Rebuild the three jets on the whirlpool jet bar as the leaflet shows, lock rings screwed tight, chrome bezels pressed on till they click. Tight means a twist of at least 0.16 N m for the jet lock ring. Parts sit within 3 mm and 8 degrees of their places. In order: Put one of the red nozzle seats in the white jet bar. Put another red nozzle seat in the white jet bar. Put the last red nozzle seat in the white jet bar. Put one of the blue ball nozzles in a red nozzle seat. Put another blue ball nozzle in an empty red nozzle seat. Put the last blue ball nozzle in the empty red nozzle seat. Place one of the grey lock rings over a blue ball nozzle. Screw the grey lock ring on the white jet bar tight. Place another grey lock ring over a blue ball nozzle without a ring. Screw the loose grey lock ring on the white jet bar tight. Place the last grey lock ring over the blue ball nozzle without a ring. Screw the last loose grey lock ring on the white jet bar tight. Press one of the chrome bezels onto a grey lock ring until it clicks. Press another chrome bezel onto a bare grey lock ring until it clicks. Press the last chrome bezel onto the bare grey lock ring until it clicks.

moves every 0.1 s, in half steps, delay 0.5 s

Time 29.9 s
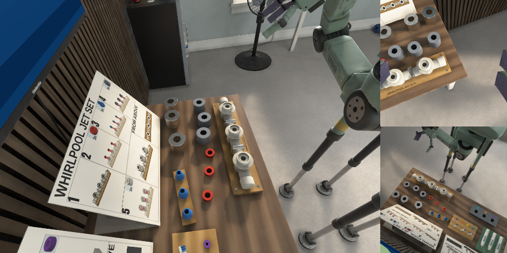C550 R547565396433573517529504596120e619594428

hold
R500494500
R500480500e500480500
R500464500e500464500
R500454500e500454500
R500454500e500454500
R500460500e500458500
R500474500e500472500
R500490500
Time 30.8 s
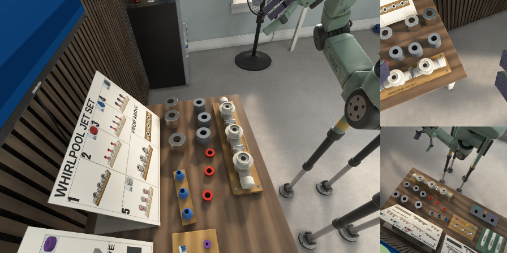C550 R547562396433573517529504596120e619592428

hold
hold
hold
hold
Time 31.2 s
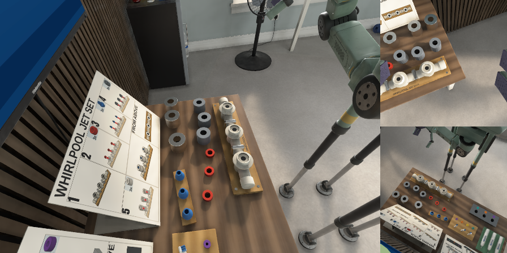C550 R547552396433573517529504596120e619582428

R495526472486514497493e538478494
R490556444470530492486e573450484
R488570431465538489500e580430476
R484574429465542489482e567416471
R478580428463544489500e530422475
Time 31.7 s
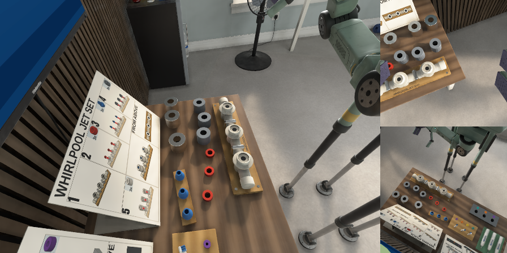C550 R547552396433573517529504596120e619581428

R474580431463546489489e487438486
R472582432464548487500e462440490
R468580434467550486487e446438490
R463582436467552486500e420454496
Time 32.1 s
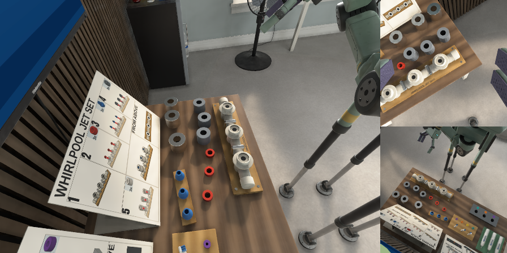C550 R545562386440579516546518587109e631572425

R458582440469552485488e385492509
R454582442474554485500e361520514
R452580446477554485487e373516502
R449578451479554484500e377520491
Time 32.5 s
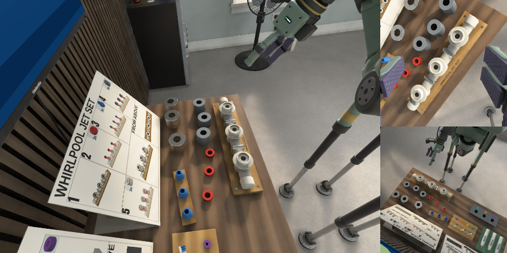C550 R540579371453587513575531558089e631556421

R446580454481554485487e384526486
R442580456484556484500e395518478
R437580461485556482489e400516470
R437572465488552484500e410520468
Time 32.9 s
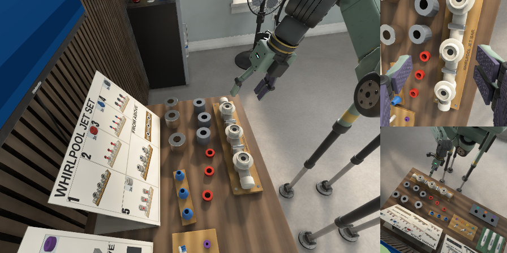C550 R531597358468594509594530516074e608552422

R440568469490550485491e418524466
R446562474492544486500e431526468
R453552481495536488500
R472530489498522495500
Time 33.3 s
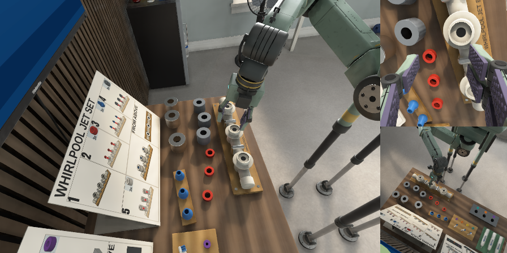C550 R519615348484599505595517473058e583555418

R489508496
hold
hold
R503522504
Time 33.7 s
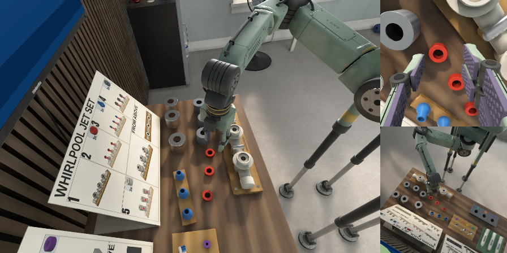C550 R506630342498600501579503439046e565560411

R505542507
R504544505
R503534502e502512505
R502518501e498504499
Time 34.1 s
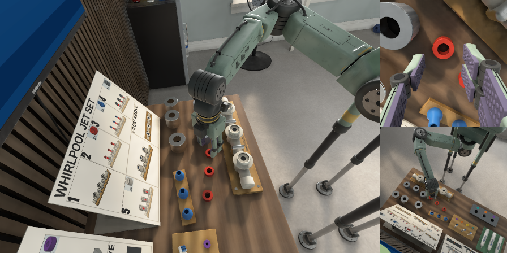C550 R503633340500600501573500431046e560562409

Re500500500
hold
hold
R500500500500500500478
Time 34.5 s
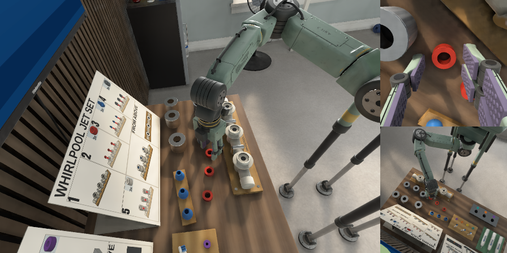C550 R503640341500600501573500431046e560566410

hold
hold
hold
hold
hold
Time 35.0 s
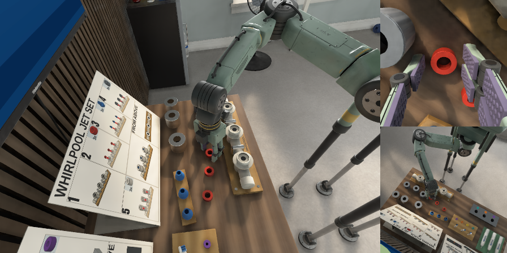C550 R503642341500600501573500432046e560567410

hold
R500500500500500500493
R500494500500500500504
R501464503
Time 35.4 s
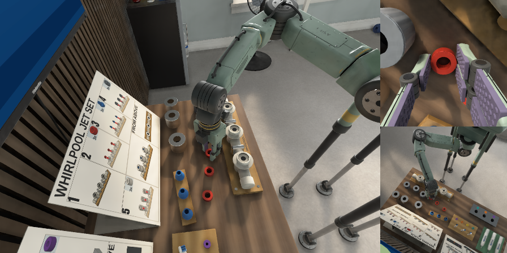C550 R503642341500600501573500432030e560567410

R503430506498496499500
R511410517498488499500e530460508
R519406531500480500500e545456514
R533420552500468500500e560472524
R542442572501456498500e575494537
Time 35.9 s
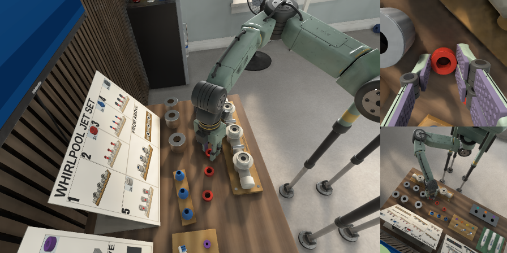C550 R503642341500600501573500432030e560566410

R551468586501448498500e584512542
R553492589501444498500e589526542
R552506591501444498500
R551512586501448498500
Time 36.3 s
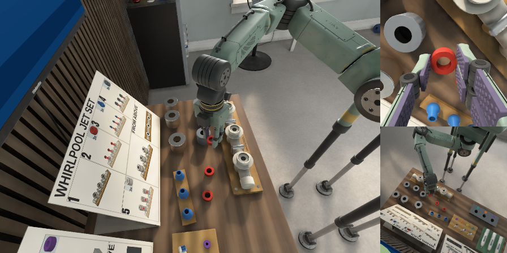C550 R506624345500600500578500438030e567559412

R543514570501456498500
R531512552500468500500e555520512
R516508525500484500500e528506504
Re506504501
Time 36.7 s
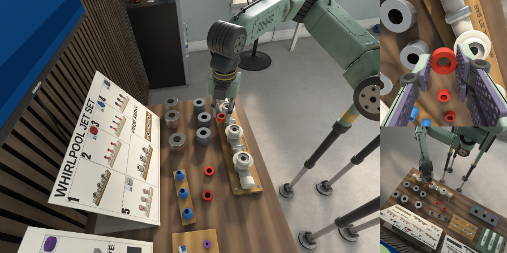C550 R516616362500600500596500471030e585560421

hold
R500500500
hold
hold
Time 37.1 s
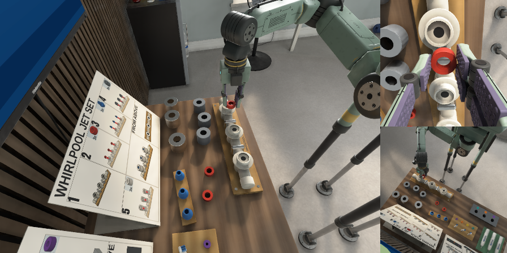C550 R525618377500600500600500503030e601568426

R490504517
R482508531
R485514526
R493518512
R498512503
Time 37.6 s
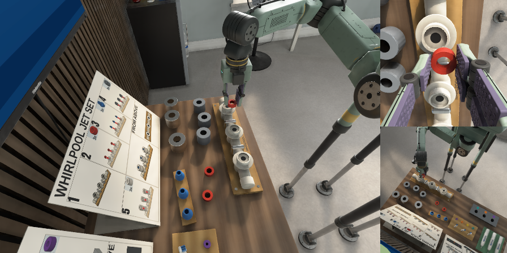C550 R526619378500600500600500505030e602569426

hold
hold
hold
R498504499
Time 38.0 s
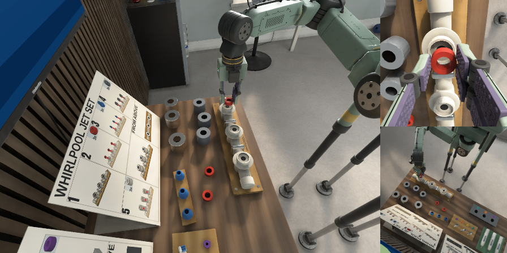C550 R523620383500600499600500505030e602571426

R498508499
R498508499
R498506499
R500508500
R500508500
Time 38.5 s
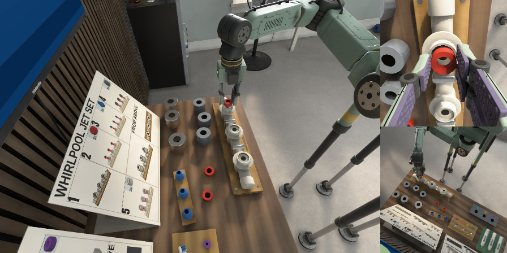C550 R523622383500600500600500505030e602571427

R500508500
R500506500e501492498
Re501492498
hold
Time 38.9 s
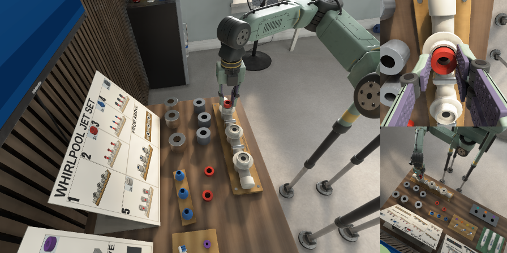C550 R523624383500600500600500505030e601572427

hold
R500500500500500500515
R500500500500500500513
hold
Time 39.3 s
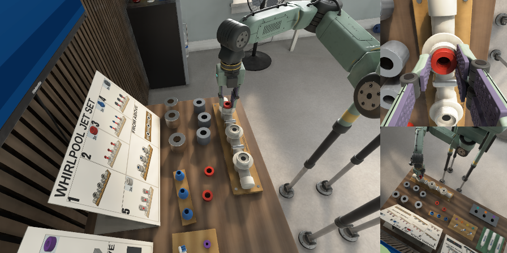C550 R523625383500600500600500505030e602572427

hold
R499496497
R494470485500502500500
R487446465500508500500
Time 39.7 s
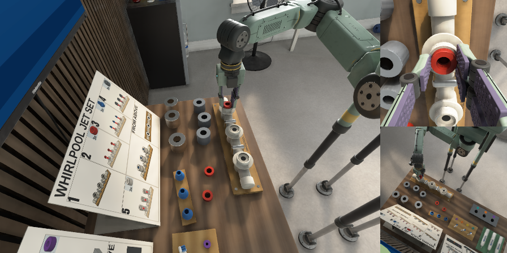C550 R523625383500600500600500505031e602572427

R478452437501514498500
R468470414501518498500e424460476
R464490400500520500500e416462469
R463504397499522502505e414474466
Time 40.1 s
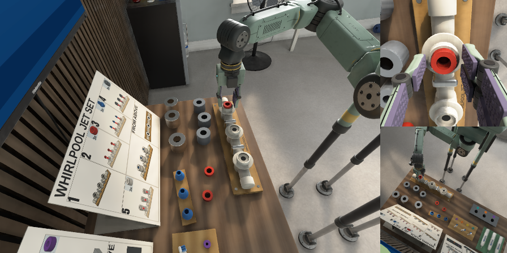C550 R523625383500600500600500505043e602572427

R463512397499522502500e412482460
R463518397500522500500e411488455
R464522400498522499500e412492449
R464526400497522501497e416498446
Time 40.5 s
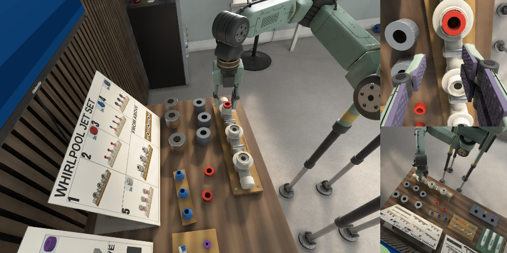C550 R518616370500600500600500495043e590565423

R466536408499520502500e423504446
R471544420499518502500e432512449
R480548445499512502500e453518465
R490546469499506502500e475520484
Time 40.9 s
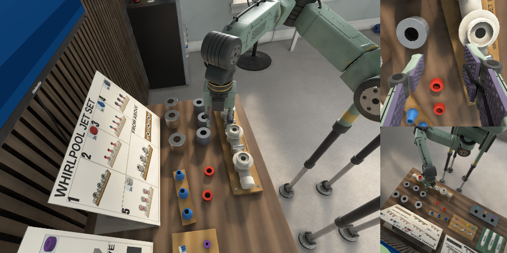C550 R510618348500600501598500479048e571560414

R495528488
hold
hold
hold
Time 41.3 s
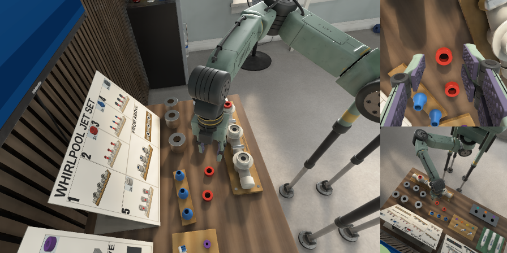C550 R503625328501600501593500464045e553560402

hold
R500528500
R502556501
R502558501
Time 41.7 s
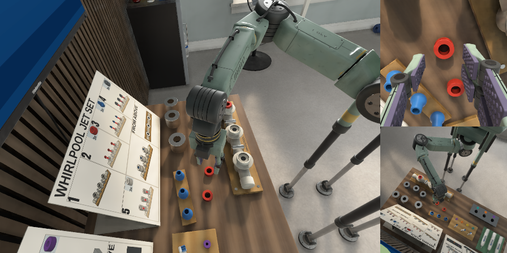C550 R501631324500600501592500461045e549563399

R500540500e496514500
R500520500
hold
hold
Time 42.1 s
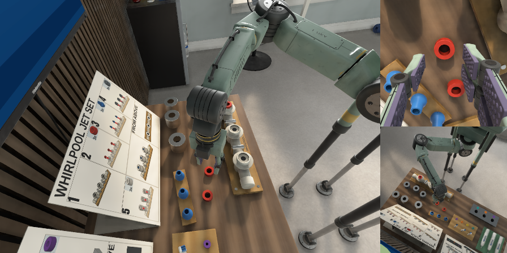C550 R501633324500600500592500461045e549564400

hold
R500500500500500500478
hold
hold
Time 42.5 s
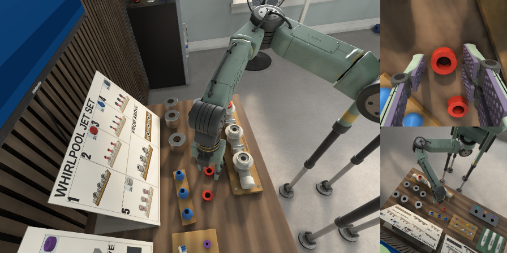C550 R501643324500600500592500461045e548568400

hold
hold
hold
hold
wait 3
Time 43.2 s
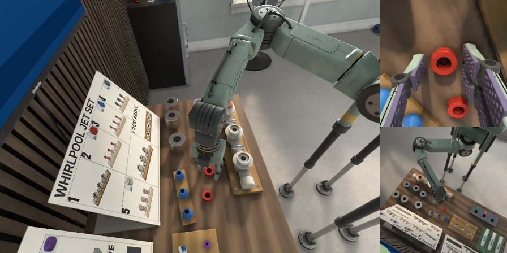C550 R501643324500600500592500461044e548568400

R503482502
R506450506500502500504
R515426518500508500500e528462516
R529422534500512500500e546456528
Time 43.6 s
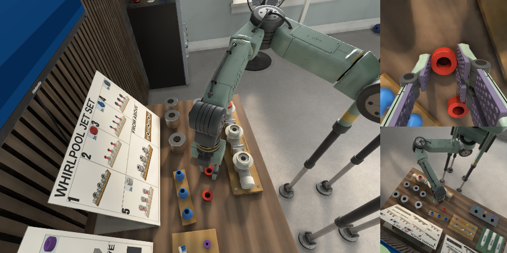C550 R501643324500600500592500461030e548568400

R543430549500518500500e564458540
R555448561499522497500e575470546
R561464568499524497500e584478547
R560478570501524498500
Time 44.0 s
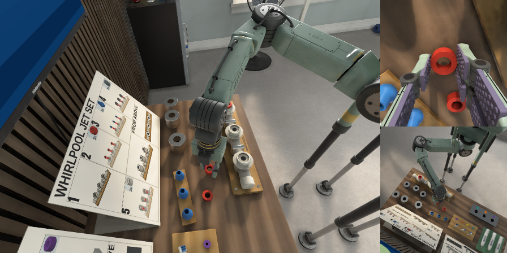C550 R502638324500600500592500461030e549566401

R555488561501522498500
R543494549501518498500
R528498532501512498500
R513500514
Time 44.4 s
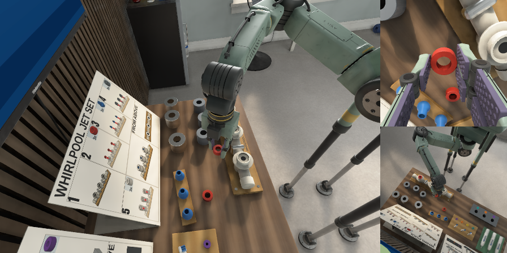C550 R511623334499600500586501449030e563558409

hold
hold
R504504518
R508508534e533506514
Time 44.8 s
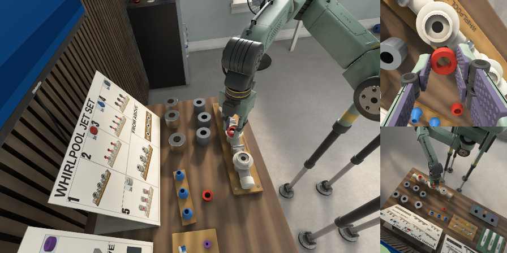C550 R522619347499600500577501436030e580556417

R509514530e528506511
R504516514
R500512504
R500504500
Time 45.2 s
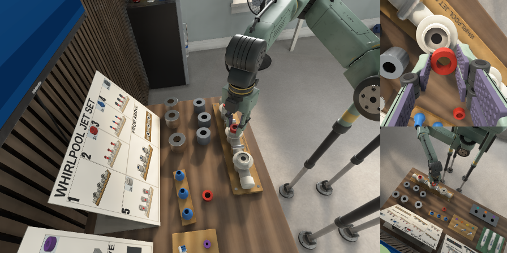C550 R524619349500600500576500435030e582556418

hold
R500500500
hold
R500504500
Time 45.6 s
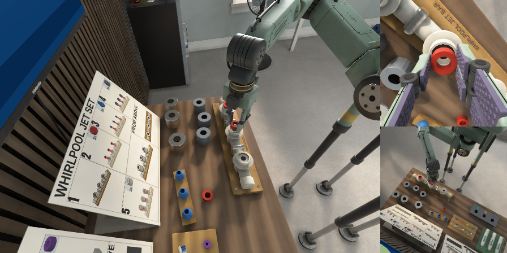C550 R526622355500600500576500435030e587558420

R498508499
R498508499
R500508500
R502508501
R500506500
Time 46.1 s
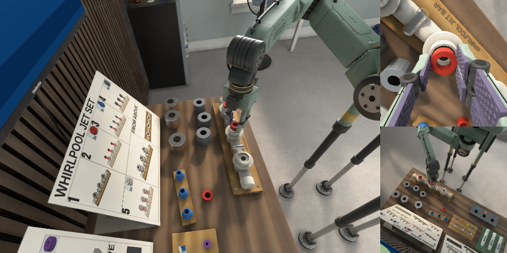C550 R525623355500600500576500435030e587558420

R500506500
R500508500
hold
R500500500
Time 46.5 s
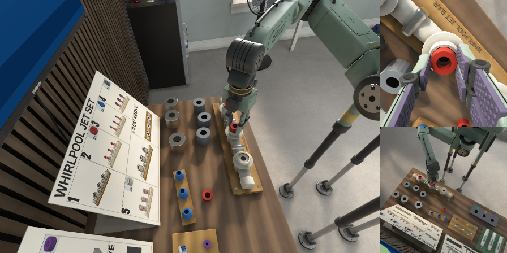C550 R525625355500600500576500435030e587559421

hold
hold
hold
hold
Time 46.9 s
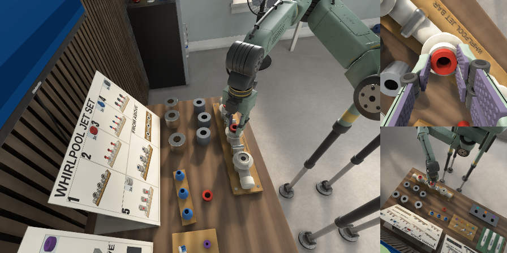C550 R525626355500600500576500435030e587560421

hold
R500500500500500500515
R500500500500500500513
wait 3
R495480493
R488452480498498499500
R477448455500492500500
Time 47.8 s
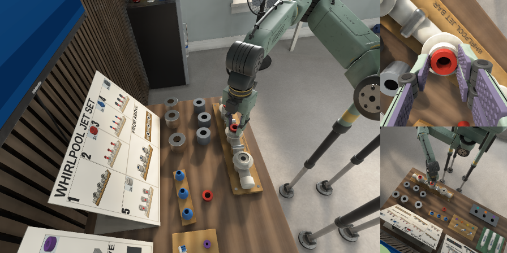C550 R525626355500600500576500435037e587560421

R462462428500488500500e424472460
R455484416500488500500e411480450
R454498410500486500505e399516451
R452508409500486500500e397534447
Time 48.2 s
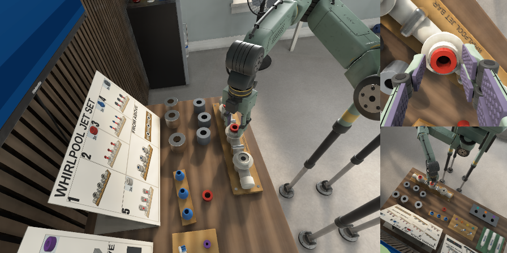C550 R525624354500600500576500435043e586559420

R454516410500486500500e408520439
R456522411499486502500
R455526413499486502497
R457534421499488502500
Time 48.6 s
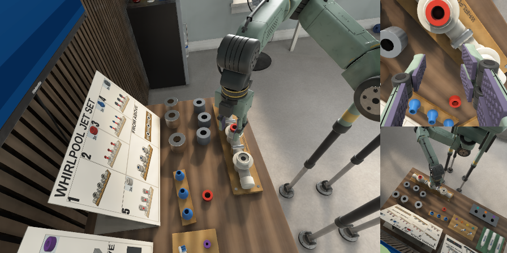C550 R518616340500600500580500440043e572554413

R463542431499490502500e446520440
R474546449499492502500e463518456
R484546471
R493532487499498502500
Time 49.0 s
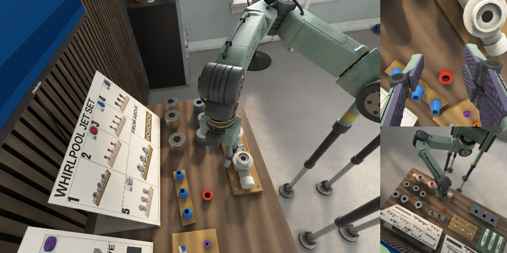C550 R508619321501600501586500450048e551559399

hold
R500502500
hold
hold
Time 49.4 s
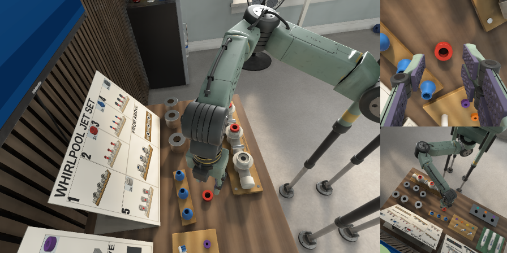C550 R500627305501600501590500457045e538563386

R500520500
R500548500
R500556500e494524499
R501546498e496520500
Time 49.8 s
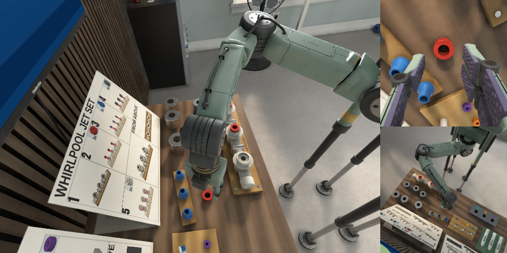C550 R499631304500600501590500457045e537566385

R501526498e497512498
Re500502500
hold
hold
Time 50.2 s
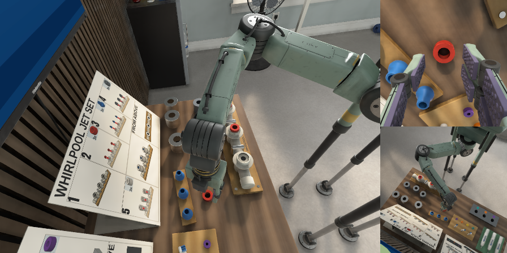C550 R499636304500600500590500457045e537569385

R499500502500500500478
hold
R500500500
hold
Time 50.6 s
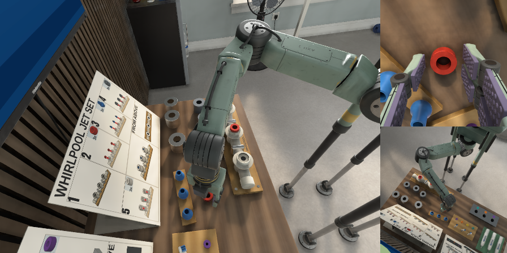C550 R499643303500600500590500457045e536571385

hold
hold
hold
R496480491500498500500
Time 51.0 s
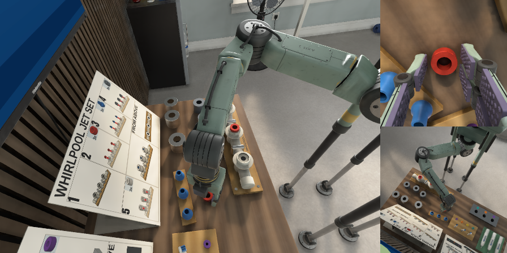C550 R499643304500600500590500457036e536571385

R487454479500494500504
R476440461500490500500
R468440446500486500500e476474445
R461442435500484500500e472474432
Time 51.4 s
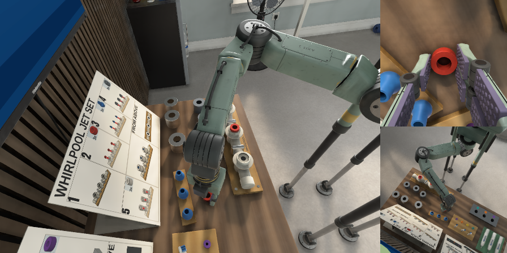C550 R499643304500600500590500457030e536571385

R459444429500482500500e473478425
R463454436500484500500
R467460445499486502500
R479474463499492502500
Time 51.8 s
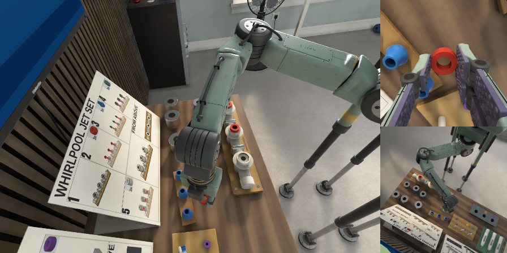C550 R495633298500600500593500462030e534568381

hold
R498500499
hold
hold
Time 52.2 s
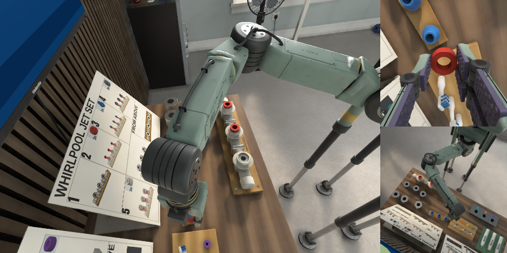C550 R487622283501600500597499474030e528564365

B498498500
B493493500
B487486500
B481480500
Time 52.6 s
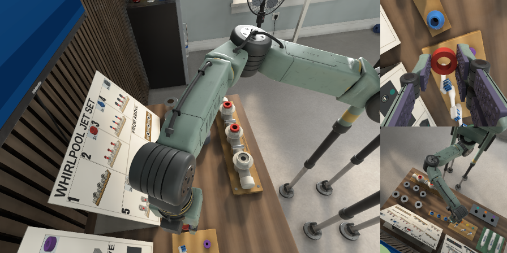C550 R485619280500600500597500477030e527563360

B476475501
B472470501
B468466501
B465463500
B462460501
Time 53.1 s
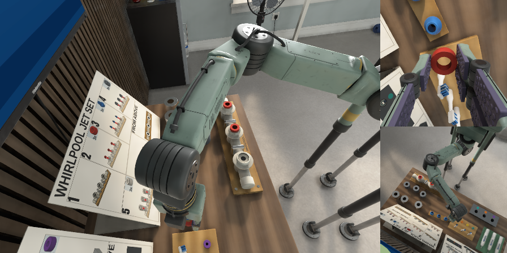C550 R487620283501600500597500477030e529563363

B462460501
R500500500500498500500 B462460501
B463460500
B464462501
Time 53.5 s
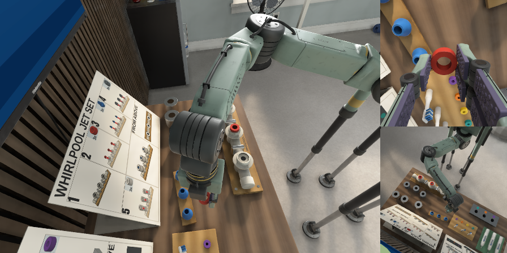C550 R498620296500600500597500477030e540563376

B468466501
B472471501
B476475500
B481480500
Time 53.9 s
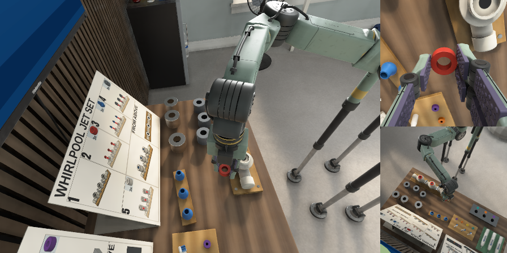C550 R513620315500600500597500477030e555563395

B488487500
B494493500
hold
hold
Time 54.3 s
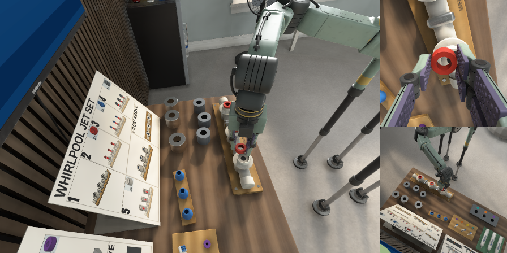C550 R527619331500600500598500478030e568563412

hold
hold
R500500500
hold
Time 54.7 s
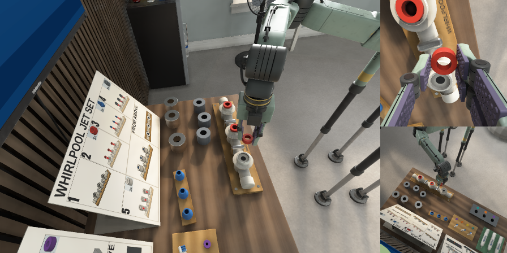C550 R532619338500600500598500478030e573563419

hold
R493500476
R485500453
R482504446
R484508455
R491514472
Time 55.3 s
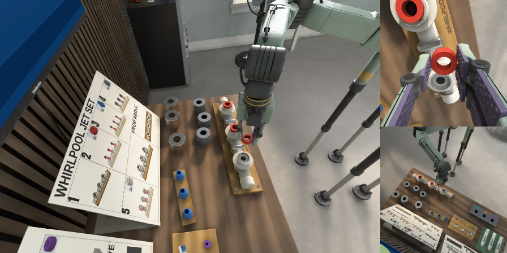C550 R532619338500600500598500478030e573563418

R496518486e499502490
R498512495499500502500
hold
hold
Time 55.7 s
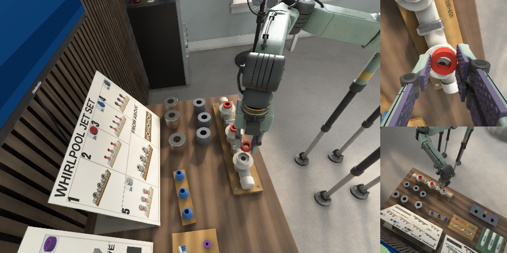C550 R529620330501600500598499478030e571565410

hold
R499502502
R499506502
R499508502
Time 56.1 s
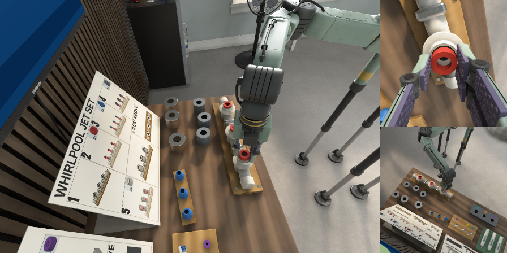C550 R528623326500600500598500478030e570566406

R500508500
R500506500
R500506500
R500506500
R500506500
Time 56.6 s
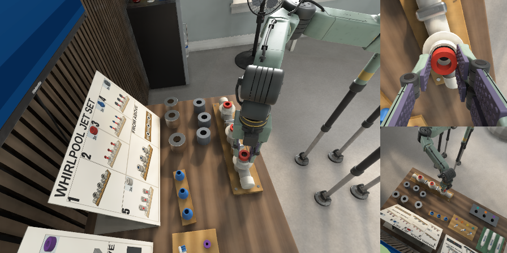C550 R528623326500600500598500478030e570566406

R500506500
hold
hold
R500502500500500500515
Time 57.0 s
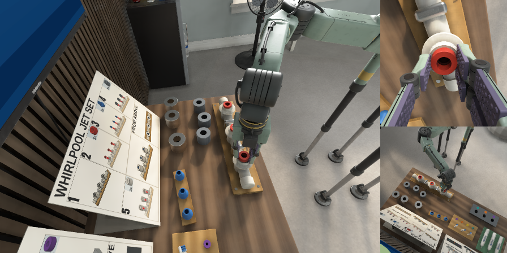C550 R528625326500600500598500478030e570567406

R500502500500500500513
hold
hold
R500500500
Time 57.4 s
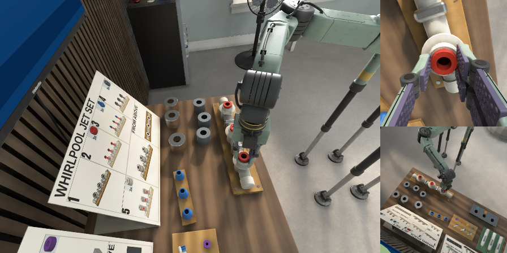C550 R528626326500600500598500478030e570567406

hold
R498482495499494502500
R496450482499484506500
R495438463499468513500
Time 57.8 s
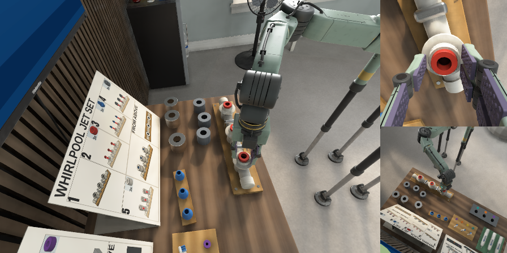C550 R528626326500600500598500478045e570567406

R494458442498450520500e503476465
R491482426501438523500e504486461
R489500425503436527503e500496459
R485510432505436528497e500500463
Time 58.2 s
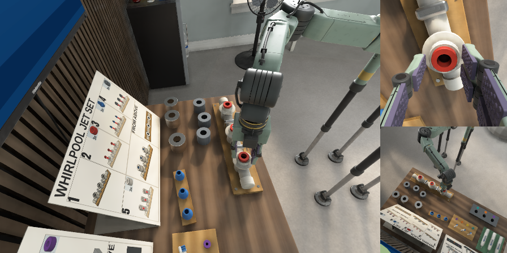C550 R527623325499600499598501481043e570567406

R477516439507434529500
R468516450511436529495
R459516459513438530500
R454516468516440532500e500504484
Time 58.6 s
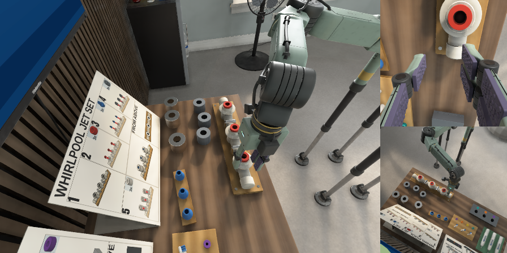C550 R526615312485599496597516520043e571562398

R447516473518440533500e501502487
R441516479523440533500e500506488
R436516483524442534500e499510490
R433516488529444534497e500508488
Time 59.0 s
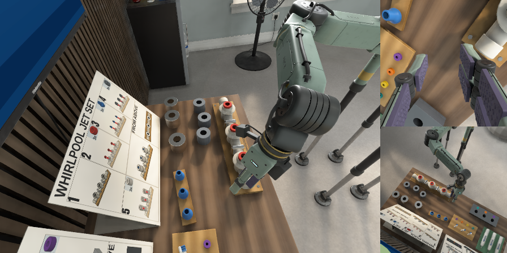C550 R520618299467594491571531564039e570564391

R431516492531446535500e499510490
R430514493531448535497e498512492
R435514498528456532500e498512492
R452510501523468524500
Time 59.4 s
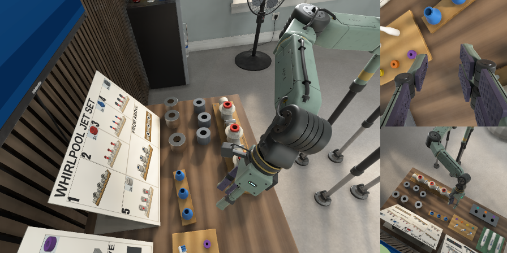C550 R508621294450586487527530591039e570565387

R477506501
hold
R499502502499500502500
hold
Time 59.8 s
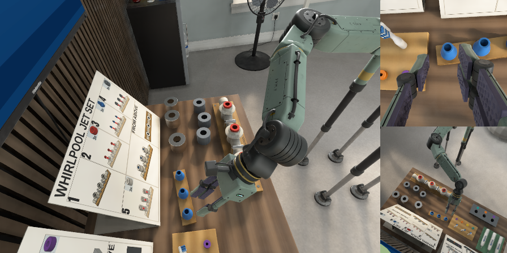C550 R494624292436575483484509598035e570567384

hold
R490528497
R482556495
R484562496
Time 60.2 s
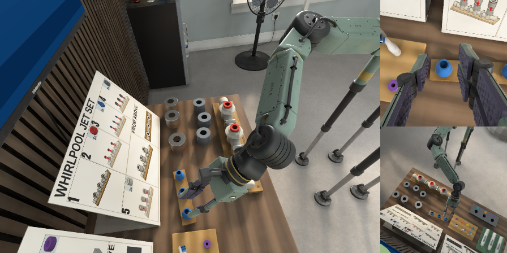C550 R489625291432571481474500596035e570568383

R494544499
R500522500
hold
hold
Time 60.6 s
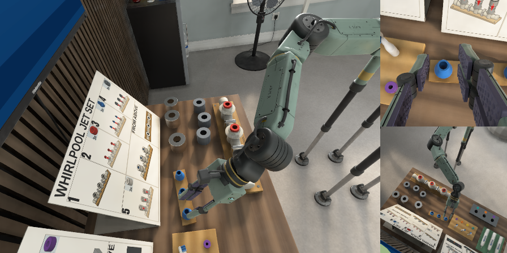C550 R488629291432571481474500596035e570570383

hold
R500500500500500500477
hold
R500500500
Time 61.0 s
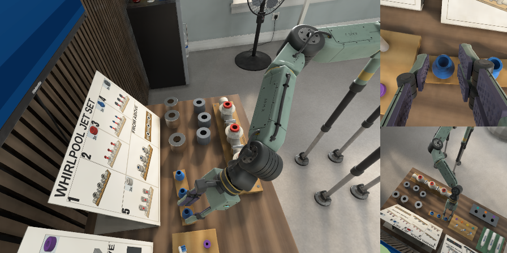C550 R486637291432570481474500596035e570576381

hold
hold
hold
hold
hold
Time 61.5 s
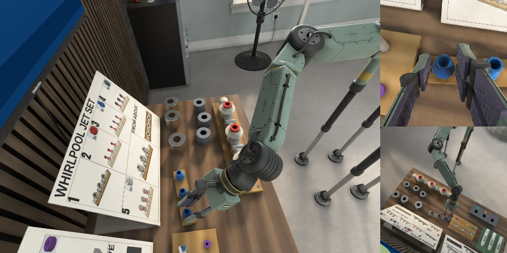C550 R486638291432570481474500596027e570576381

R508486507500498500500e500480512
R520462518500496500500
R534444533501494498500
R550446546501490498500
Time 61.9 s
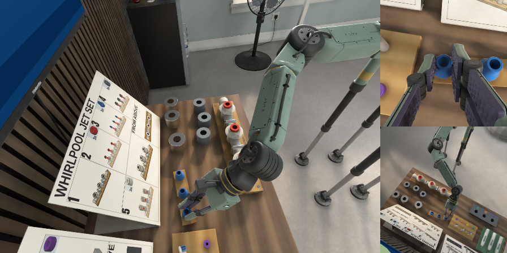C550 R486637291432570481474500596019e570576381

R561452555501488498500
R564458558501488498500e515446588
R567460560501488498500e519452589
R567464560501488498500e518482595
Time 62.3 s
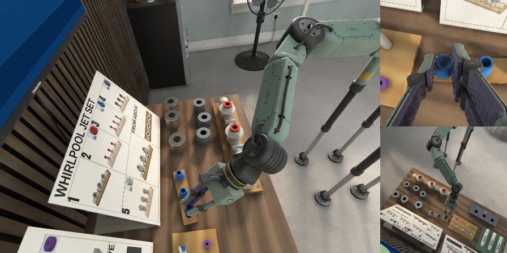C550 R489632293432570480472500596019e569572384

R567466560501486498500e521492594
R562468557501486498500e523500591
R553472548500490500500e520510575
R541478537500492500500e518508558
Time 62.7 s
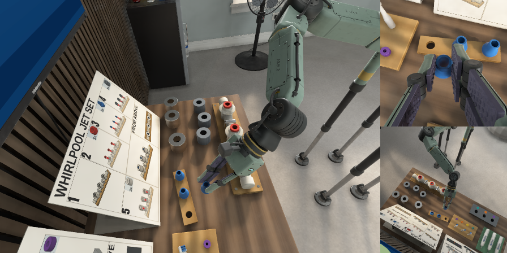C550 R502622305434570474463500593019e571561402

R524488523
R511494509
hold
hold
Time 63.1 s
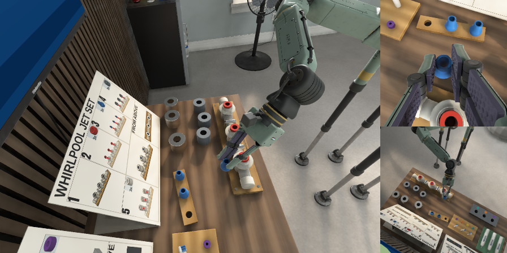C550 R516614318437571468455500589019e576558422

hold
R525500516
R548504529
R544512527
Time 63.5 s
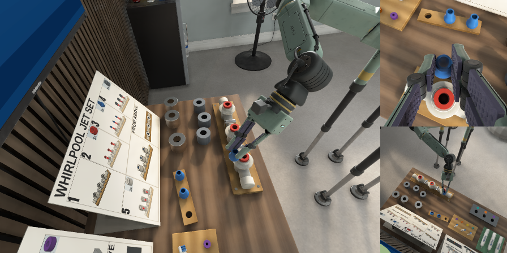C550 R521612322438571467452500588018e579558430

R526520515
R510518506
hold
hold
hold
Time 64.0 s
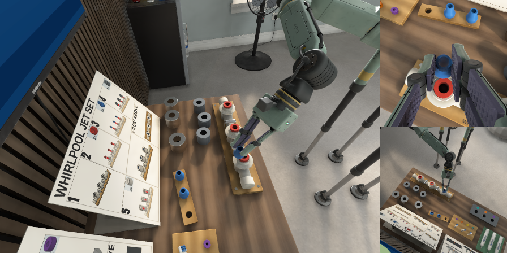C550 R526612325437570466452500588018e580558434

hold
hold
R499502497
R499506497
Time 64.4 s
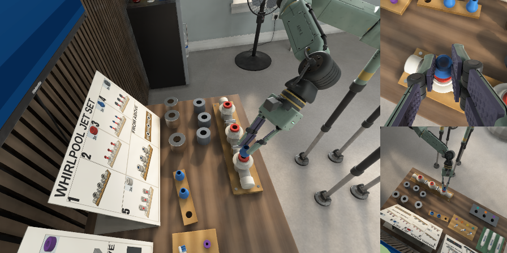C550 R530615327438571467452500588018e581559436

R500508500
R500506500
R500506500
R500508500
R500508500
R500500500
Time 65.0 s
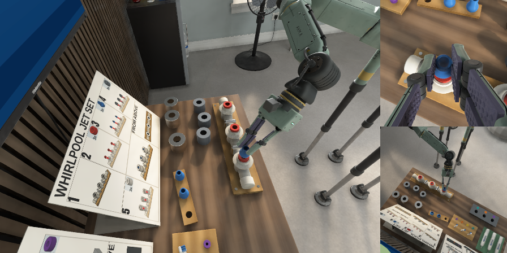C550 R530616327438571467452500588018e581559436

hold
hold
hold
hold
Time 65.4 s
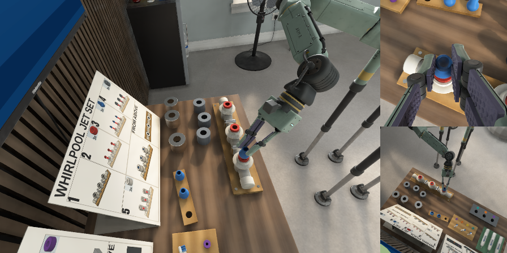C550 R530617327437570466452500588018e580560436

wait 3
R500498500
R500496500
R502496501
R502500501
R500504500
R500508500
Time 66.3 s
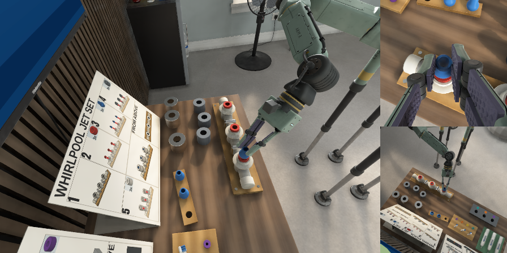C550 R530617327438571467452500588018e580560436

R500508500
R500508500
R500508500
R500506500
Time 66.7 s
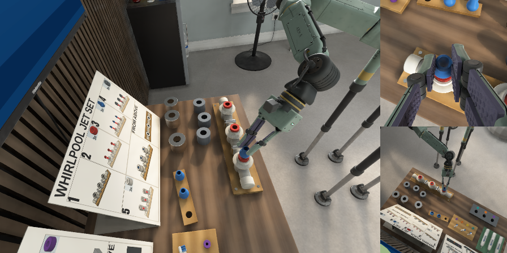C550 R530617327438571467452500588018e581560436

hold
hold
R500502500500500500514
hold
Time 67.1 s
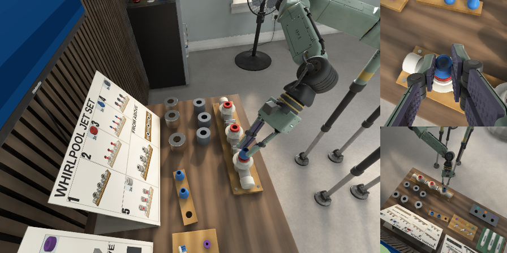C550 R530619327438571467452500588018e580561436

hold
hold
hold
hold
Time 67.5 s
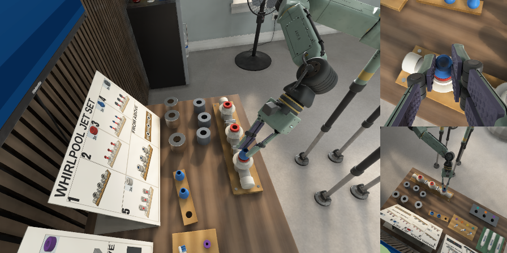C550 R530619327438571467452500588018e580561436

R498490499
R493460496
R480436491
R450442479
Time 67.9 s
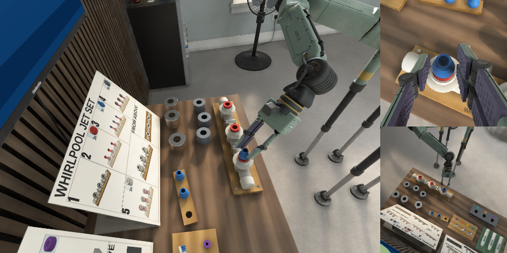C550 R530619327438571467452500588033e580561436

R421470465500500500504
R408504460e471516445
R408532460500502500500e469530441
R410546461499502502497e470538440
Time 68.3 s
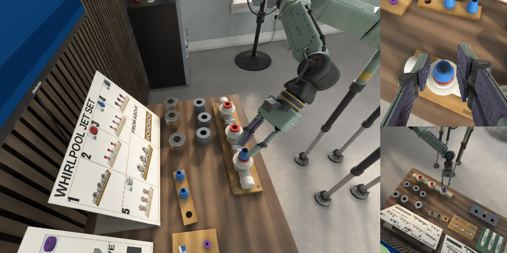C550 R529614326437570467452500588033e581560436

R411554462499502502500
R417552465
R423550469
R438540475
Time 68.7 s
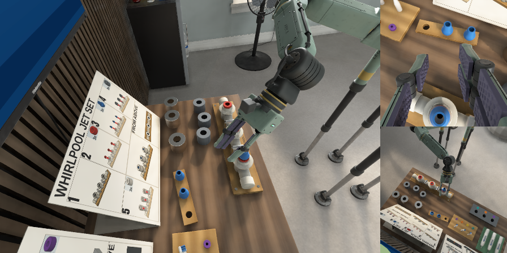C550 R512610319438571467453500588037e577559427

R459528484499502502500
R479516493
R494506499499500502504
hold
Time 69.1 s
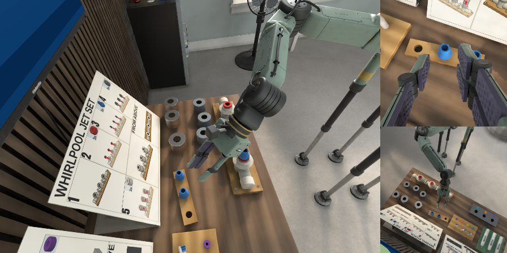C550 R493620311438571467454500589034e571568414

hold
R500502500502500501497
hold
hold
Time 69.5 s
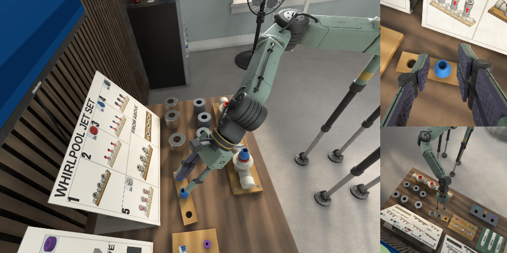C550 R485626308437571468454500589034e569574406

hold
R492528493
R486556488e496528479
R490560490e496524482
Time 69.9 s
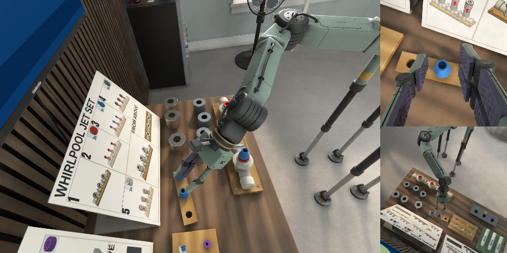C550 R485626308437570468454500589036e569574406

R497542498
R500522500
hold
hold
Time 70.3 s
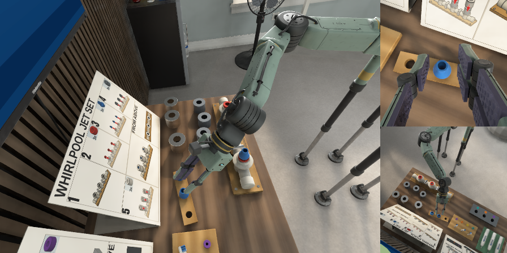C550 R484630307437571468454500589035e568576405

hold
R500500500498500499478
hold
hold
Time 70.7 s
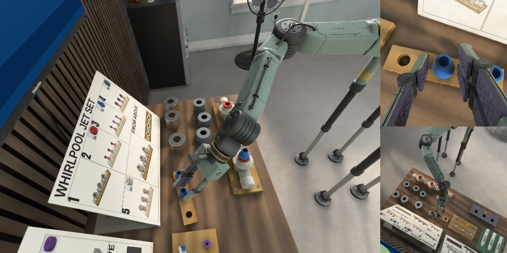C550 R483638306437570468454500589035e568580402

hold
hold
hold
hold
R500500500500500500493
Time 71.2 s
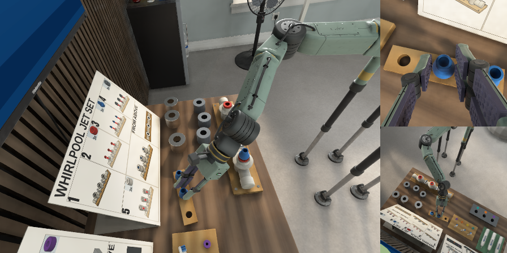C550 R483638306437570467454500589024e568580402

R504484505500500500504
R509456512500502500500
R520436530501504498500
R537436548501504498500
R547446563500506500500
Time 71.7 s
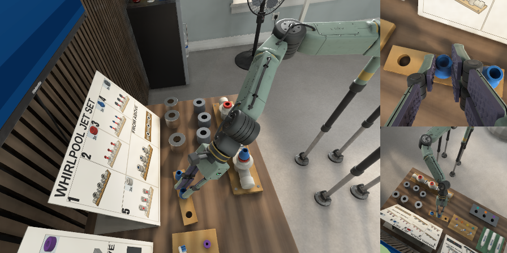C550 R483637306437570467454500589018e568580402

R553458573500508500500e523456577
R557470575501508498500e528456573
R557474578501508498500
R559478579501508498500
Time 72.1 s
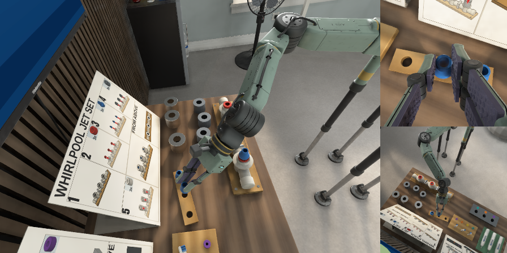C550 R485629309437571468455500589018e569576407

R557482578501508498500
R557484578501508498500
R555482574501508498500
R547484560501508498500
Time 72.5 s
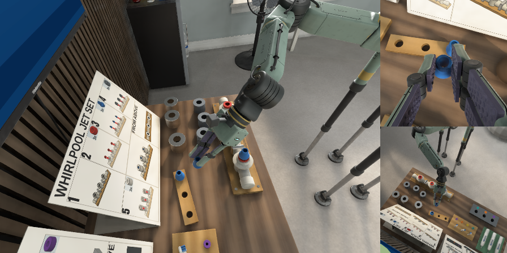C550 R497619324435570471460500592018e574566423

R537490548501506498500
R524494531500504500500e525486525
R510498515
hold
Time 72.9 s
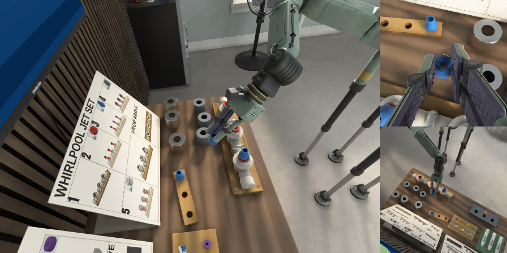C550 R510615341433570476465500594018e583561440

hold
R527502508
R552504518
R546510516
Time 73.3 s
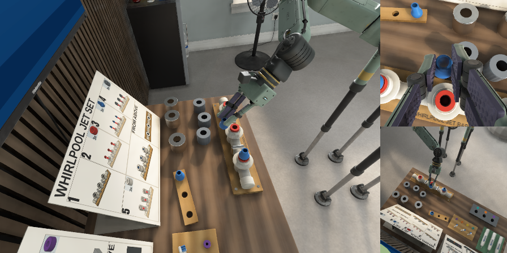C550 R518612352432570478470500595018e590557449

R526520507
R511518501
hold
hold
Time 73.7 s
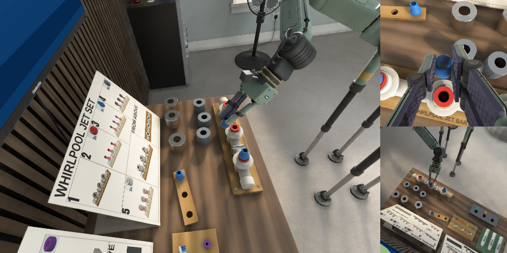C550 R521613353432571479470500595018e591557451

hold
hold
R500504500
R500508500
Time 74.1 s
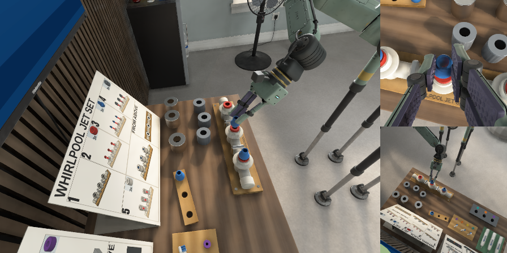C550 R527615355432570479470500595018e594558454

R500508500
R500508500
R500508500
R500506500
R500500500
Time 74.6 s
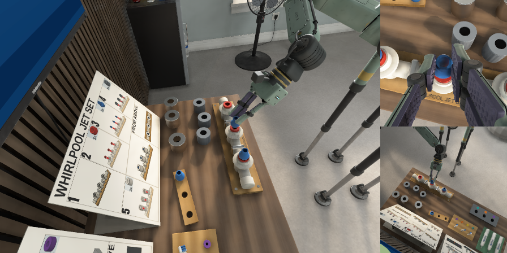C550 R527616355432570479470500595018e594558454

hold
hold
hold
hold
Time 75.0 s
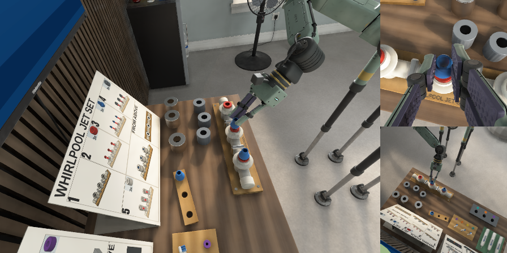C550 R527617355432570479470500595018e593559454

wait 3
R500498500
R500496500
R499496502
R499500502
R500504500
R500506500
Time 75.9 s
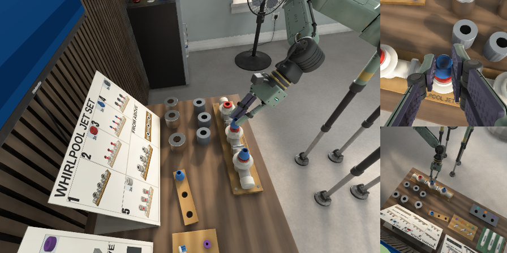C550 R527617355432570479470500595018e593559454

R500506500
R500508500
R500500500500500500500
hold
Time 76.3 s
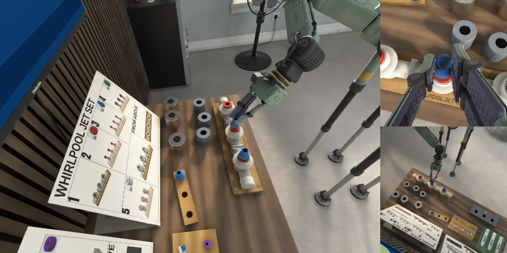C550 R527617355432570479470500595018e593559454

hold
hold
hold
hold
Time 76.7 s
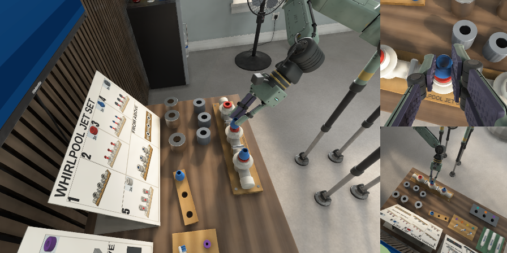C550 R527617355432570478470500595018e593559454

hold
hold
R500498500501500498500
R500496500
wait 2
R502504501
R502506501
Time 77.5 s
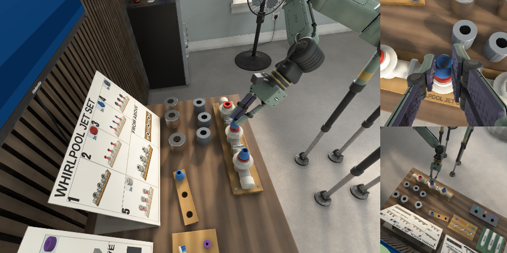C550 R527617355432570479470500595018e593559454

R500506500
R498506499
R500506500
R501506498
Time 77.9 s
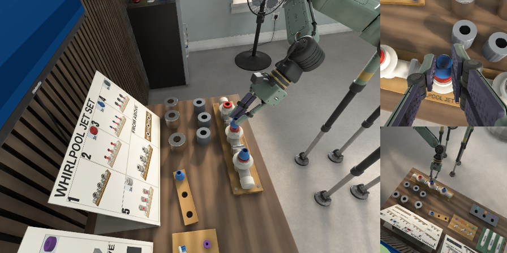C550 R527617355433571479470500595018e593559454

R501506498
R500504500
hold
hold
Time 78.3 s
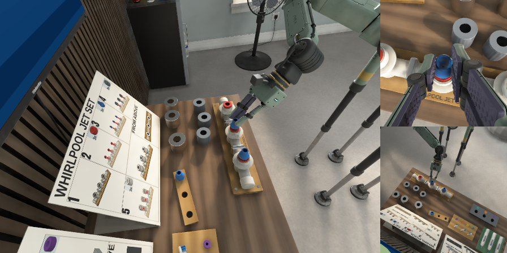C550 R527618355433571479470500595018e593559454

R500502500500500500515
hold
hold
hold
hold
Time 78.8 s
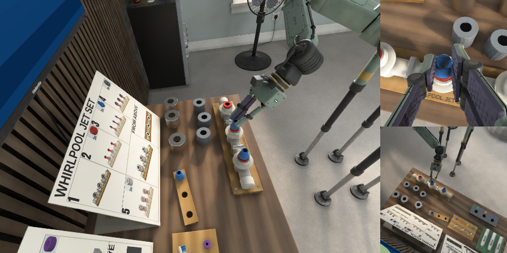C550 R527619355433571479470500595018e593560454

R497480498
R492448493
R472436480500498500500
R448446462500496500500e469512469
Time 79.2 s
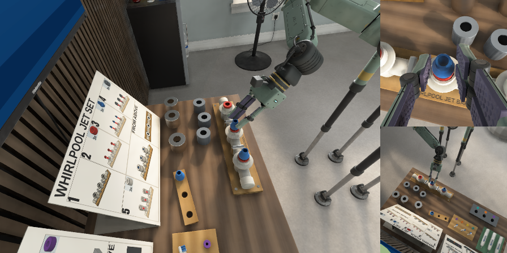C550 R527619355433571479470500595033e593560454

R431476450500496500500e452534455
R424508444500496500500e451528445
R424526444499496502500
R424538444499496502500
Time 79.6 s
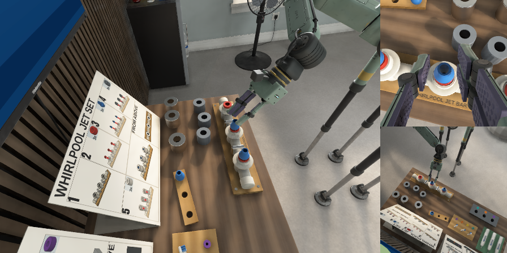C550 R526612354432571479470500595034e593557453

R425544445499496502500
R425546445499496502500
R426546447499494502500
R431542452
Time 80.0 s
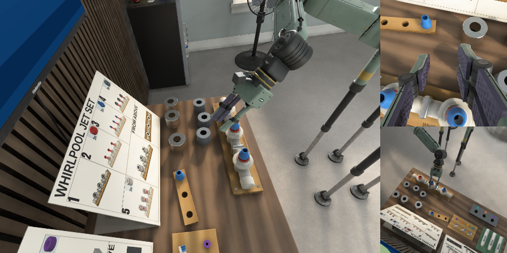C550 R511609343434571477466500594033e585561444

R443534459499496502500
R457528467e485518453
R472518480
R490506494
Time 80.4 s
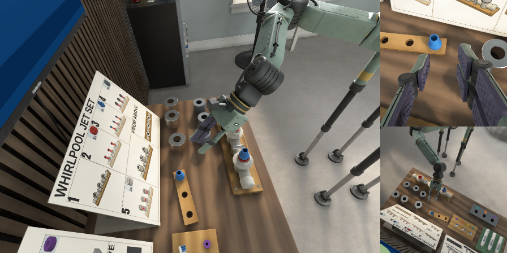C550 R494618330435571474463500593033e575569429

R497502501
hold
hold
R495518497
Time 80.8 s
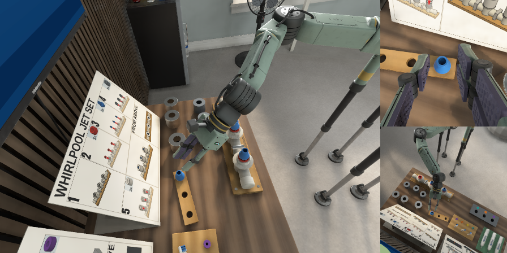C550 R483625322435571472461500592033e570576416

R486546492
R484558491
R492552493
R498530499
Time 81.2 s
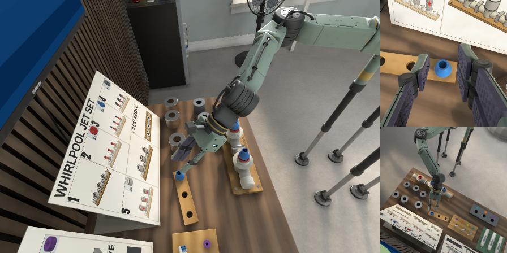C550 R482626322435571472461500592034e570576415

R502512501
hold
hold
R500500500500500500479
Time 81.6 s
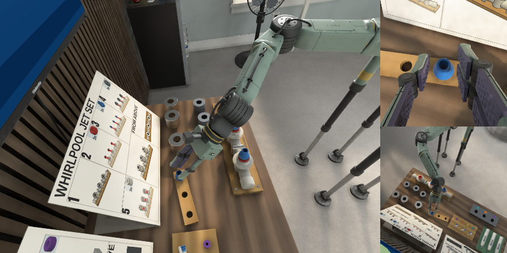C550 R479635320435571472461500592034e569581413

hold
hold
hold
hold
hold
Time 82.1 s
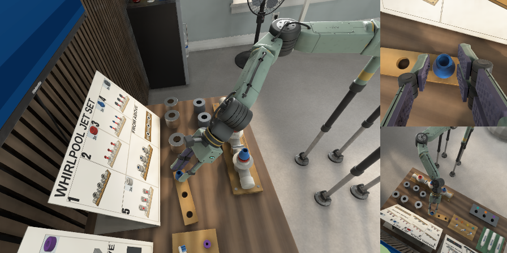C550 R480638320435571472461500592034e569583412

hold
R503480506500500500493
R509452517500502500504e505464519
R519436536501504498500
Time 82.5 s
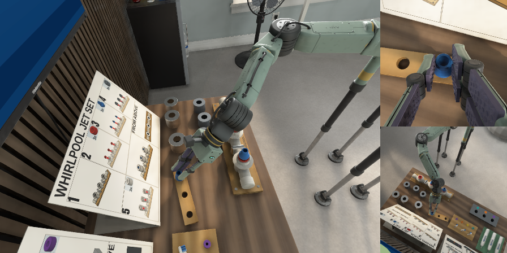C550 R480638320435571472461500592019e569583412

R532438557501508498500
R542450573501510498500
R547462581501512498500
R549472585501512498500
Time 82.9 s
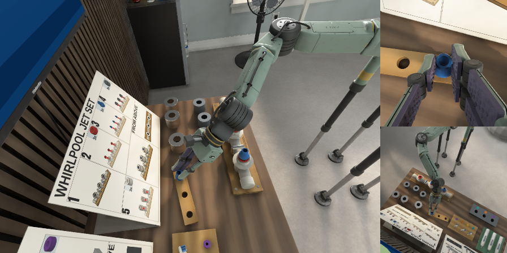C550 R480636321435571472461500592018e569583413

R550480587501512498500e541472578
R549484589501512498500e545474575
R548484586501512498500e546478569
R550484587500514500500e552480570
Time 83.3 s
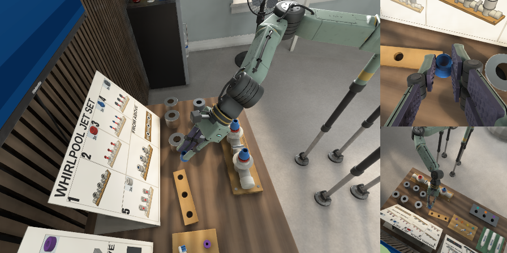C550 R486623332434571476466500594018e573573425

R550484587500514500500
R548484586500512500500
R547486581500512500500
R541488571500510500500
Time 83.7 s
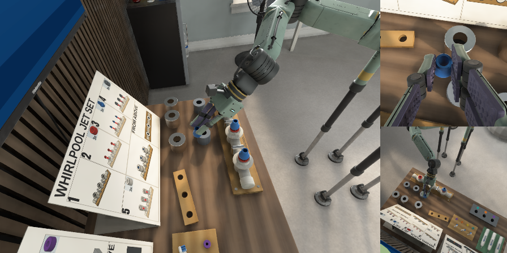C550 R497618351432571482474500597018e582568442

R531490556501508498500
R519494536501506498500
R507498516
hold
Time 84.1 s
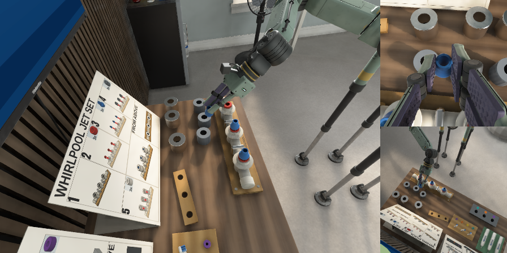C550 R508614370430570488484500599018e594564456

hold
hold
R530500503
R557504504e530492521
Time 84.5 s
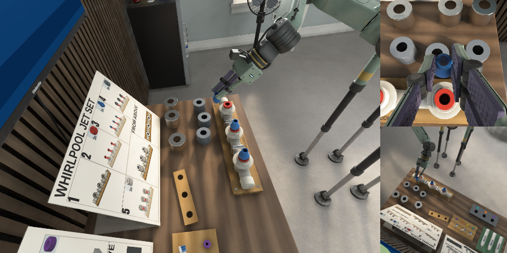C550 R515612382430571493490500599018e603562465

R550512505e523496515
R529520502e510504508
R511518501e503506504
hold
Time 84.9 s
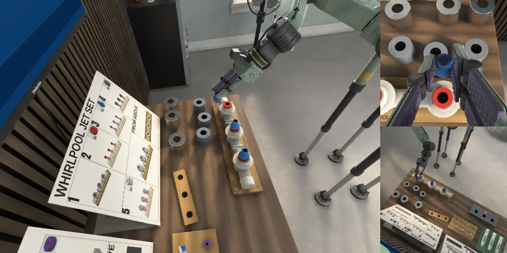C550 R516612382430571493490500600018e603562465

hold
hold
hold
R498504499
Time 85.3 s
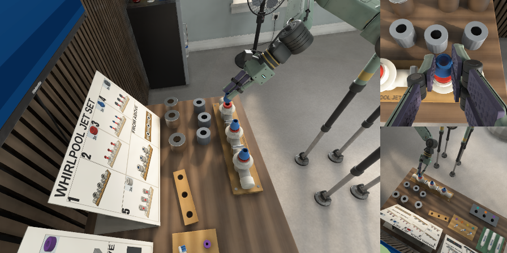C550 R525615383430571493490500600018e608562468

R498506499
R501508498
R501506498
R500506500
R499506502
R500508500
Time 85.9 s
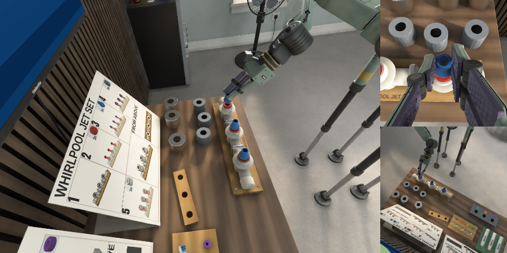C550 R525616383430571493490500600018e608563468

R500508500
R500506500
R500504500
hold
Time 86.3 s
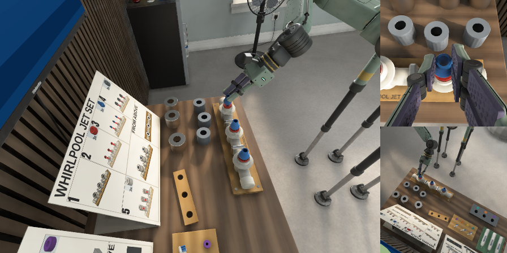C550 R525617383430571493490500599018e607563468

hold
R500500500
hold
R500500500500500500514
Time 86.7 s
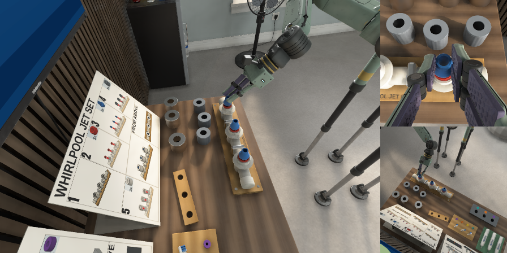C550 R525619383430571493490500600018e607564468

hold
hold
hold
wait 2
R497496501500500500503
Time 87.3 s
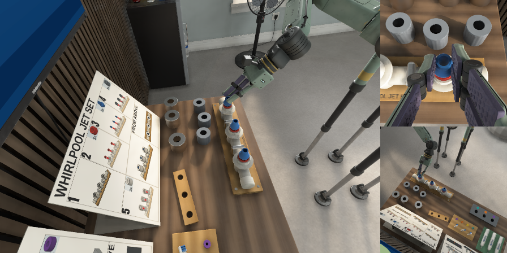C550 R525619383430571493490500600019e607565468

R490470506501500494500
R477444512504498481513
R451454526508496461500
R427482537510494446517
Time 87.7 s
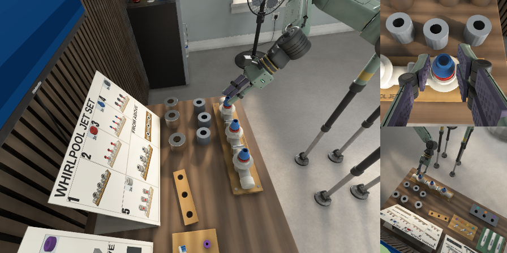C550 R525619383430571493490500600033e607565468

R420506538508494440500
R425522536507494442514
R433534534506492448500
R440548530506494456500
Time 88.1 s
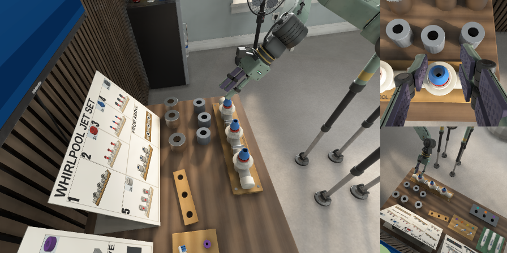C550 R521612385437578494489499599042e607560467

R452556524506496464500
R472554517504498480500e463530447
R487542511504498493500
R495520504503500499500
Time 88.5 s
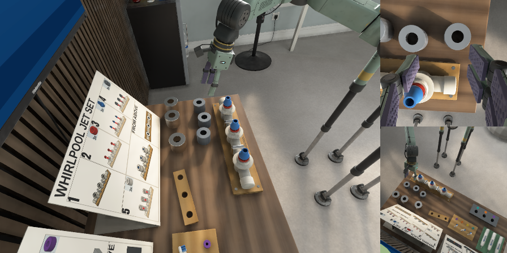C550 R504613394477597497483499599063e592559453

R499506502502500501504
hold
hold
R499500502500502500497
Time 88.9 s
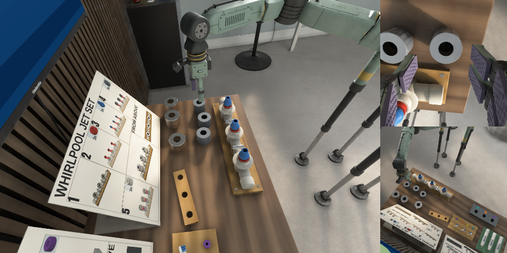C550 R496625398500600499480501598064e579568436

hold
hold
hold
R501524498
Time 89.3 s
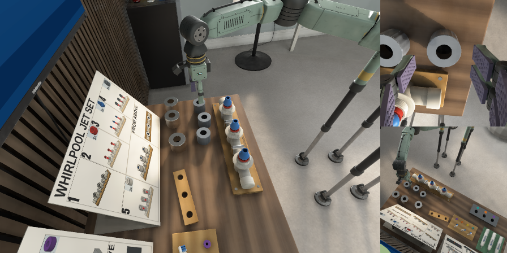C550 R496626398500600500480500598068e578569436

R503548499
R502560501
R500550500e498520503
R500540500e499512502
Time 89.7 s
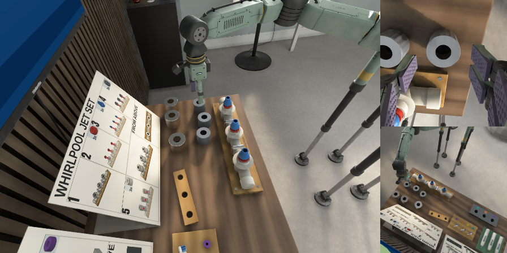C550 R496626398500600500480500598065e578569436

R500530500
R500516500
hold
hold
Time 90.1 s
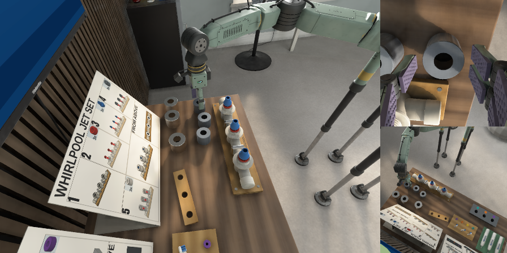C550 R496636398500600500480500598065e578573437

hold
hold
R500500500500500500479
hold
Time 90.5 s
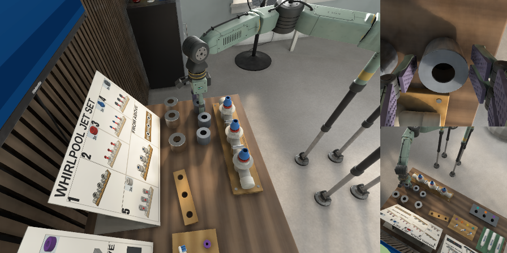C550 R496641398500600500480500598065e578576437

hold
hold
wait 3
R500500500500500500494
R501482498
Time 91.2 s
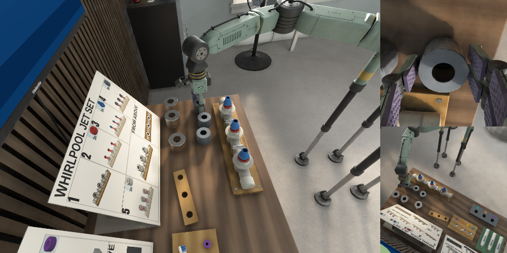C550 R496641398500600500480500598054e578576437

R503448499
R510420499500498500500
R520404497500496500500e512450507
R535408494501496498500e520444513
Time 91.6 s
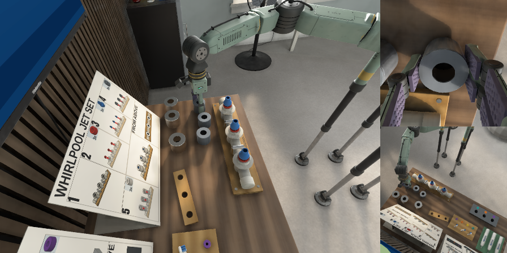C550 R496641398500600500480500598049e578576437

R553414491501494498500e528446525
R567430487500492500500e535456536
R578448486499490497500e539466540
R578466486499490497500e536474538
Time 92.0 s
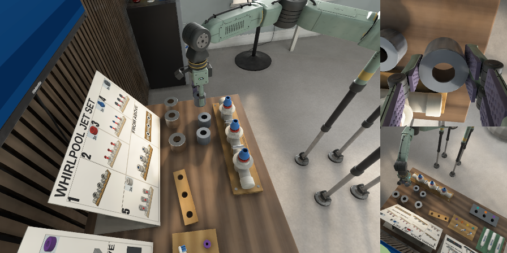C550 R497628398499600500479500598049e579571438

R564482488499492497500e530486533
R542494491e517492519
R519500495499498497500
R505500498
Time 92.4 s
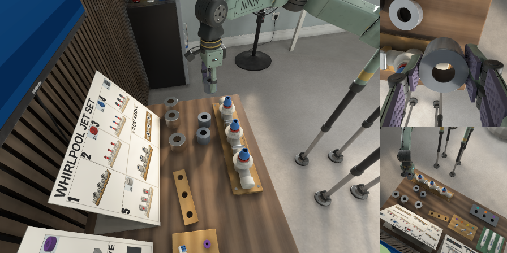C550 R510611395499600500474499597049e585560443

hold
hold
R502502464
R505510434
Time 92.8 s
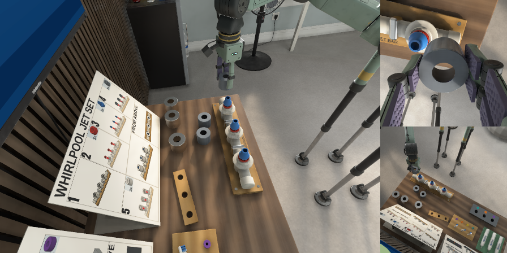C550 R522608393500600500470500595049e591556450

R504538447e479510477
R502564476e489522496
R501560494e494526506
R501542498
R500520500
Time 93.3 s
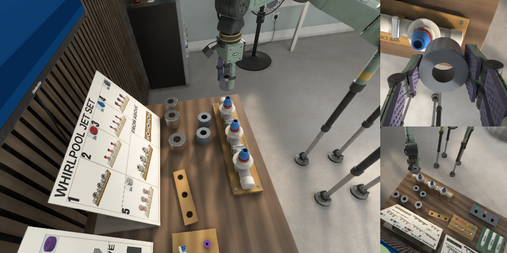C550 R522608390500600500470500595049e590556449

hold
hold
hold
hold
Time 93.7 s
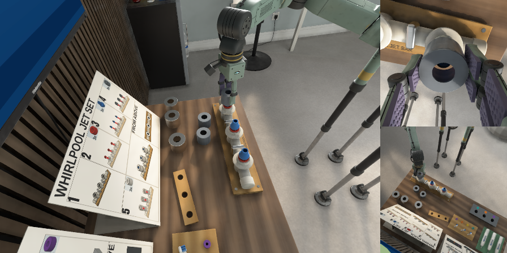C550 R523618383500600500469500595049e587560446

R500502500
R499506502
R499510502
R500510500
R500510500
R500510500
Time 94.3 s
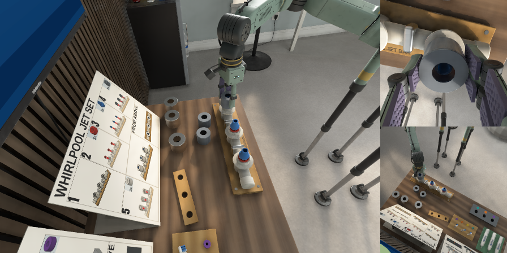C550 R523621383500600500469500595049e587561447

hold
hold
R500500500
hold
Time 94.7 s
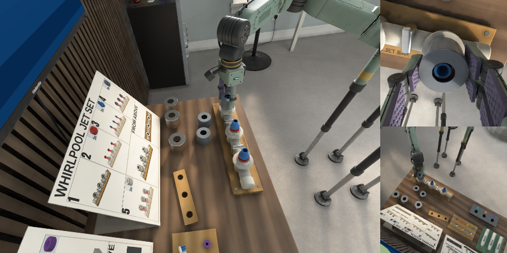C550 R523623383500600500470500595049e587562447

hold
hold
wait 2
R500500500500544500500
R500500500500588500500e502486497
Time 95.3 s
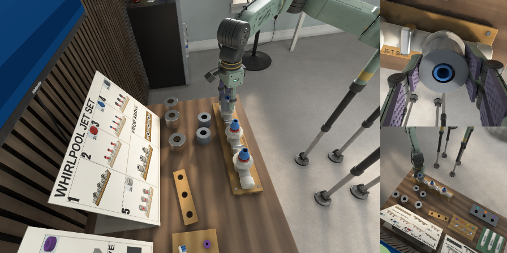C550 R523624383500600500469500595049e586563447

R500500500500602500500
R500500500500604500500e505478496
R500500500500604500500
R500500500500602500500e506476494
R500500500500602500500e503492499
R500500500500606500500
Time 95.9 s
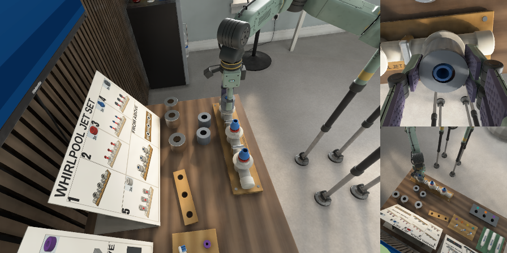C550 R523624383500600500511500599049e587562447

R500500500500606500500
R500500500500606500500
R500500500500604500500e497508501
R500500500500604500500
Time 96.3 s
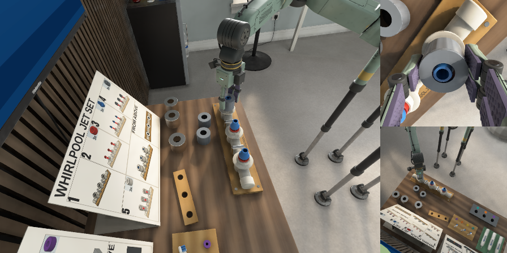C550 R523624383500600500578500562049e588557446

R502500501500604500500
R502500501500604500500e499504502
R502500501500602500500
R502500501500602500500
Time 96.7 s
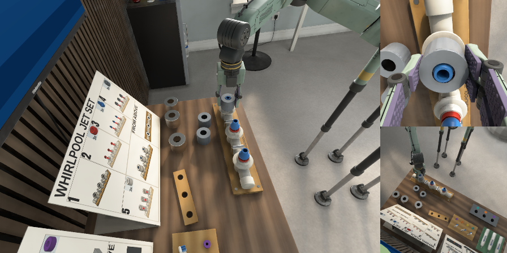C550 R523624383500600500599500487049e588557446

R502500501500604500500
R500500500500604500500e500502500
R502500501500604500500
R502500501500604500500e499504502
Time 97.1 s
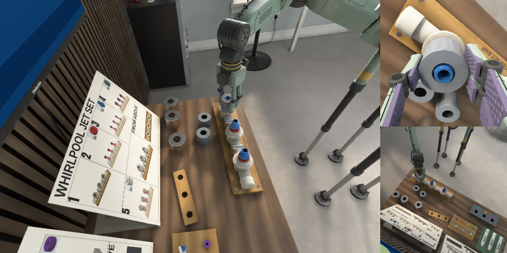C550 R523624383500600500561500420049e587558446

R502500501500604500500
R500500500498604499500
R500500500498606499500
R500500500500606500500e500510504
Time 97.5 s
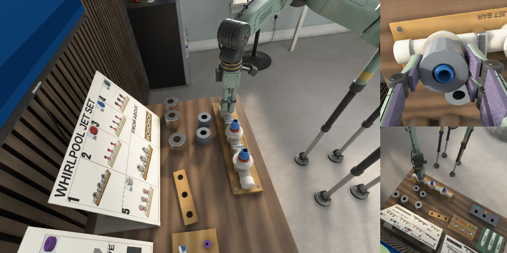C550 R523624383500600500487500401049e588557446

R502500501500606500500
R502500501500600500500
R502500501500586500500e503482495
R500500500500566500514
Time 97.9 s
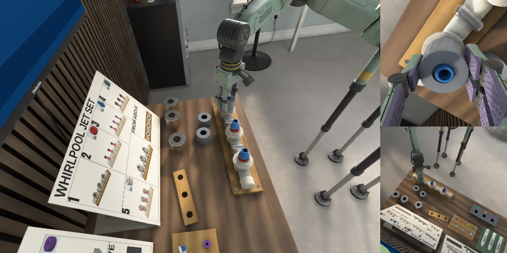C550 R523624383500600500420500440049e588557446

R500500500500536500510
hold
hold
R500500500500492500500
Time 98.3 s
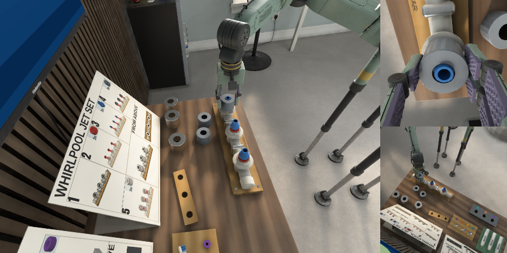C550 R523624383500600500401500512049e588557446

R500500500500454500500e499506502
R500500500500412500500
R500500500502394501500e495522504
R500502500502390501500
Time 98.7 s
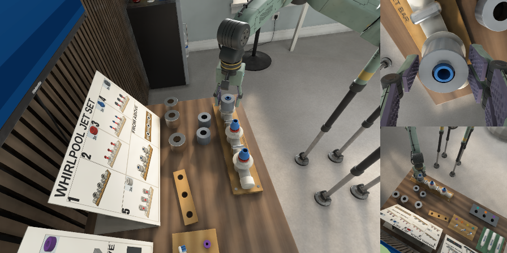C550 R523624383500600500406500534059e588555446

R500500500500390500500e495520504
R499500502500392500500
R500500500500390500500e495518502
R500502500500388500500
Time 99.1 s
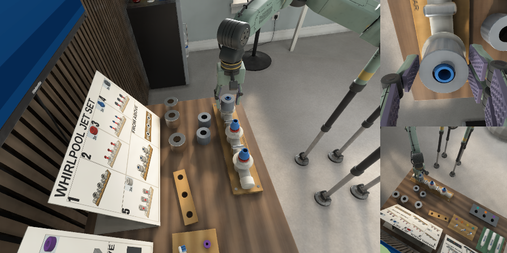C550 R523624383500600500400500491059e588557446

R501500498500392500500e494516499
R500500500502390501500
R500500500502390501500e496514500
R500502500500390500500
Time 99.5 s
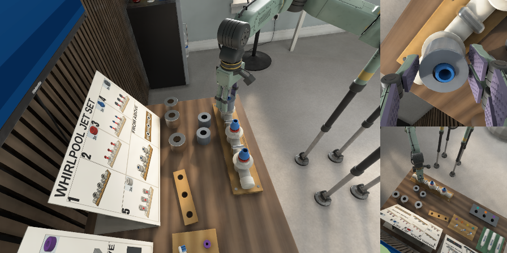C550 R523624383500600500440500420059e587562447

R500500500500390500500e497512501
R500500500500390500500
R500500500500390500500e499512502
R500500500500390500500
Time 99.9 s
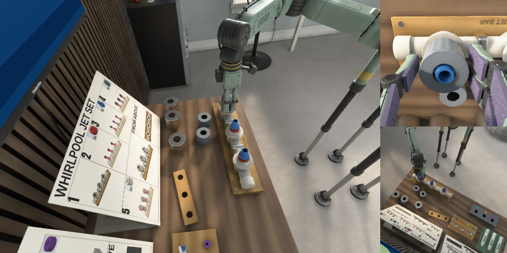C550 R523624383500600500518500402059e586566448

R500500500500394500500e497510498
R501500498500392500500
R500500500502388501500e498508499
R500500500502390501500
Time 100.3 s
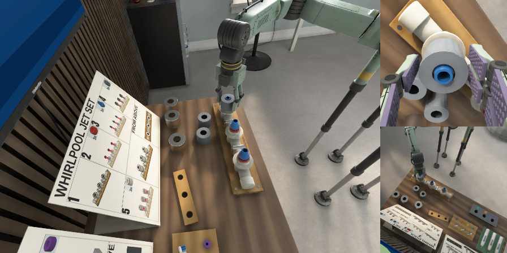C550 R523625383500600500585500448059e585569448

R500500500500392500500e497510498
R500500500500390500500
R500500500500392500500e498506499
R500500500500400500500
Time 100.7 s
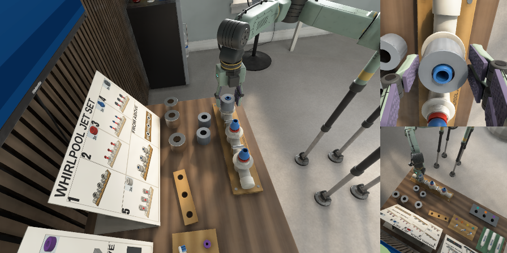C550 R523624383500600500596500527059e585572448

R500500500500436500500
R500502500500478500500
hold
R500500500
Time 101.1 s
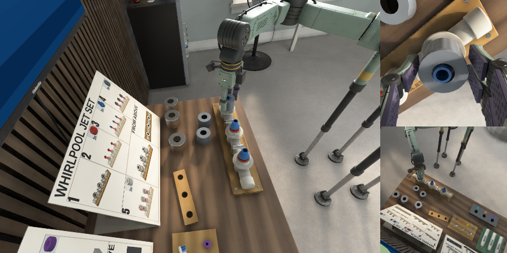C550 R523624383500600500545500589059e584575448

R500500500500500500485
hold
hold
hold
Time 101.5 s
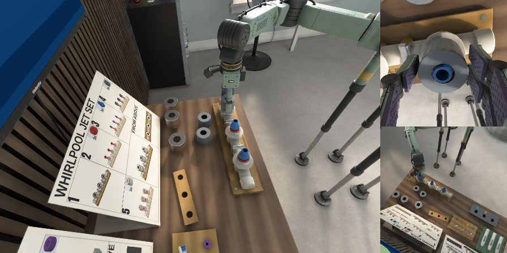C550 R523625383500600500508500600059e584576448

hold
hold
R500500500500508500494
R500500500500544500500e502490501
R500500500500582500500
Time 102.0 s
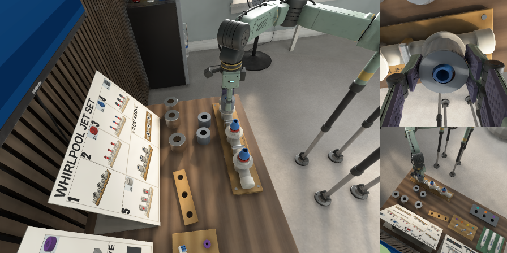C550 R523625383500600500507500600049e584576448

R501500503500602500500e502490501
R501500503500604500500
R502500501500602500500e503490502
R502500501500604500500
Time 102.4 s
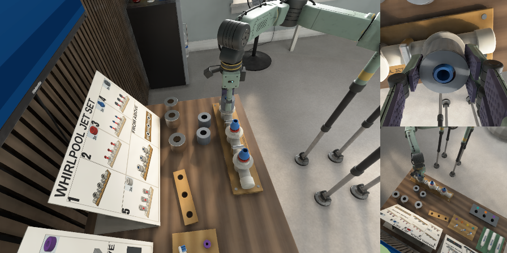C550 R523625383500600500510500599049e584576448

R502500501500604500500e503488502
R502500501500604500500
R502500501500606500500e505486503
R502500501500602500500
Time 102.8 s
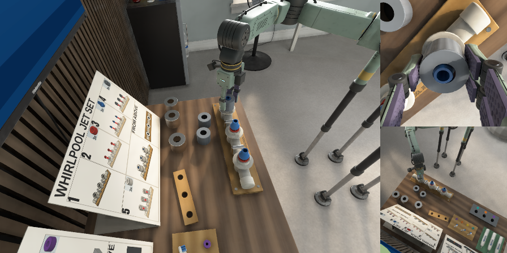C550 R523625383500600500572500570049e585574448

R502500501500602500500e505488503
R502500501500604500500
R502500501500604500500e503484499
R502500501500602500500
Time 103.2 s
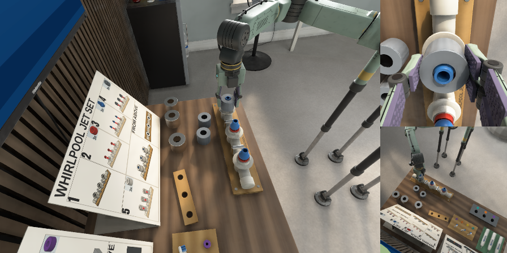C550 R523625383500600500600500498049e585572448

R503500499500604500500e503486499
R503500499500606500500e502482497
R501500498500606500500
R500500500500602500500e504482497
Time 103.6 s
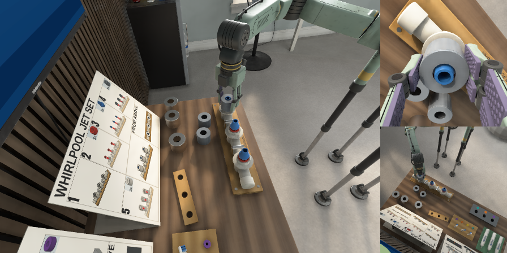C550 R523625383500600500569500428049e585569448

R500500500500602500500
R500500500500602500500e505480498
R500500500500602500500
R500500500500606500500e505478496
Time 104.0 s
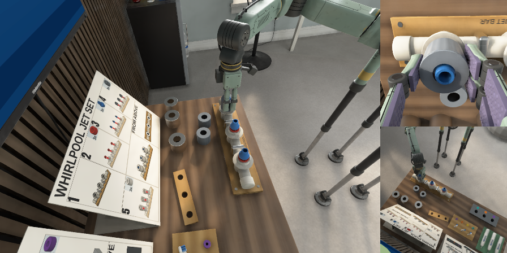C550 R523625383500600500497500400049e586566448

R500500500500606500500
R500500500500600500500e505480496
R500500500500586500500
R500500500500564500514
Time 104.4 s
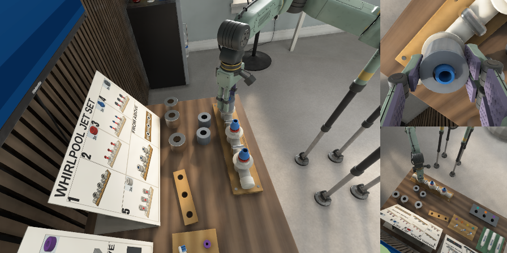C550 R523625383500600500428500431049e587562447

R500500500500536500510
hold
hold
R500500500500492500500
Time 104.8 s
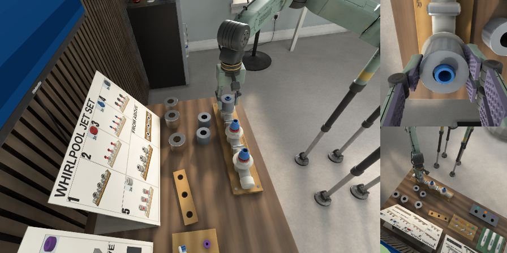C550 R523625383500600500400500502049e587558446

R500500500500454500500e499504502
R500500500500412500500
R500500500500394500500e497520505
R500500500500392500500
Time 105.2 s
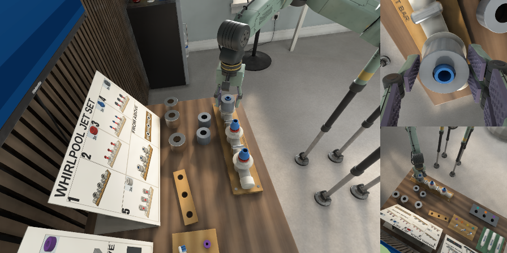C550 R523625383500600500405500532059e588557446

R500500500500390500500e497518505
R500500500500390500500
R500500500500392500500e496518503
R500502500500392500500
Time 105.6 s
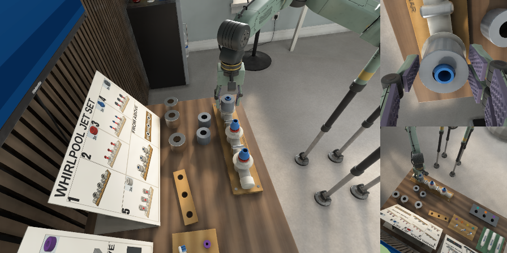C550 R523625383500600500400500497059e587558446

R500500500500390500500e496516500
R500500500502390501500
R501500498500390500500e497514501
R500500500500390500500
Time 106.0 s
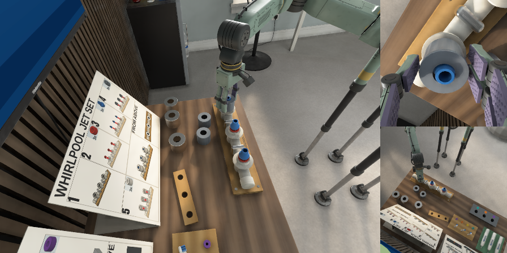C550 R523625383500600500434500425059e587563447

R500500500500390500500e497512501
R500500500500390500500
R500500500500390500500e499512502
R500502500500390500500
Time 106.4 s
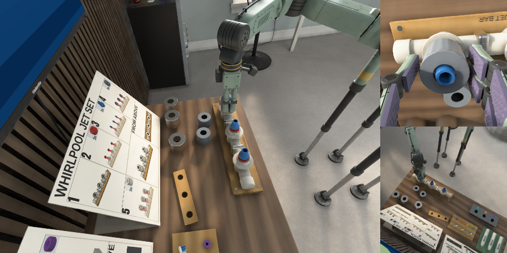C550 R523625383500600500510500401059e586567448

R498500499500390500500e497512498
R498500499500392500500
R500500500502390501500e501510503
R500500500500390500500e503506504
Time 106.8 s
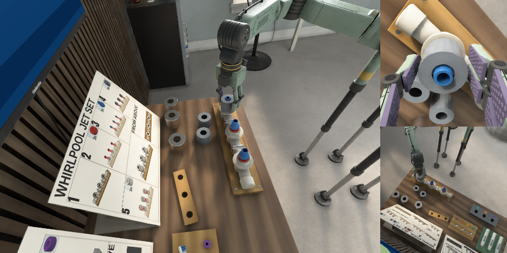C550 R523625383500600500580500441059e585570448

R500500500500388500500
R500500500500398500500e501510503
R500500500500436500500
R500500500500476500500
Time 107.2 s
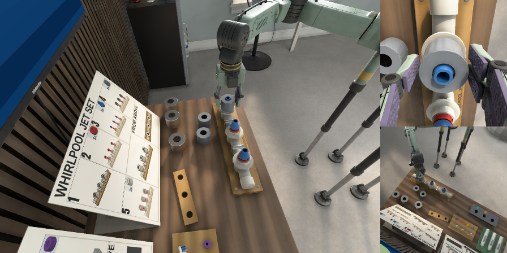C550 R523625383500600500598500519059e585573448

hold
hold
R502500501500502500485
hold
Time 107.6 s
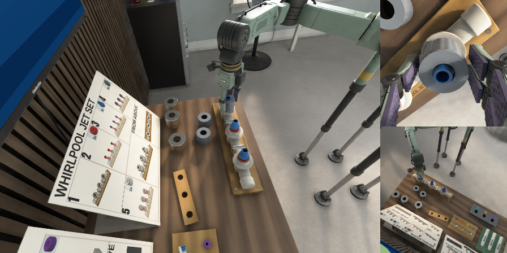C550 R523625383500600500554500584059e584575448

R500500500500500500500
hold
hold
hold
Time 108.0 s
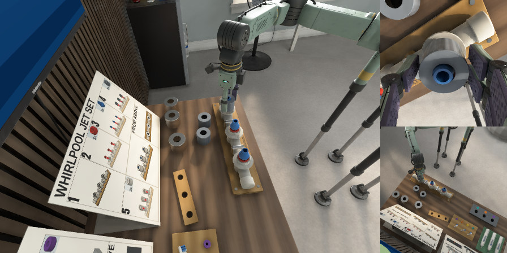C550 R523625383500600500545500589059e584575448

R499500502500508500494
R499500502500544500500e502494501
R499500502500582500500
R500500500500600500500e503488502
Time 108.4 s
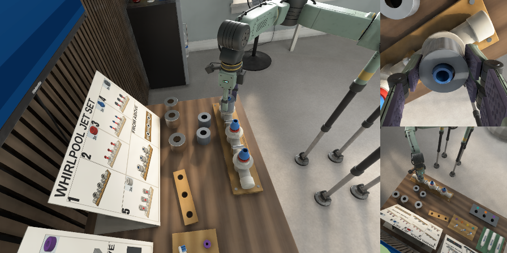C550 R523625383500600500545500589049e584575448

R500500500500604500500
R499500502500604500500e501486498
R499500502500604500500
R501500503500604500500
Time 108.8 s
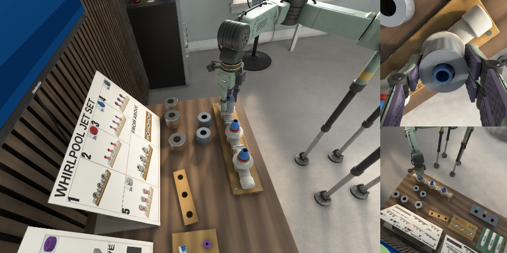C550 R523625383500600500565500576049e585575448

R501500503500604500500e503488502
R502500501500604500500
R502500501501606498500e503486499
R502500501501606498500
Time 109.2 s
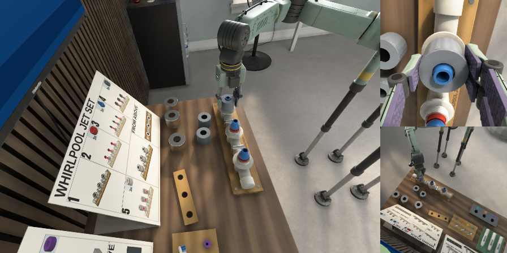C550 R523625383500600500600500509049e585572448

R502500501500602500500e503484499
R502500501500602500500
R502500501500604500500e502482497
R502500501501606498500
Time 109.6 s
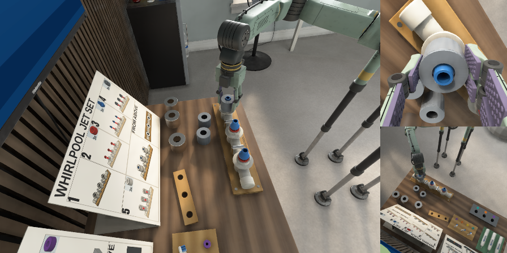C550 R523625383500600500576500435049e585571448

R502500501500606500500e502482497
R500500500500602500500
R500500500500604500500e503478495
R500500500500604500500
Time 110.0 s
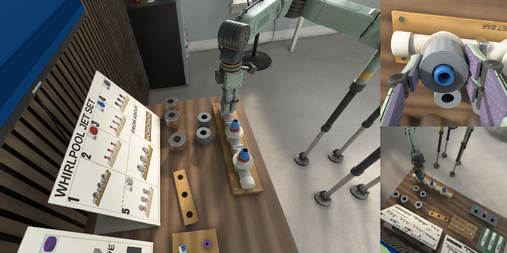C550 R523625383499600500509500400049e586568448

R500500500500602500500e505480496
R500500500500602500500
R500500500500602500500e505480496
R500500500500586500500
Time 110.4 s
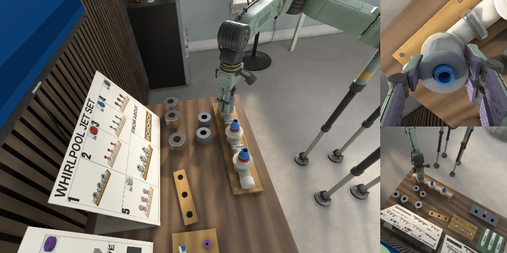C550 R523625383500600500434500425049e586564448

R500500500500564500514
R500500500500536500510
hold
hold
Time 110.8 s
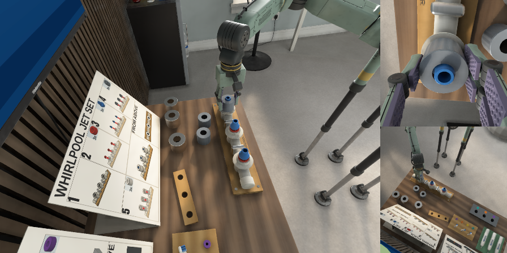C550 R523625383500600500400500493049e587560446

R500500500500492500500
R500500500500456500500e501502503
R502500501500418500500
R500500500500398500500e497518505
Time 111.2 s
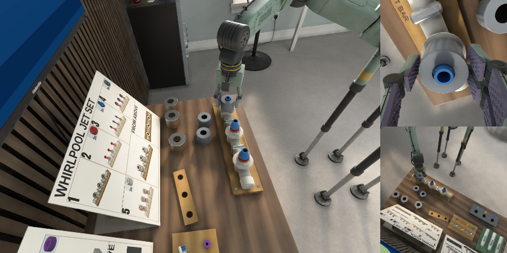C550 R523626383500600500405500532059e587557446

R500502500500398500500
R500500500500400500500e497520505
R500500500500396500500
R500500500500396500500e496516503
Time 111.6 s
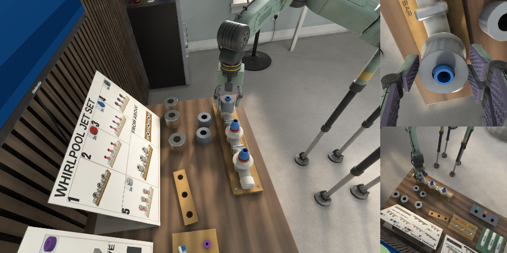C550 R523625383500600500400500510059e587558446

R500502500500398500500
R498500499500398500500e497514501
R500500500500398500500
R501500498500396500500e497512501
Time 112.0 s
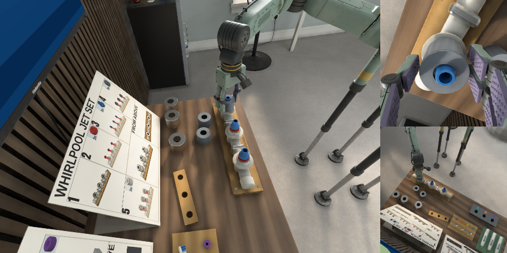C550 R523625383500600500422500437059e587562447

R500500500502400501500
R500500500502396501500
R500500500500396500500e499512502
R500500500500398500500
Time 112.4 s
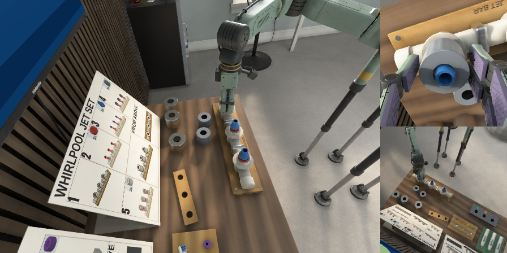C550 R523626383500600500489500401059e586566448

R500500500500398500500e499512502
R500500500500398500500
R500500500500400500500e497510498
R500500500500398500500
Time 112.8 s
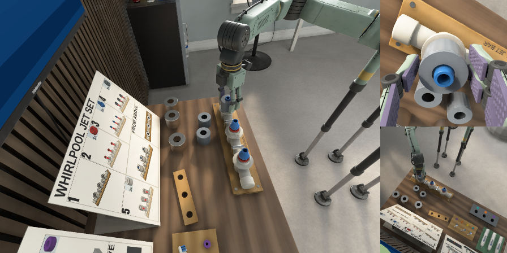C550 R523626383500600500562500422059e585570448

R500500500500396500500e498506499
R500502500500400500500
R500500500500398500500e498506499
R500500500500396500500
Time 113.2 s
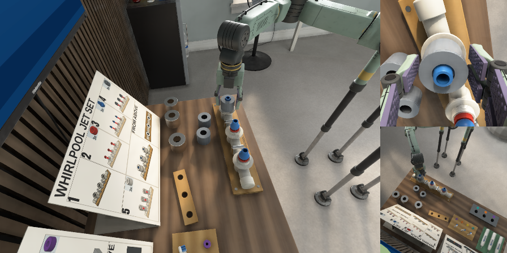C550 R523625383500600500599500488059e585572448

R500500500500402500500e500502500
R500500500500442500500
R500500500500480500500
hold
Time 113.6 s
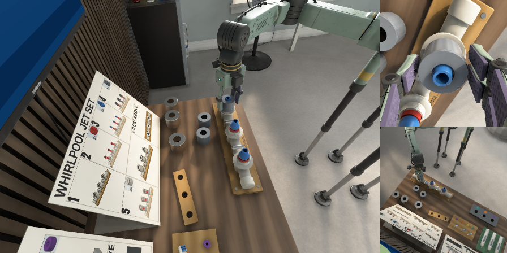C550 R523626383500600500580500560059e585574448

hold
R500500500500500500485
hold
hold
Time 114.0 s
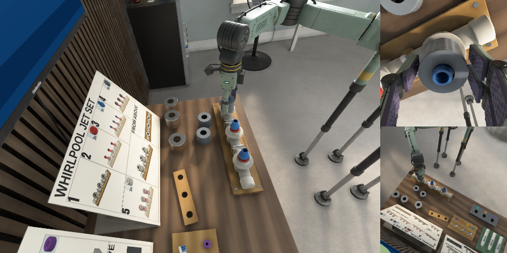C550 R523626383500600500535500594059e584575448

hold
hold
hold
R500500500500508500494
R500500500500546500500
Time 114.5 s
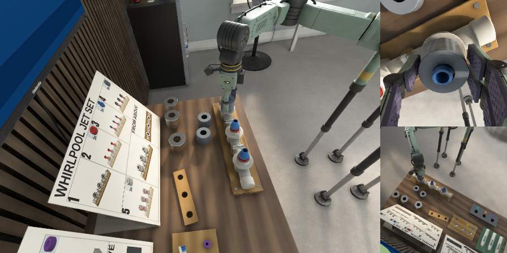C550 R523626383500600500535500594052e584575448

R500500500500586500500
R500500500500604500500e502490501
R500500500500608500500
R500500500502606501500e503490502
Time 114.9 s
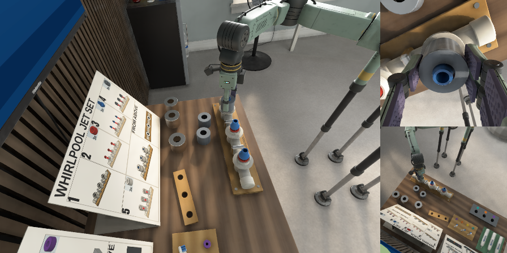C550 R523626383500600500535500594049e584575448

R500500500500608500500e501486498
R502500501500606500500
R502500501500606500500e503490502
R502500501500608500500
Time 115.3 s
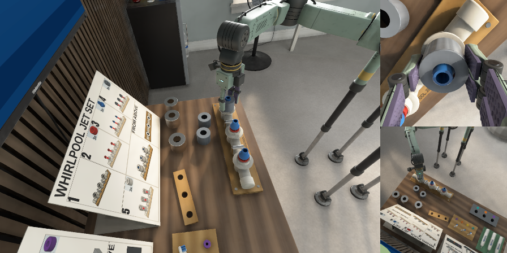C550 R523626383500600500578500562049e585574448

R502500501500610500500e501486498
R502500501500608500500
R502500501500606500500e503484499
R502500501500606500500
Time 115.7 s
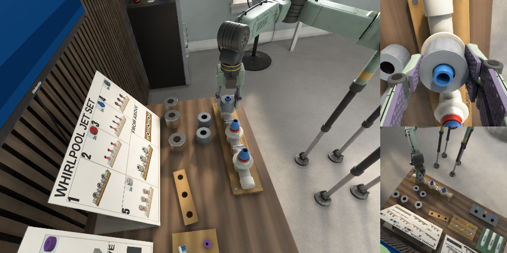C550 R523626383500600500599500486049e585572448

R502500501500604500500e503486499
R502500501500610500500e502482497
R502500501500608500500
R502500501498606499500e502482497
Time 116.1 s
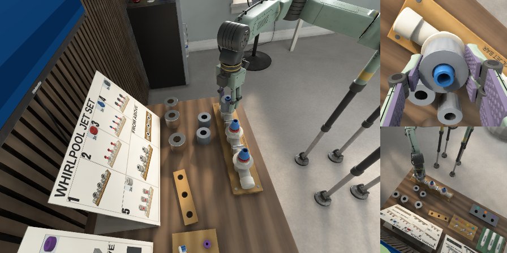C550 R523626383500600500558500418049e585570448

R502500501498608499500
R503500499500606500500e504480497
R501500498500608500500
R501500498500594500500e503480495
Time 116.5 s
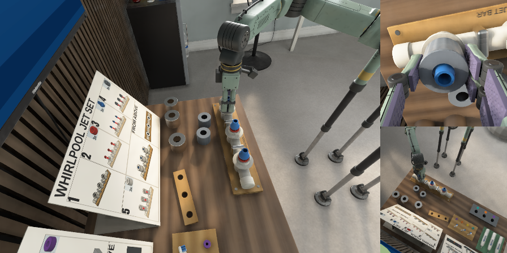C550 R523626383499600500479500402049e586566448

R500500500500582500500
R501500498500570500500
R500500500500558500500
R500500500500534500500e502488497
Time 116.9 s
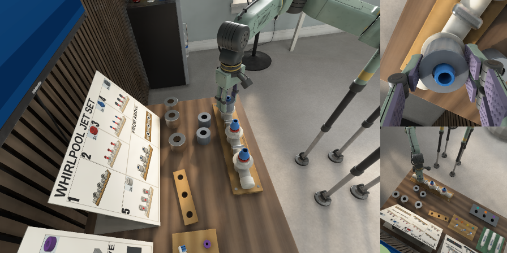C550 R523626383500600500415500448049e587563447

R501500503
hold
hold
R500500500500500500500
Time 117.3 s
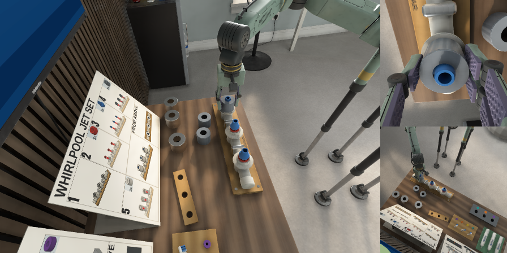C550 R523626383500600500400500507050e587559447

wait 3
R500500500500500500515
R500500500500500500513
hold
hold
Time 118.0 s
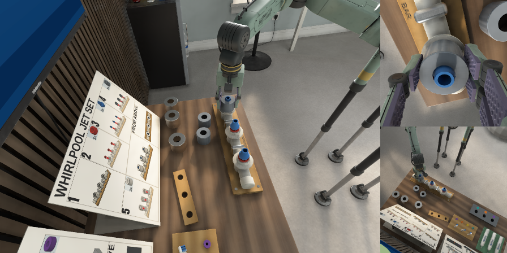C550 R523626383500600500402500521048e587558446

hold
hold
hold
hold
R499464502
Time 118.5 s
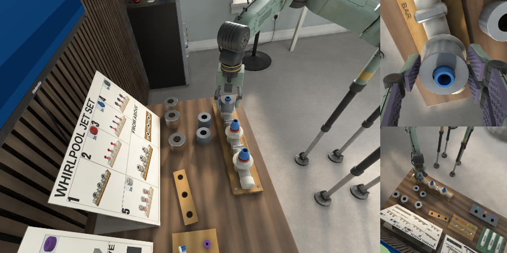C550 R523626383500600500402500521060e587558446

R498426503500498500500
R491404500500490500500e505460482
R478404495500476500505e492474473
R458436488500456500500e475502463
R444480485501440498500e464524455
R438524484503432499500e459534450
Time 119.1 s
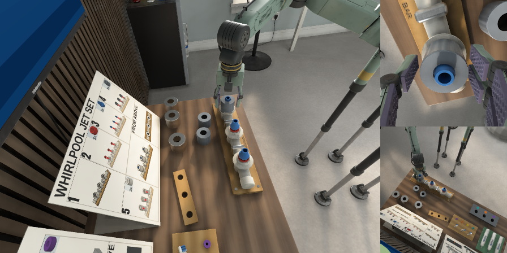C550 R523623383500600500402500521062e588557446

R439554482502432501500e462542454
R443574484501438503500e463548459
R450582486501446503500
R468574491499464502503
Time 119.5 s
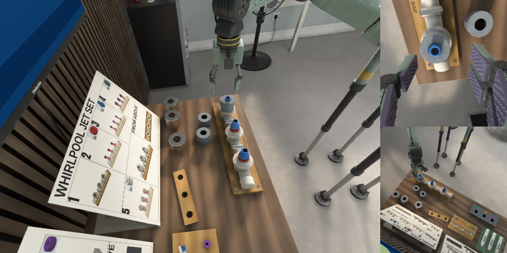C550 R518604382500600499400500503066e586553441

R484560496499482502503
R494534499501494503503
R498510499502498501495
R500500500500500500500
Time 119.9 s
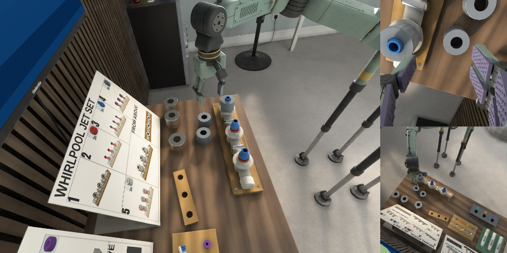C550 R505614378501600500411500455067e578561430

hold
hold
hold
R500524500
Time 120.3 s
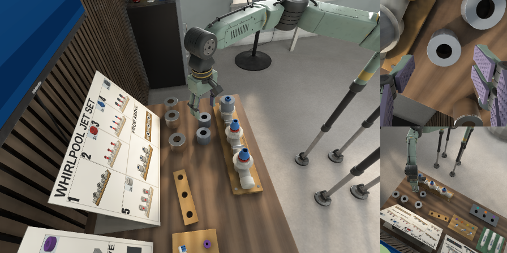C550 R500626377500600500420500440070e575569428

R500548500
R500558500e501524507
R500552500e500518504
R502542501
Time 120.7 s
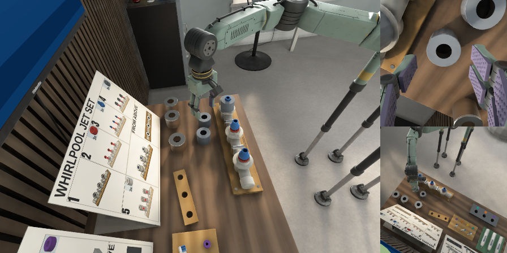C550 R500626377500600500420500440065e575569428

R500530500
R500516500
hold
hold
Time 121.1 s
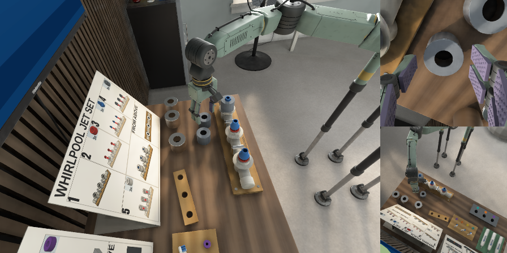C550 R500634377500600500420500440065e574573429

hold
hold
R500500500500500500479
hold
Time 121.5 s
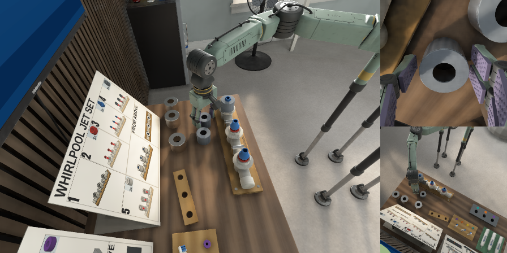C550 R500641377500600500420500440065e574576429

hold
hold
hold
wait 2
R500500500500500500494
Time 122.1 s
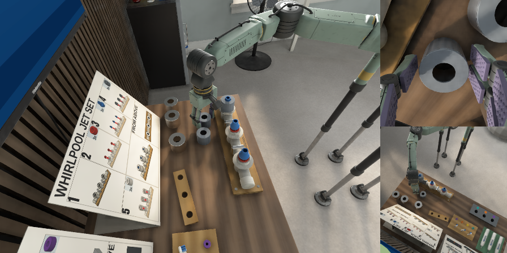C550 R500641377500600500420500440060e574576429

R502482497500492500500
R507450492500480500500
R513428484500464500500
R520426477500446500500e505462496
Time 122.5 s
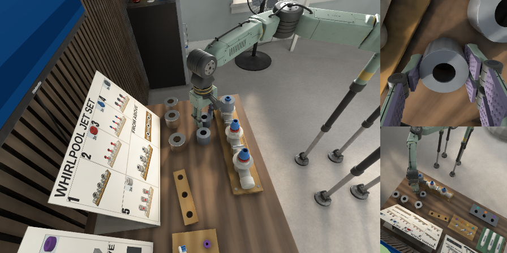C550 R500641377500600500420500440049e574576429

R523436471500434500500e504462493
R524444470500432500500
R525454472501434498500
R523458471501434498500
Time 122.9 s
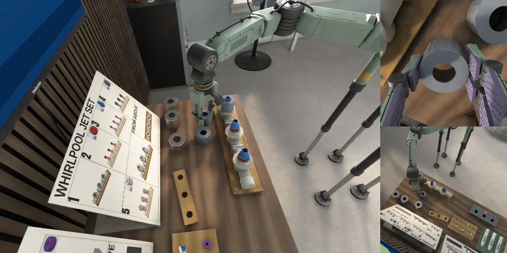C550 R501634376500600500427500432049e574574429

R523460471500432500500e500482491
R523462471500434500500e500484491
R523462471500434500500e498486487
R523466471501432498500e499486486
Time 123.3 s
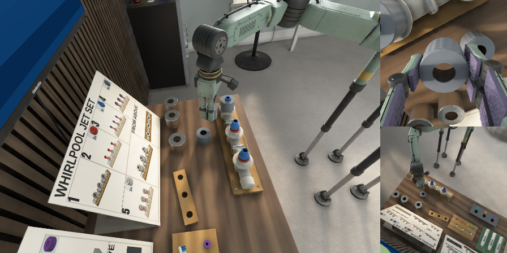C550 R506620370499600500468499405049e575567428

R523466471500434500500e500486488
R522468473500438500500e500490491
R516476479500452500500
R508490490500478500500
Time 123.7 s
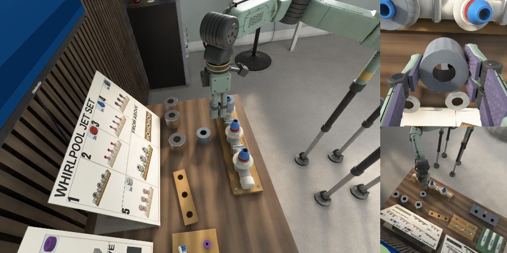C550 R511611363499600500519500402049e575564426

hold
hold
hold
R530514491
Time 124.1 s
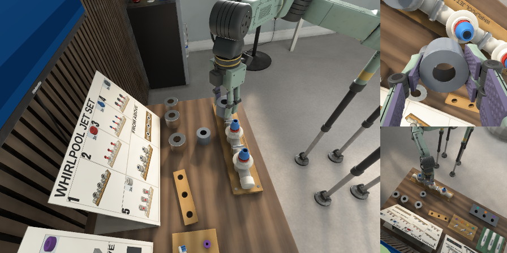C550 R516604357499600500562500422049e575561424

R557532484
R545554489e505520528
R518570496499500497500e498530515
R503564499e494532506
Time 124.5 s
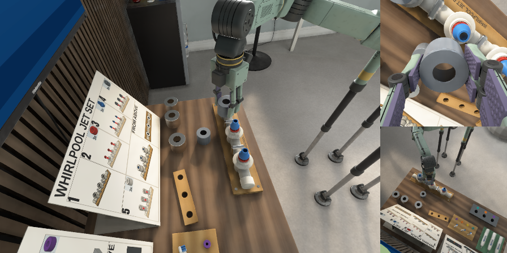C550 R517604357499600500566500425049e575561424

R500546500e497522505
R500520500
hold
hold
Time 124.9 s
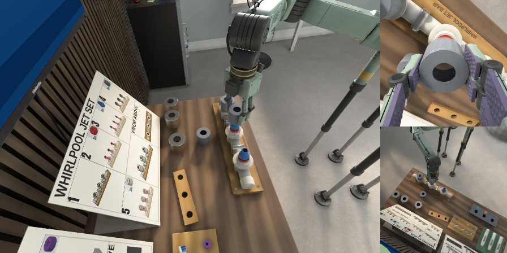C550 R525612355499600500566501425049e576563428

hold
R500502500
R498506499
R498508499
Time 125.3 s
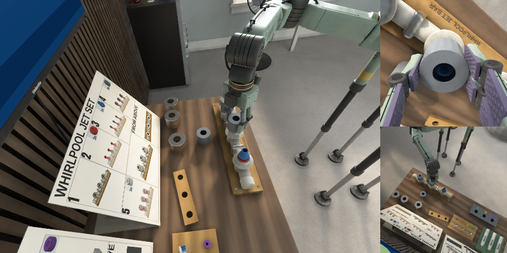C550 R525621355500600500566500425049e575568429

R500510500
R500510500
R500510500
R500508500
hold
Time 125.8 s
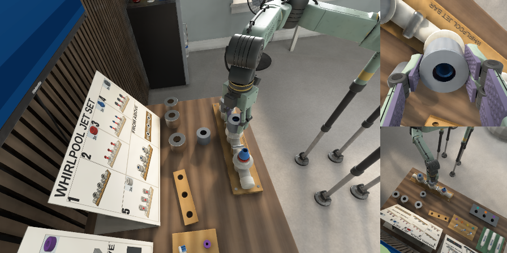C550 R525622355500600500566500425049e575568429

R500500500
hold
hold
hold
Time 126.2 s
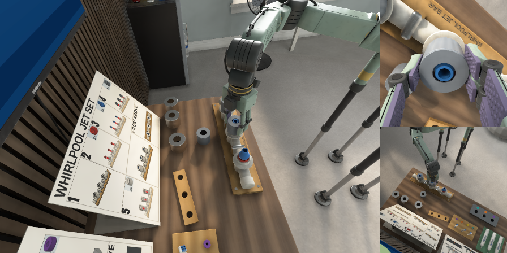C550 R525624354500600500566500425049e575570429

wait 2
R500500500500542500500
R500500500500582500500e502494501
R500500500500596500500
R500500500500596500500e503486499
R500500500500598500500
R500500500500600500500e504482500
R501500498500596500500
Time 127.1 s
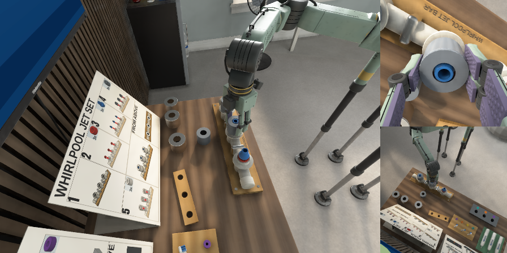C550 R525624354500600500549500413049e575570429

R501500498500598500500
R501500498500598500500e504484500
R501500498500598500500
R501500498500598500500e504482497
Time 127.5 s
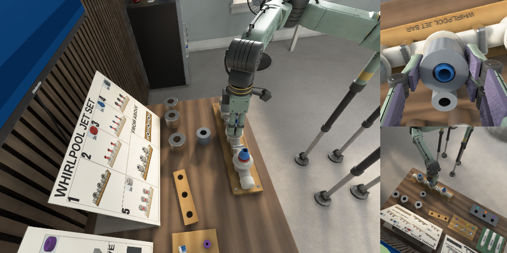C550 R525624355500600500478500402049e576567429

R501500498500596500500
R499500497500582500500
R499500497500560500514e504486497
R499500497500534500510
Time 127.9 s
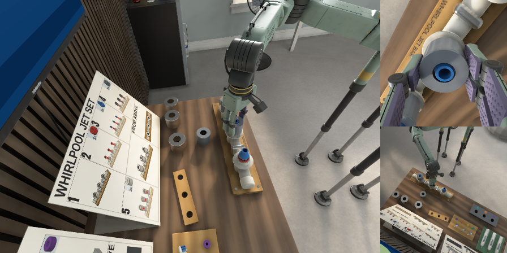C550 R525624355500600500418500443049e576564429

hold
hold
R499500502500492500500
R499500502500454500500
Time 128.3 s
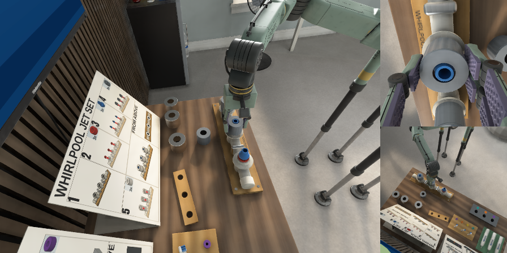C550 R525624355500600500400500505049e577561429

R500500500500412500500e499516506
R502500501500394500500
R500500500500390500500e498514503
R500500500500390500500
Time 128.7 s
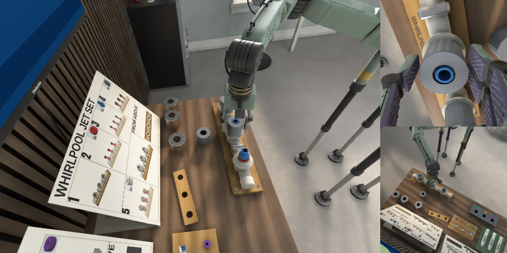C550 R525624354500600500401500514059e577560428

R500500500500392500500
R499500502500390500500e496516500
R500500500500390500500
R500500500500388500500e497514501
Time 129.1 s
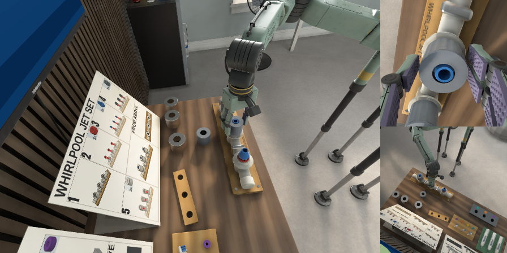C550 R525624354500600500412500452059e577563429

R500502500500390500500
R500500500500392500500e497512498
R500500500500394500500
R500500500500392500500e498508499
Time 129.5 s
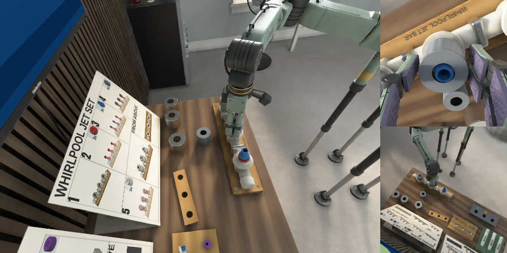C550 R525624354500600500476500403059e576567429

R500502500500390500500
R500500500499390502500e498504499
R500500500499390502500
R500500500502392501500
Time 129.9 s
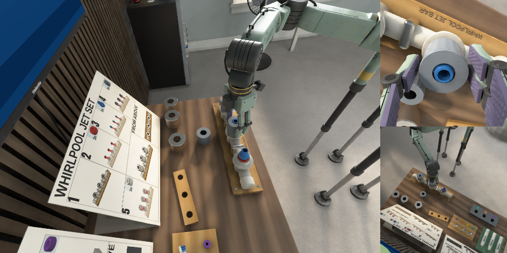C550 R525624354500600500556500417059e575570429

R500500500502392501500e498508499
R499500497500390500500
R500500500500392500500e498508499
R500500500500392500500
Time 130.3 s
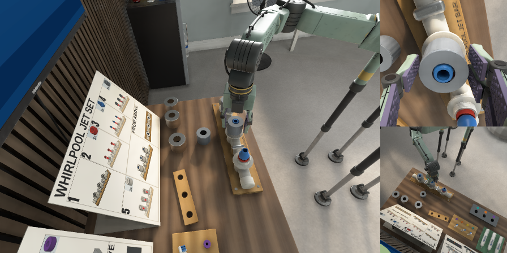C550 R525624354500600500599500486059e575572430

R500500500500400500500e500504500
R500500500500438500500
R500500500500480500500
hold
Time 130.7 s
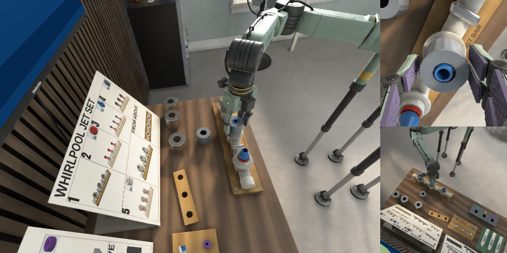C550 R525624354500600500577500563059e574574429

hold
R500500500500500500485
hold
hold
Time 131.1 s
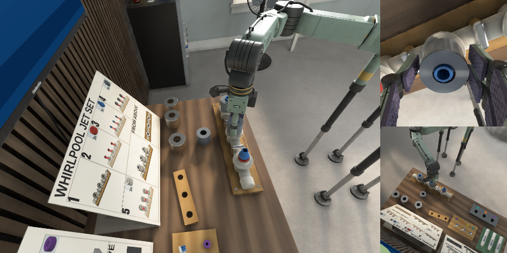C550 R525624354500600500530500596059e574575429

hold
hold
hold
R500500500500508500494
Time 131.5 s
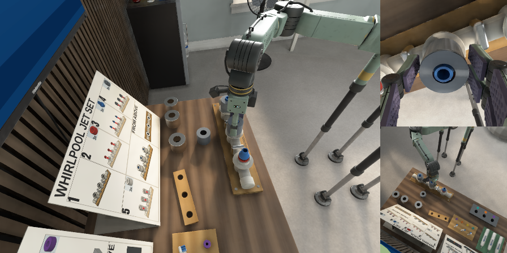C550 R525624354500600500529500596056e574575429

R500500500500544500500
R500500500500584500500e499492497
R500500500500600500500
R500500500500604500500e502490501
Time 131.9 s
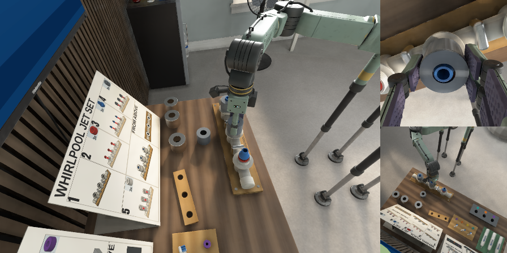C550 R525624354500600500529500596049e574575429

R500500500500602500500
R500500500500604500500e502490501
R500500500500602500500
R500500500500604500500e502490501
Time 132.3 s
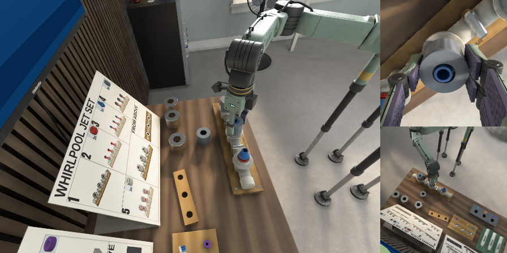C550 R525624354500600500566500575049e574575429

R500500500500606500500
R500500500500604500500e501488498
R500500500500604500500
R500500500500604500500e501490498
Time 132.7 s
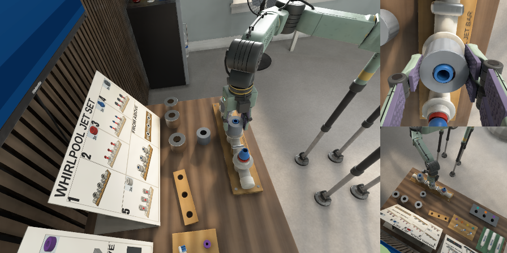C550 R525624354500600500600500507049e575573429

R498500499500604500500e503486499
R498500499500604500500
R498500499500604500500e503486499
R498500499500606500500
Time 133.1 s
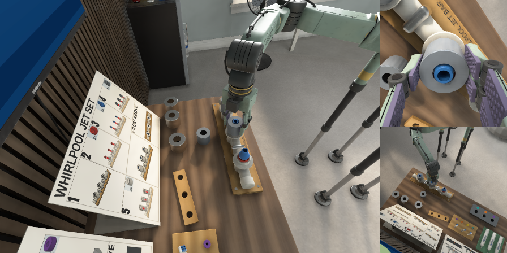C550 R525624355500600500575500434049e575571429

R498500499499606502500e503484499
R498500499499604502500
R498500499500602500500e504484500
R498500499500604500500
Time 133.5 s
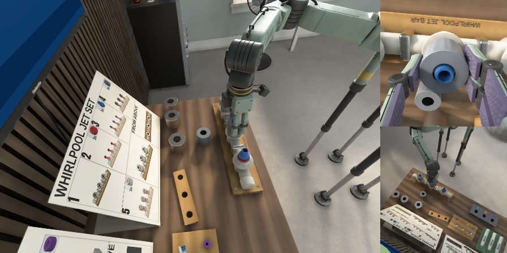C550 R525624355500600500506500400049e575569429

R498500499500604500500e504482497
R498500499500600500500
R498500499502584501500
R498500499502562501515e503484495
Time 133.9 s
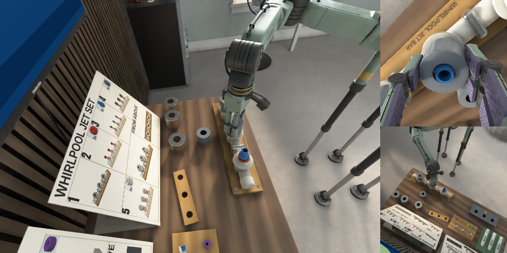C550 R525624354500600500433500426049e576566429

R498500499500536500510
R500500500
hold
R500500500500492500500
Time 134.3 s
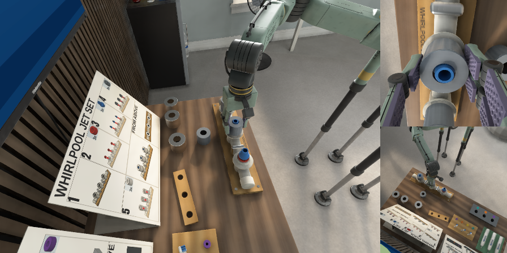C550 R525624354500600500400500492049e577562429

R500500500500454500500
R500500500500414500500e496516503
R500500500500394500500
R500500500500392500500e496518503
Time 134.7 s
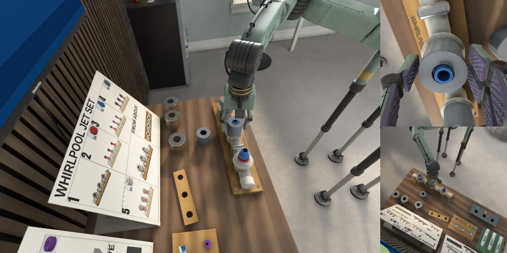C550 R525624354500600500401500514059e577560428

R500502500500392500500
R499500502500388500500e497512501
R500500500500390500500
R500500500500390500500e499510502
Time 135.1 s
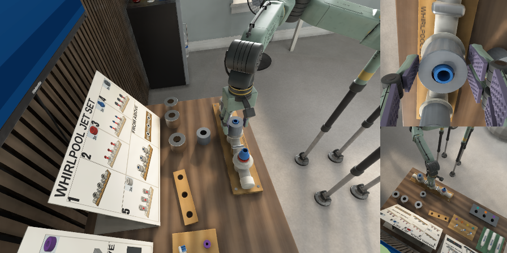C550 R525624354500600500405500470059e577562429

R500500500500392500500
R500500500502392501500
R500500500500390500500e497512498
R500500500500388500500
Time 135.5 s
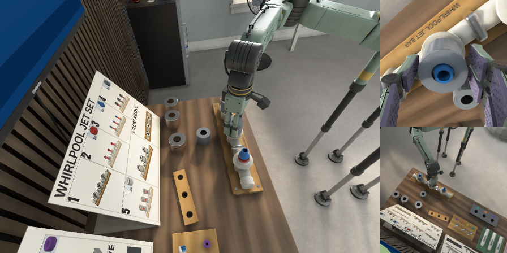C550 R525625354500600500458500409059e576566429

R500500500500392500500e501506503
R501502498500394500500
R500500500500392500500
R500500500500390500500e499512502
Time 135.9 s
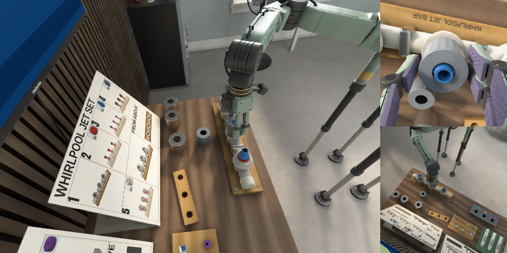C550 R525624354500600500538500408059e575570429

R500500500500388500500
R500500500500392500500e500504500
R500500500500392500500
R500500500500398500500e500502500
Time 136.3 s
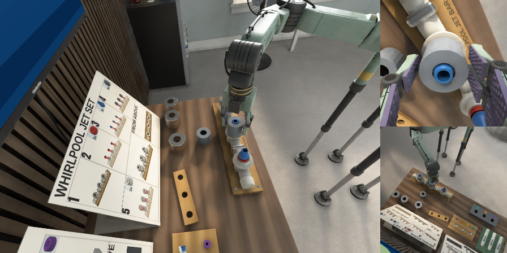C550 R525625354500600500594500465059e575572429

R500500500500436500500
R500500500499480502500
hold
R500500500500500500500
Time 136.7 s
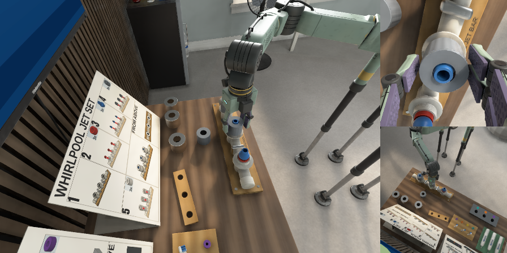C550 R525625354500600500589500546059e574574429

hold
R500500500500500500485
hold
hold
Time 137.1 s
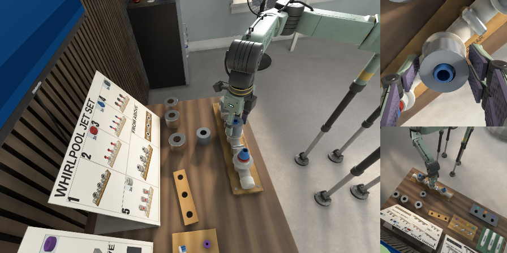C550 R525625354500600500565500576059e574575429

hold
hold
hold
R498500499500508500495
R498500499500544500500
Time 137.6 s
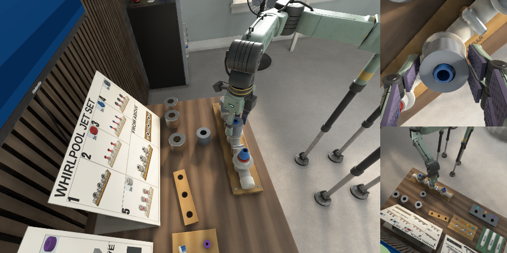C550 R525624354500600500565500576054e574575430

R500500500500584500500
R500500500500602500500e499492497
R498500499500606500500
R498500499500602500500e501488498
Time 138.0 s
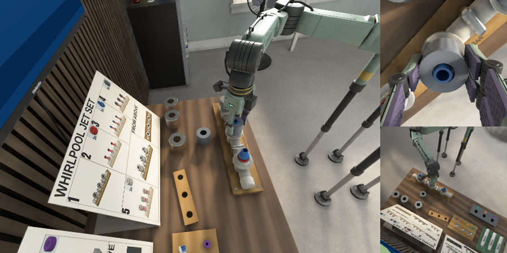C550 R525624354500600500565500576049e574575430

R498500499500602500500
R500500500500602500500e501486498
R500500500500604500500
R500500500500604500500
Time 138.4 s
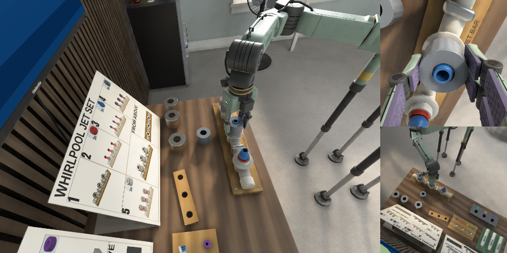C550 R525625354500600500594500533048e575574430

R500500500500604500500e501488498
R500500500500604500500
R500500500500602500500e503486499
R500500500500604500500
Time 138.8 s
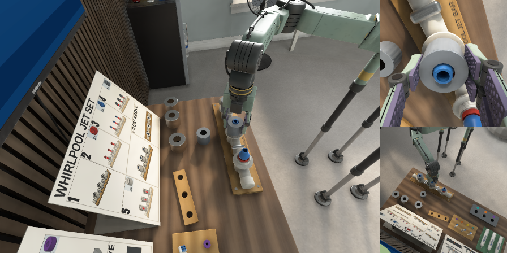C550 R525625354500600500591500458048e575572430

R500500500500606500500e503486499
R500500500500604500500
R500500500500604500500e503486499
R500500500500606500500
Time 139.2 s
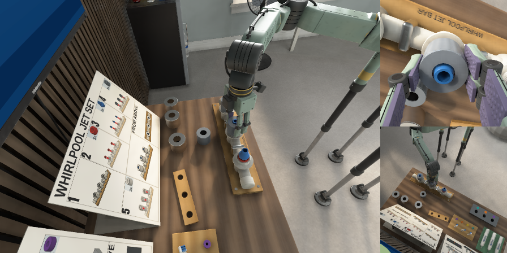C550 R525625354500600500534500406048e575570429

R500500500500602500500e504484500
R500500500500602500500
R500500500500600500500e504482497
R500500500500584500500
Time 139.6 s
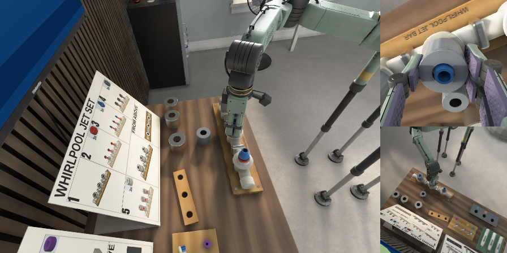C550 R525625354500600500458500409048e576567429

R500500500500562500514
R500500500500534500510
hold
hold
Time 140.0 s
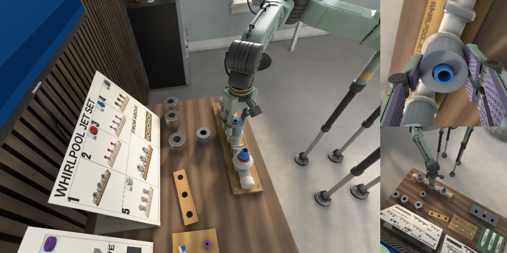C550 R525625354500600500406500466048e576564429

R500500500500492500500
R500500500500454500500e500502500
R500500500500414500500
R500500500500394500500e496516503
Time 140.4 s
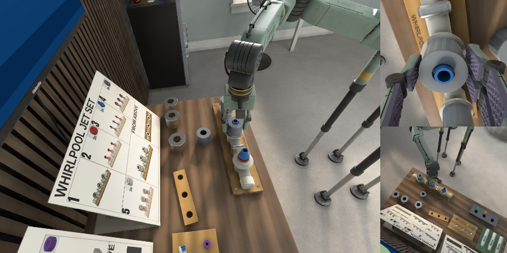C550 R525625354500600500401500513056e577562429

R498502499500392500500
R500500500500390500500e498514503
R500500500500390500500
R500500500500390500500e497514501
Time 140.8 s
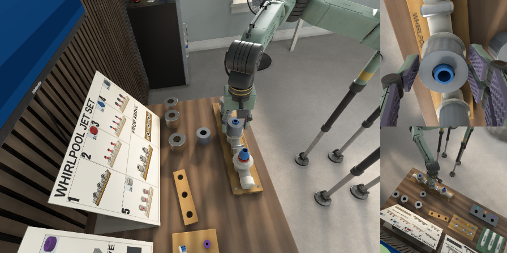C550 R525625354500600500400500499059e577562429

R500500500500392500500
R500500500500392500500e499510502
R500502500500390500500
R500500500500392500500
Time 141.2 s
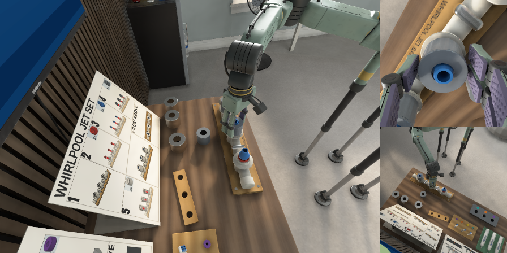C550 R525625354500600500432500427059e576566429

R500500500500392500500e498508499
R500500500500392500500
R500500500500392500500e498508499
R501500498500390500500
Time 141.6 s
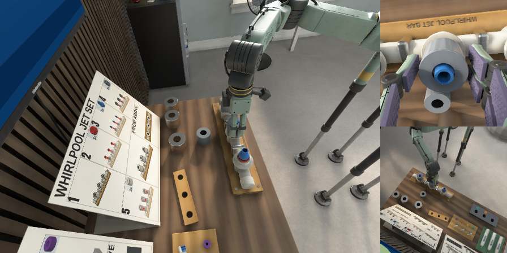C550 R525625354500600500509500400059e575569430

R500500500499390502500e499508502
R500500500500388500500
R500500500500390500500e498510499
R499500497500390500500
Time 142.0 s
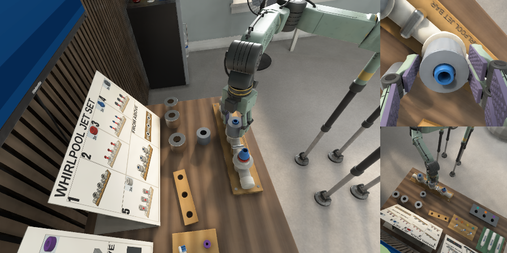C550 R525625355500600500579500438059e575572430

R500500500500390500500e500504500
R500502500500392500500
R499500502499398502500e501502503
R500500500500436500500
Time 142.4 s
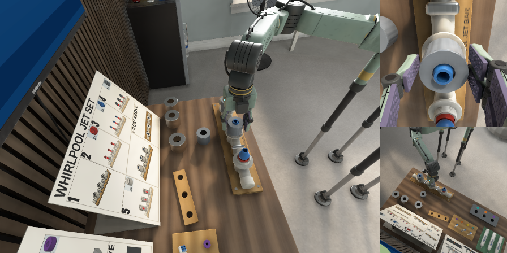C550 R525625355500600500599500517059e575574430

R500500500500476500500
hold
hold
R502500501500502500485
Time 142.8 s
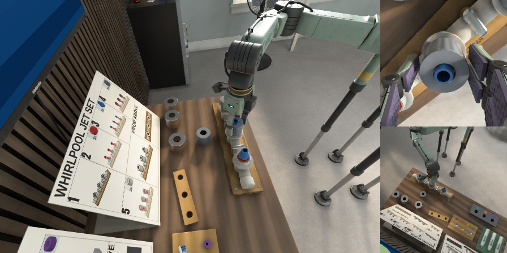C550 R525625354500600500554500584059e574576429

hold
R500500500
hold
hold
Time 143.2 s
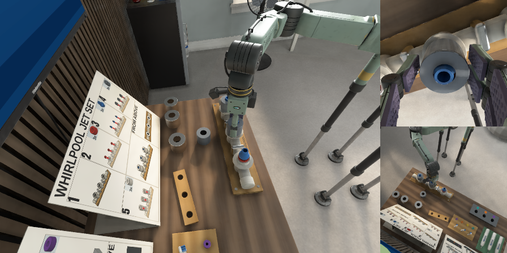C550 R525625354500600500528500596059e574576429

hold
R500500500500506500500
R500500500500544500500
R500500500500584500500
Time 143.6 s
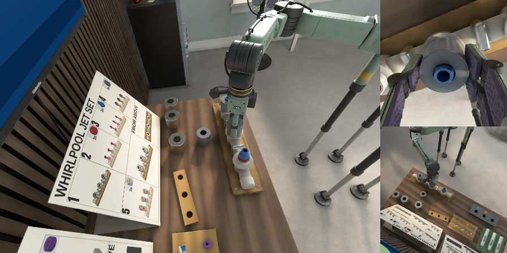C550 R525625354500600500529500596049e574576429

R500500500500600500500e499492497
R500500500500602500500
R500500500500604500500e502488501
R500500500500604500500
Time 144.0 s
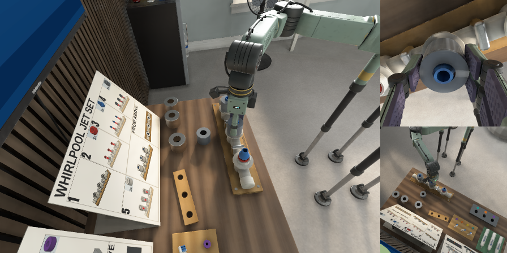C550 R525625354500600500534500594049e574576429

R500500500500604500500e502490501
R500500500500606500500
R500500500500606500500e501488498
R500500500500606500500
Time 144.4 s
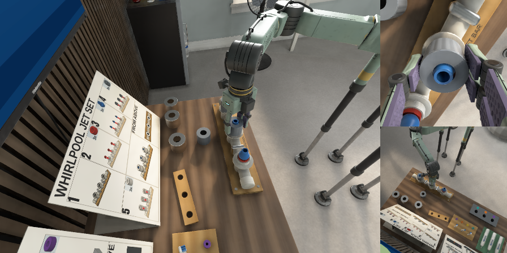C550 R525625354500600500589500545049e574575430

R500500500500602500500e501490498
R500500500500602500500
R501500498500606500500e503488502
R501500498500604500500
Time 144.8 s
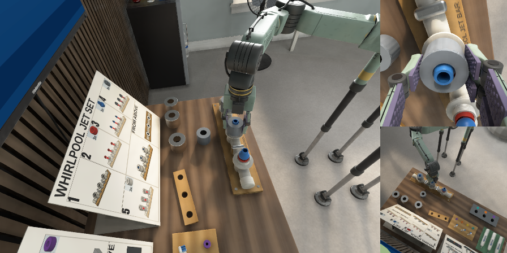C550 R525625354500600500595500467049e575573430

R501500498500604500500e503486499
R498500499500606500500
R498500499500602500500e503486499
R498500499500604500500
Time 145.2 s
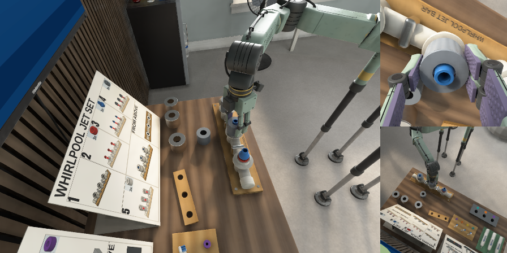C550 R525625355500600500544500410049e575571430

R498500499499606502500e503484499
R498500499499604502500
R498500499500606500500e504482497
R498500499500602500500
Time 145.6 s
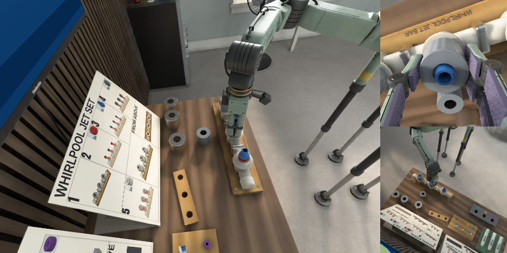C550 R525625355500600500467500405049e575568429

R498500499500584500500
R498500499500562500515e504484497
R498500499500534500510
R498500499500512500500
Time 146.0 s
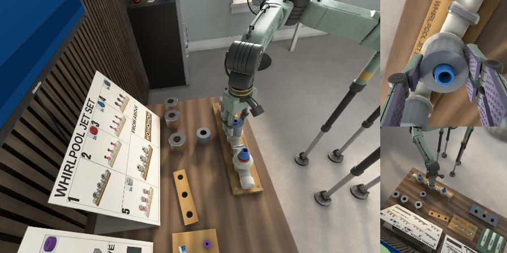C550 R525625354500600500409500457049e576565429

hold
R500500500500492500500
R500500500500456500500
R500500500500418500500
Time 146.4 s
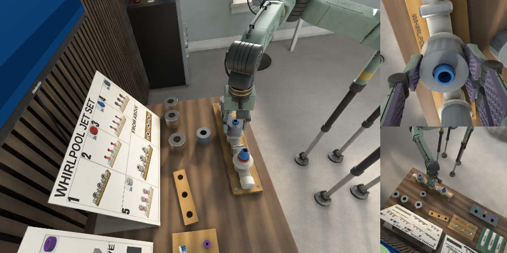C550 R525625354500600500401500512050e577562429

R499500502500400500500e498514503
R500500500500396500500
R500500500499396502500
R500502500500398500500e498516503
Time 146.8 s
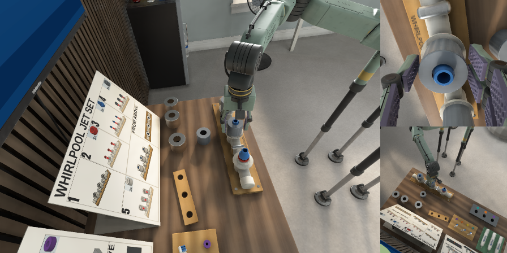C550 R525625354500600500400500508059e577562429

R500502500502396501500
R500498500502396501500e498508499
R502500501500394500500
R500500500500398500500e499510502
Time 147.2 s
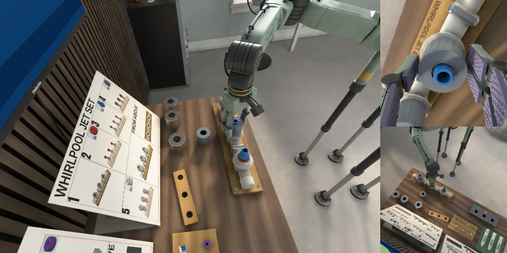C550 R525625354500600500421500439059e576565429

R500500500500398500500
R500500500500394500500e498506499
R500502500500398500500
R500500500500400500500
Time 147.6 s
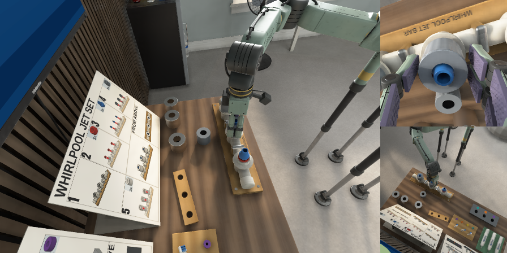C550 R525625354500600500489500401059e575569429

R500500500500396500500e498508499
R498500499502396501500
R500500500502396501500e497506496
R500500500500396500500
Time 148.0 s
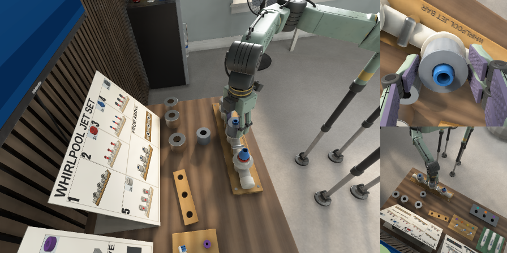C550 R525625354500600500562500422059e575571430

R500500500500396500500e501504503
R500500500500404500500
R500500500500438500500
R500500500500478500500
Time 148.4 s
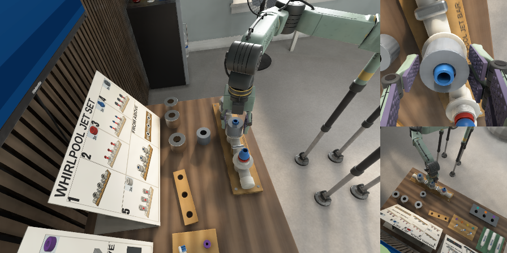C550 R525625354500600500599500488059e575573430

hold
hold
R500500500500502500485
hold
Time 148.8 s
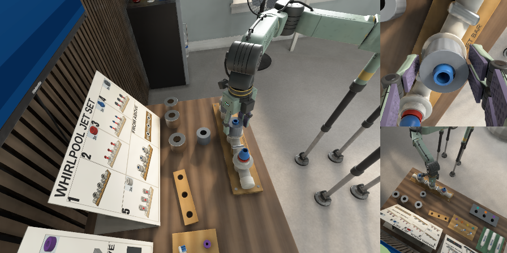C550 R525625354500600500582500557059e574575429

R500500500500500500500
hold
hold
hold
R500500500500506500495
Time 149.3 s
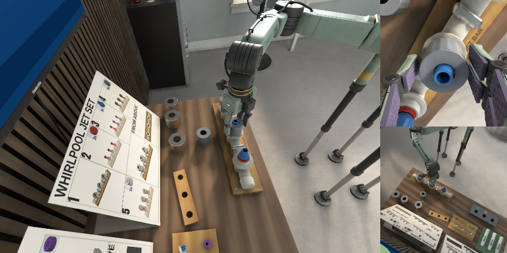C550 R525625354500600500580500560058e574575429

R500500500500540500500
R500502500500578500500e502492501
R498502499500596500500
R498502499500600500500e502490501
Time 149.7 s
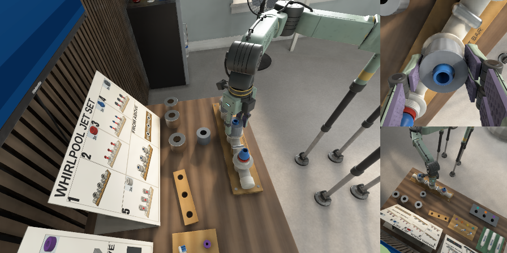C550 R525625354500600500580500560049e574575429

R498502499500598500500
R498502499500596500500e502492501
R498502499500598500500
R498502499500596500500e503488502
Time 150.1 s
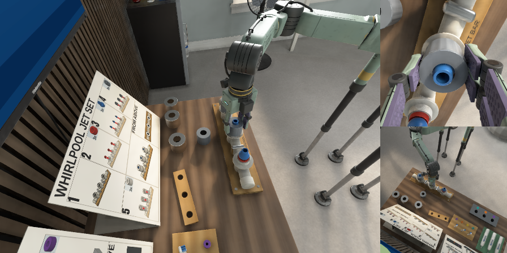C550 R525625354500600500594500534049e574575430

R498502499500598500500
R498502499500598500500
R498502499500600500500e503488502
R498502499500598500500
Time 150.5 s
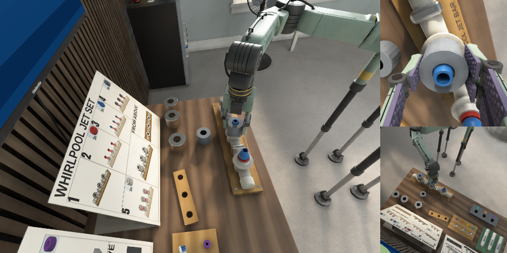C550 R525625354500600500592500461049e575573430

R498502499500596500500
R498502499500598500500e501490498
R498502499500598500500
R498502499502598501500e504484500
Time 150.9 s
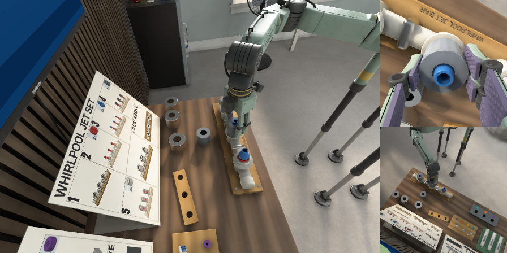C550 R525626354500600500542500409049e575571429

R498502499502596501500
R498502499500594500500e503486499
R500502500500590500500
R500502500500582500500
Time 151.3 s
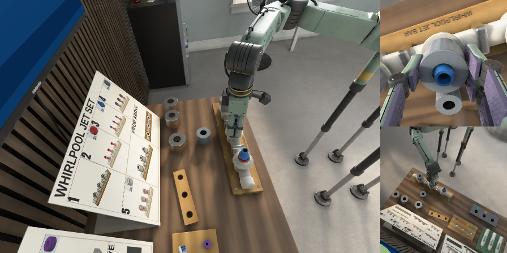C550 R525626354500600500469500405049e575569429

R500502500500572500500e503490499
R498500499500556500500
R498500499500534500500
R497500501500512500494
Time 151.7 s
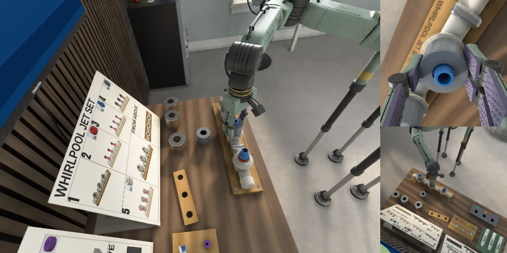C550 R525626354500600500414500450049e576566429

R499500502
hold
hold
hold
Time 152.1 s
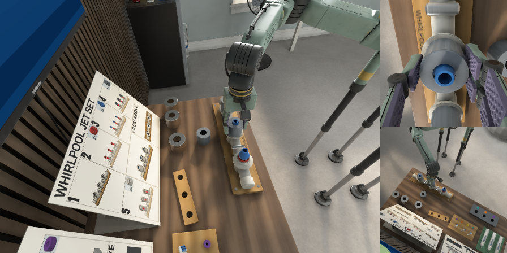C550 R525626354500600500400500499049e576564429

R499500502500502500514
R499500502500502500513
hold
hold
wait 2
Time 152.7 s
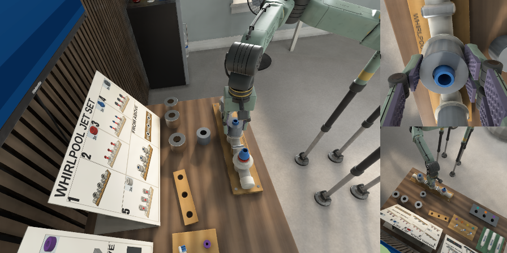C550 R525626354500600500400500504049e576564429

hold
hold
R500500500500500500497
hold
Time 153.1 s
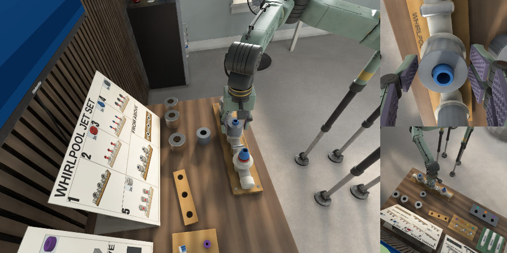C550 R525626354500600500400500505062e576564429

R500500500500480500500
R500500500500444500500e498504499
R500500500500418500500
R500500500500412500500e499510502
R500500500500430500500
R500500500500466500500
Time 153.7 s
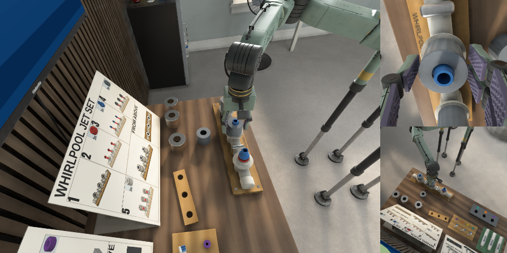C550 R525626354500600500400500503059e576564429

hold
hold
R500500500500500500485
hold
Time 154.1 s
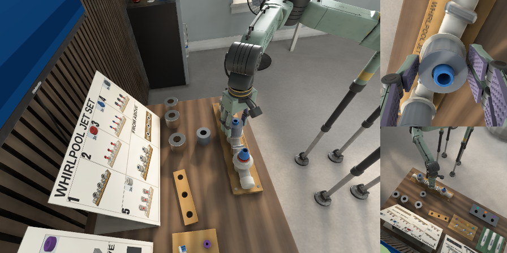C550 R525626354500600500415500448059e576566429

hold
hold
hold
hold
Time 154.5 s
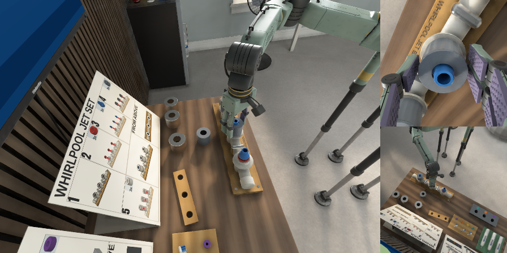C550 R525626354500600500419500441059e576566429

R498500499499504502500
R498500499499522502500
R498500499500544500500
R498500499500556500500e500488496
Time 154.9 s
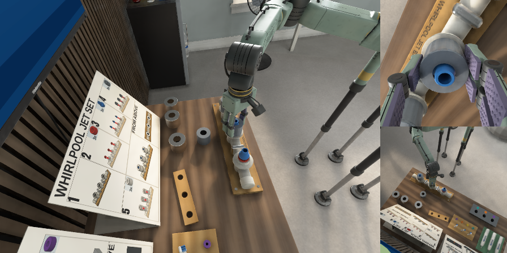C550 R525626354500600500419500441049e576566429

R497502501500554500500
R498500503502534501500
hold
hold
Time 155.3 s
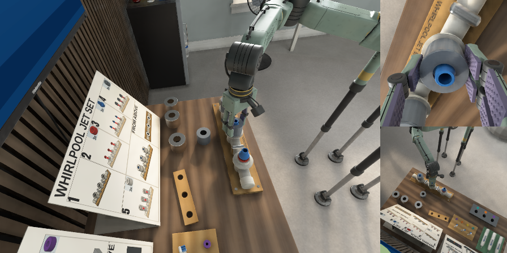C550 R525626354500600500414500449049e576566429

R499500502499504502514
R500500500499502502513
R498500499500500500500
hold
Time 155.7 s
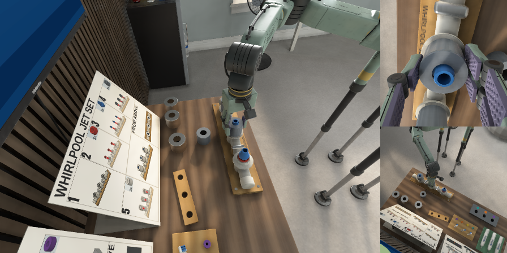C550 R525626354500600500403500476050e576565429

hold
hold
R500464500500498500500
R493428501500494500500
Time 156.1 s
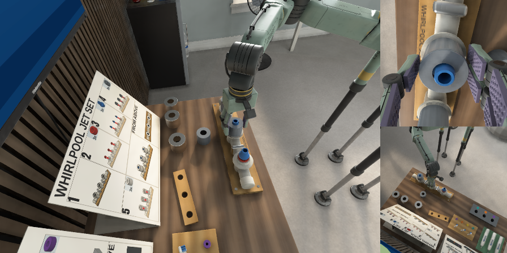C550 R525626354500600500403500477061e576564429

R476414503500480500500e503464479
R456428505500464500504
R435474510500448500500
R423528510500438500500
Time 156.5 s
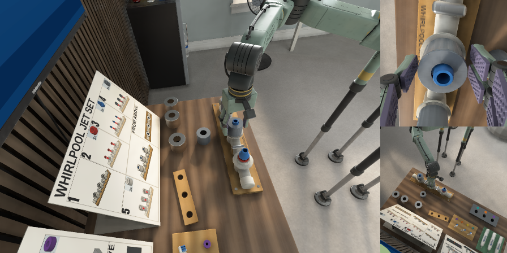C550 R525625354500600500403500477062e576565429

R422564509500440500500
R432572508502446501500e482542462
R445564508502456501500e485532464
R460546505501470503500
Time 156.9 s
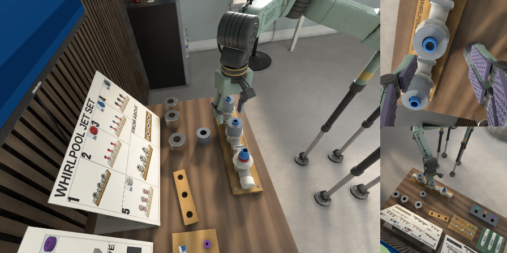C550 R518609355500600500409499458066e576559425

R479528504501484503503
R493510501501494503500
hold
R500500500500500500495
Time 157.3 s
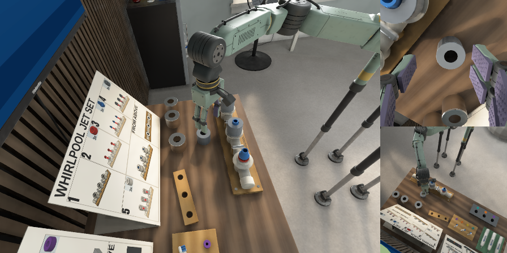C550 R502621357501600500435500424066e571567416

hold
hold
hold
R500526500
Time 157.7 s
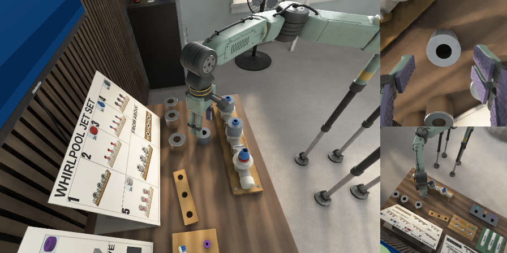C550 R498626358500600500444500417069e570571412

R500550500
R499558502
R499550502
R502540501
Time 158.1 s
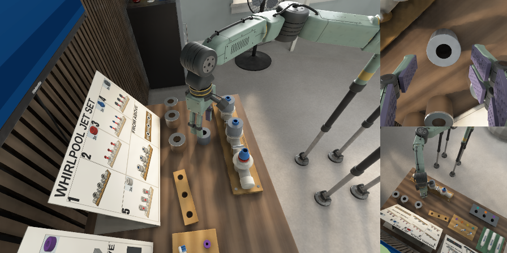C550 R498626358500600500444500417064e570571412

R501530498e501506503
R501516498e503500504
hold
hold
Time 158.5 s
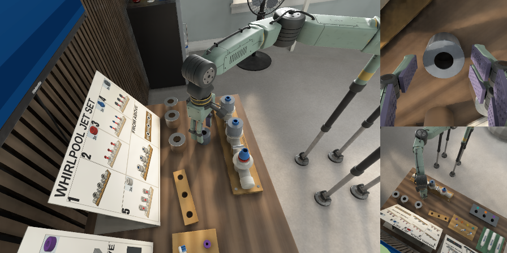C550 R498636358500600500444500417065e570576413

hold
R498500499500500500479
hold
R500500500
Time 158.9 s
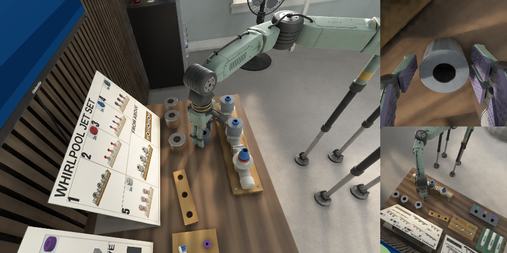C550 R499641358500600500444500417065e569578414

hold
hold
hold
R504484493500492500494
R511454483500478500500
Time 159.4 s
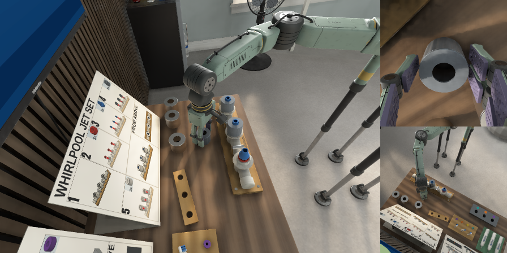C550 R498641358500600500444500417057e569578413

R522432469500462500500
R532428456500446500500
R537434450500436500500e503464486
R537438450500434500500e502464480
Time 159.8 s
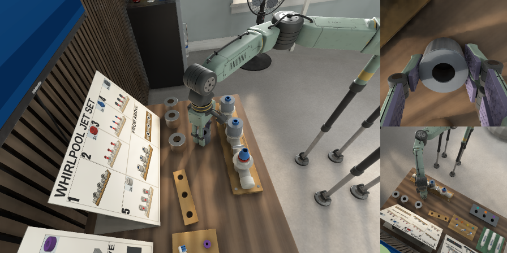C550 R498641358500600500444500417049e569578414

R536440447501432498500e503470474
R537444445501432498500e502476471
R536446447500434500500e500478470
R535448449500436500500e501478469
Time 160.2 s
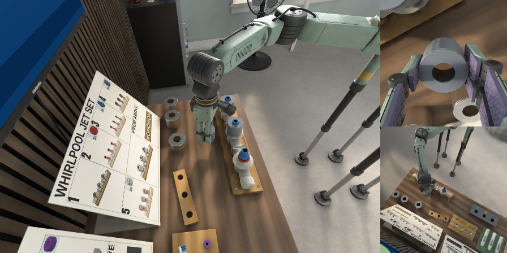C550 R503628351500600500469500405049e570573412

R532454454500440500500e502480471
R529462461500450500500e501482473
R519474474500466500500
R508488490
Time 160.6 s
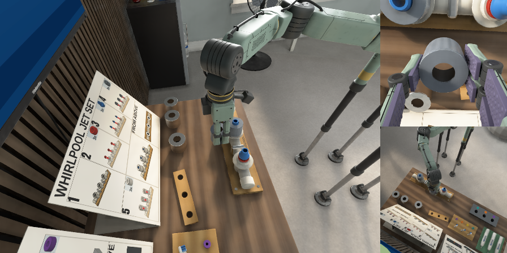C550 R511615340500600500519500402049e570566407

R501498498
hold
hold
hold
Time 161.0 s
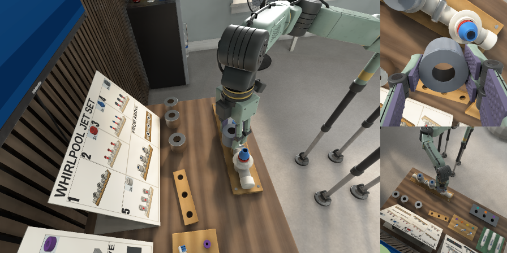C550 R518605330499600500560500420049e571562401

R530514491
R557532484
R546556487
R517570494499500497500e493532512
R504564497e494526506
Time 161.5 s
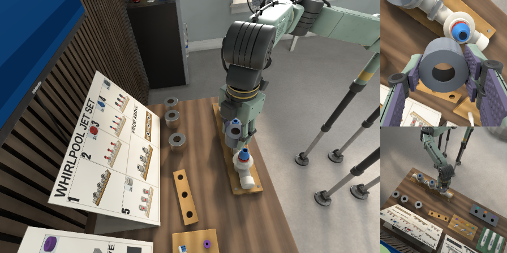C550 R519604328499600500565500424049e571561400

R501546498
R500522500
hold
hold
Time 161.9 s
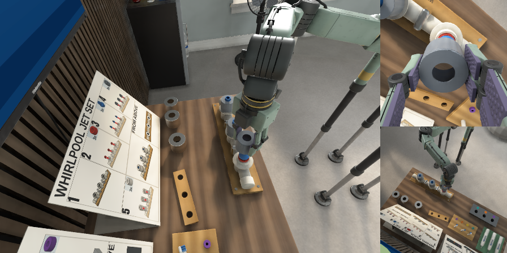C550 R527610326498600500565501424049e570564404

hold
R502500501
R502504501
R500508500
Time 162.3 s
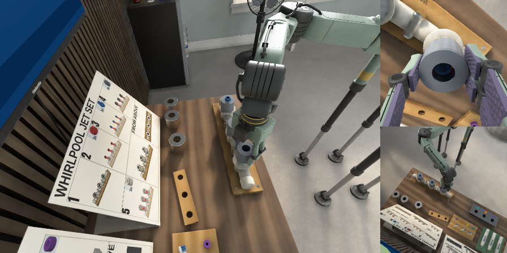C550 R528621326500600500565500424049e569569405

R500510500
R500510500
R500510500
R500508500
hold
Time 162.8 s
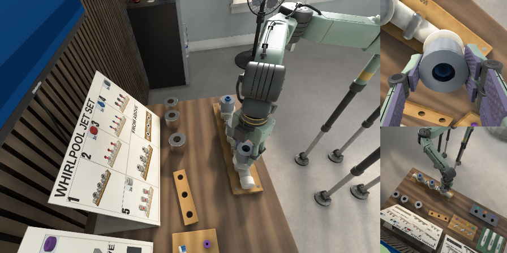C550 R528621326500600500565500424049e569569406

hold
R500502500500538500500
R500502500500576500500e502492501
R500502500500590500500
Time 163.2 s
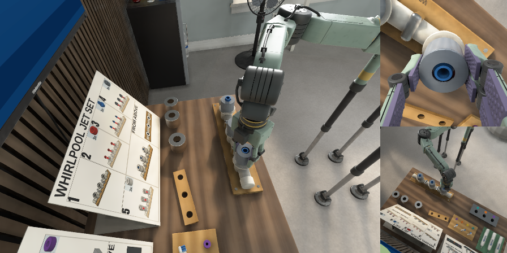C550 R528624326500600500565500424049e569570406

R500502500500590500500e503486502
R500502500500592500500
R500502500500592500500
R500502500500592500500e502492501
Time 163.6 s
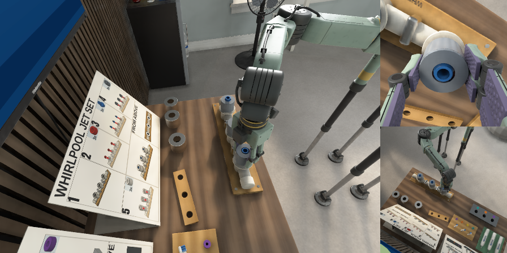C550 R528624326500600500548500412049e569571406

R500502500500590500500
R500502500500592500500e503488499
R500502500500590500500
R500502500500592500500
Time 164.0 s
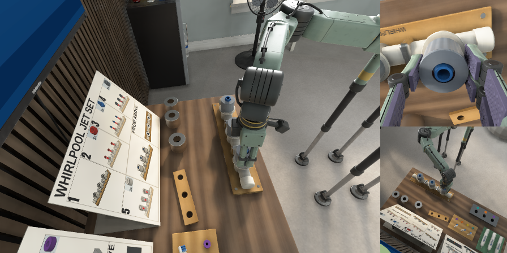C550 R528624326500600500481500402049e570568406

R500502500500590500500e503486499
R500502500500578500500
R500502500500560500515
R500502500500534500510
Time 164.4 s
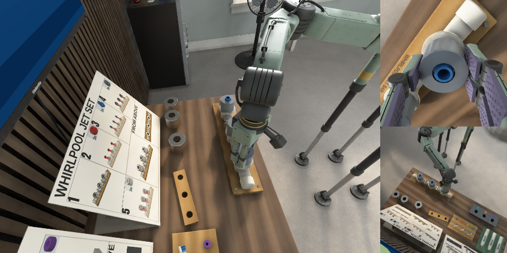C550 R528624326500600500423500437049e570566406

hold
hold
R500498500500492500500
R500500500500454500500e500502500
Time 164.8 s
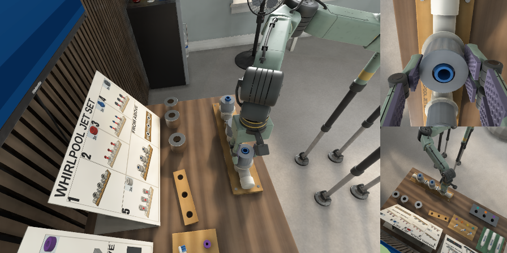C550 R528624326500600500400500494049e571564406

R500500500500412500500
R500500500500394500500e497512501
R500500500500392500500
R500500500500394500500e497512501
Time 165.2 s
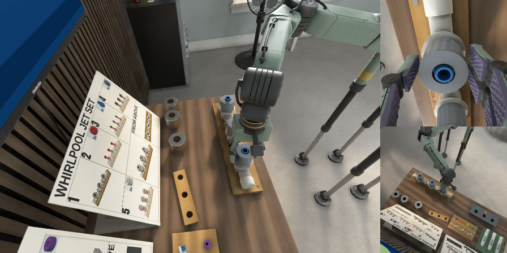C550 R528624326500600500400500503059e571564406

R500500500500392500500
R500498500500388500500e498510499
R500500500500390500500
R500500500500390500500e498508499
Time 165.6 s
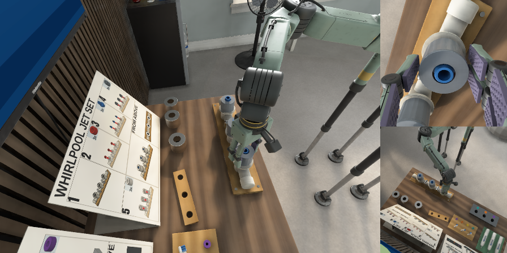C550 R528624326500600500419500442059e570565406

R500502500502392501500
R500500500502392501500e498510499
R500500500500390500500e498508499
R498500499500392500500
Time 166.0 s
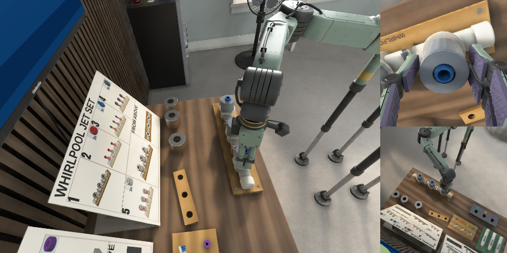C550 R528624326500600500488500401059e570568406

R500500500500392500500e498510499
R500500500500392500500e498506499
R500500500500390500500e500502500
R500500500500392500500
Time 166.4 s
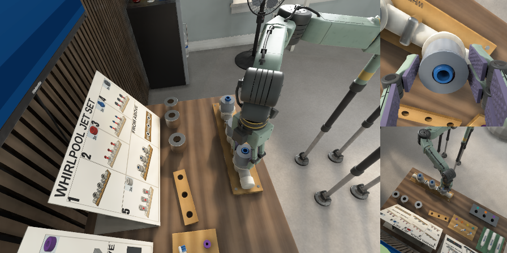C550 R528624326500600500565500424059e569571406

R500500500500390500500e498508499
R500500500500388500500
R500502500500390500500e500502500
R501502498500392500500
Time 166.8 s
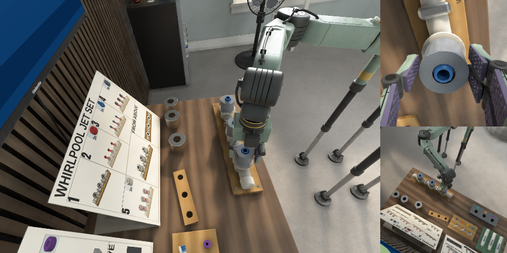C550 R528624326500600500600500496059e569572406

R500498500500396500500
R500500500500436500500
R500500500500478500500
hold
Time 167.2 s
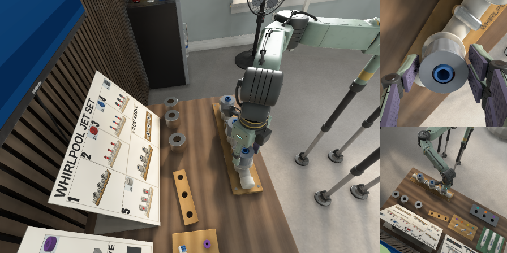C550 R528624326500600500570500571059e569574406

hold
R500500500500500500485
hold
hold
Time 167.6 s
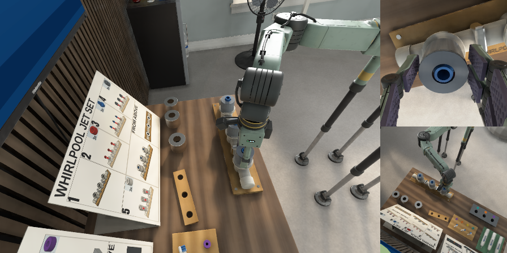C550 R528624326500600500518500598059e569575406

hold
hold
hold
R500500500500508500494e500494500
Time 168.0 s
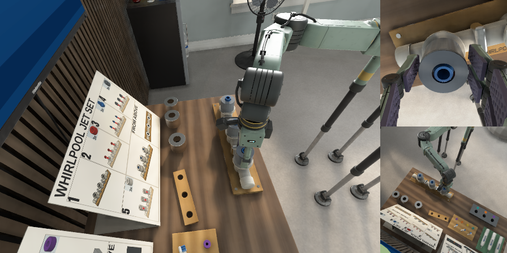C550 R528624326500600500518500598056e569576406

R500500500500544500500e503490504
R499502502500584500500
R499502502500600500500e500496500
R500502500500604500500
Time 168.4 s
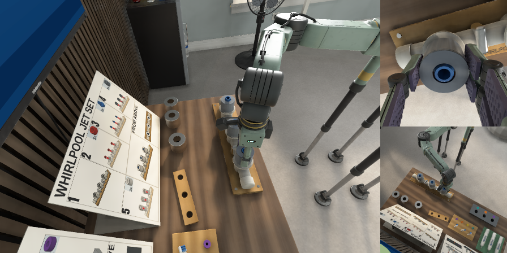C550 R528624326500600500518500598049e569576405

R500502500500604500500e500494500
R500502500500604500500
R500502500500604500500e502492501
R500502500500604500500
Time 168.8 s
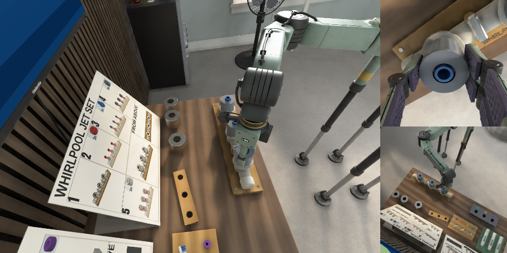C550 R528624326500600500557500582049e569574406

R500502500500604500500e502490501
R500502500500602500500
R500502500500602500500
R500502500500602500500e502492501
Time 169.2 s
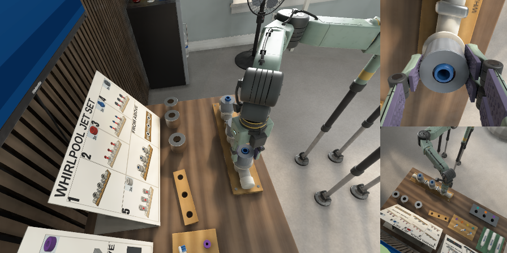C550 R528624326500600500599500517049e569573406

R500502500500602500500
R500502500500606500500e502490501
R500502500500606500500
R500502500500604500500e503486502
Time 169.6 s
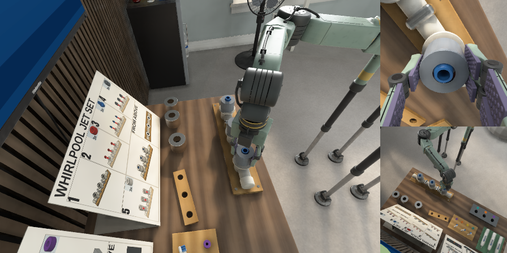C550 R528624326500600500581500442049e569571406

R500502500500602500500
R500502500500604500500
R500502500500602500500e502492501
R500502500500604500500
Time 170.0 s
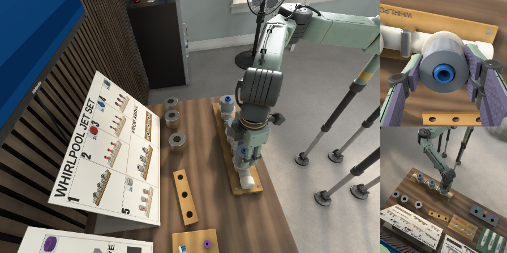C550 R528624326500600500516500401049e569570406

R500502500500604500500e503486499
R500502500500602500500
R498502499500586500500
R498500499500566500514e503490499
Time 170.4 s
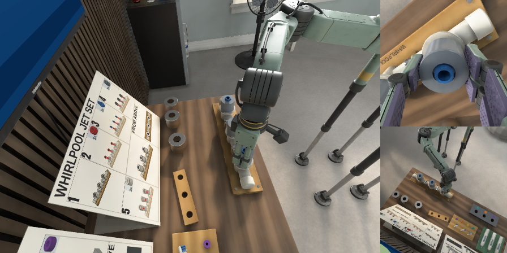C550 R528624326500600500442500419049e570568406

R498500499500536500510
R500500500
hold
R500500500500492500500
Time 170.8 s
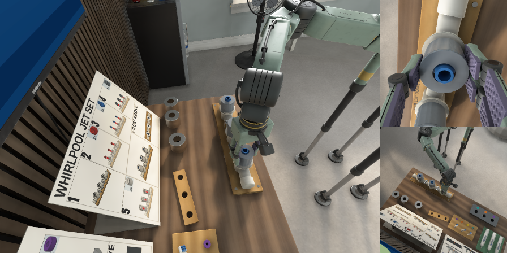C550 R528625326500600500402500481049e570565406

R500500500500454500500
R500500500500412500500e498506499
R500500500500394500500
R500498500500394500500
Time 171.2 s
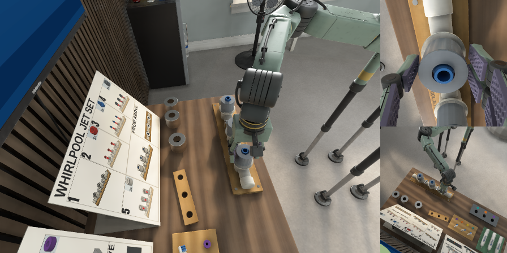C550 R528625326500600500400500504059e571564405

R500500500500390500500e497512501
R500502500500392500500
R500500500500390500500e499510502
R500500500500392500500
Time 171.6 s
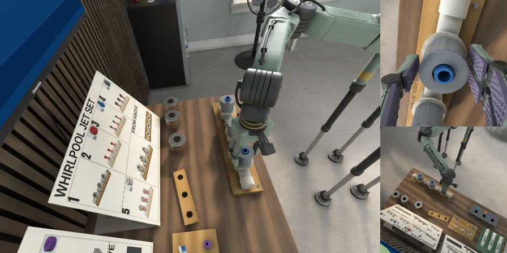C550 R528625326500600500408500460059e570565406

R500500500500392500500e498508499
R500500500500388500500
R500500500500390500500e498508499
R500502500500390500500
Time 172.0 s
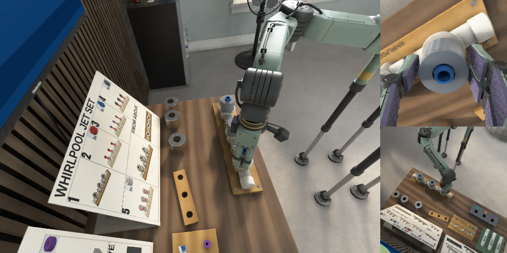C550 R528625326500600500468500405059e570568406

R498500499500390500500e500506500
R500500500500390500500
R500500500500392500500e501506503
R500500500500392500500
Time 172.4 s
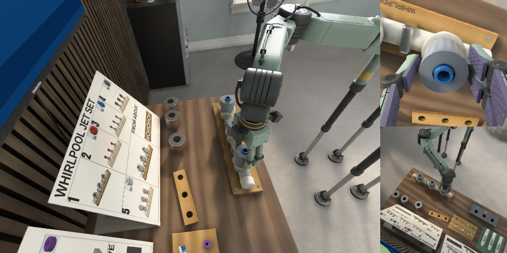C550 R528625326500600500548500412059e569570406

R500500500499392502500e498502499
R501500498499392502500
R500500500500392500500
R500500500500390500500e497508496
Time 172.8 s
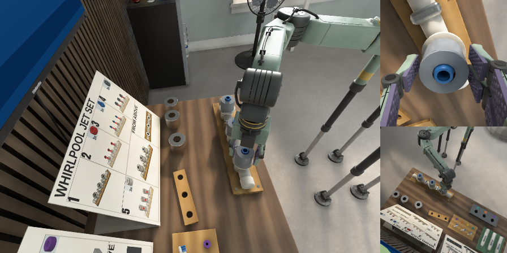C550 R528625326500600500597500476059e569572406

R500500500500392500500
R500500500500398500500e499500497
R500502500500438500500
R500500500500478500500
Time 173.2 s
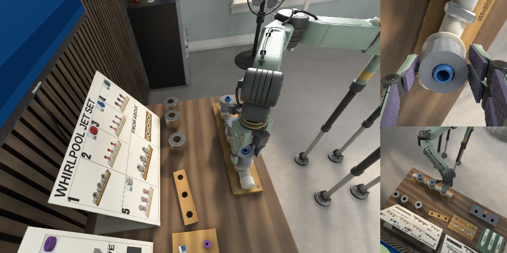C550 R528625326500600500583500555059e569574406

hold
hold
R500500500500500500485
hold
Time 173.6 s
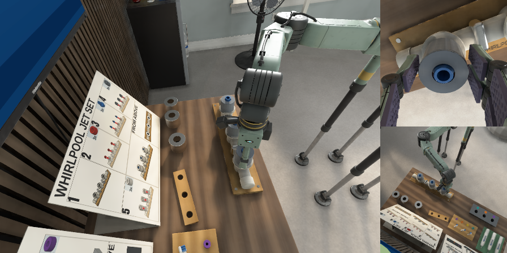C550 R528625326500600500522500598059e569575406

hold
hold
hold
hold
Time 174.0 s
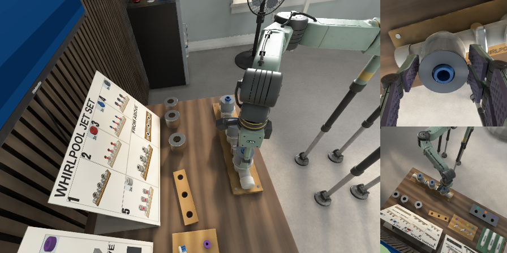C550 R528625326500600500518500598059e569575406

R500500500500508500494
R500500500500544500500
R500500500500582500500e500498500
R500500500500600500500
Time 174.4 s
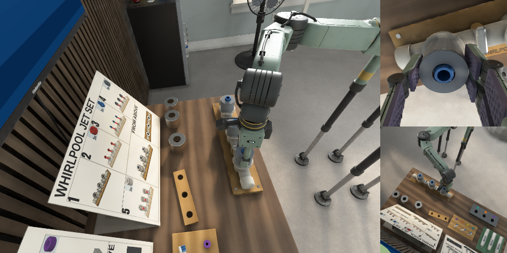C550 R528625326500600500518500598049e569575406

R500500500500606500500e503490504
R500500500500606500500
R500500500500602500500
R500500500500604500500e499492497
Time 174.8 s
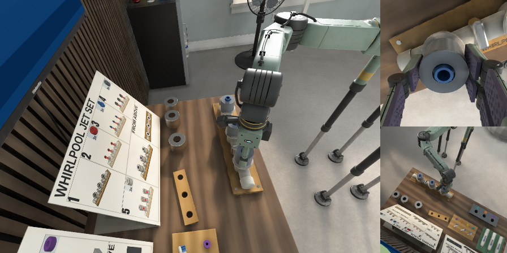C550 R528625326500600500540500592049e569575406

R500500500500604500500
R500500500500606500500e502490501
R500500500500604500500
R500500500500604500500e501490498
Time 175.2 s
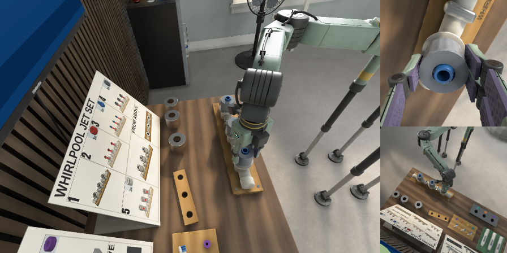C550 R528625326500600500593500536049e569574406

R500500500500602500500
R500500500500602500500e501490498
R500500500500604500500
R500500500500606500500e501490498
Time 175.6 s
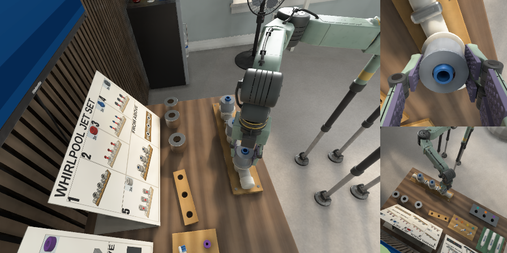C550 R528625326500600500591500459049e569572406

R500500500500604500500
R500500500500606500500e503486499
R500500500500604500500
R500500500500602500500
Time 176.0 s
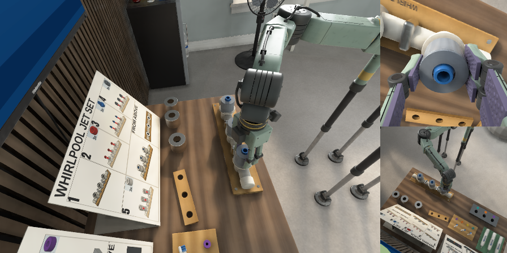C550 R528625326500600500536500407049e569571406

R500500500500604500500e503486499
R500500500500604500500
R500500500500602500500
R500500500500584500500e503488499
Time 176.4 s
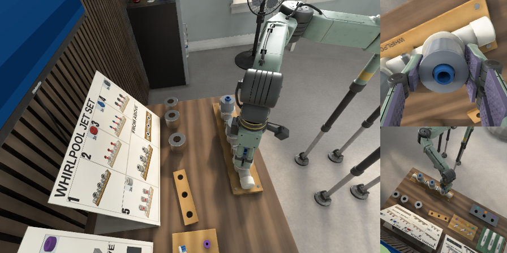C550 R528625326500600500458500409049e570568406

R500500500500564500514
R500500500500536500510
hold
hold
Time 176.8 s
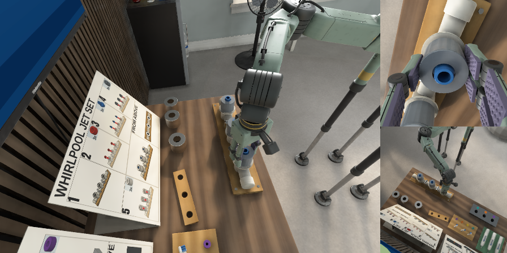C550 R528625326500600500406500465049e570566406

R500500500500492500500
R500500500500454500500
R500500500500412500500e499506502
R500500500500394500500
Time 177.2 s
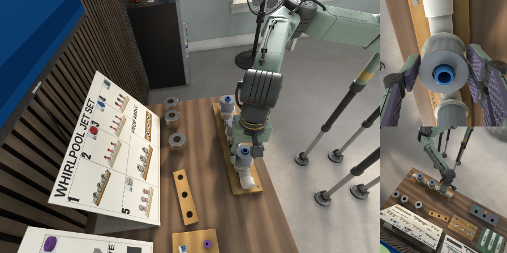C550 R528625326500600500400500504059e570565406

R500500500500390500500
R500502500500388500500e497514501
R500500500500392500500
R500500500500392500500e498508499
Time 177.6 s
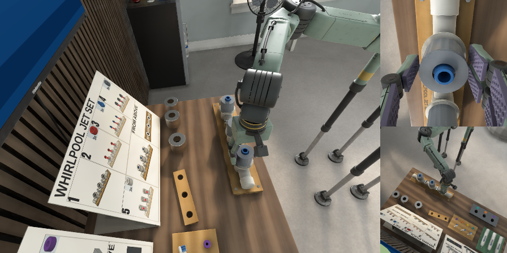C550 R528625326500600500402500481059e570566406

R498502499500390500500
R498500499500390500500e500506500
R500500500500392500500
R502500501500390500500
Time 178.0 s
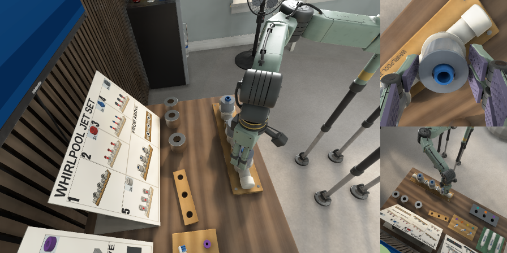C550 R528625326500600500449500414059e570568406

R500500500500392500500e501504503
R500500500499390502500
R500498500499392502500
R500500500500392500500e497508496
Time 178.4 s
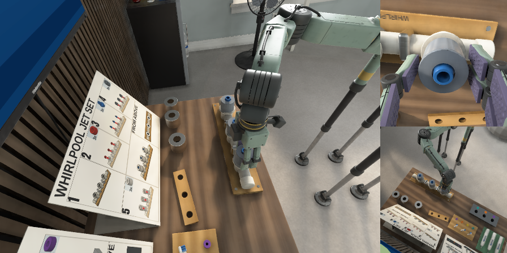C550 R528625326500600500528500404059e569570406

R500502500502390501500
R500500500502390501500e499502497
R500500500500390500500
R500500500500392500500e501504503
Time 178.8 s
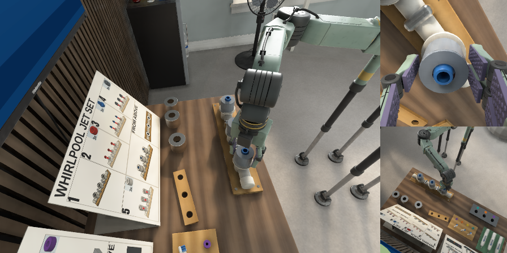C550 R528625326500600499590500456059e569572406

R500502500500400500500
R500500500500438500500
R500500500500478500500
hold
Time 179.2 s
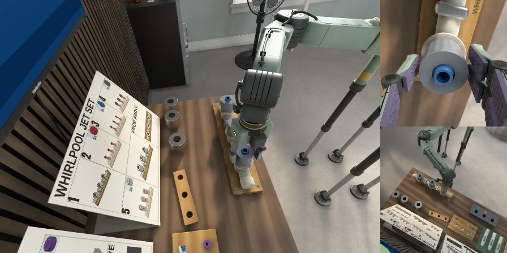C550 R528625326500600500593500537059e569574406

hold
R500500500500502500484
hold
hold
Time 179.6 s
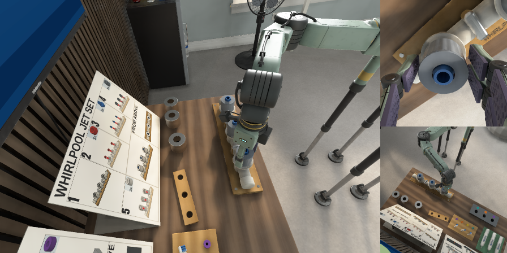C550 R528625326500600500557500582059e569575406

hold
hold
hold
R500500500500506500500
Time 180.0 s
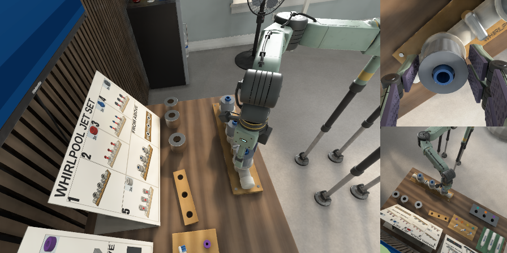C550 R528625326500600500557500582058e569575406

R500500500500542500500e499492497
R500500500500582500500
R500500500500600500500e502490501
R500500500500604500500
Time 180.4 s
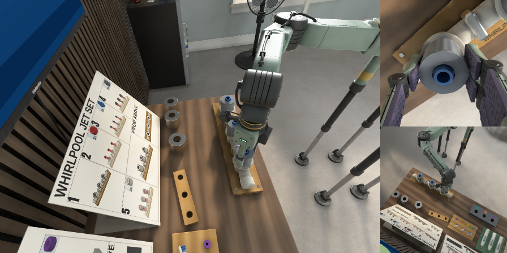C550 R528625326500600500557500582049e569575406

R500500500500606500500
R500500500500606500500e499494497
R500500500500604500500
R500500500500602500500e502490501
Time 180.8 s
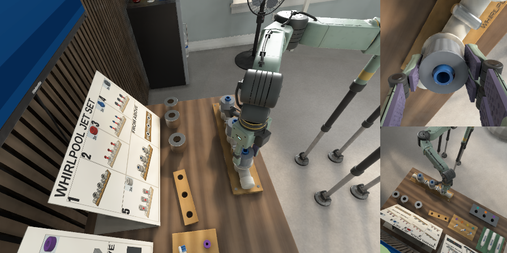C550 R528625326500600500585500553048e569575406

R500500500500604500500
R500500500500602500500e502492501
R498500499500602500500
R498500499500602500500e503488502
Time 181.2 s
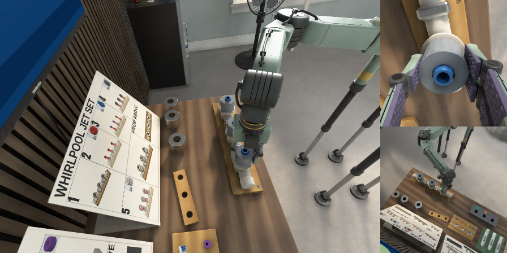C550 R528625326500600500597500476048e569573406

R500500500500604500500
R500500500500606500500
R500500500500606500500e502490501
R500500500500602500500
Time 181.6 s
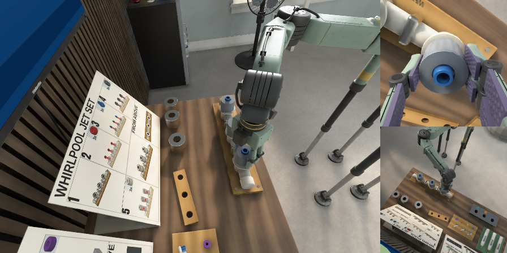C550 R528625326500600500553500415048e569572406

R500500500500604500500e503486502
R500500500500606500500
R500500500500604500500e503488499
R500500500500600500500
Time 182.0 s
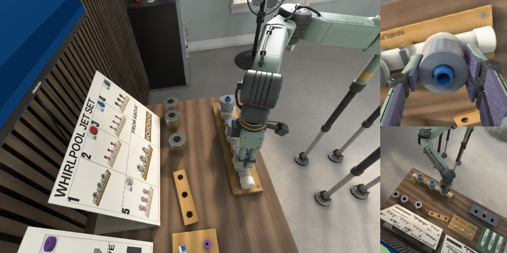C550 R528626326500600500477500403048e569570406

R499500502500582500500
R500500500500564500514e503488499
R500500500500536500510
hold
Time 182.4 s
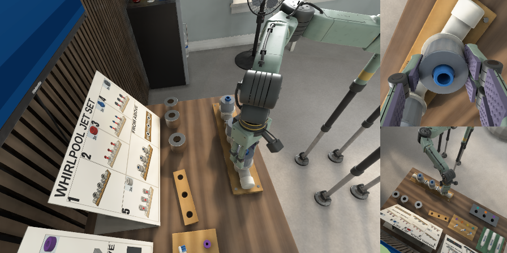C550 R528626326500600500414500448048e570567406

hold
R500500500500492500500
R500500500500456500500
R500500500500416500500
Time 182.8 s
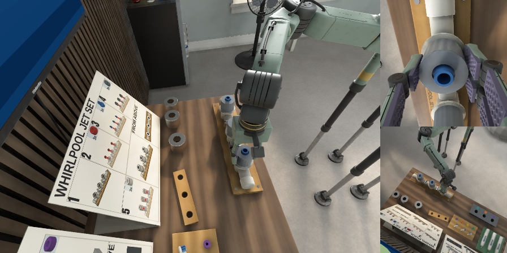C550 R528626326500600500400500502050e570565406

R499500502500396500500e497510501
R500500500500394500500
R500498500499392502500e497508501
R500500500500394500500
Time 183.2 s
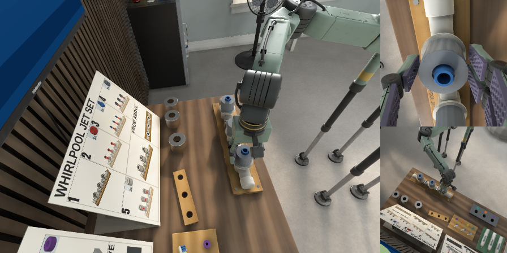C550 R528626326500600500400500497059e570565406

R500502500502394501500e498510499
R500502500500394500500
R500498500500392500500e500504500
R500500500500392500500
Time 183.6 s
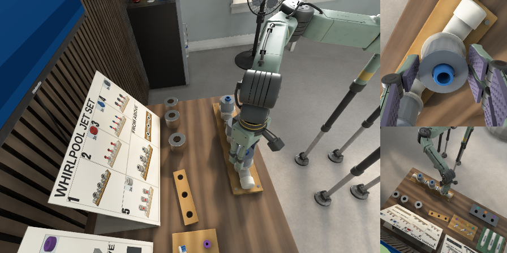C550 R528626326500600500431500428059e570568406

R500500500500394500500
R500500500500394500500e498508499
R500500500500392500500
R500500500500394500500e501504503
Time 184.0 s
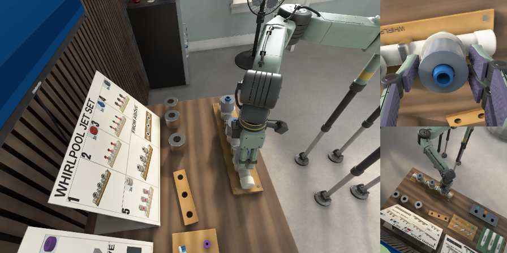C550 R528626326500600500504500400059e569570406

R500502500500392500500
R500500500500394500500e501504503
R500500500500392500500
R500500500499394502500
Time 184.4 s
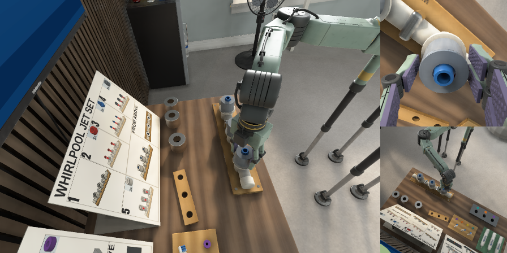C550 R528626326500600500575500434059e569572406

R501500498500394500500e500504500
R500500500502402501500
R500500500500440500500
R500502500500478500500
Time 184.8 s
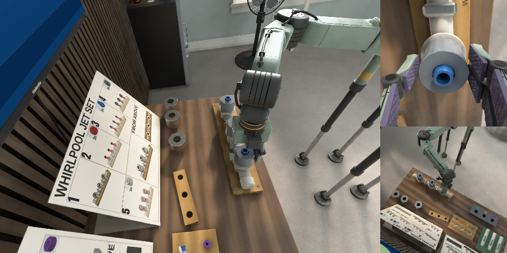C550 R528626326500600500599500510059e569574406

hold
hold
R500498500500500500485
hold
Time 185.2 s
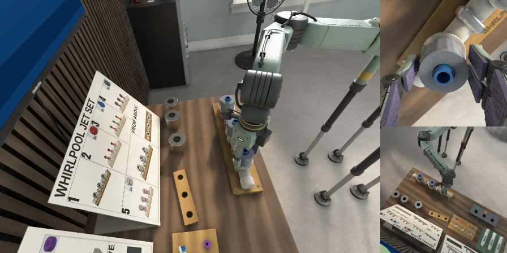C550 R528626326500600500566500575059e569575406

R500500500
hold
hold
hold
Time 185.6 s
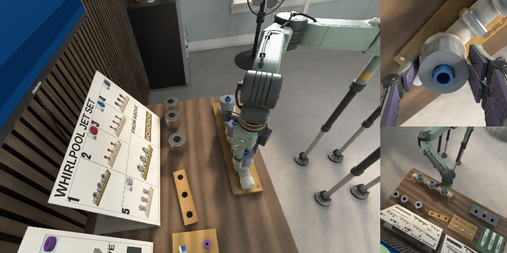C550 R528626326500600500563500578059e569575406

R500500500500508500500
R500502500500544500500e503494504
R500502500500580500500
R500502500500596500500e500496500
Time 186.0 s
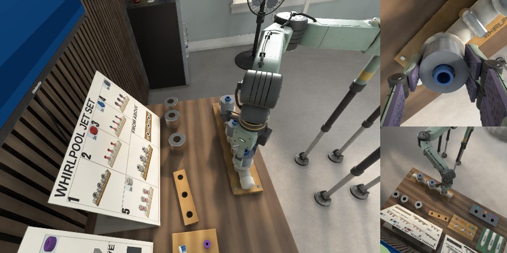C550 R528626326500600500563500578049e569575406

R500502500500602500500
R500502500500602500500e503492504
R500502500500602500500
R500502500500600500500e502490501
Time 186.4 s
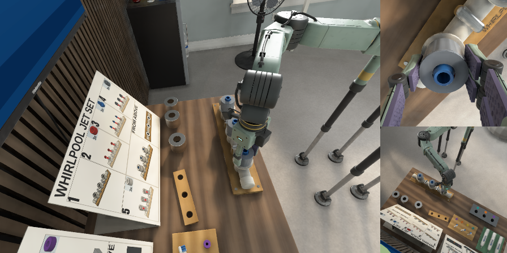C550 R528626326500600500579500561049e569575406

R500502500500600500500
R500502500500602500500
R500502500500602500500e502490501
R500502500500604500500
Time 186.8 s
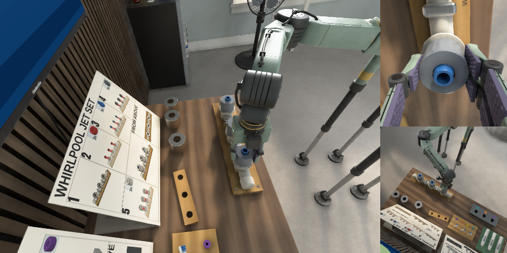C550 R528626326500600500599500489049e569574406

R500502500500604500500
R500502500500600500500e502490501
R500502500500600500500
R500502500500602500500
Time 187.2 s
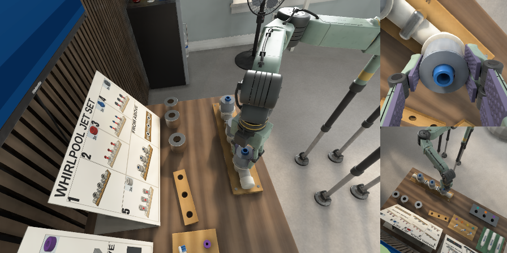C550 R528626326500600500565500424049e569573406

R498502499500600500500e501490498
R498502499500600500500
R500502500500600500500
R500502500500592500500e503488499
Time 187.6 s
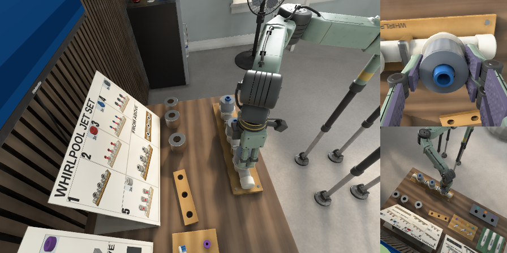C550 R528626326500600500492500400049e569570406

R500502500500584500500
R498500499500570500500
R498500499500556500500
R499500502500534500504
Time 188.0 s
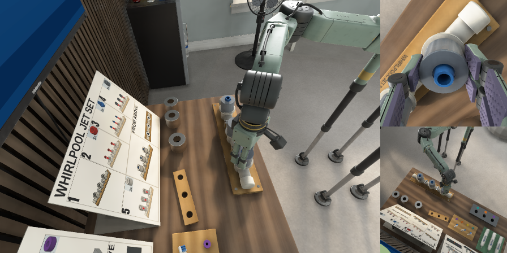C550 R528626326500600500426500433049e570568406

hold
hold
hold
hold
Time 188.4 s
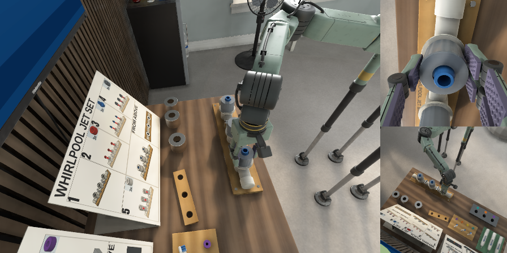C550 R528626325500600500401500484049e570567406

R499500502502502501515
R499500502502502501513
R500500500500502500500
hold
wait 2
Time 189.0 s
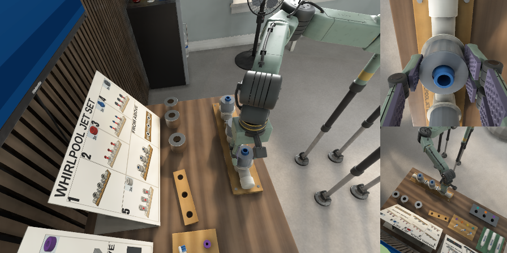C550 R528626325500600499400500492049e570567406

hold
hold
R498464503502496501500e505476498
R494426506502490501500e510456494
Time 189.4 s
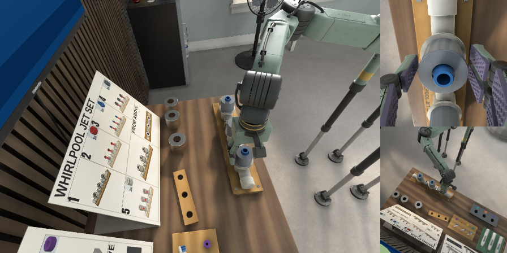C550 R528626326500600500400500494062e570567406

R486410513504472505500
R477418521508452507504
R468438528512440507500
R466460532515434506500
R466480532517434507500e504486497
R464490532518432505500e504486500
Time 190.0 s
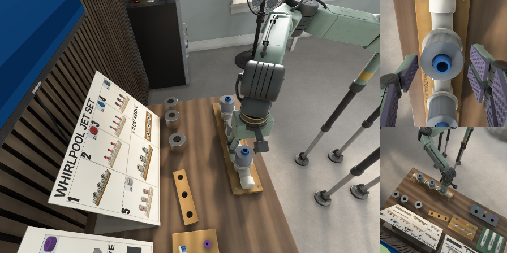C550 R527618326499600501401499490062e571562405

R465498533519434504500e502494501
R465504533521432503500e502500505
R465510533522432501500e500502504
R466512532523434499500e500502504
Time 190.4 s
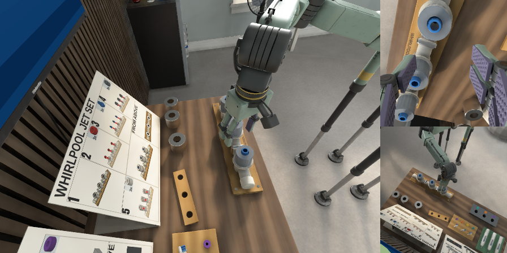C550 R521604332493600507413497450066e573557404

R464514532524434497500e500502504
R464516532526436498504e499504506
R464518532527436497500e499504506
R465518533528436495500e499504506
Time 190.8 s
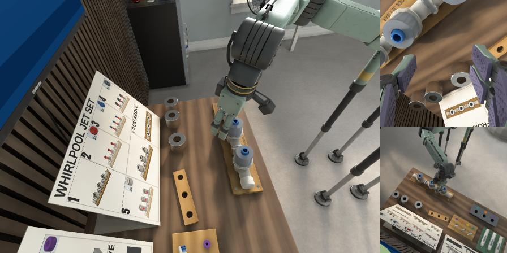C550 R513603339484598515450505414066e573555404

R465518533529436493500e499504506
R466518532532438492500e500504504
R466516532533438491500e499502502
R465516531534438489500e499502502
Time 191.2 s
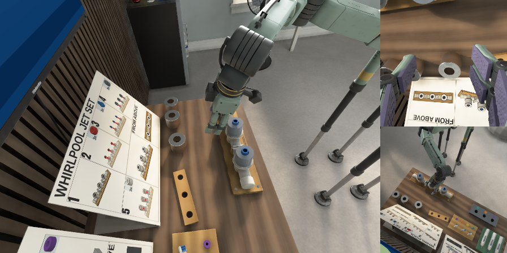C550 R506606346476594523496522403067e573556405

R466516532534440489500e498504503
R466518532536442488500e499504502
R465518533539444487500e498506499
R465516531538444485500e500504500
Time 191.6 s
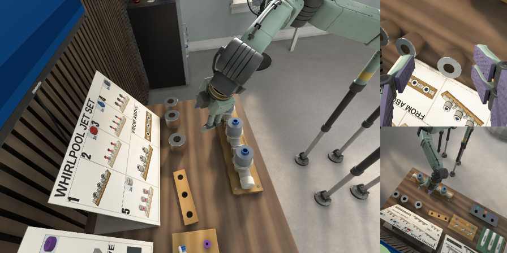C550 R498610354468590530542542419070e573557407

R466516532539444483500e498504499
R466516532539448483504e500504500
R466518532540448481500e497506496
R466518532543450480500e498506495
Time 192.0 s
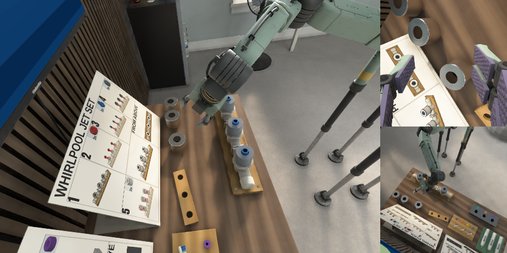C550 R490614361461584537575553460070e573558407

R466516532545450481500
R466516532544450479500
R466516532545452477500
R468516528544458479500
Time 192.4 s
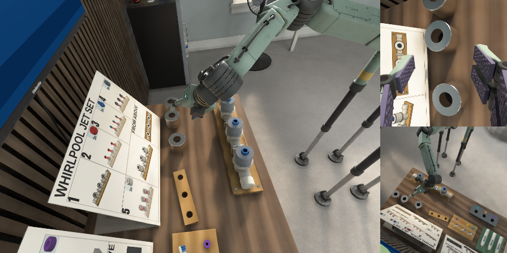C550 R482618368454577544588546511070e572559406

R481510517527474488503
R494504506509492496500
R499498502
R501500498499500502496
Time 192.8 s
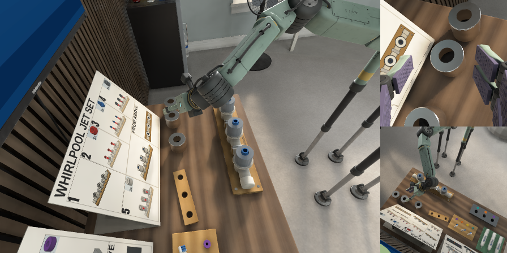C550 R475622375448569549581521555074e571561405

hold
R500498500500500500500
hold
R500500500
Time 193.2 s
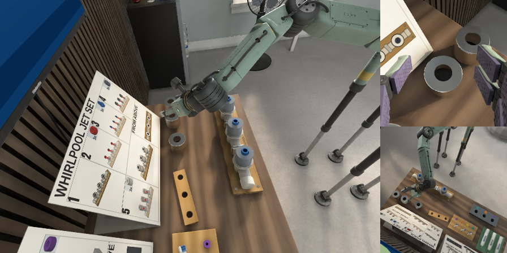C550 R471624379444564553569500573077e571563404

hold
R499506502
R492526507
R486550513e494524494
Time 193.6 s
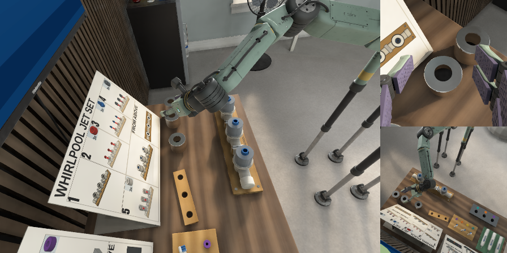C550 R471624379444564553569500573073e571563404

R489562512
R495560504
R498548499
R498534499
R500518500
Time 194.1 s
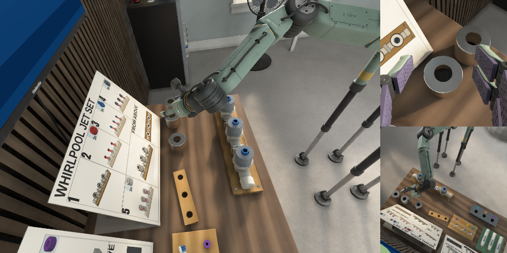C550 R470626379444564553569500573073e570564404

hold
hold
R500500500500500500476
hold
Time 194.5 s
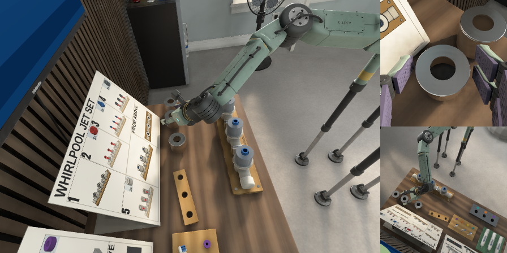C550 R468638381444564553569500573073e569571403

hold
hold
hold
hold
hold
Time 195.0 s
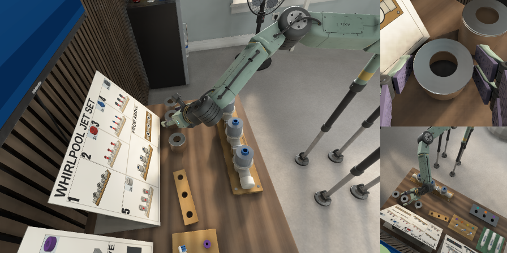C550 R468641381444564553569500573073e569572403

R500500500500500500491
R502496501
R512468500498494499500
R522438498497488496500e518440542
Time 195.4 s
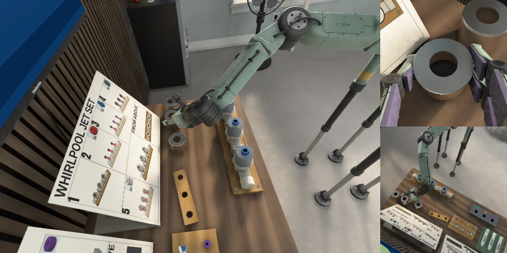C550 R468641381444564553569500573057e569572403

R543422501495476493500e526426572
R564428499494466490500e538436604
R576436499495458493500e547460625
R584444497497454494500e553490630
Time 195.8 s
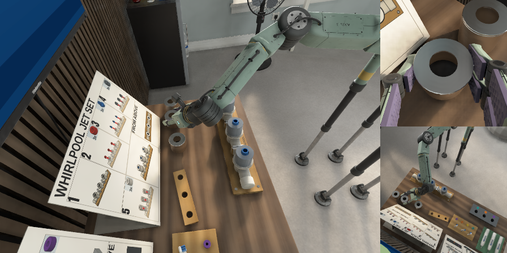C550 R468641381444564553569500573057e569572403

R589450497499450497500e561510633
R590452500499448502500e571502620
R588456499499450506500e575506608
R583462496501454507500e571520594
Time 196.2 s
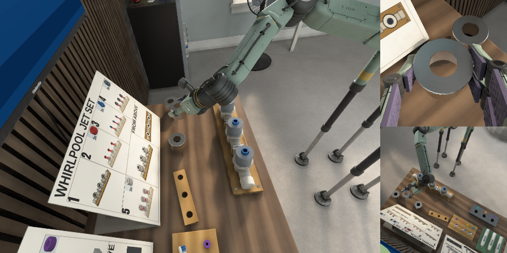C550 R478626381439568540555500584056e575558419

R568470497501462507500
R549478498501472507500
R526488498500484504500
R509496500
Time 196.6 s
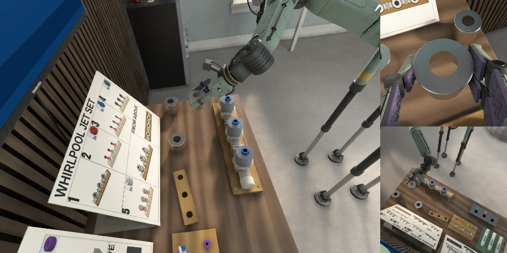C550 R497615380429569515521500598056e588557446

R500500500
hold
hold
R523500508
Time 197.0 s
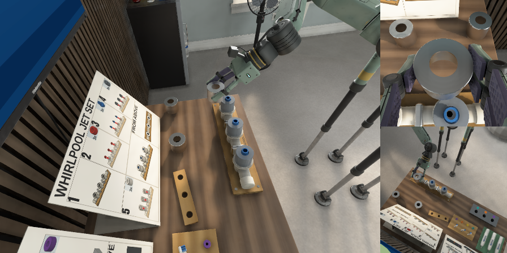C550 R512608380424565494493500600056e601559462

R546502516
R548514517
R533528511
R517532507
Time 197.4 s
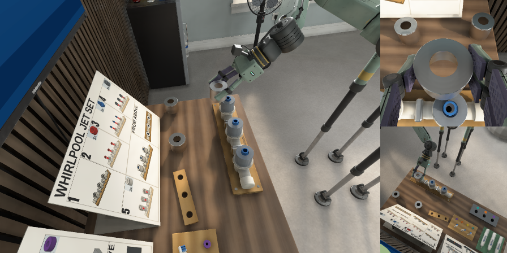C550 R513607380424564492490500600056e603559463

R505526503
R501512498
hold
R500502500
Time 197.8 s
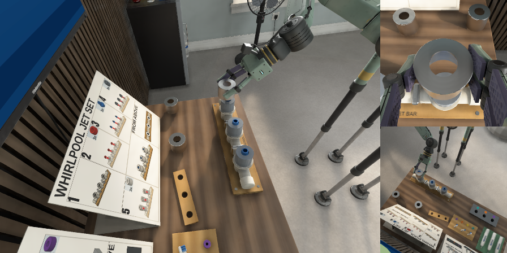C550 R521609382423564492490500600056e608560467

hold
hold
hold
hold
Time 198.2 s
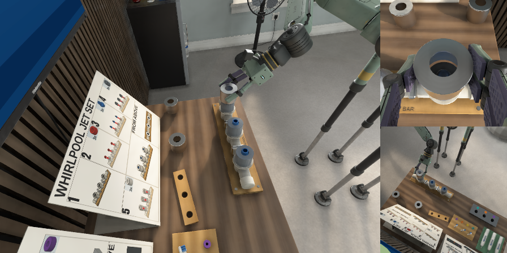C550 R522613383424564492490500600056e608563468

R500502500
R500504500
R500508500
R500510500
R500510500
R500510500
R500510500
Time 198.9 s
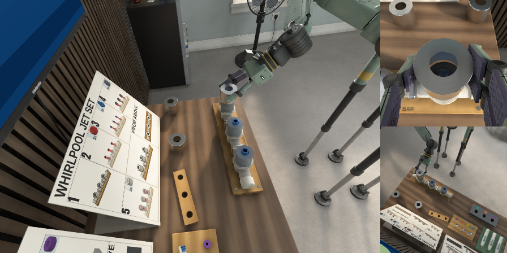C550 R522614383424564492490500600056e608563468

R500510500
R500510500
R500510500
R500510500
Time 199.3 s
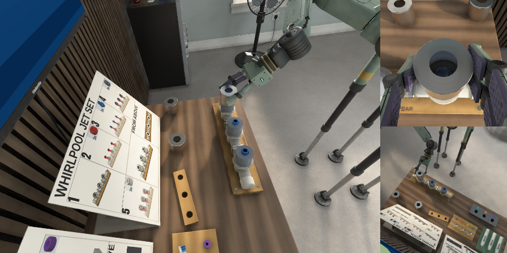C550 R522616383424564492490500600056e607564469

R500510500
R500510500
R500510500
R500510500
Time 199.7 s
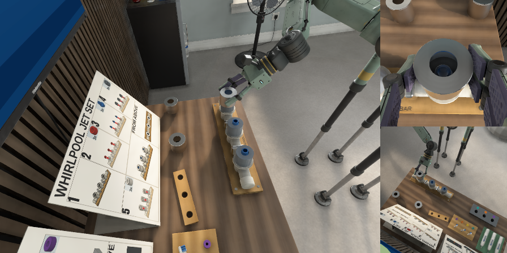C550 R522618383424564492490500600056e607565469

R500510500
R500510500
R500510500
R500510500
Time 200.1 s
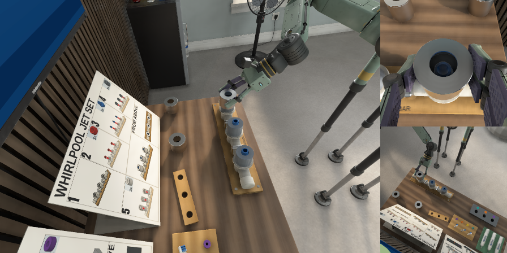C550 R522620383424564492490500600056e607567469

R500510500
R500510500
R500510500
R500510500
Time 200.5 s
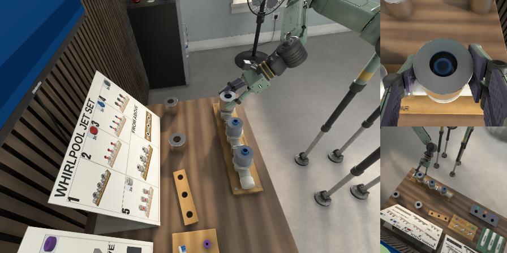C550 R522623383424564492490500600056e606568469

R500508500
hold
hold
R500500500500500500500
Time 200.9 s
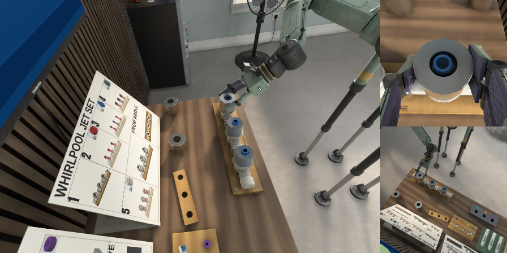C550 R522625383424564492490500600056e606570469

hold
hold
hold
R500502500500500500515
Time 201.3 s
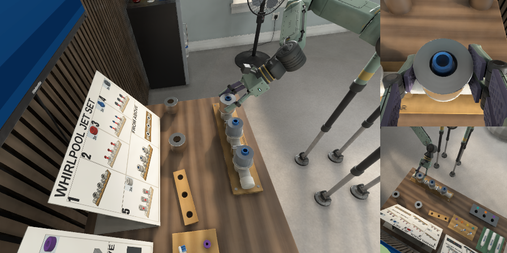C550 R522626383423564493490500600056e606570469

R500502500500500500514
hold
hold
R500498500
R497476501
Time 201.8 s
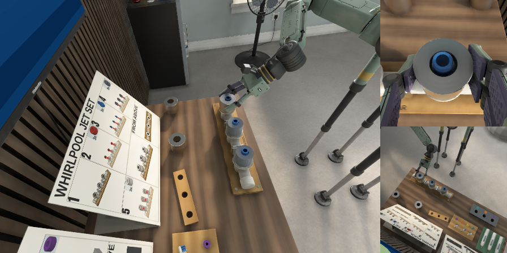C550 R522626383423564493490500600056e606570469

R496446500
R486424504
R475416509500502500500
R451430518499504502500
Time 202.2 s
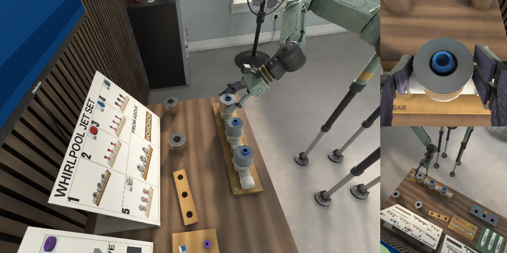C550 R522626383423564493490500600071e606571469

R429454525499504502504
R414486530501506503500
R413514529500506504500
R413532529500506504497
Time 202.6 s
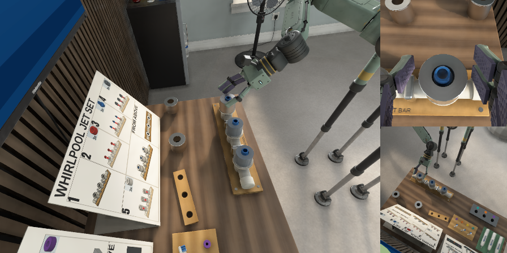C550 R521616383423564493490500600071e607564468

R415540528500506504500
R418544528500506504500e469534482
R417548529500506504500e465534476
R423544528500504504500
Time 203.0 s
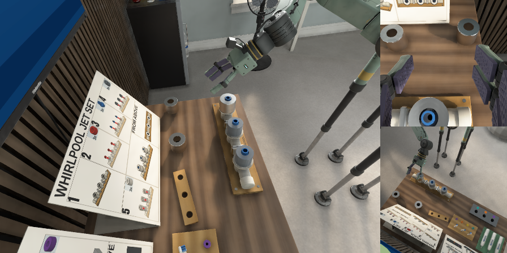C550 R507605388423563495494500600075e605560466

R428544526500504504500
R441536520500504504500
R456528514501504503500
R475516509
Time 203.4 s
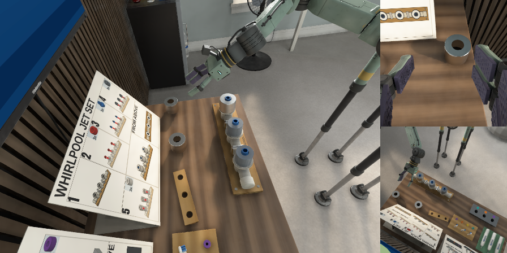C550 R488613395421561498498500600072e598568462

hold
hold
hold
R488526500
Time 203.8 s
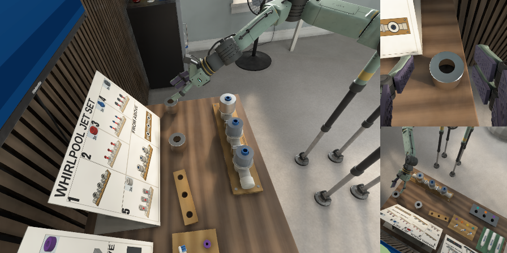C550 R472622400420559501501500600072e591575457

R479552500
R482566499
R489560499
R497548501
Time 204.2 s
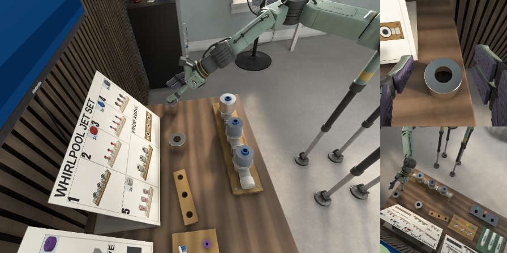C550 R469624401419559502502500600072e590577455

R500534500
R501518498
hold
hold
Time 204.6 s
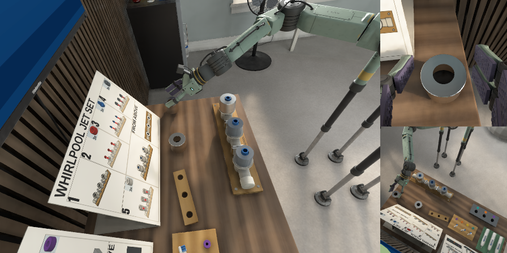C550 R466633401419559502502500600072e587583453

hold
R499498502500500500477
hold
R500500500
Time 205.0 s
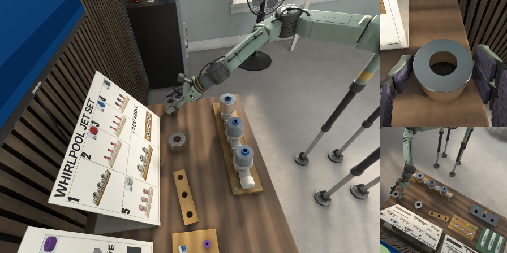C550 R465641401419559502502500600072e587588452

hold
hold
hold
hold
hold
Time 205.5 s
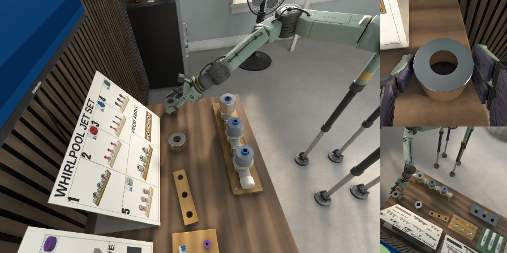C550 R465641401419559502502500600065e587588452

R504486497
R509456491500498500500
R524434481e507454508
R542430466500496500500e515450515
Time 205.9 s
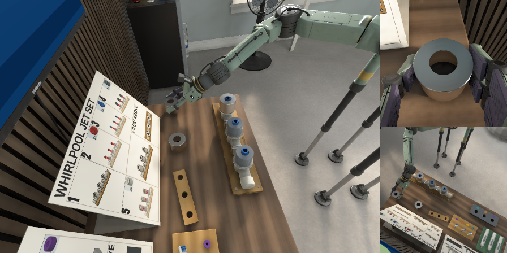C550 R466641401419559502502500600057e587588452

R555440455500494500500e516458516
R564450446501492498500
R568458444501492498500
R569466442500492500500
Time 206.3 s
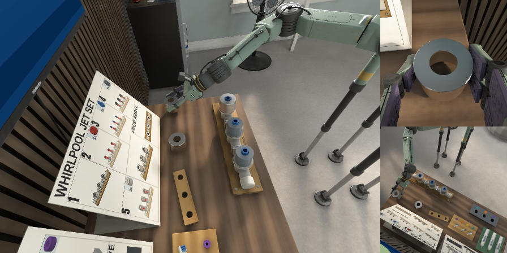C550 R466637400419559502502500600057e587586453

R571468439498492499500
R570472440499492497500
R573470440500492500500
R573472440500492500500
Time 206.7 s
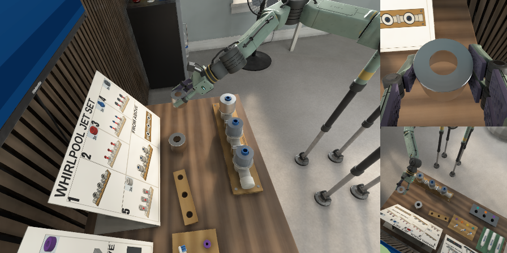C550 R478623391419559498498500600057e590576456

R568472444500492500500e500472491
R565474445500492500500
R557478451500494500500
R545484461500494500500
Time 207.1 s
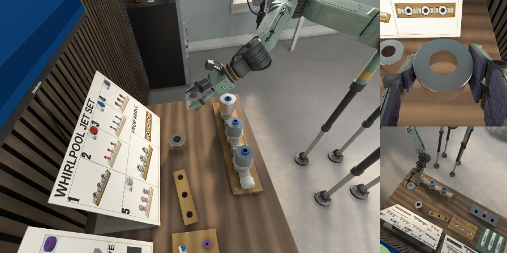C550 R493616378420559493492500600057e592571457

R528488474
R512496491
hold
hold
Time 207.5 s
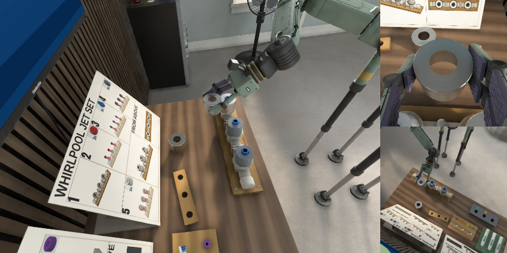C550 R509610366420558489486500599057e593566456

hold
R522498485
R544500470
R546512471
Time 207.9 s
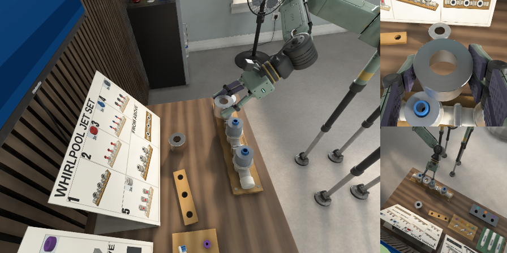C550 R515607360420558487483500599057e592564454

R534526480
R518532487
R506528494
R501516498
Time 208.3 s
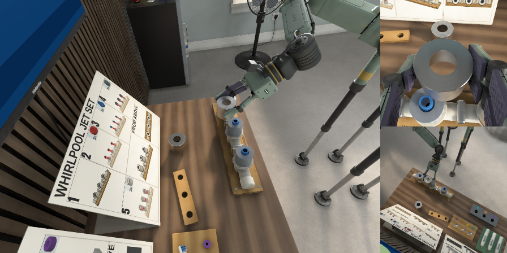C550 R519607358420558486483500599057e592564454

hold
hold
hold
R499500502
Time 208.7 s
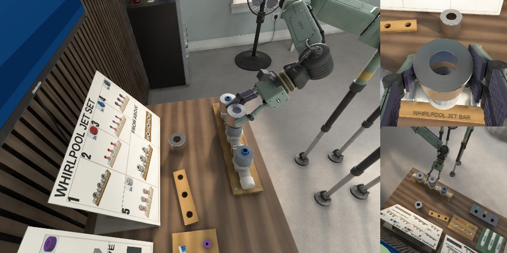C550 R525613354420558487483500599057e589565451

R499502502
R499506502
R500510500
R500510500
R500512500
R500510500
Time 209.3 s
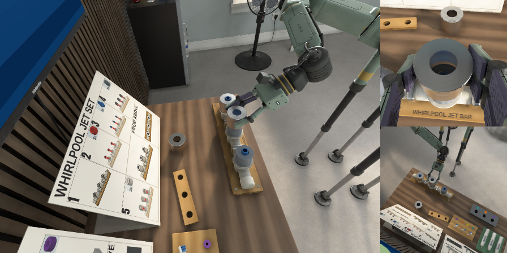C550 R525614354420558487483500599057e588566451

R500510500
R500512500
R500512500
R500510500
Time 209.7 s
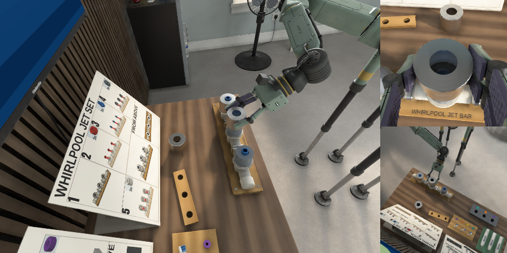C550 R525616354420558487483500599057e588567451

R500508500
R498510499
R500510500
R500510500
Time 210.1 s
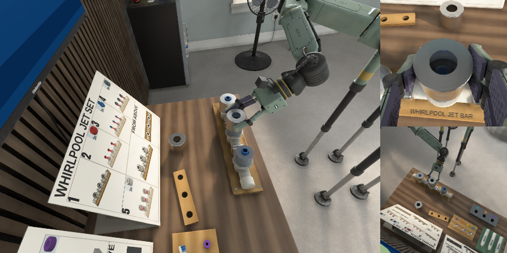C550 R525618354420558487483500599057e588569451

R500512500
R500510500
R500510500
R500510500
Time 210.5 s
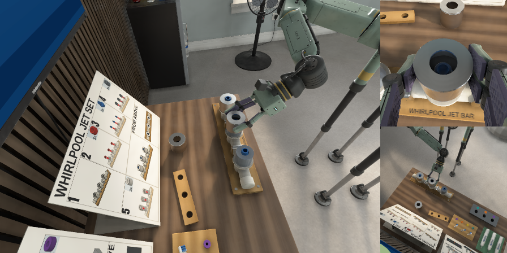C550 R525620354420558487483500599057e587570451

R500510500
R500510500
R498510499
R500510500
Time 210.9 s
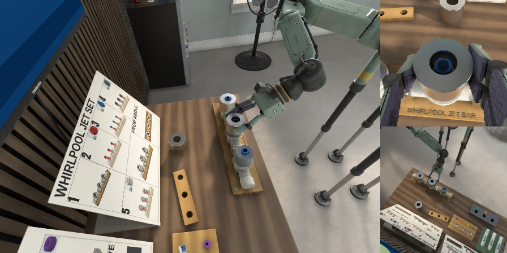C550 R525622354420558487483500599057e587571451

R500510500
hold
R498508499
hold
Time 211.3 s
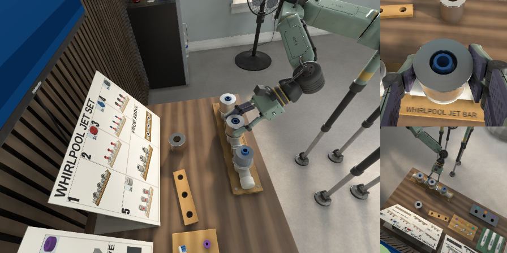C550 R525625354420558487483500599057e587573451

hold
R500502500500500500500
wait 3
R500500500
hold
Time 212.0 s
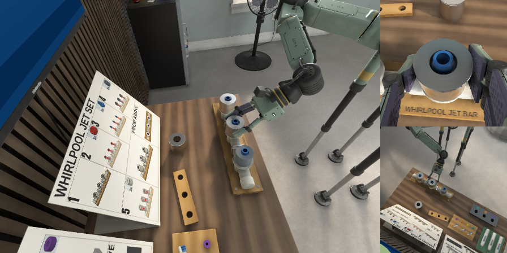C550 R525626354420558487484500599057e586573451

hold
hold
R500500500500500500515
R500500500500500500514
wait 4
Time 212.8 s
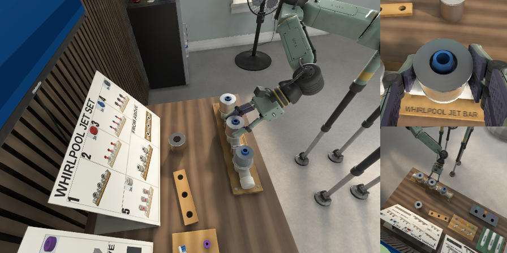C550 R525626354420558487484500599057e586573451

R498494499
R496470500499500497500
R487446499499498497500
R466434499501498498500
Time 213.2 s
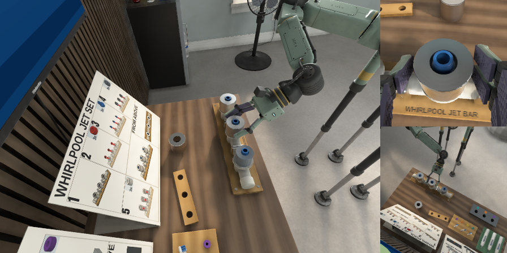C550 R525626354420558487484500599071e586573451

R445434497501498498500
R423452494500496496500
R411476496500496496500
R406498496501496498500
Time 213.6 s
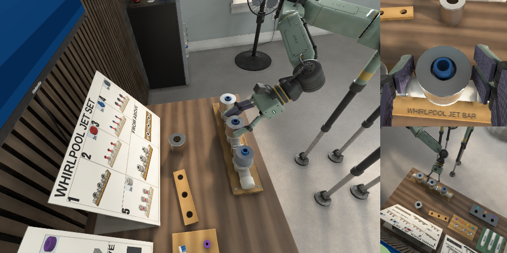C550 R524621354420559486483500599071e587572451

R409514495501494498504
R406522496499494497500
R411530496500496496500
R420540496e475524463
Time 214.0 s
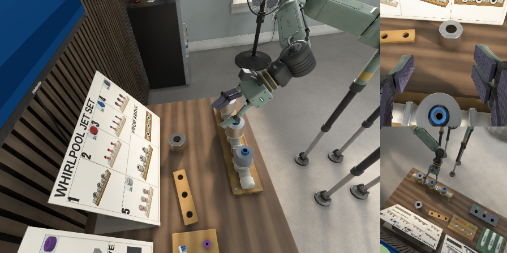C550 R511610354422561485481500598071e587565449

R436548496501498498500
R460548498500498500500
R482542499
R495524502499498502503
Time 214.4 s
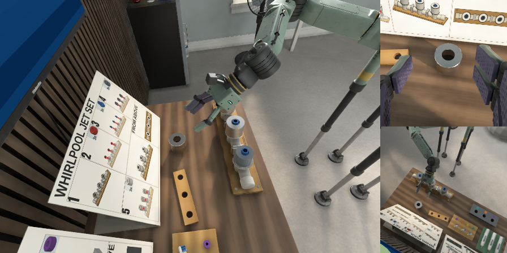C550 R490612353424563483478500597075e582568443

R500510500500500500503
R500504500500500500497
hold
hold
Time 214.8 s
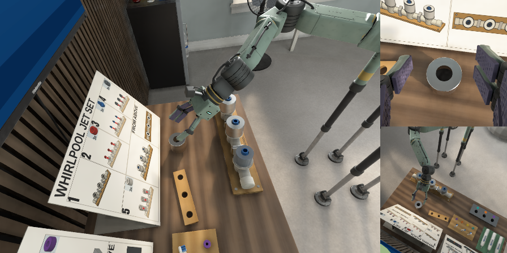C550 R478622352426565482476500597075e577574436

hold
R500504500
R490524497
R481548496
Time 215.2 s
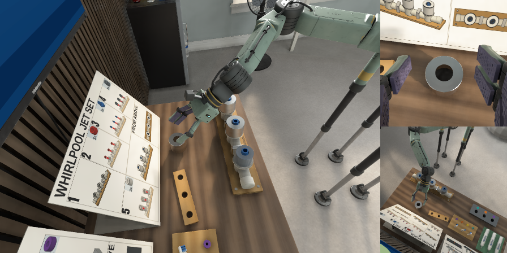C550 R478624352426564481476500597076e577576436

R484562496
R492560498
R498548499
R500534500
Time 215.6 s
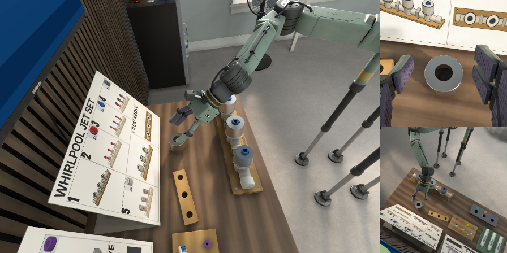C550 R477625352426564481476500597072e577577436

R500518500
hold
hold
R501500498500500500476
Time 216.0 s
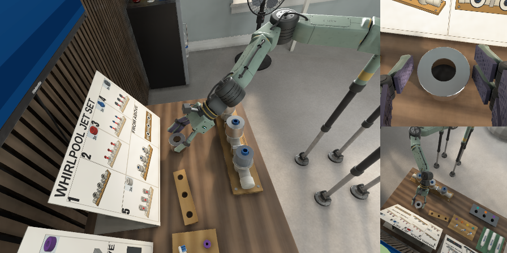C550 R474637351426564481476500597072e575584433

hold
hold
hold
hold
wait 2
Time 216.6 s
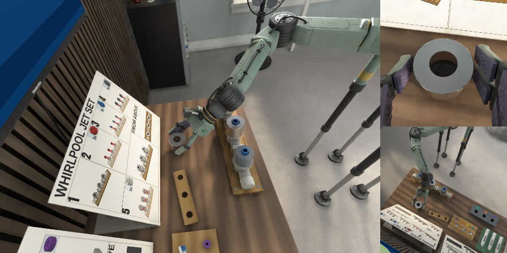C550 R474641351426564481476500597072e575587433

hold
hold
hold
hold
hold
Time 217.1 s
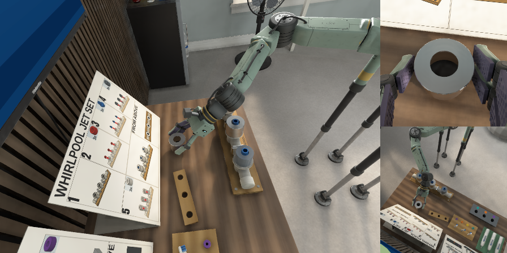C550 R474641351426564481476500597065e575587433

R502496501
R509468496500498500500e501474503
R520436488500496500500e503454506
R540422477501494498500
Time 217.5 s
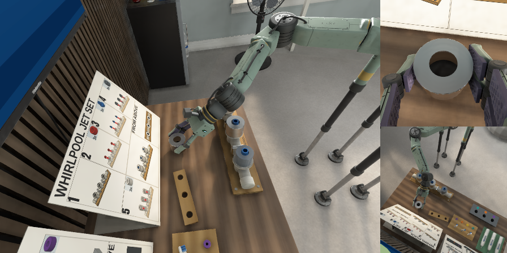C550 R474641351426564481476500597057e575587433

R560426467501490498500
R572434458501486498500
R575444455501486498500
R579452452500486500500
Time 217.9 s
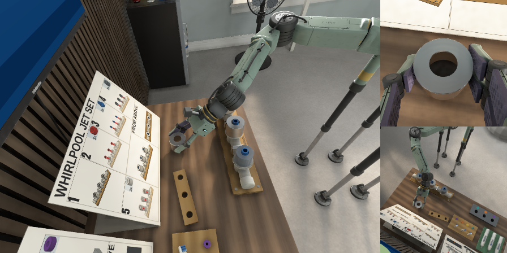C550 R475638351426564481475500597057e575585433

R583454450500484500500
R580458451500484500500e508466502
R575464455500486500500
R563470462500488500500
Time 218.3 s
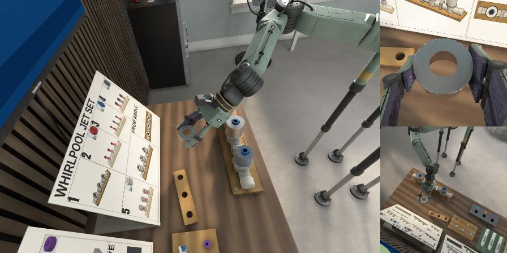C550 R487622344428565476468500595057e577574436

R544478474500492500500
R524488486
R507496495498498499500
hold
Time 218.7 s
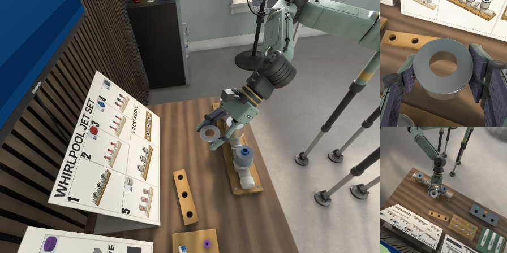C550 R505612333430564468458500591057e579567438

hold
hold
R530500496
R557502493
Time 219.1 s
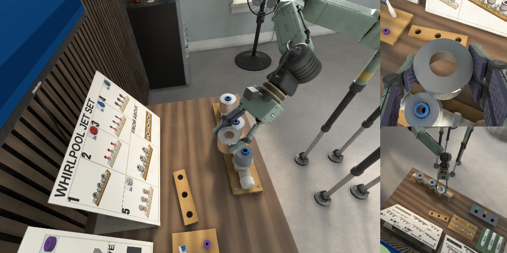C550 R515607328432564464453499588057e580564437

R557512493
R545524493
R525532496
R511528497
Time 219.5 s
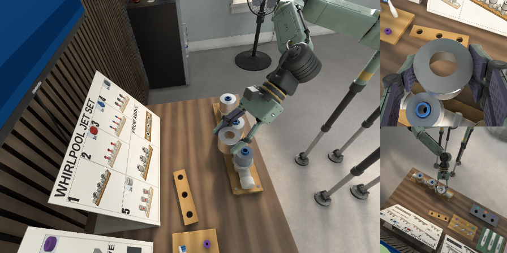C550 R515607327433564463452500588057e580564437

R503516499
R500506500
hold
hold
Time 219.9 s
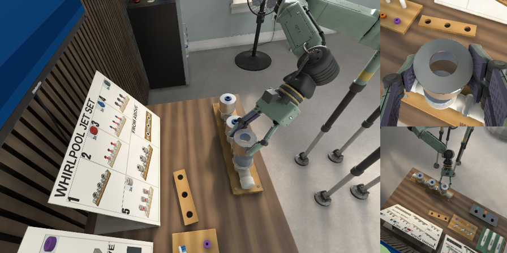C550 R526610326432564463452500588057e580565438

hold
R500500500
R500502500
R500506500
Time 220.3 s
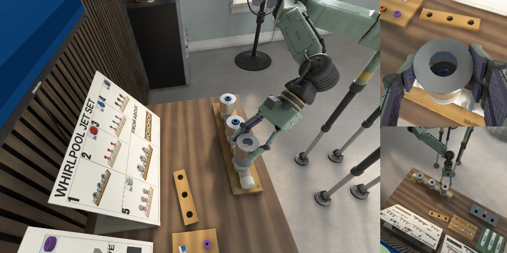C550 R528614326433564463452500588057e580567438

R500510500
R500510500
R500510500e499498497
R500510500
R500510500
R500510500
R500510500
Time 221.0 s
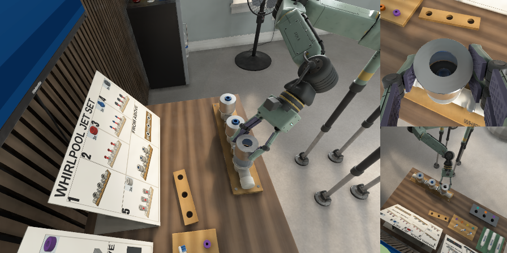C550 R528615326433564463452500588057e579568438

R500512500
R500512500
R500510500
R500510500
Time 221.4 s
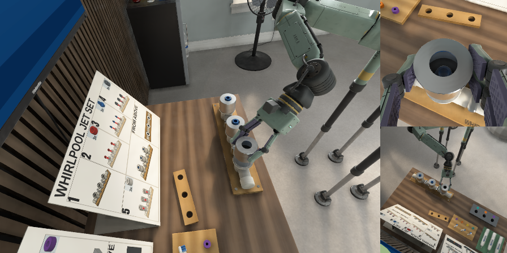C550 R527617326433564463452500588057e579568438

R500510500
R500510500
R500508500
R500510500
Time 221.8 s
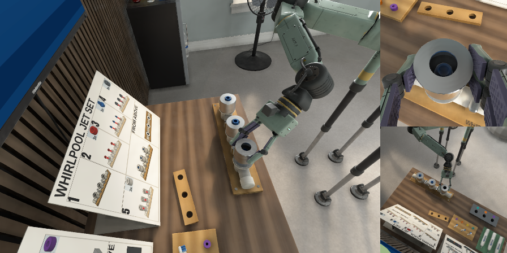C550 R527620326433564463452500588057e579570437

R500510500
R500510500
R500510500
R500510500
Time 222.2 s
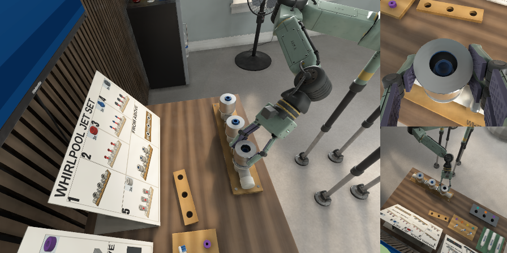C550 R527622326433564463452500588057e579571437

R500510500
R500510500
hold
hold
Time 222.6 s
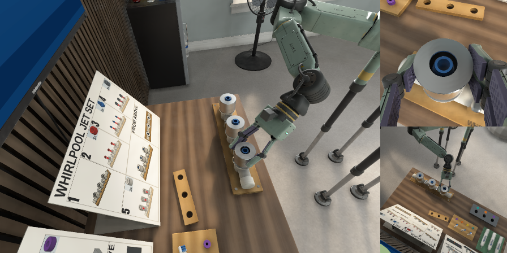C550 R527624326433564463452500588057e578572437

hold
R500502500
hold
hold
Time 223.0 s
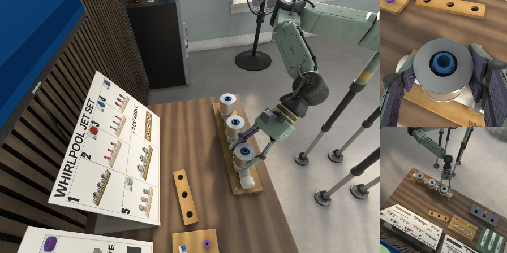C550 R527626326432564463452500588057e578574437

hold
R500500500500500500500
hold
hold
hold
R500500500500500500514
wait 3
R500494500
R500470500
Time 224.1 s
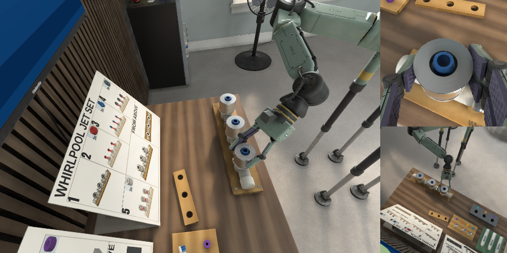C550 R528626326432564463452500588057e578573437

R500444500
R500420500
R503410502501500498505
R517410510
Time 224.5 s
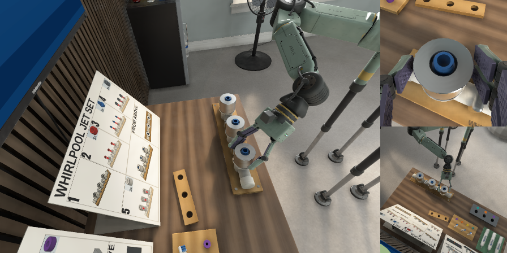C550 R528626326432564463452500588071e578574437

R533422518500500500514
R549440527
R554460530500500500509
R549476527e528476527
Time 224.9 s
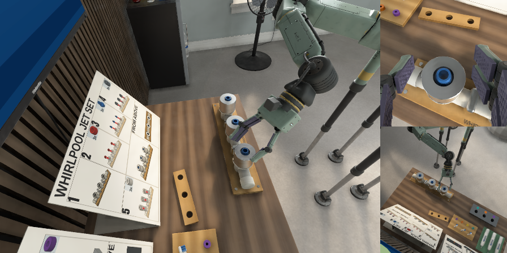C550 R528612326432564463452500588071e580567438

R538488519
R521496512
hold
hold
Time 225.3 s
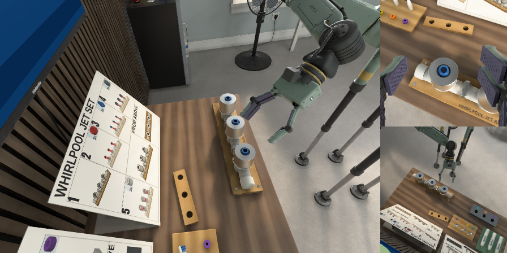C550 R536597330433564463452500588086e585557442

hold
hold
hold
hold
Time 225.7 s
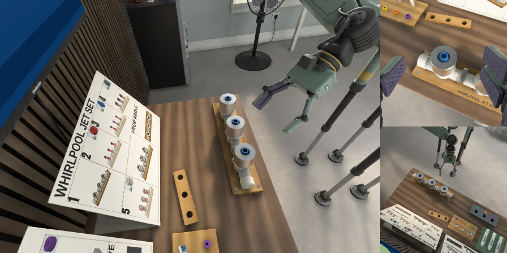C550 R543594334433564463452500588090e590554447

hold
hold
hold
hold
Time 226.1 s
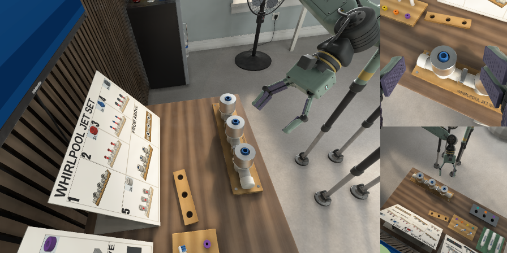C550 R543594334433564463452500588090e590554447

hold
hold
hold
hold
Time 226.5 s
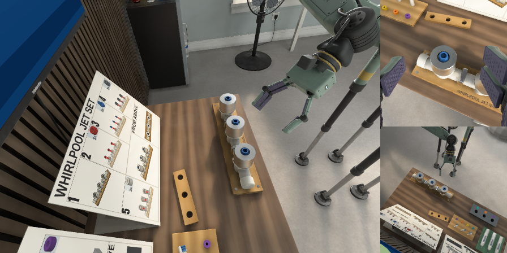C550 R543594334433564463452500588090e590554447

done
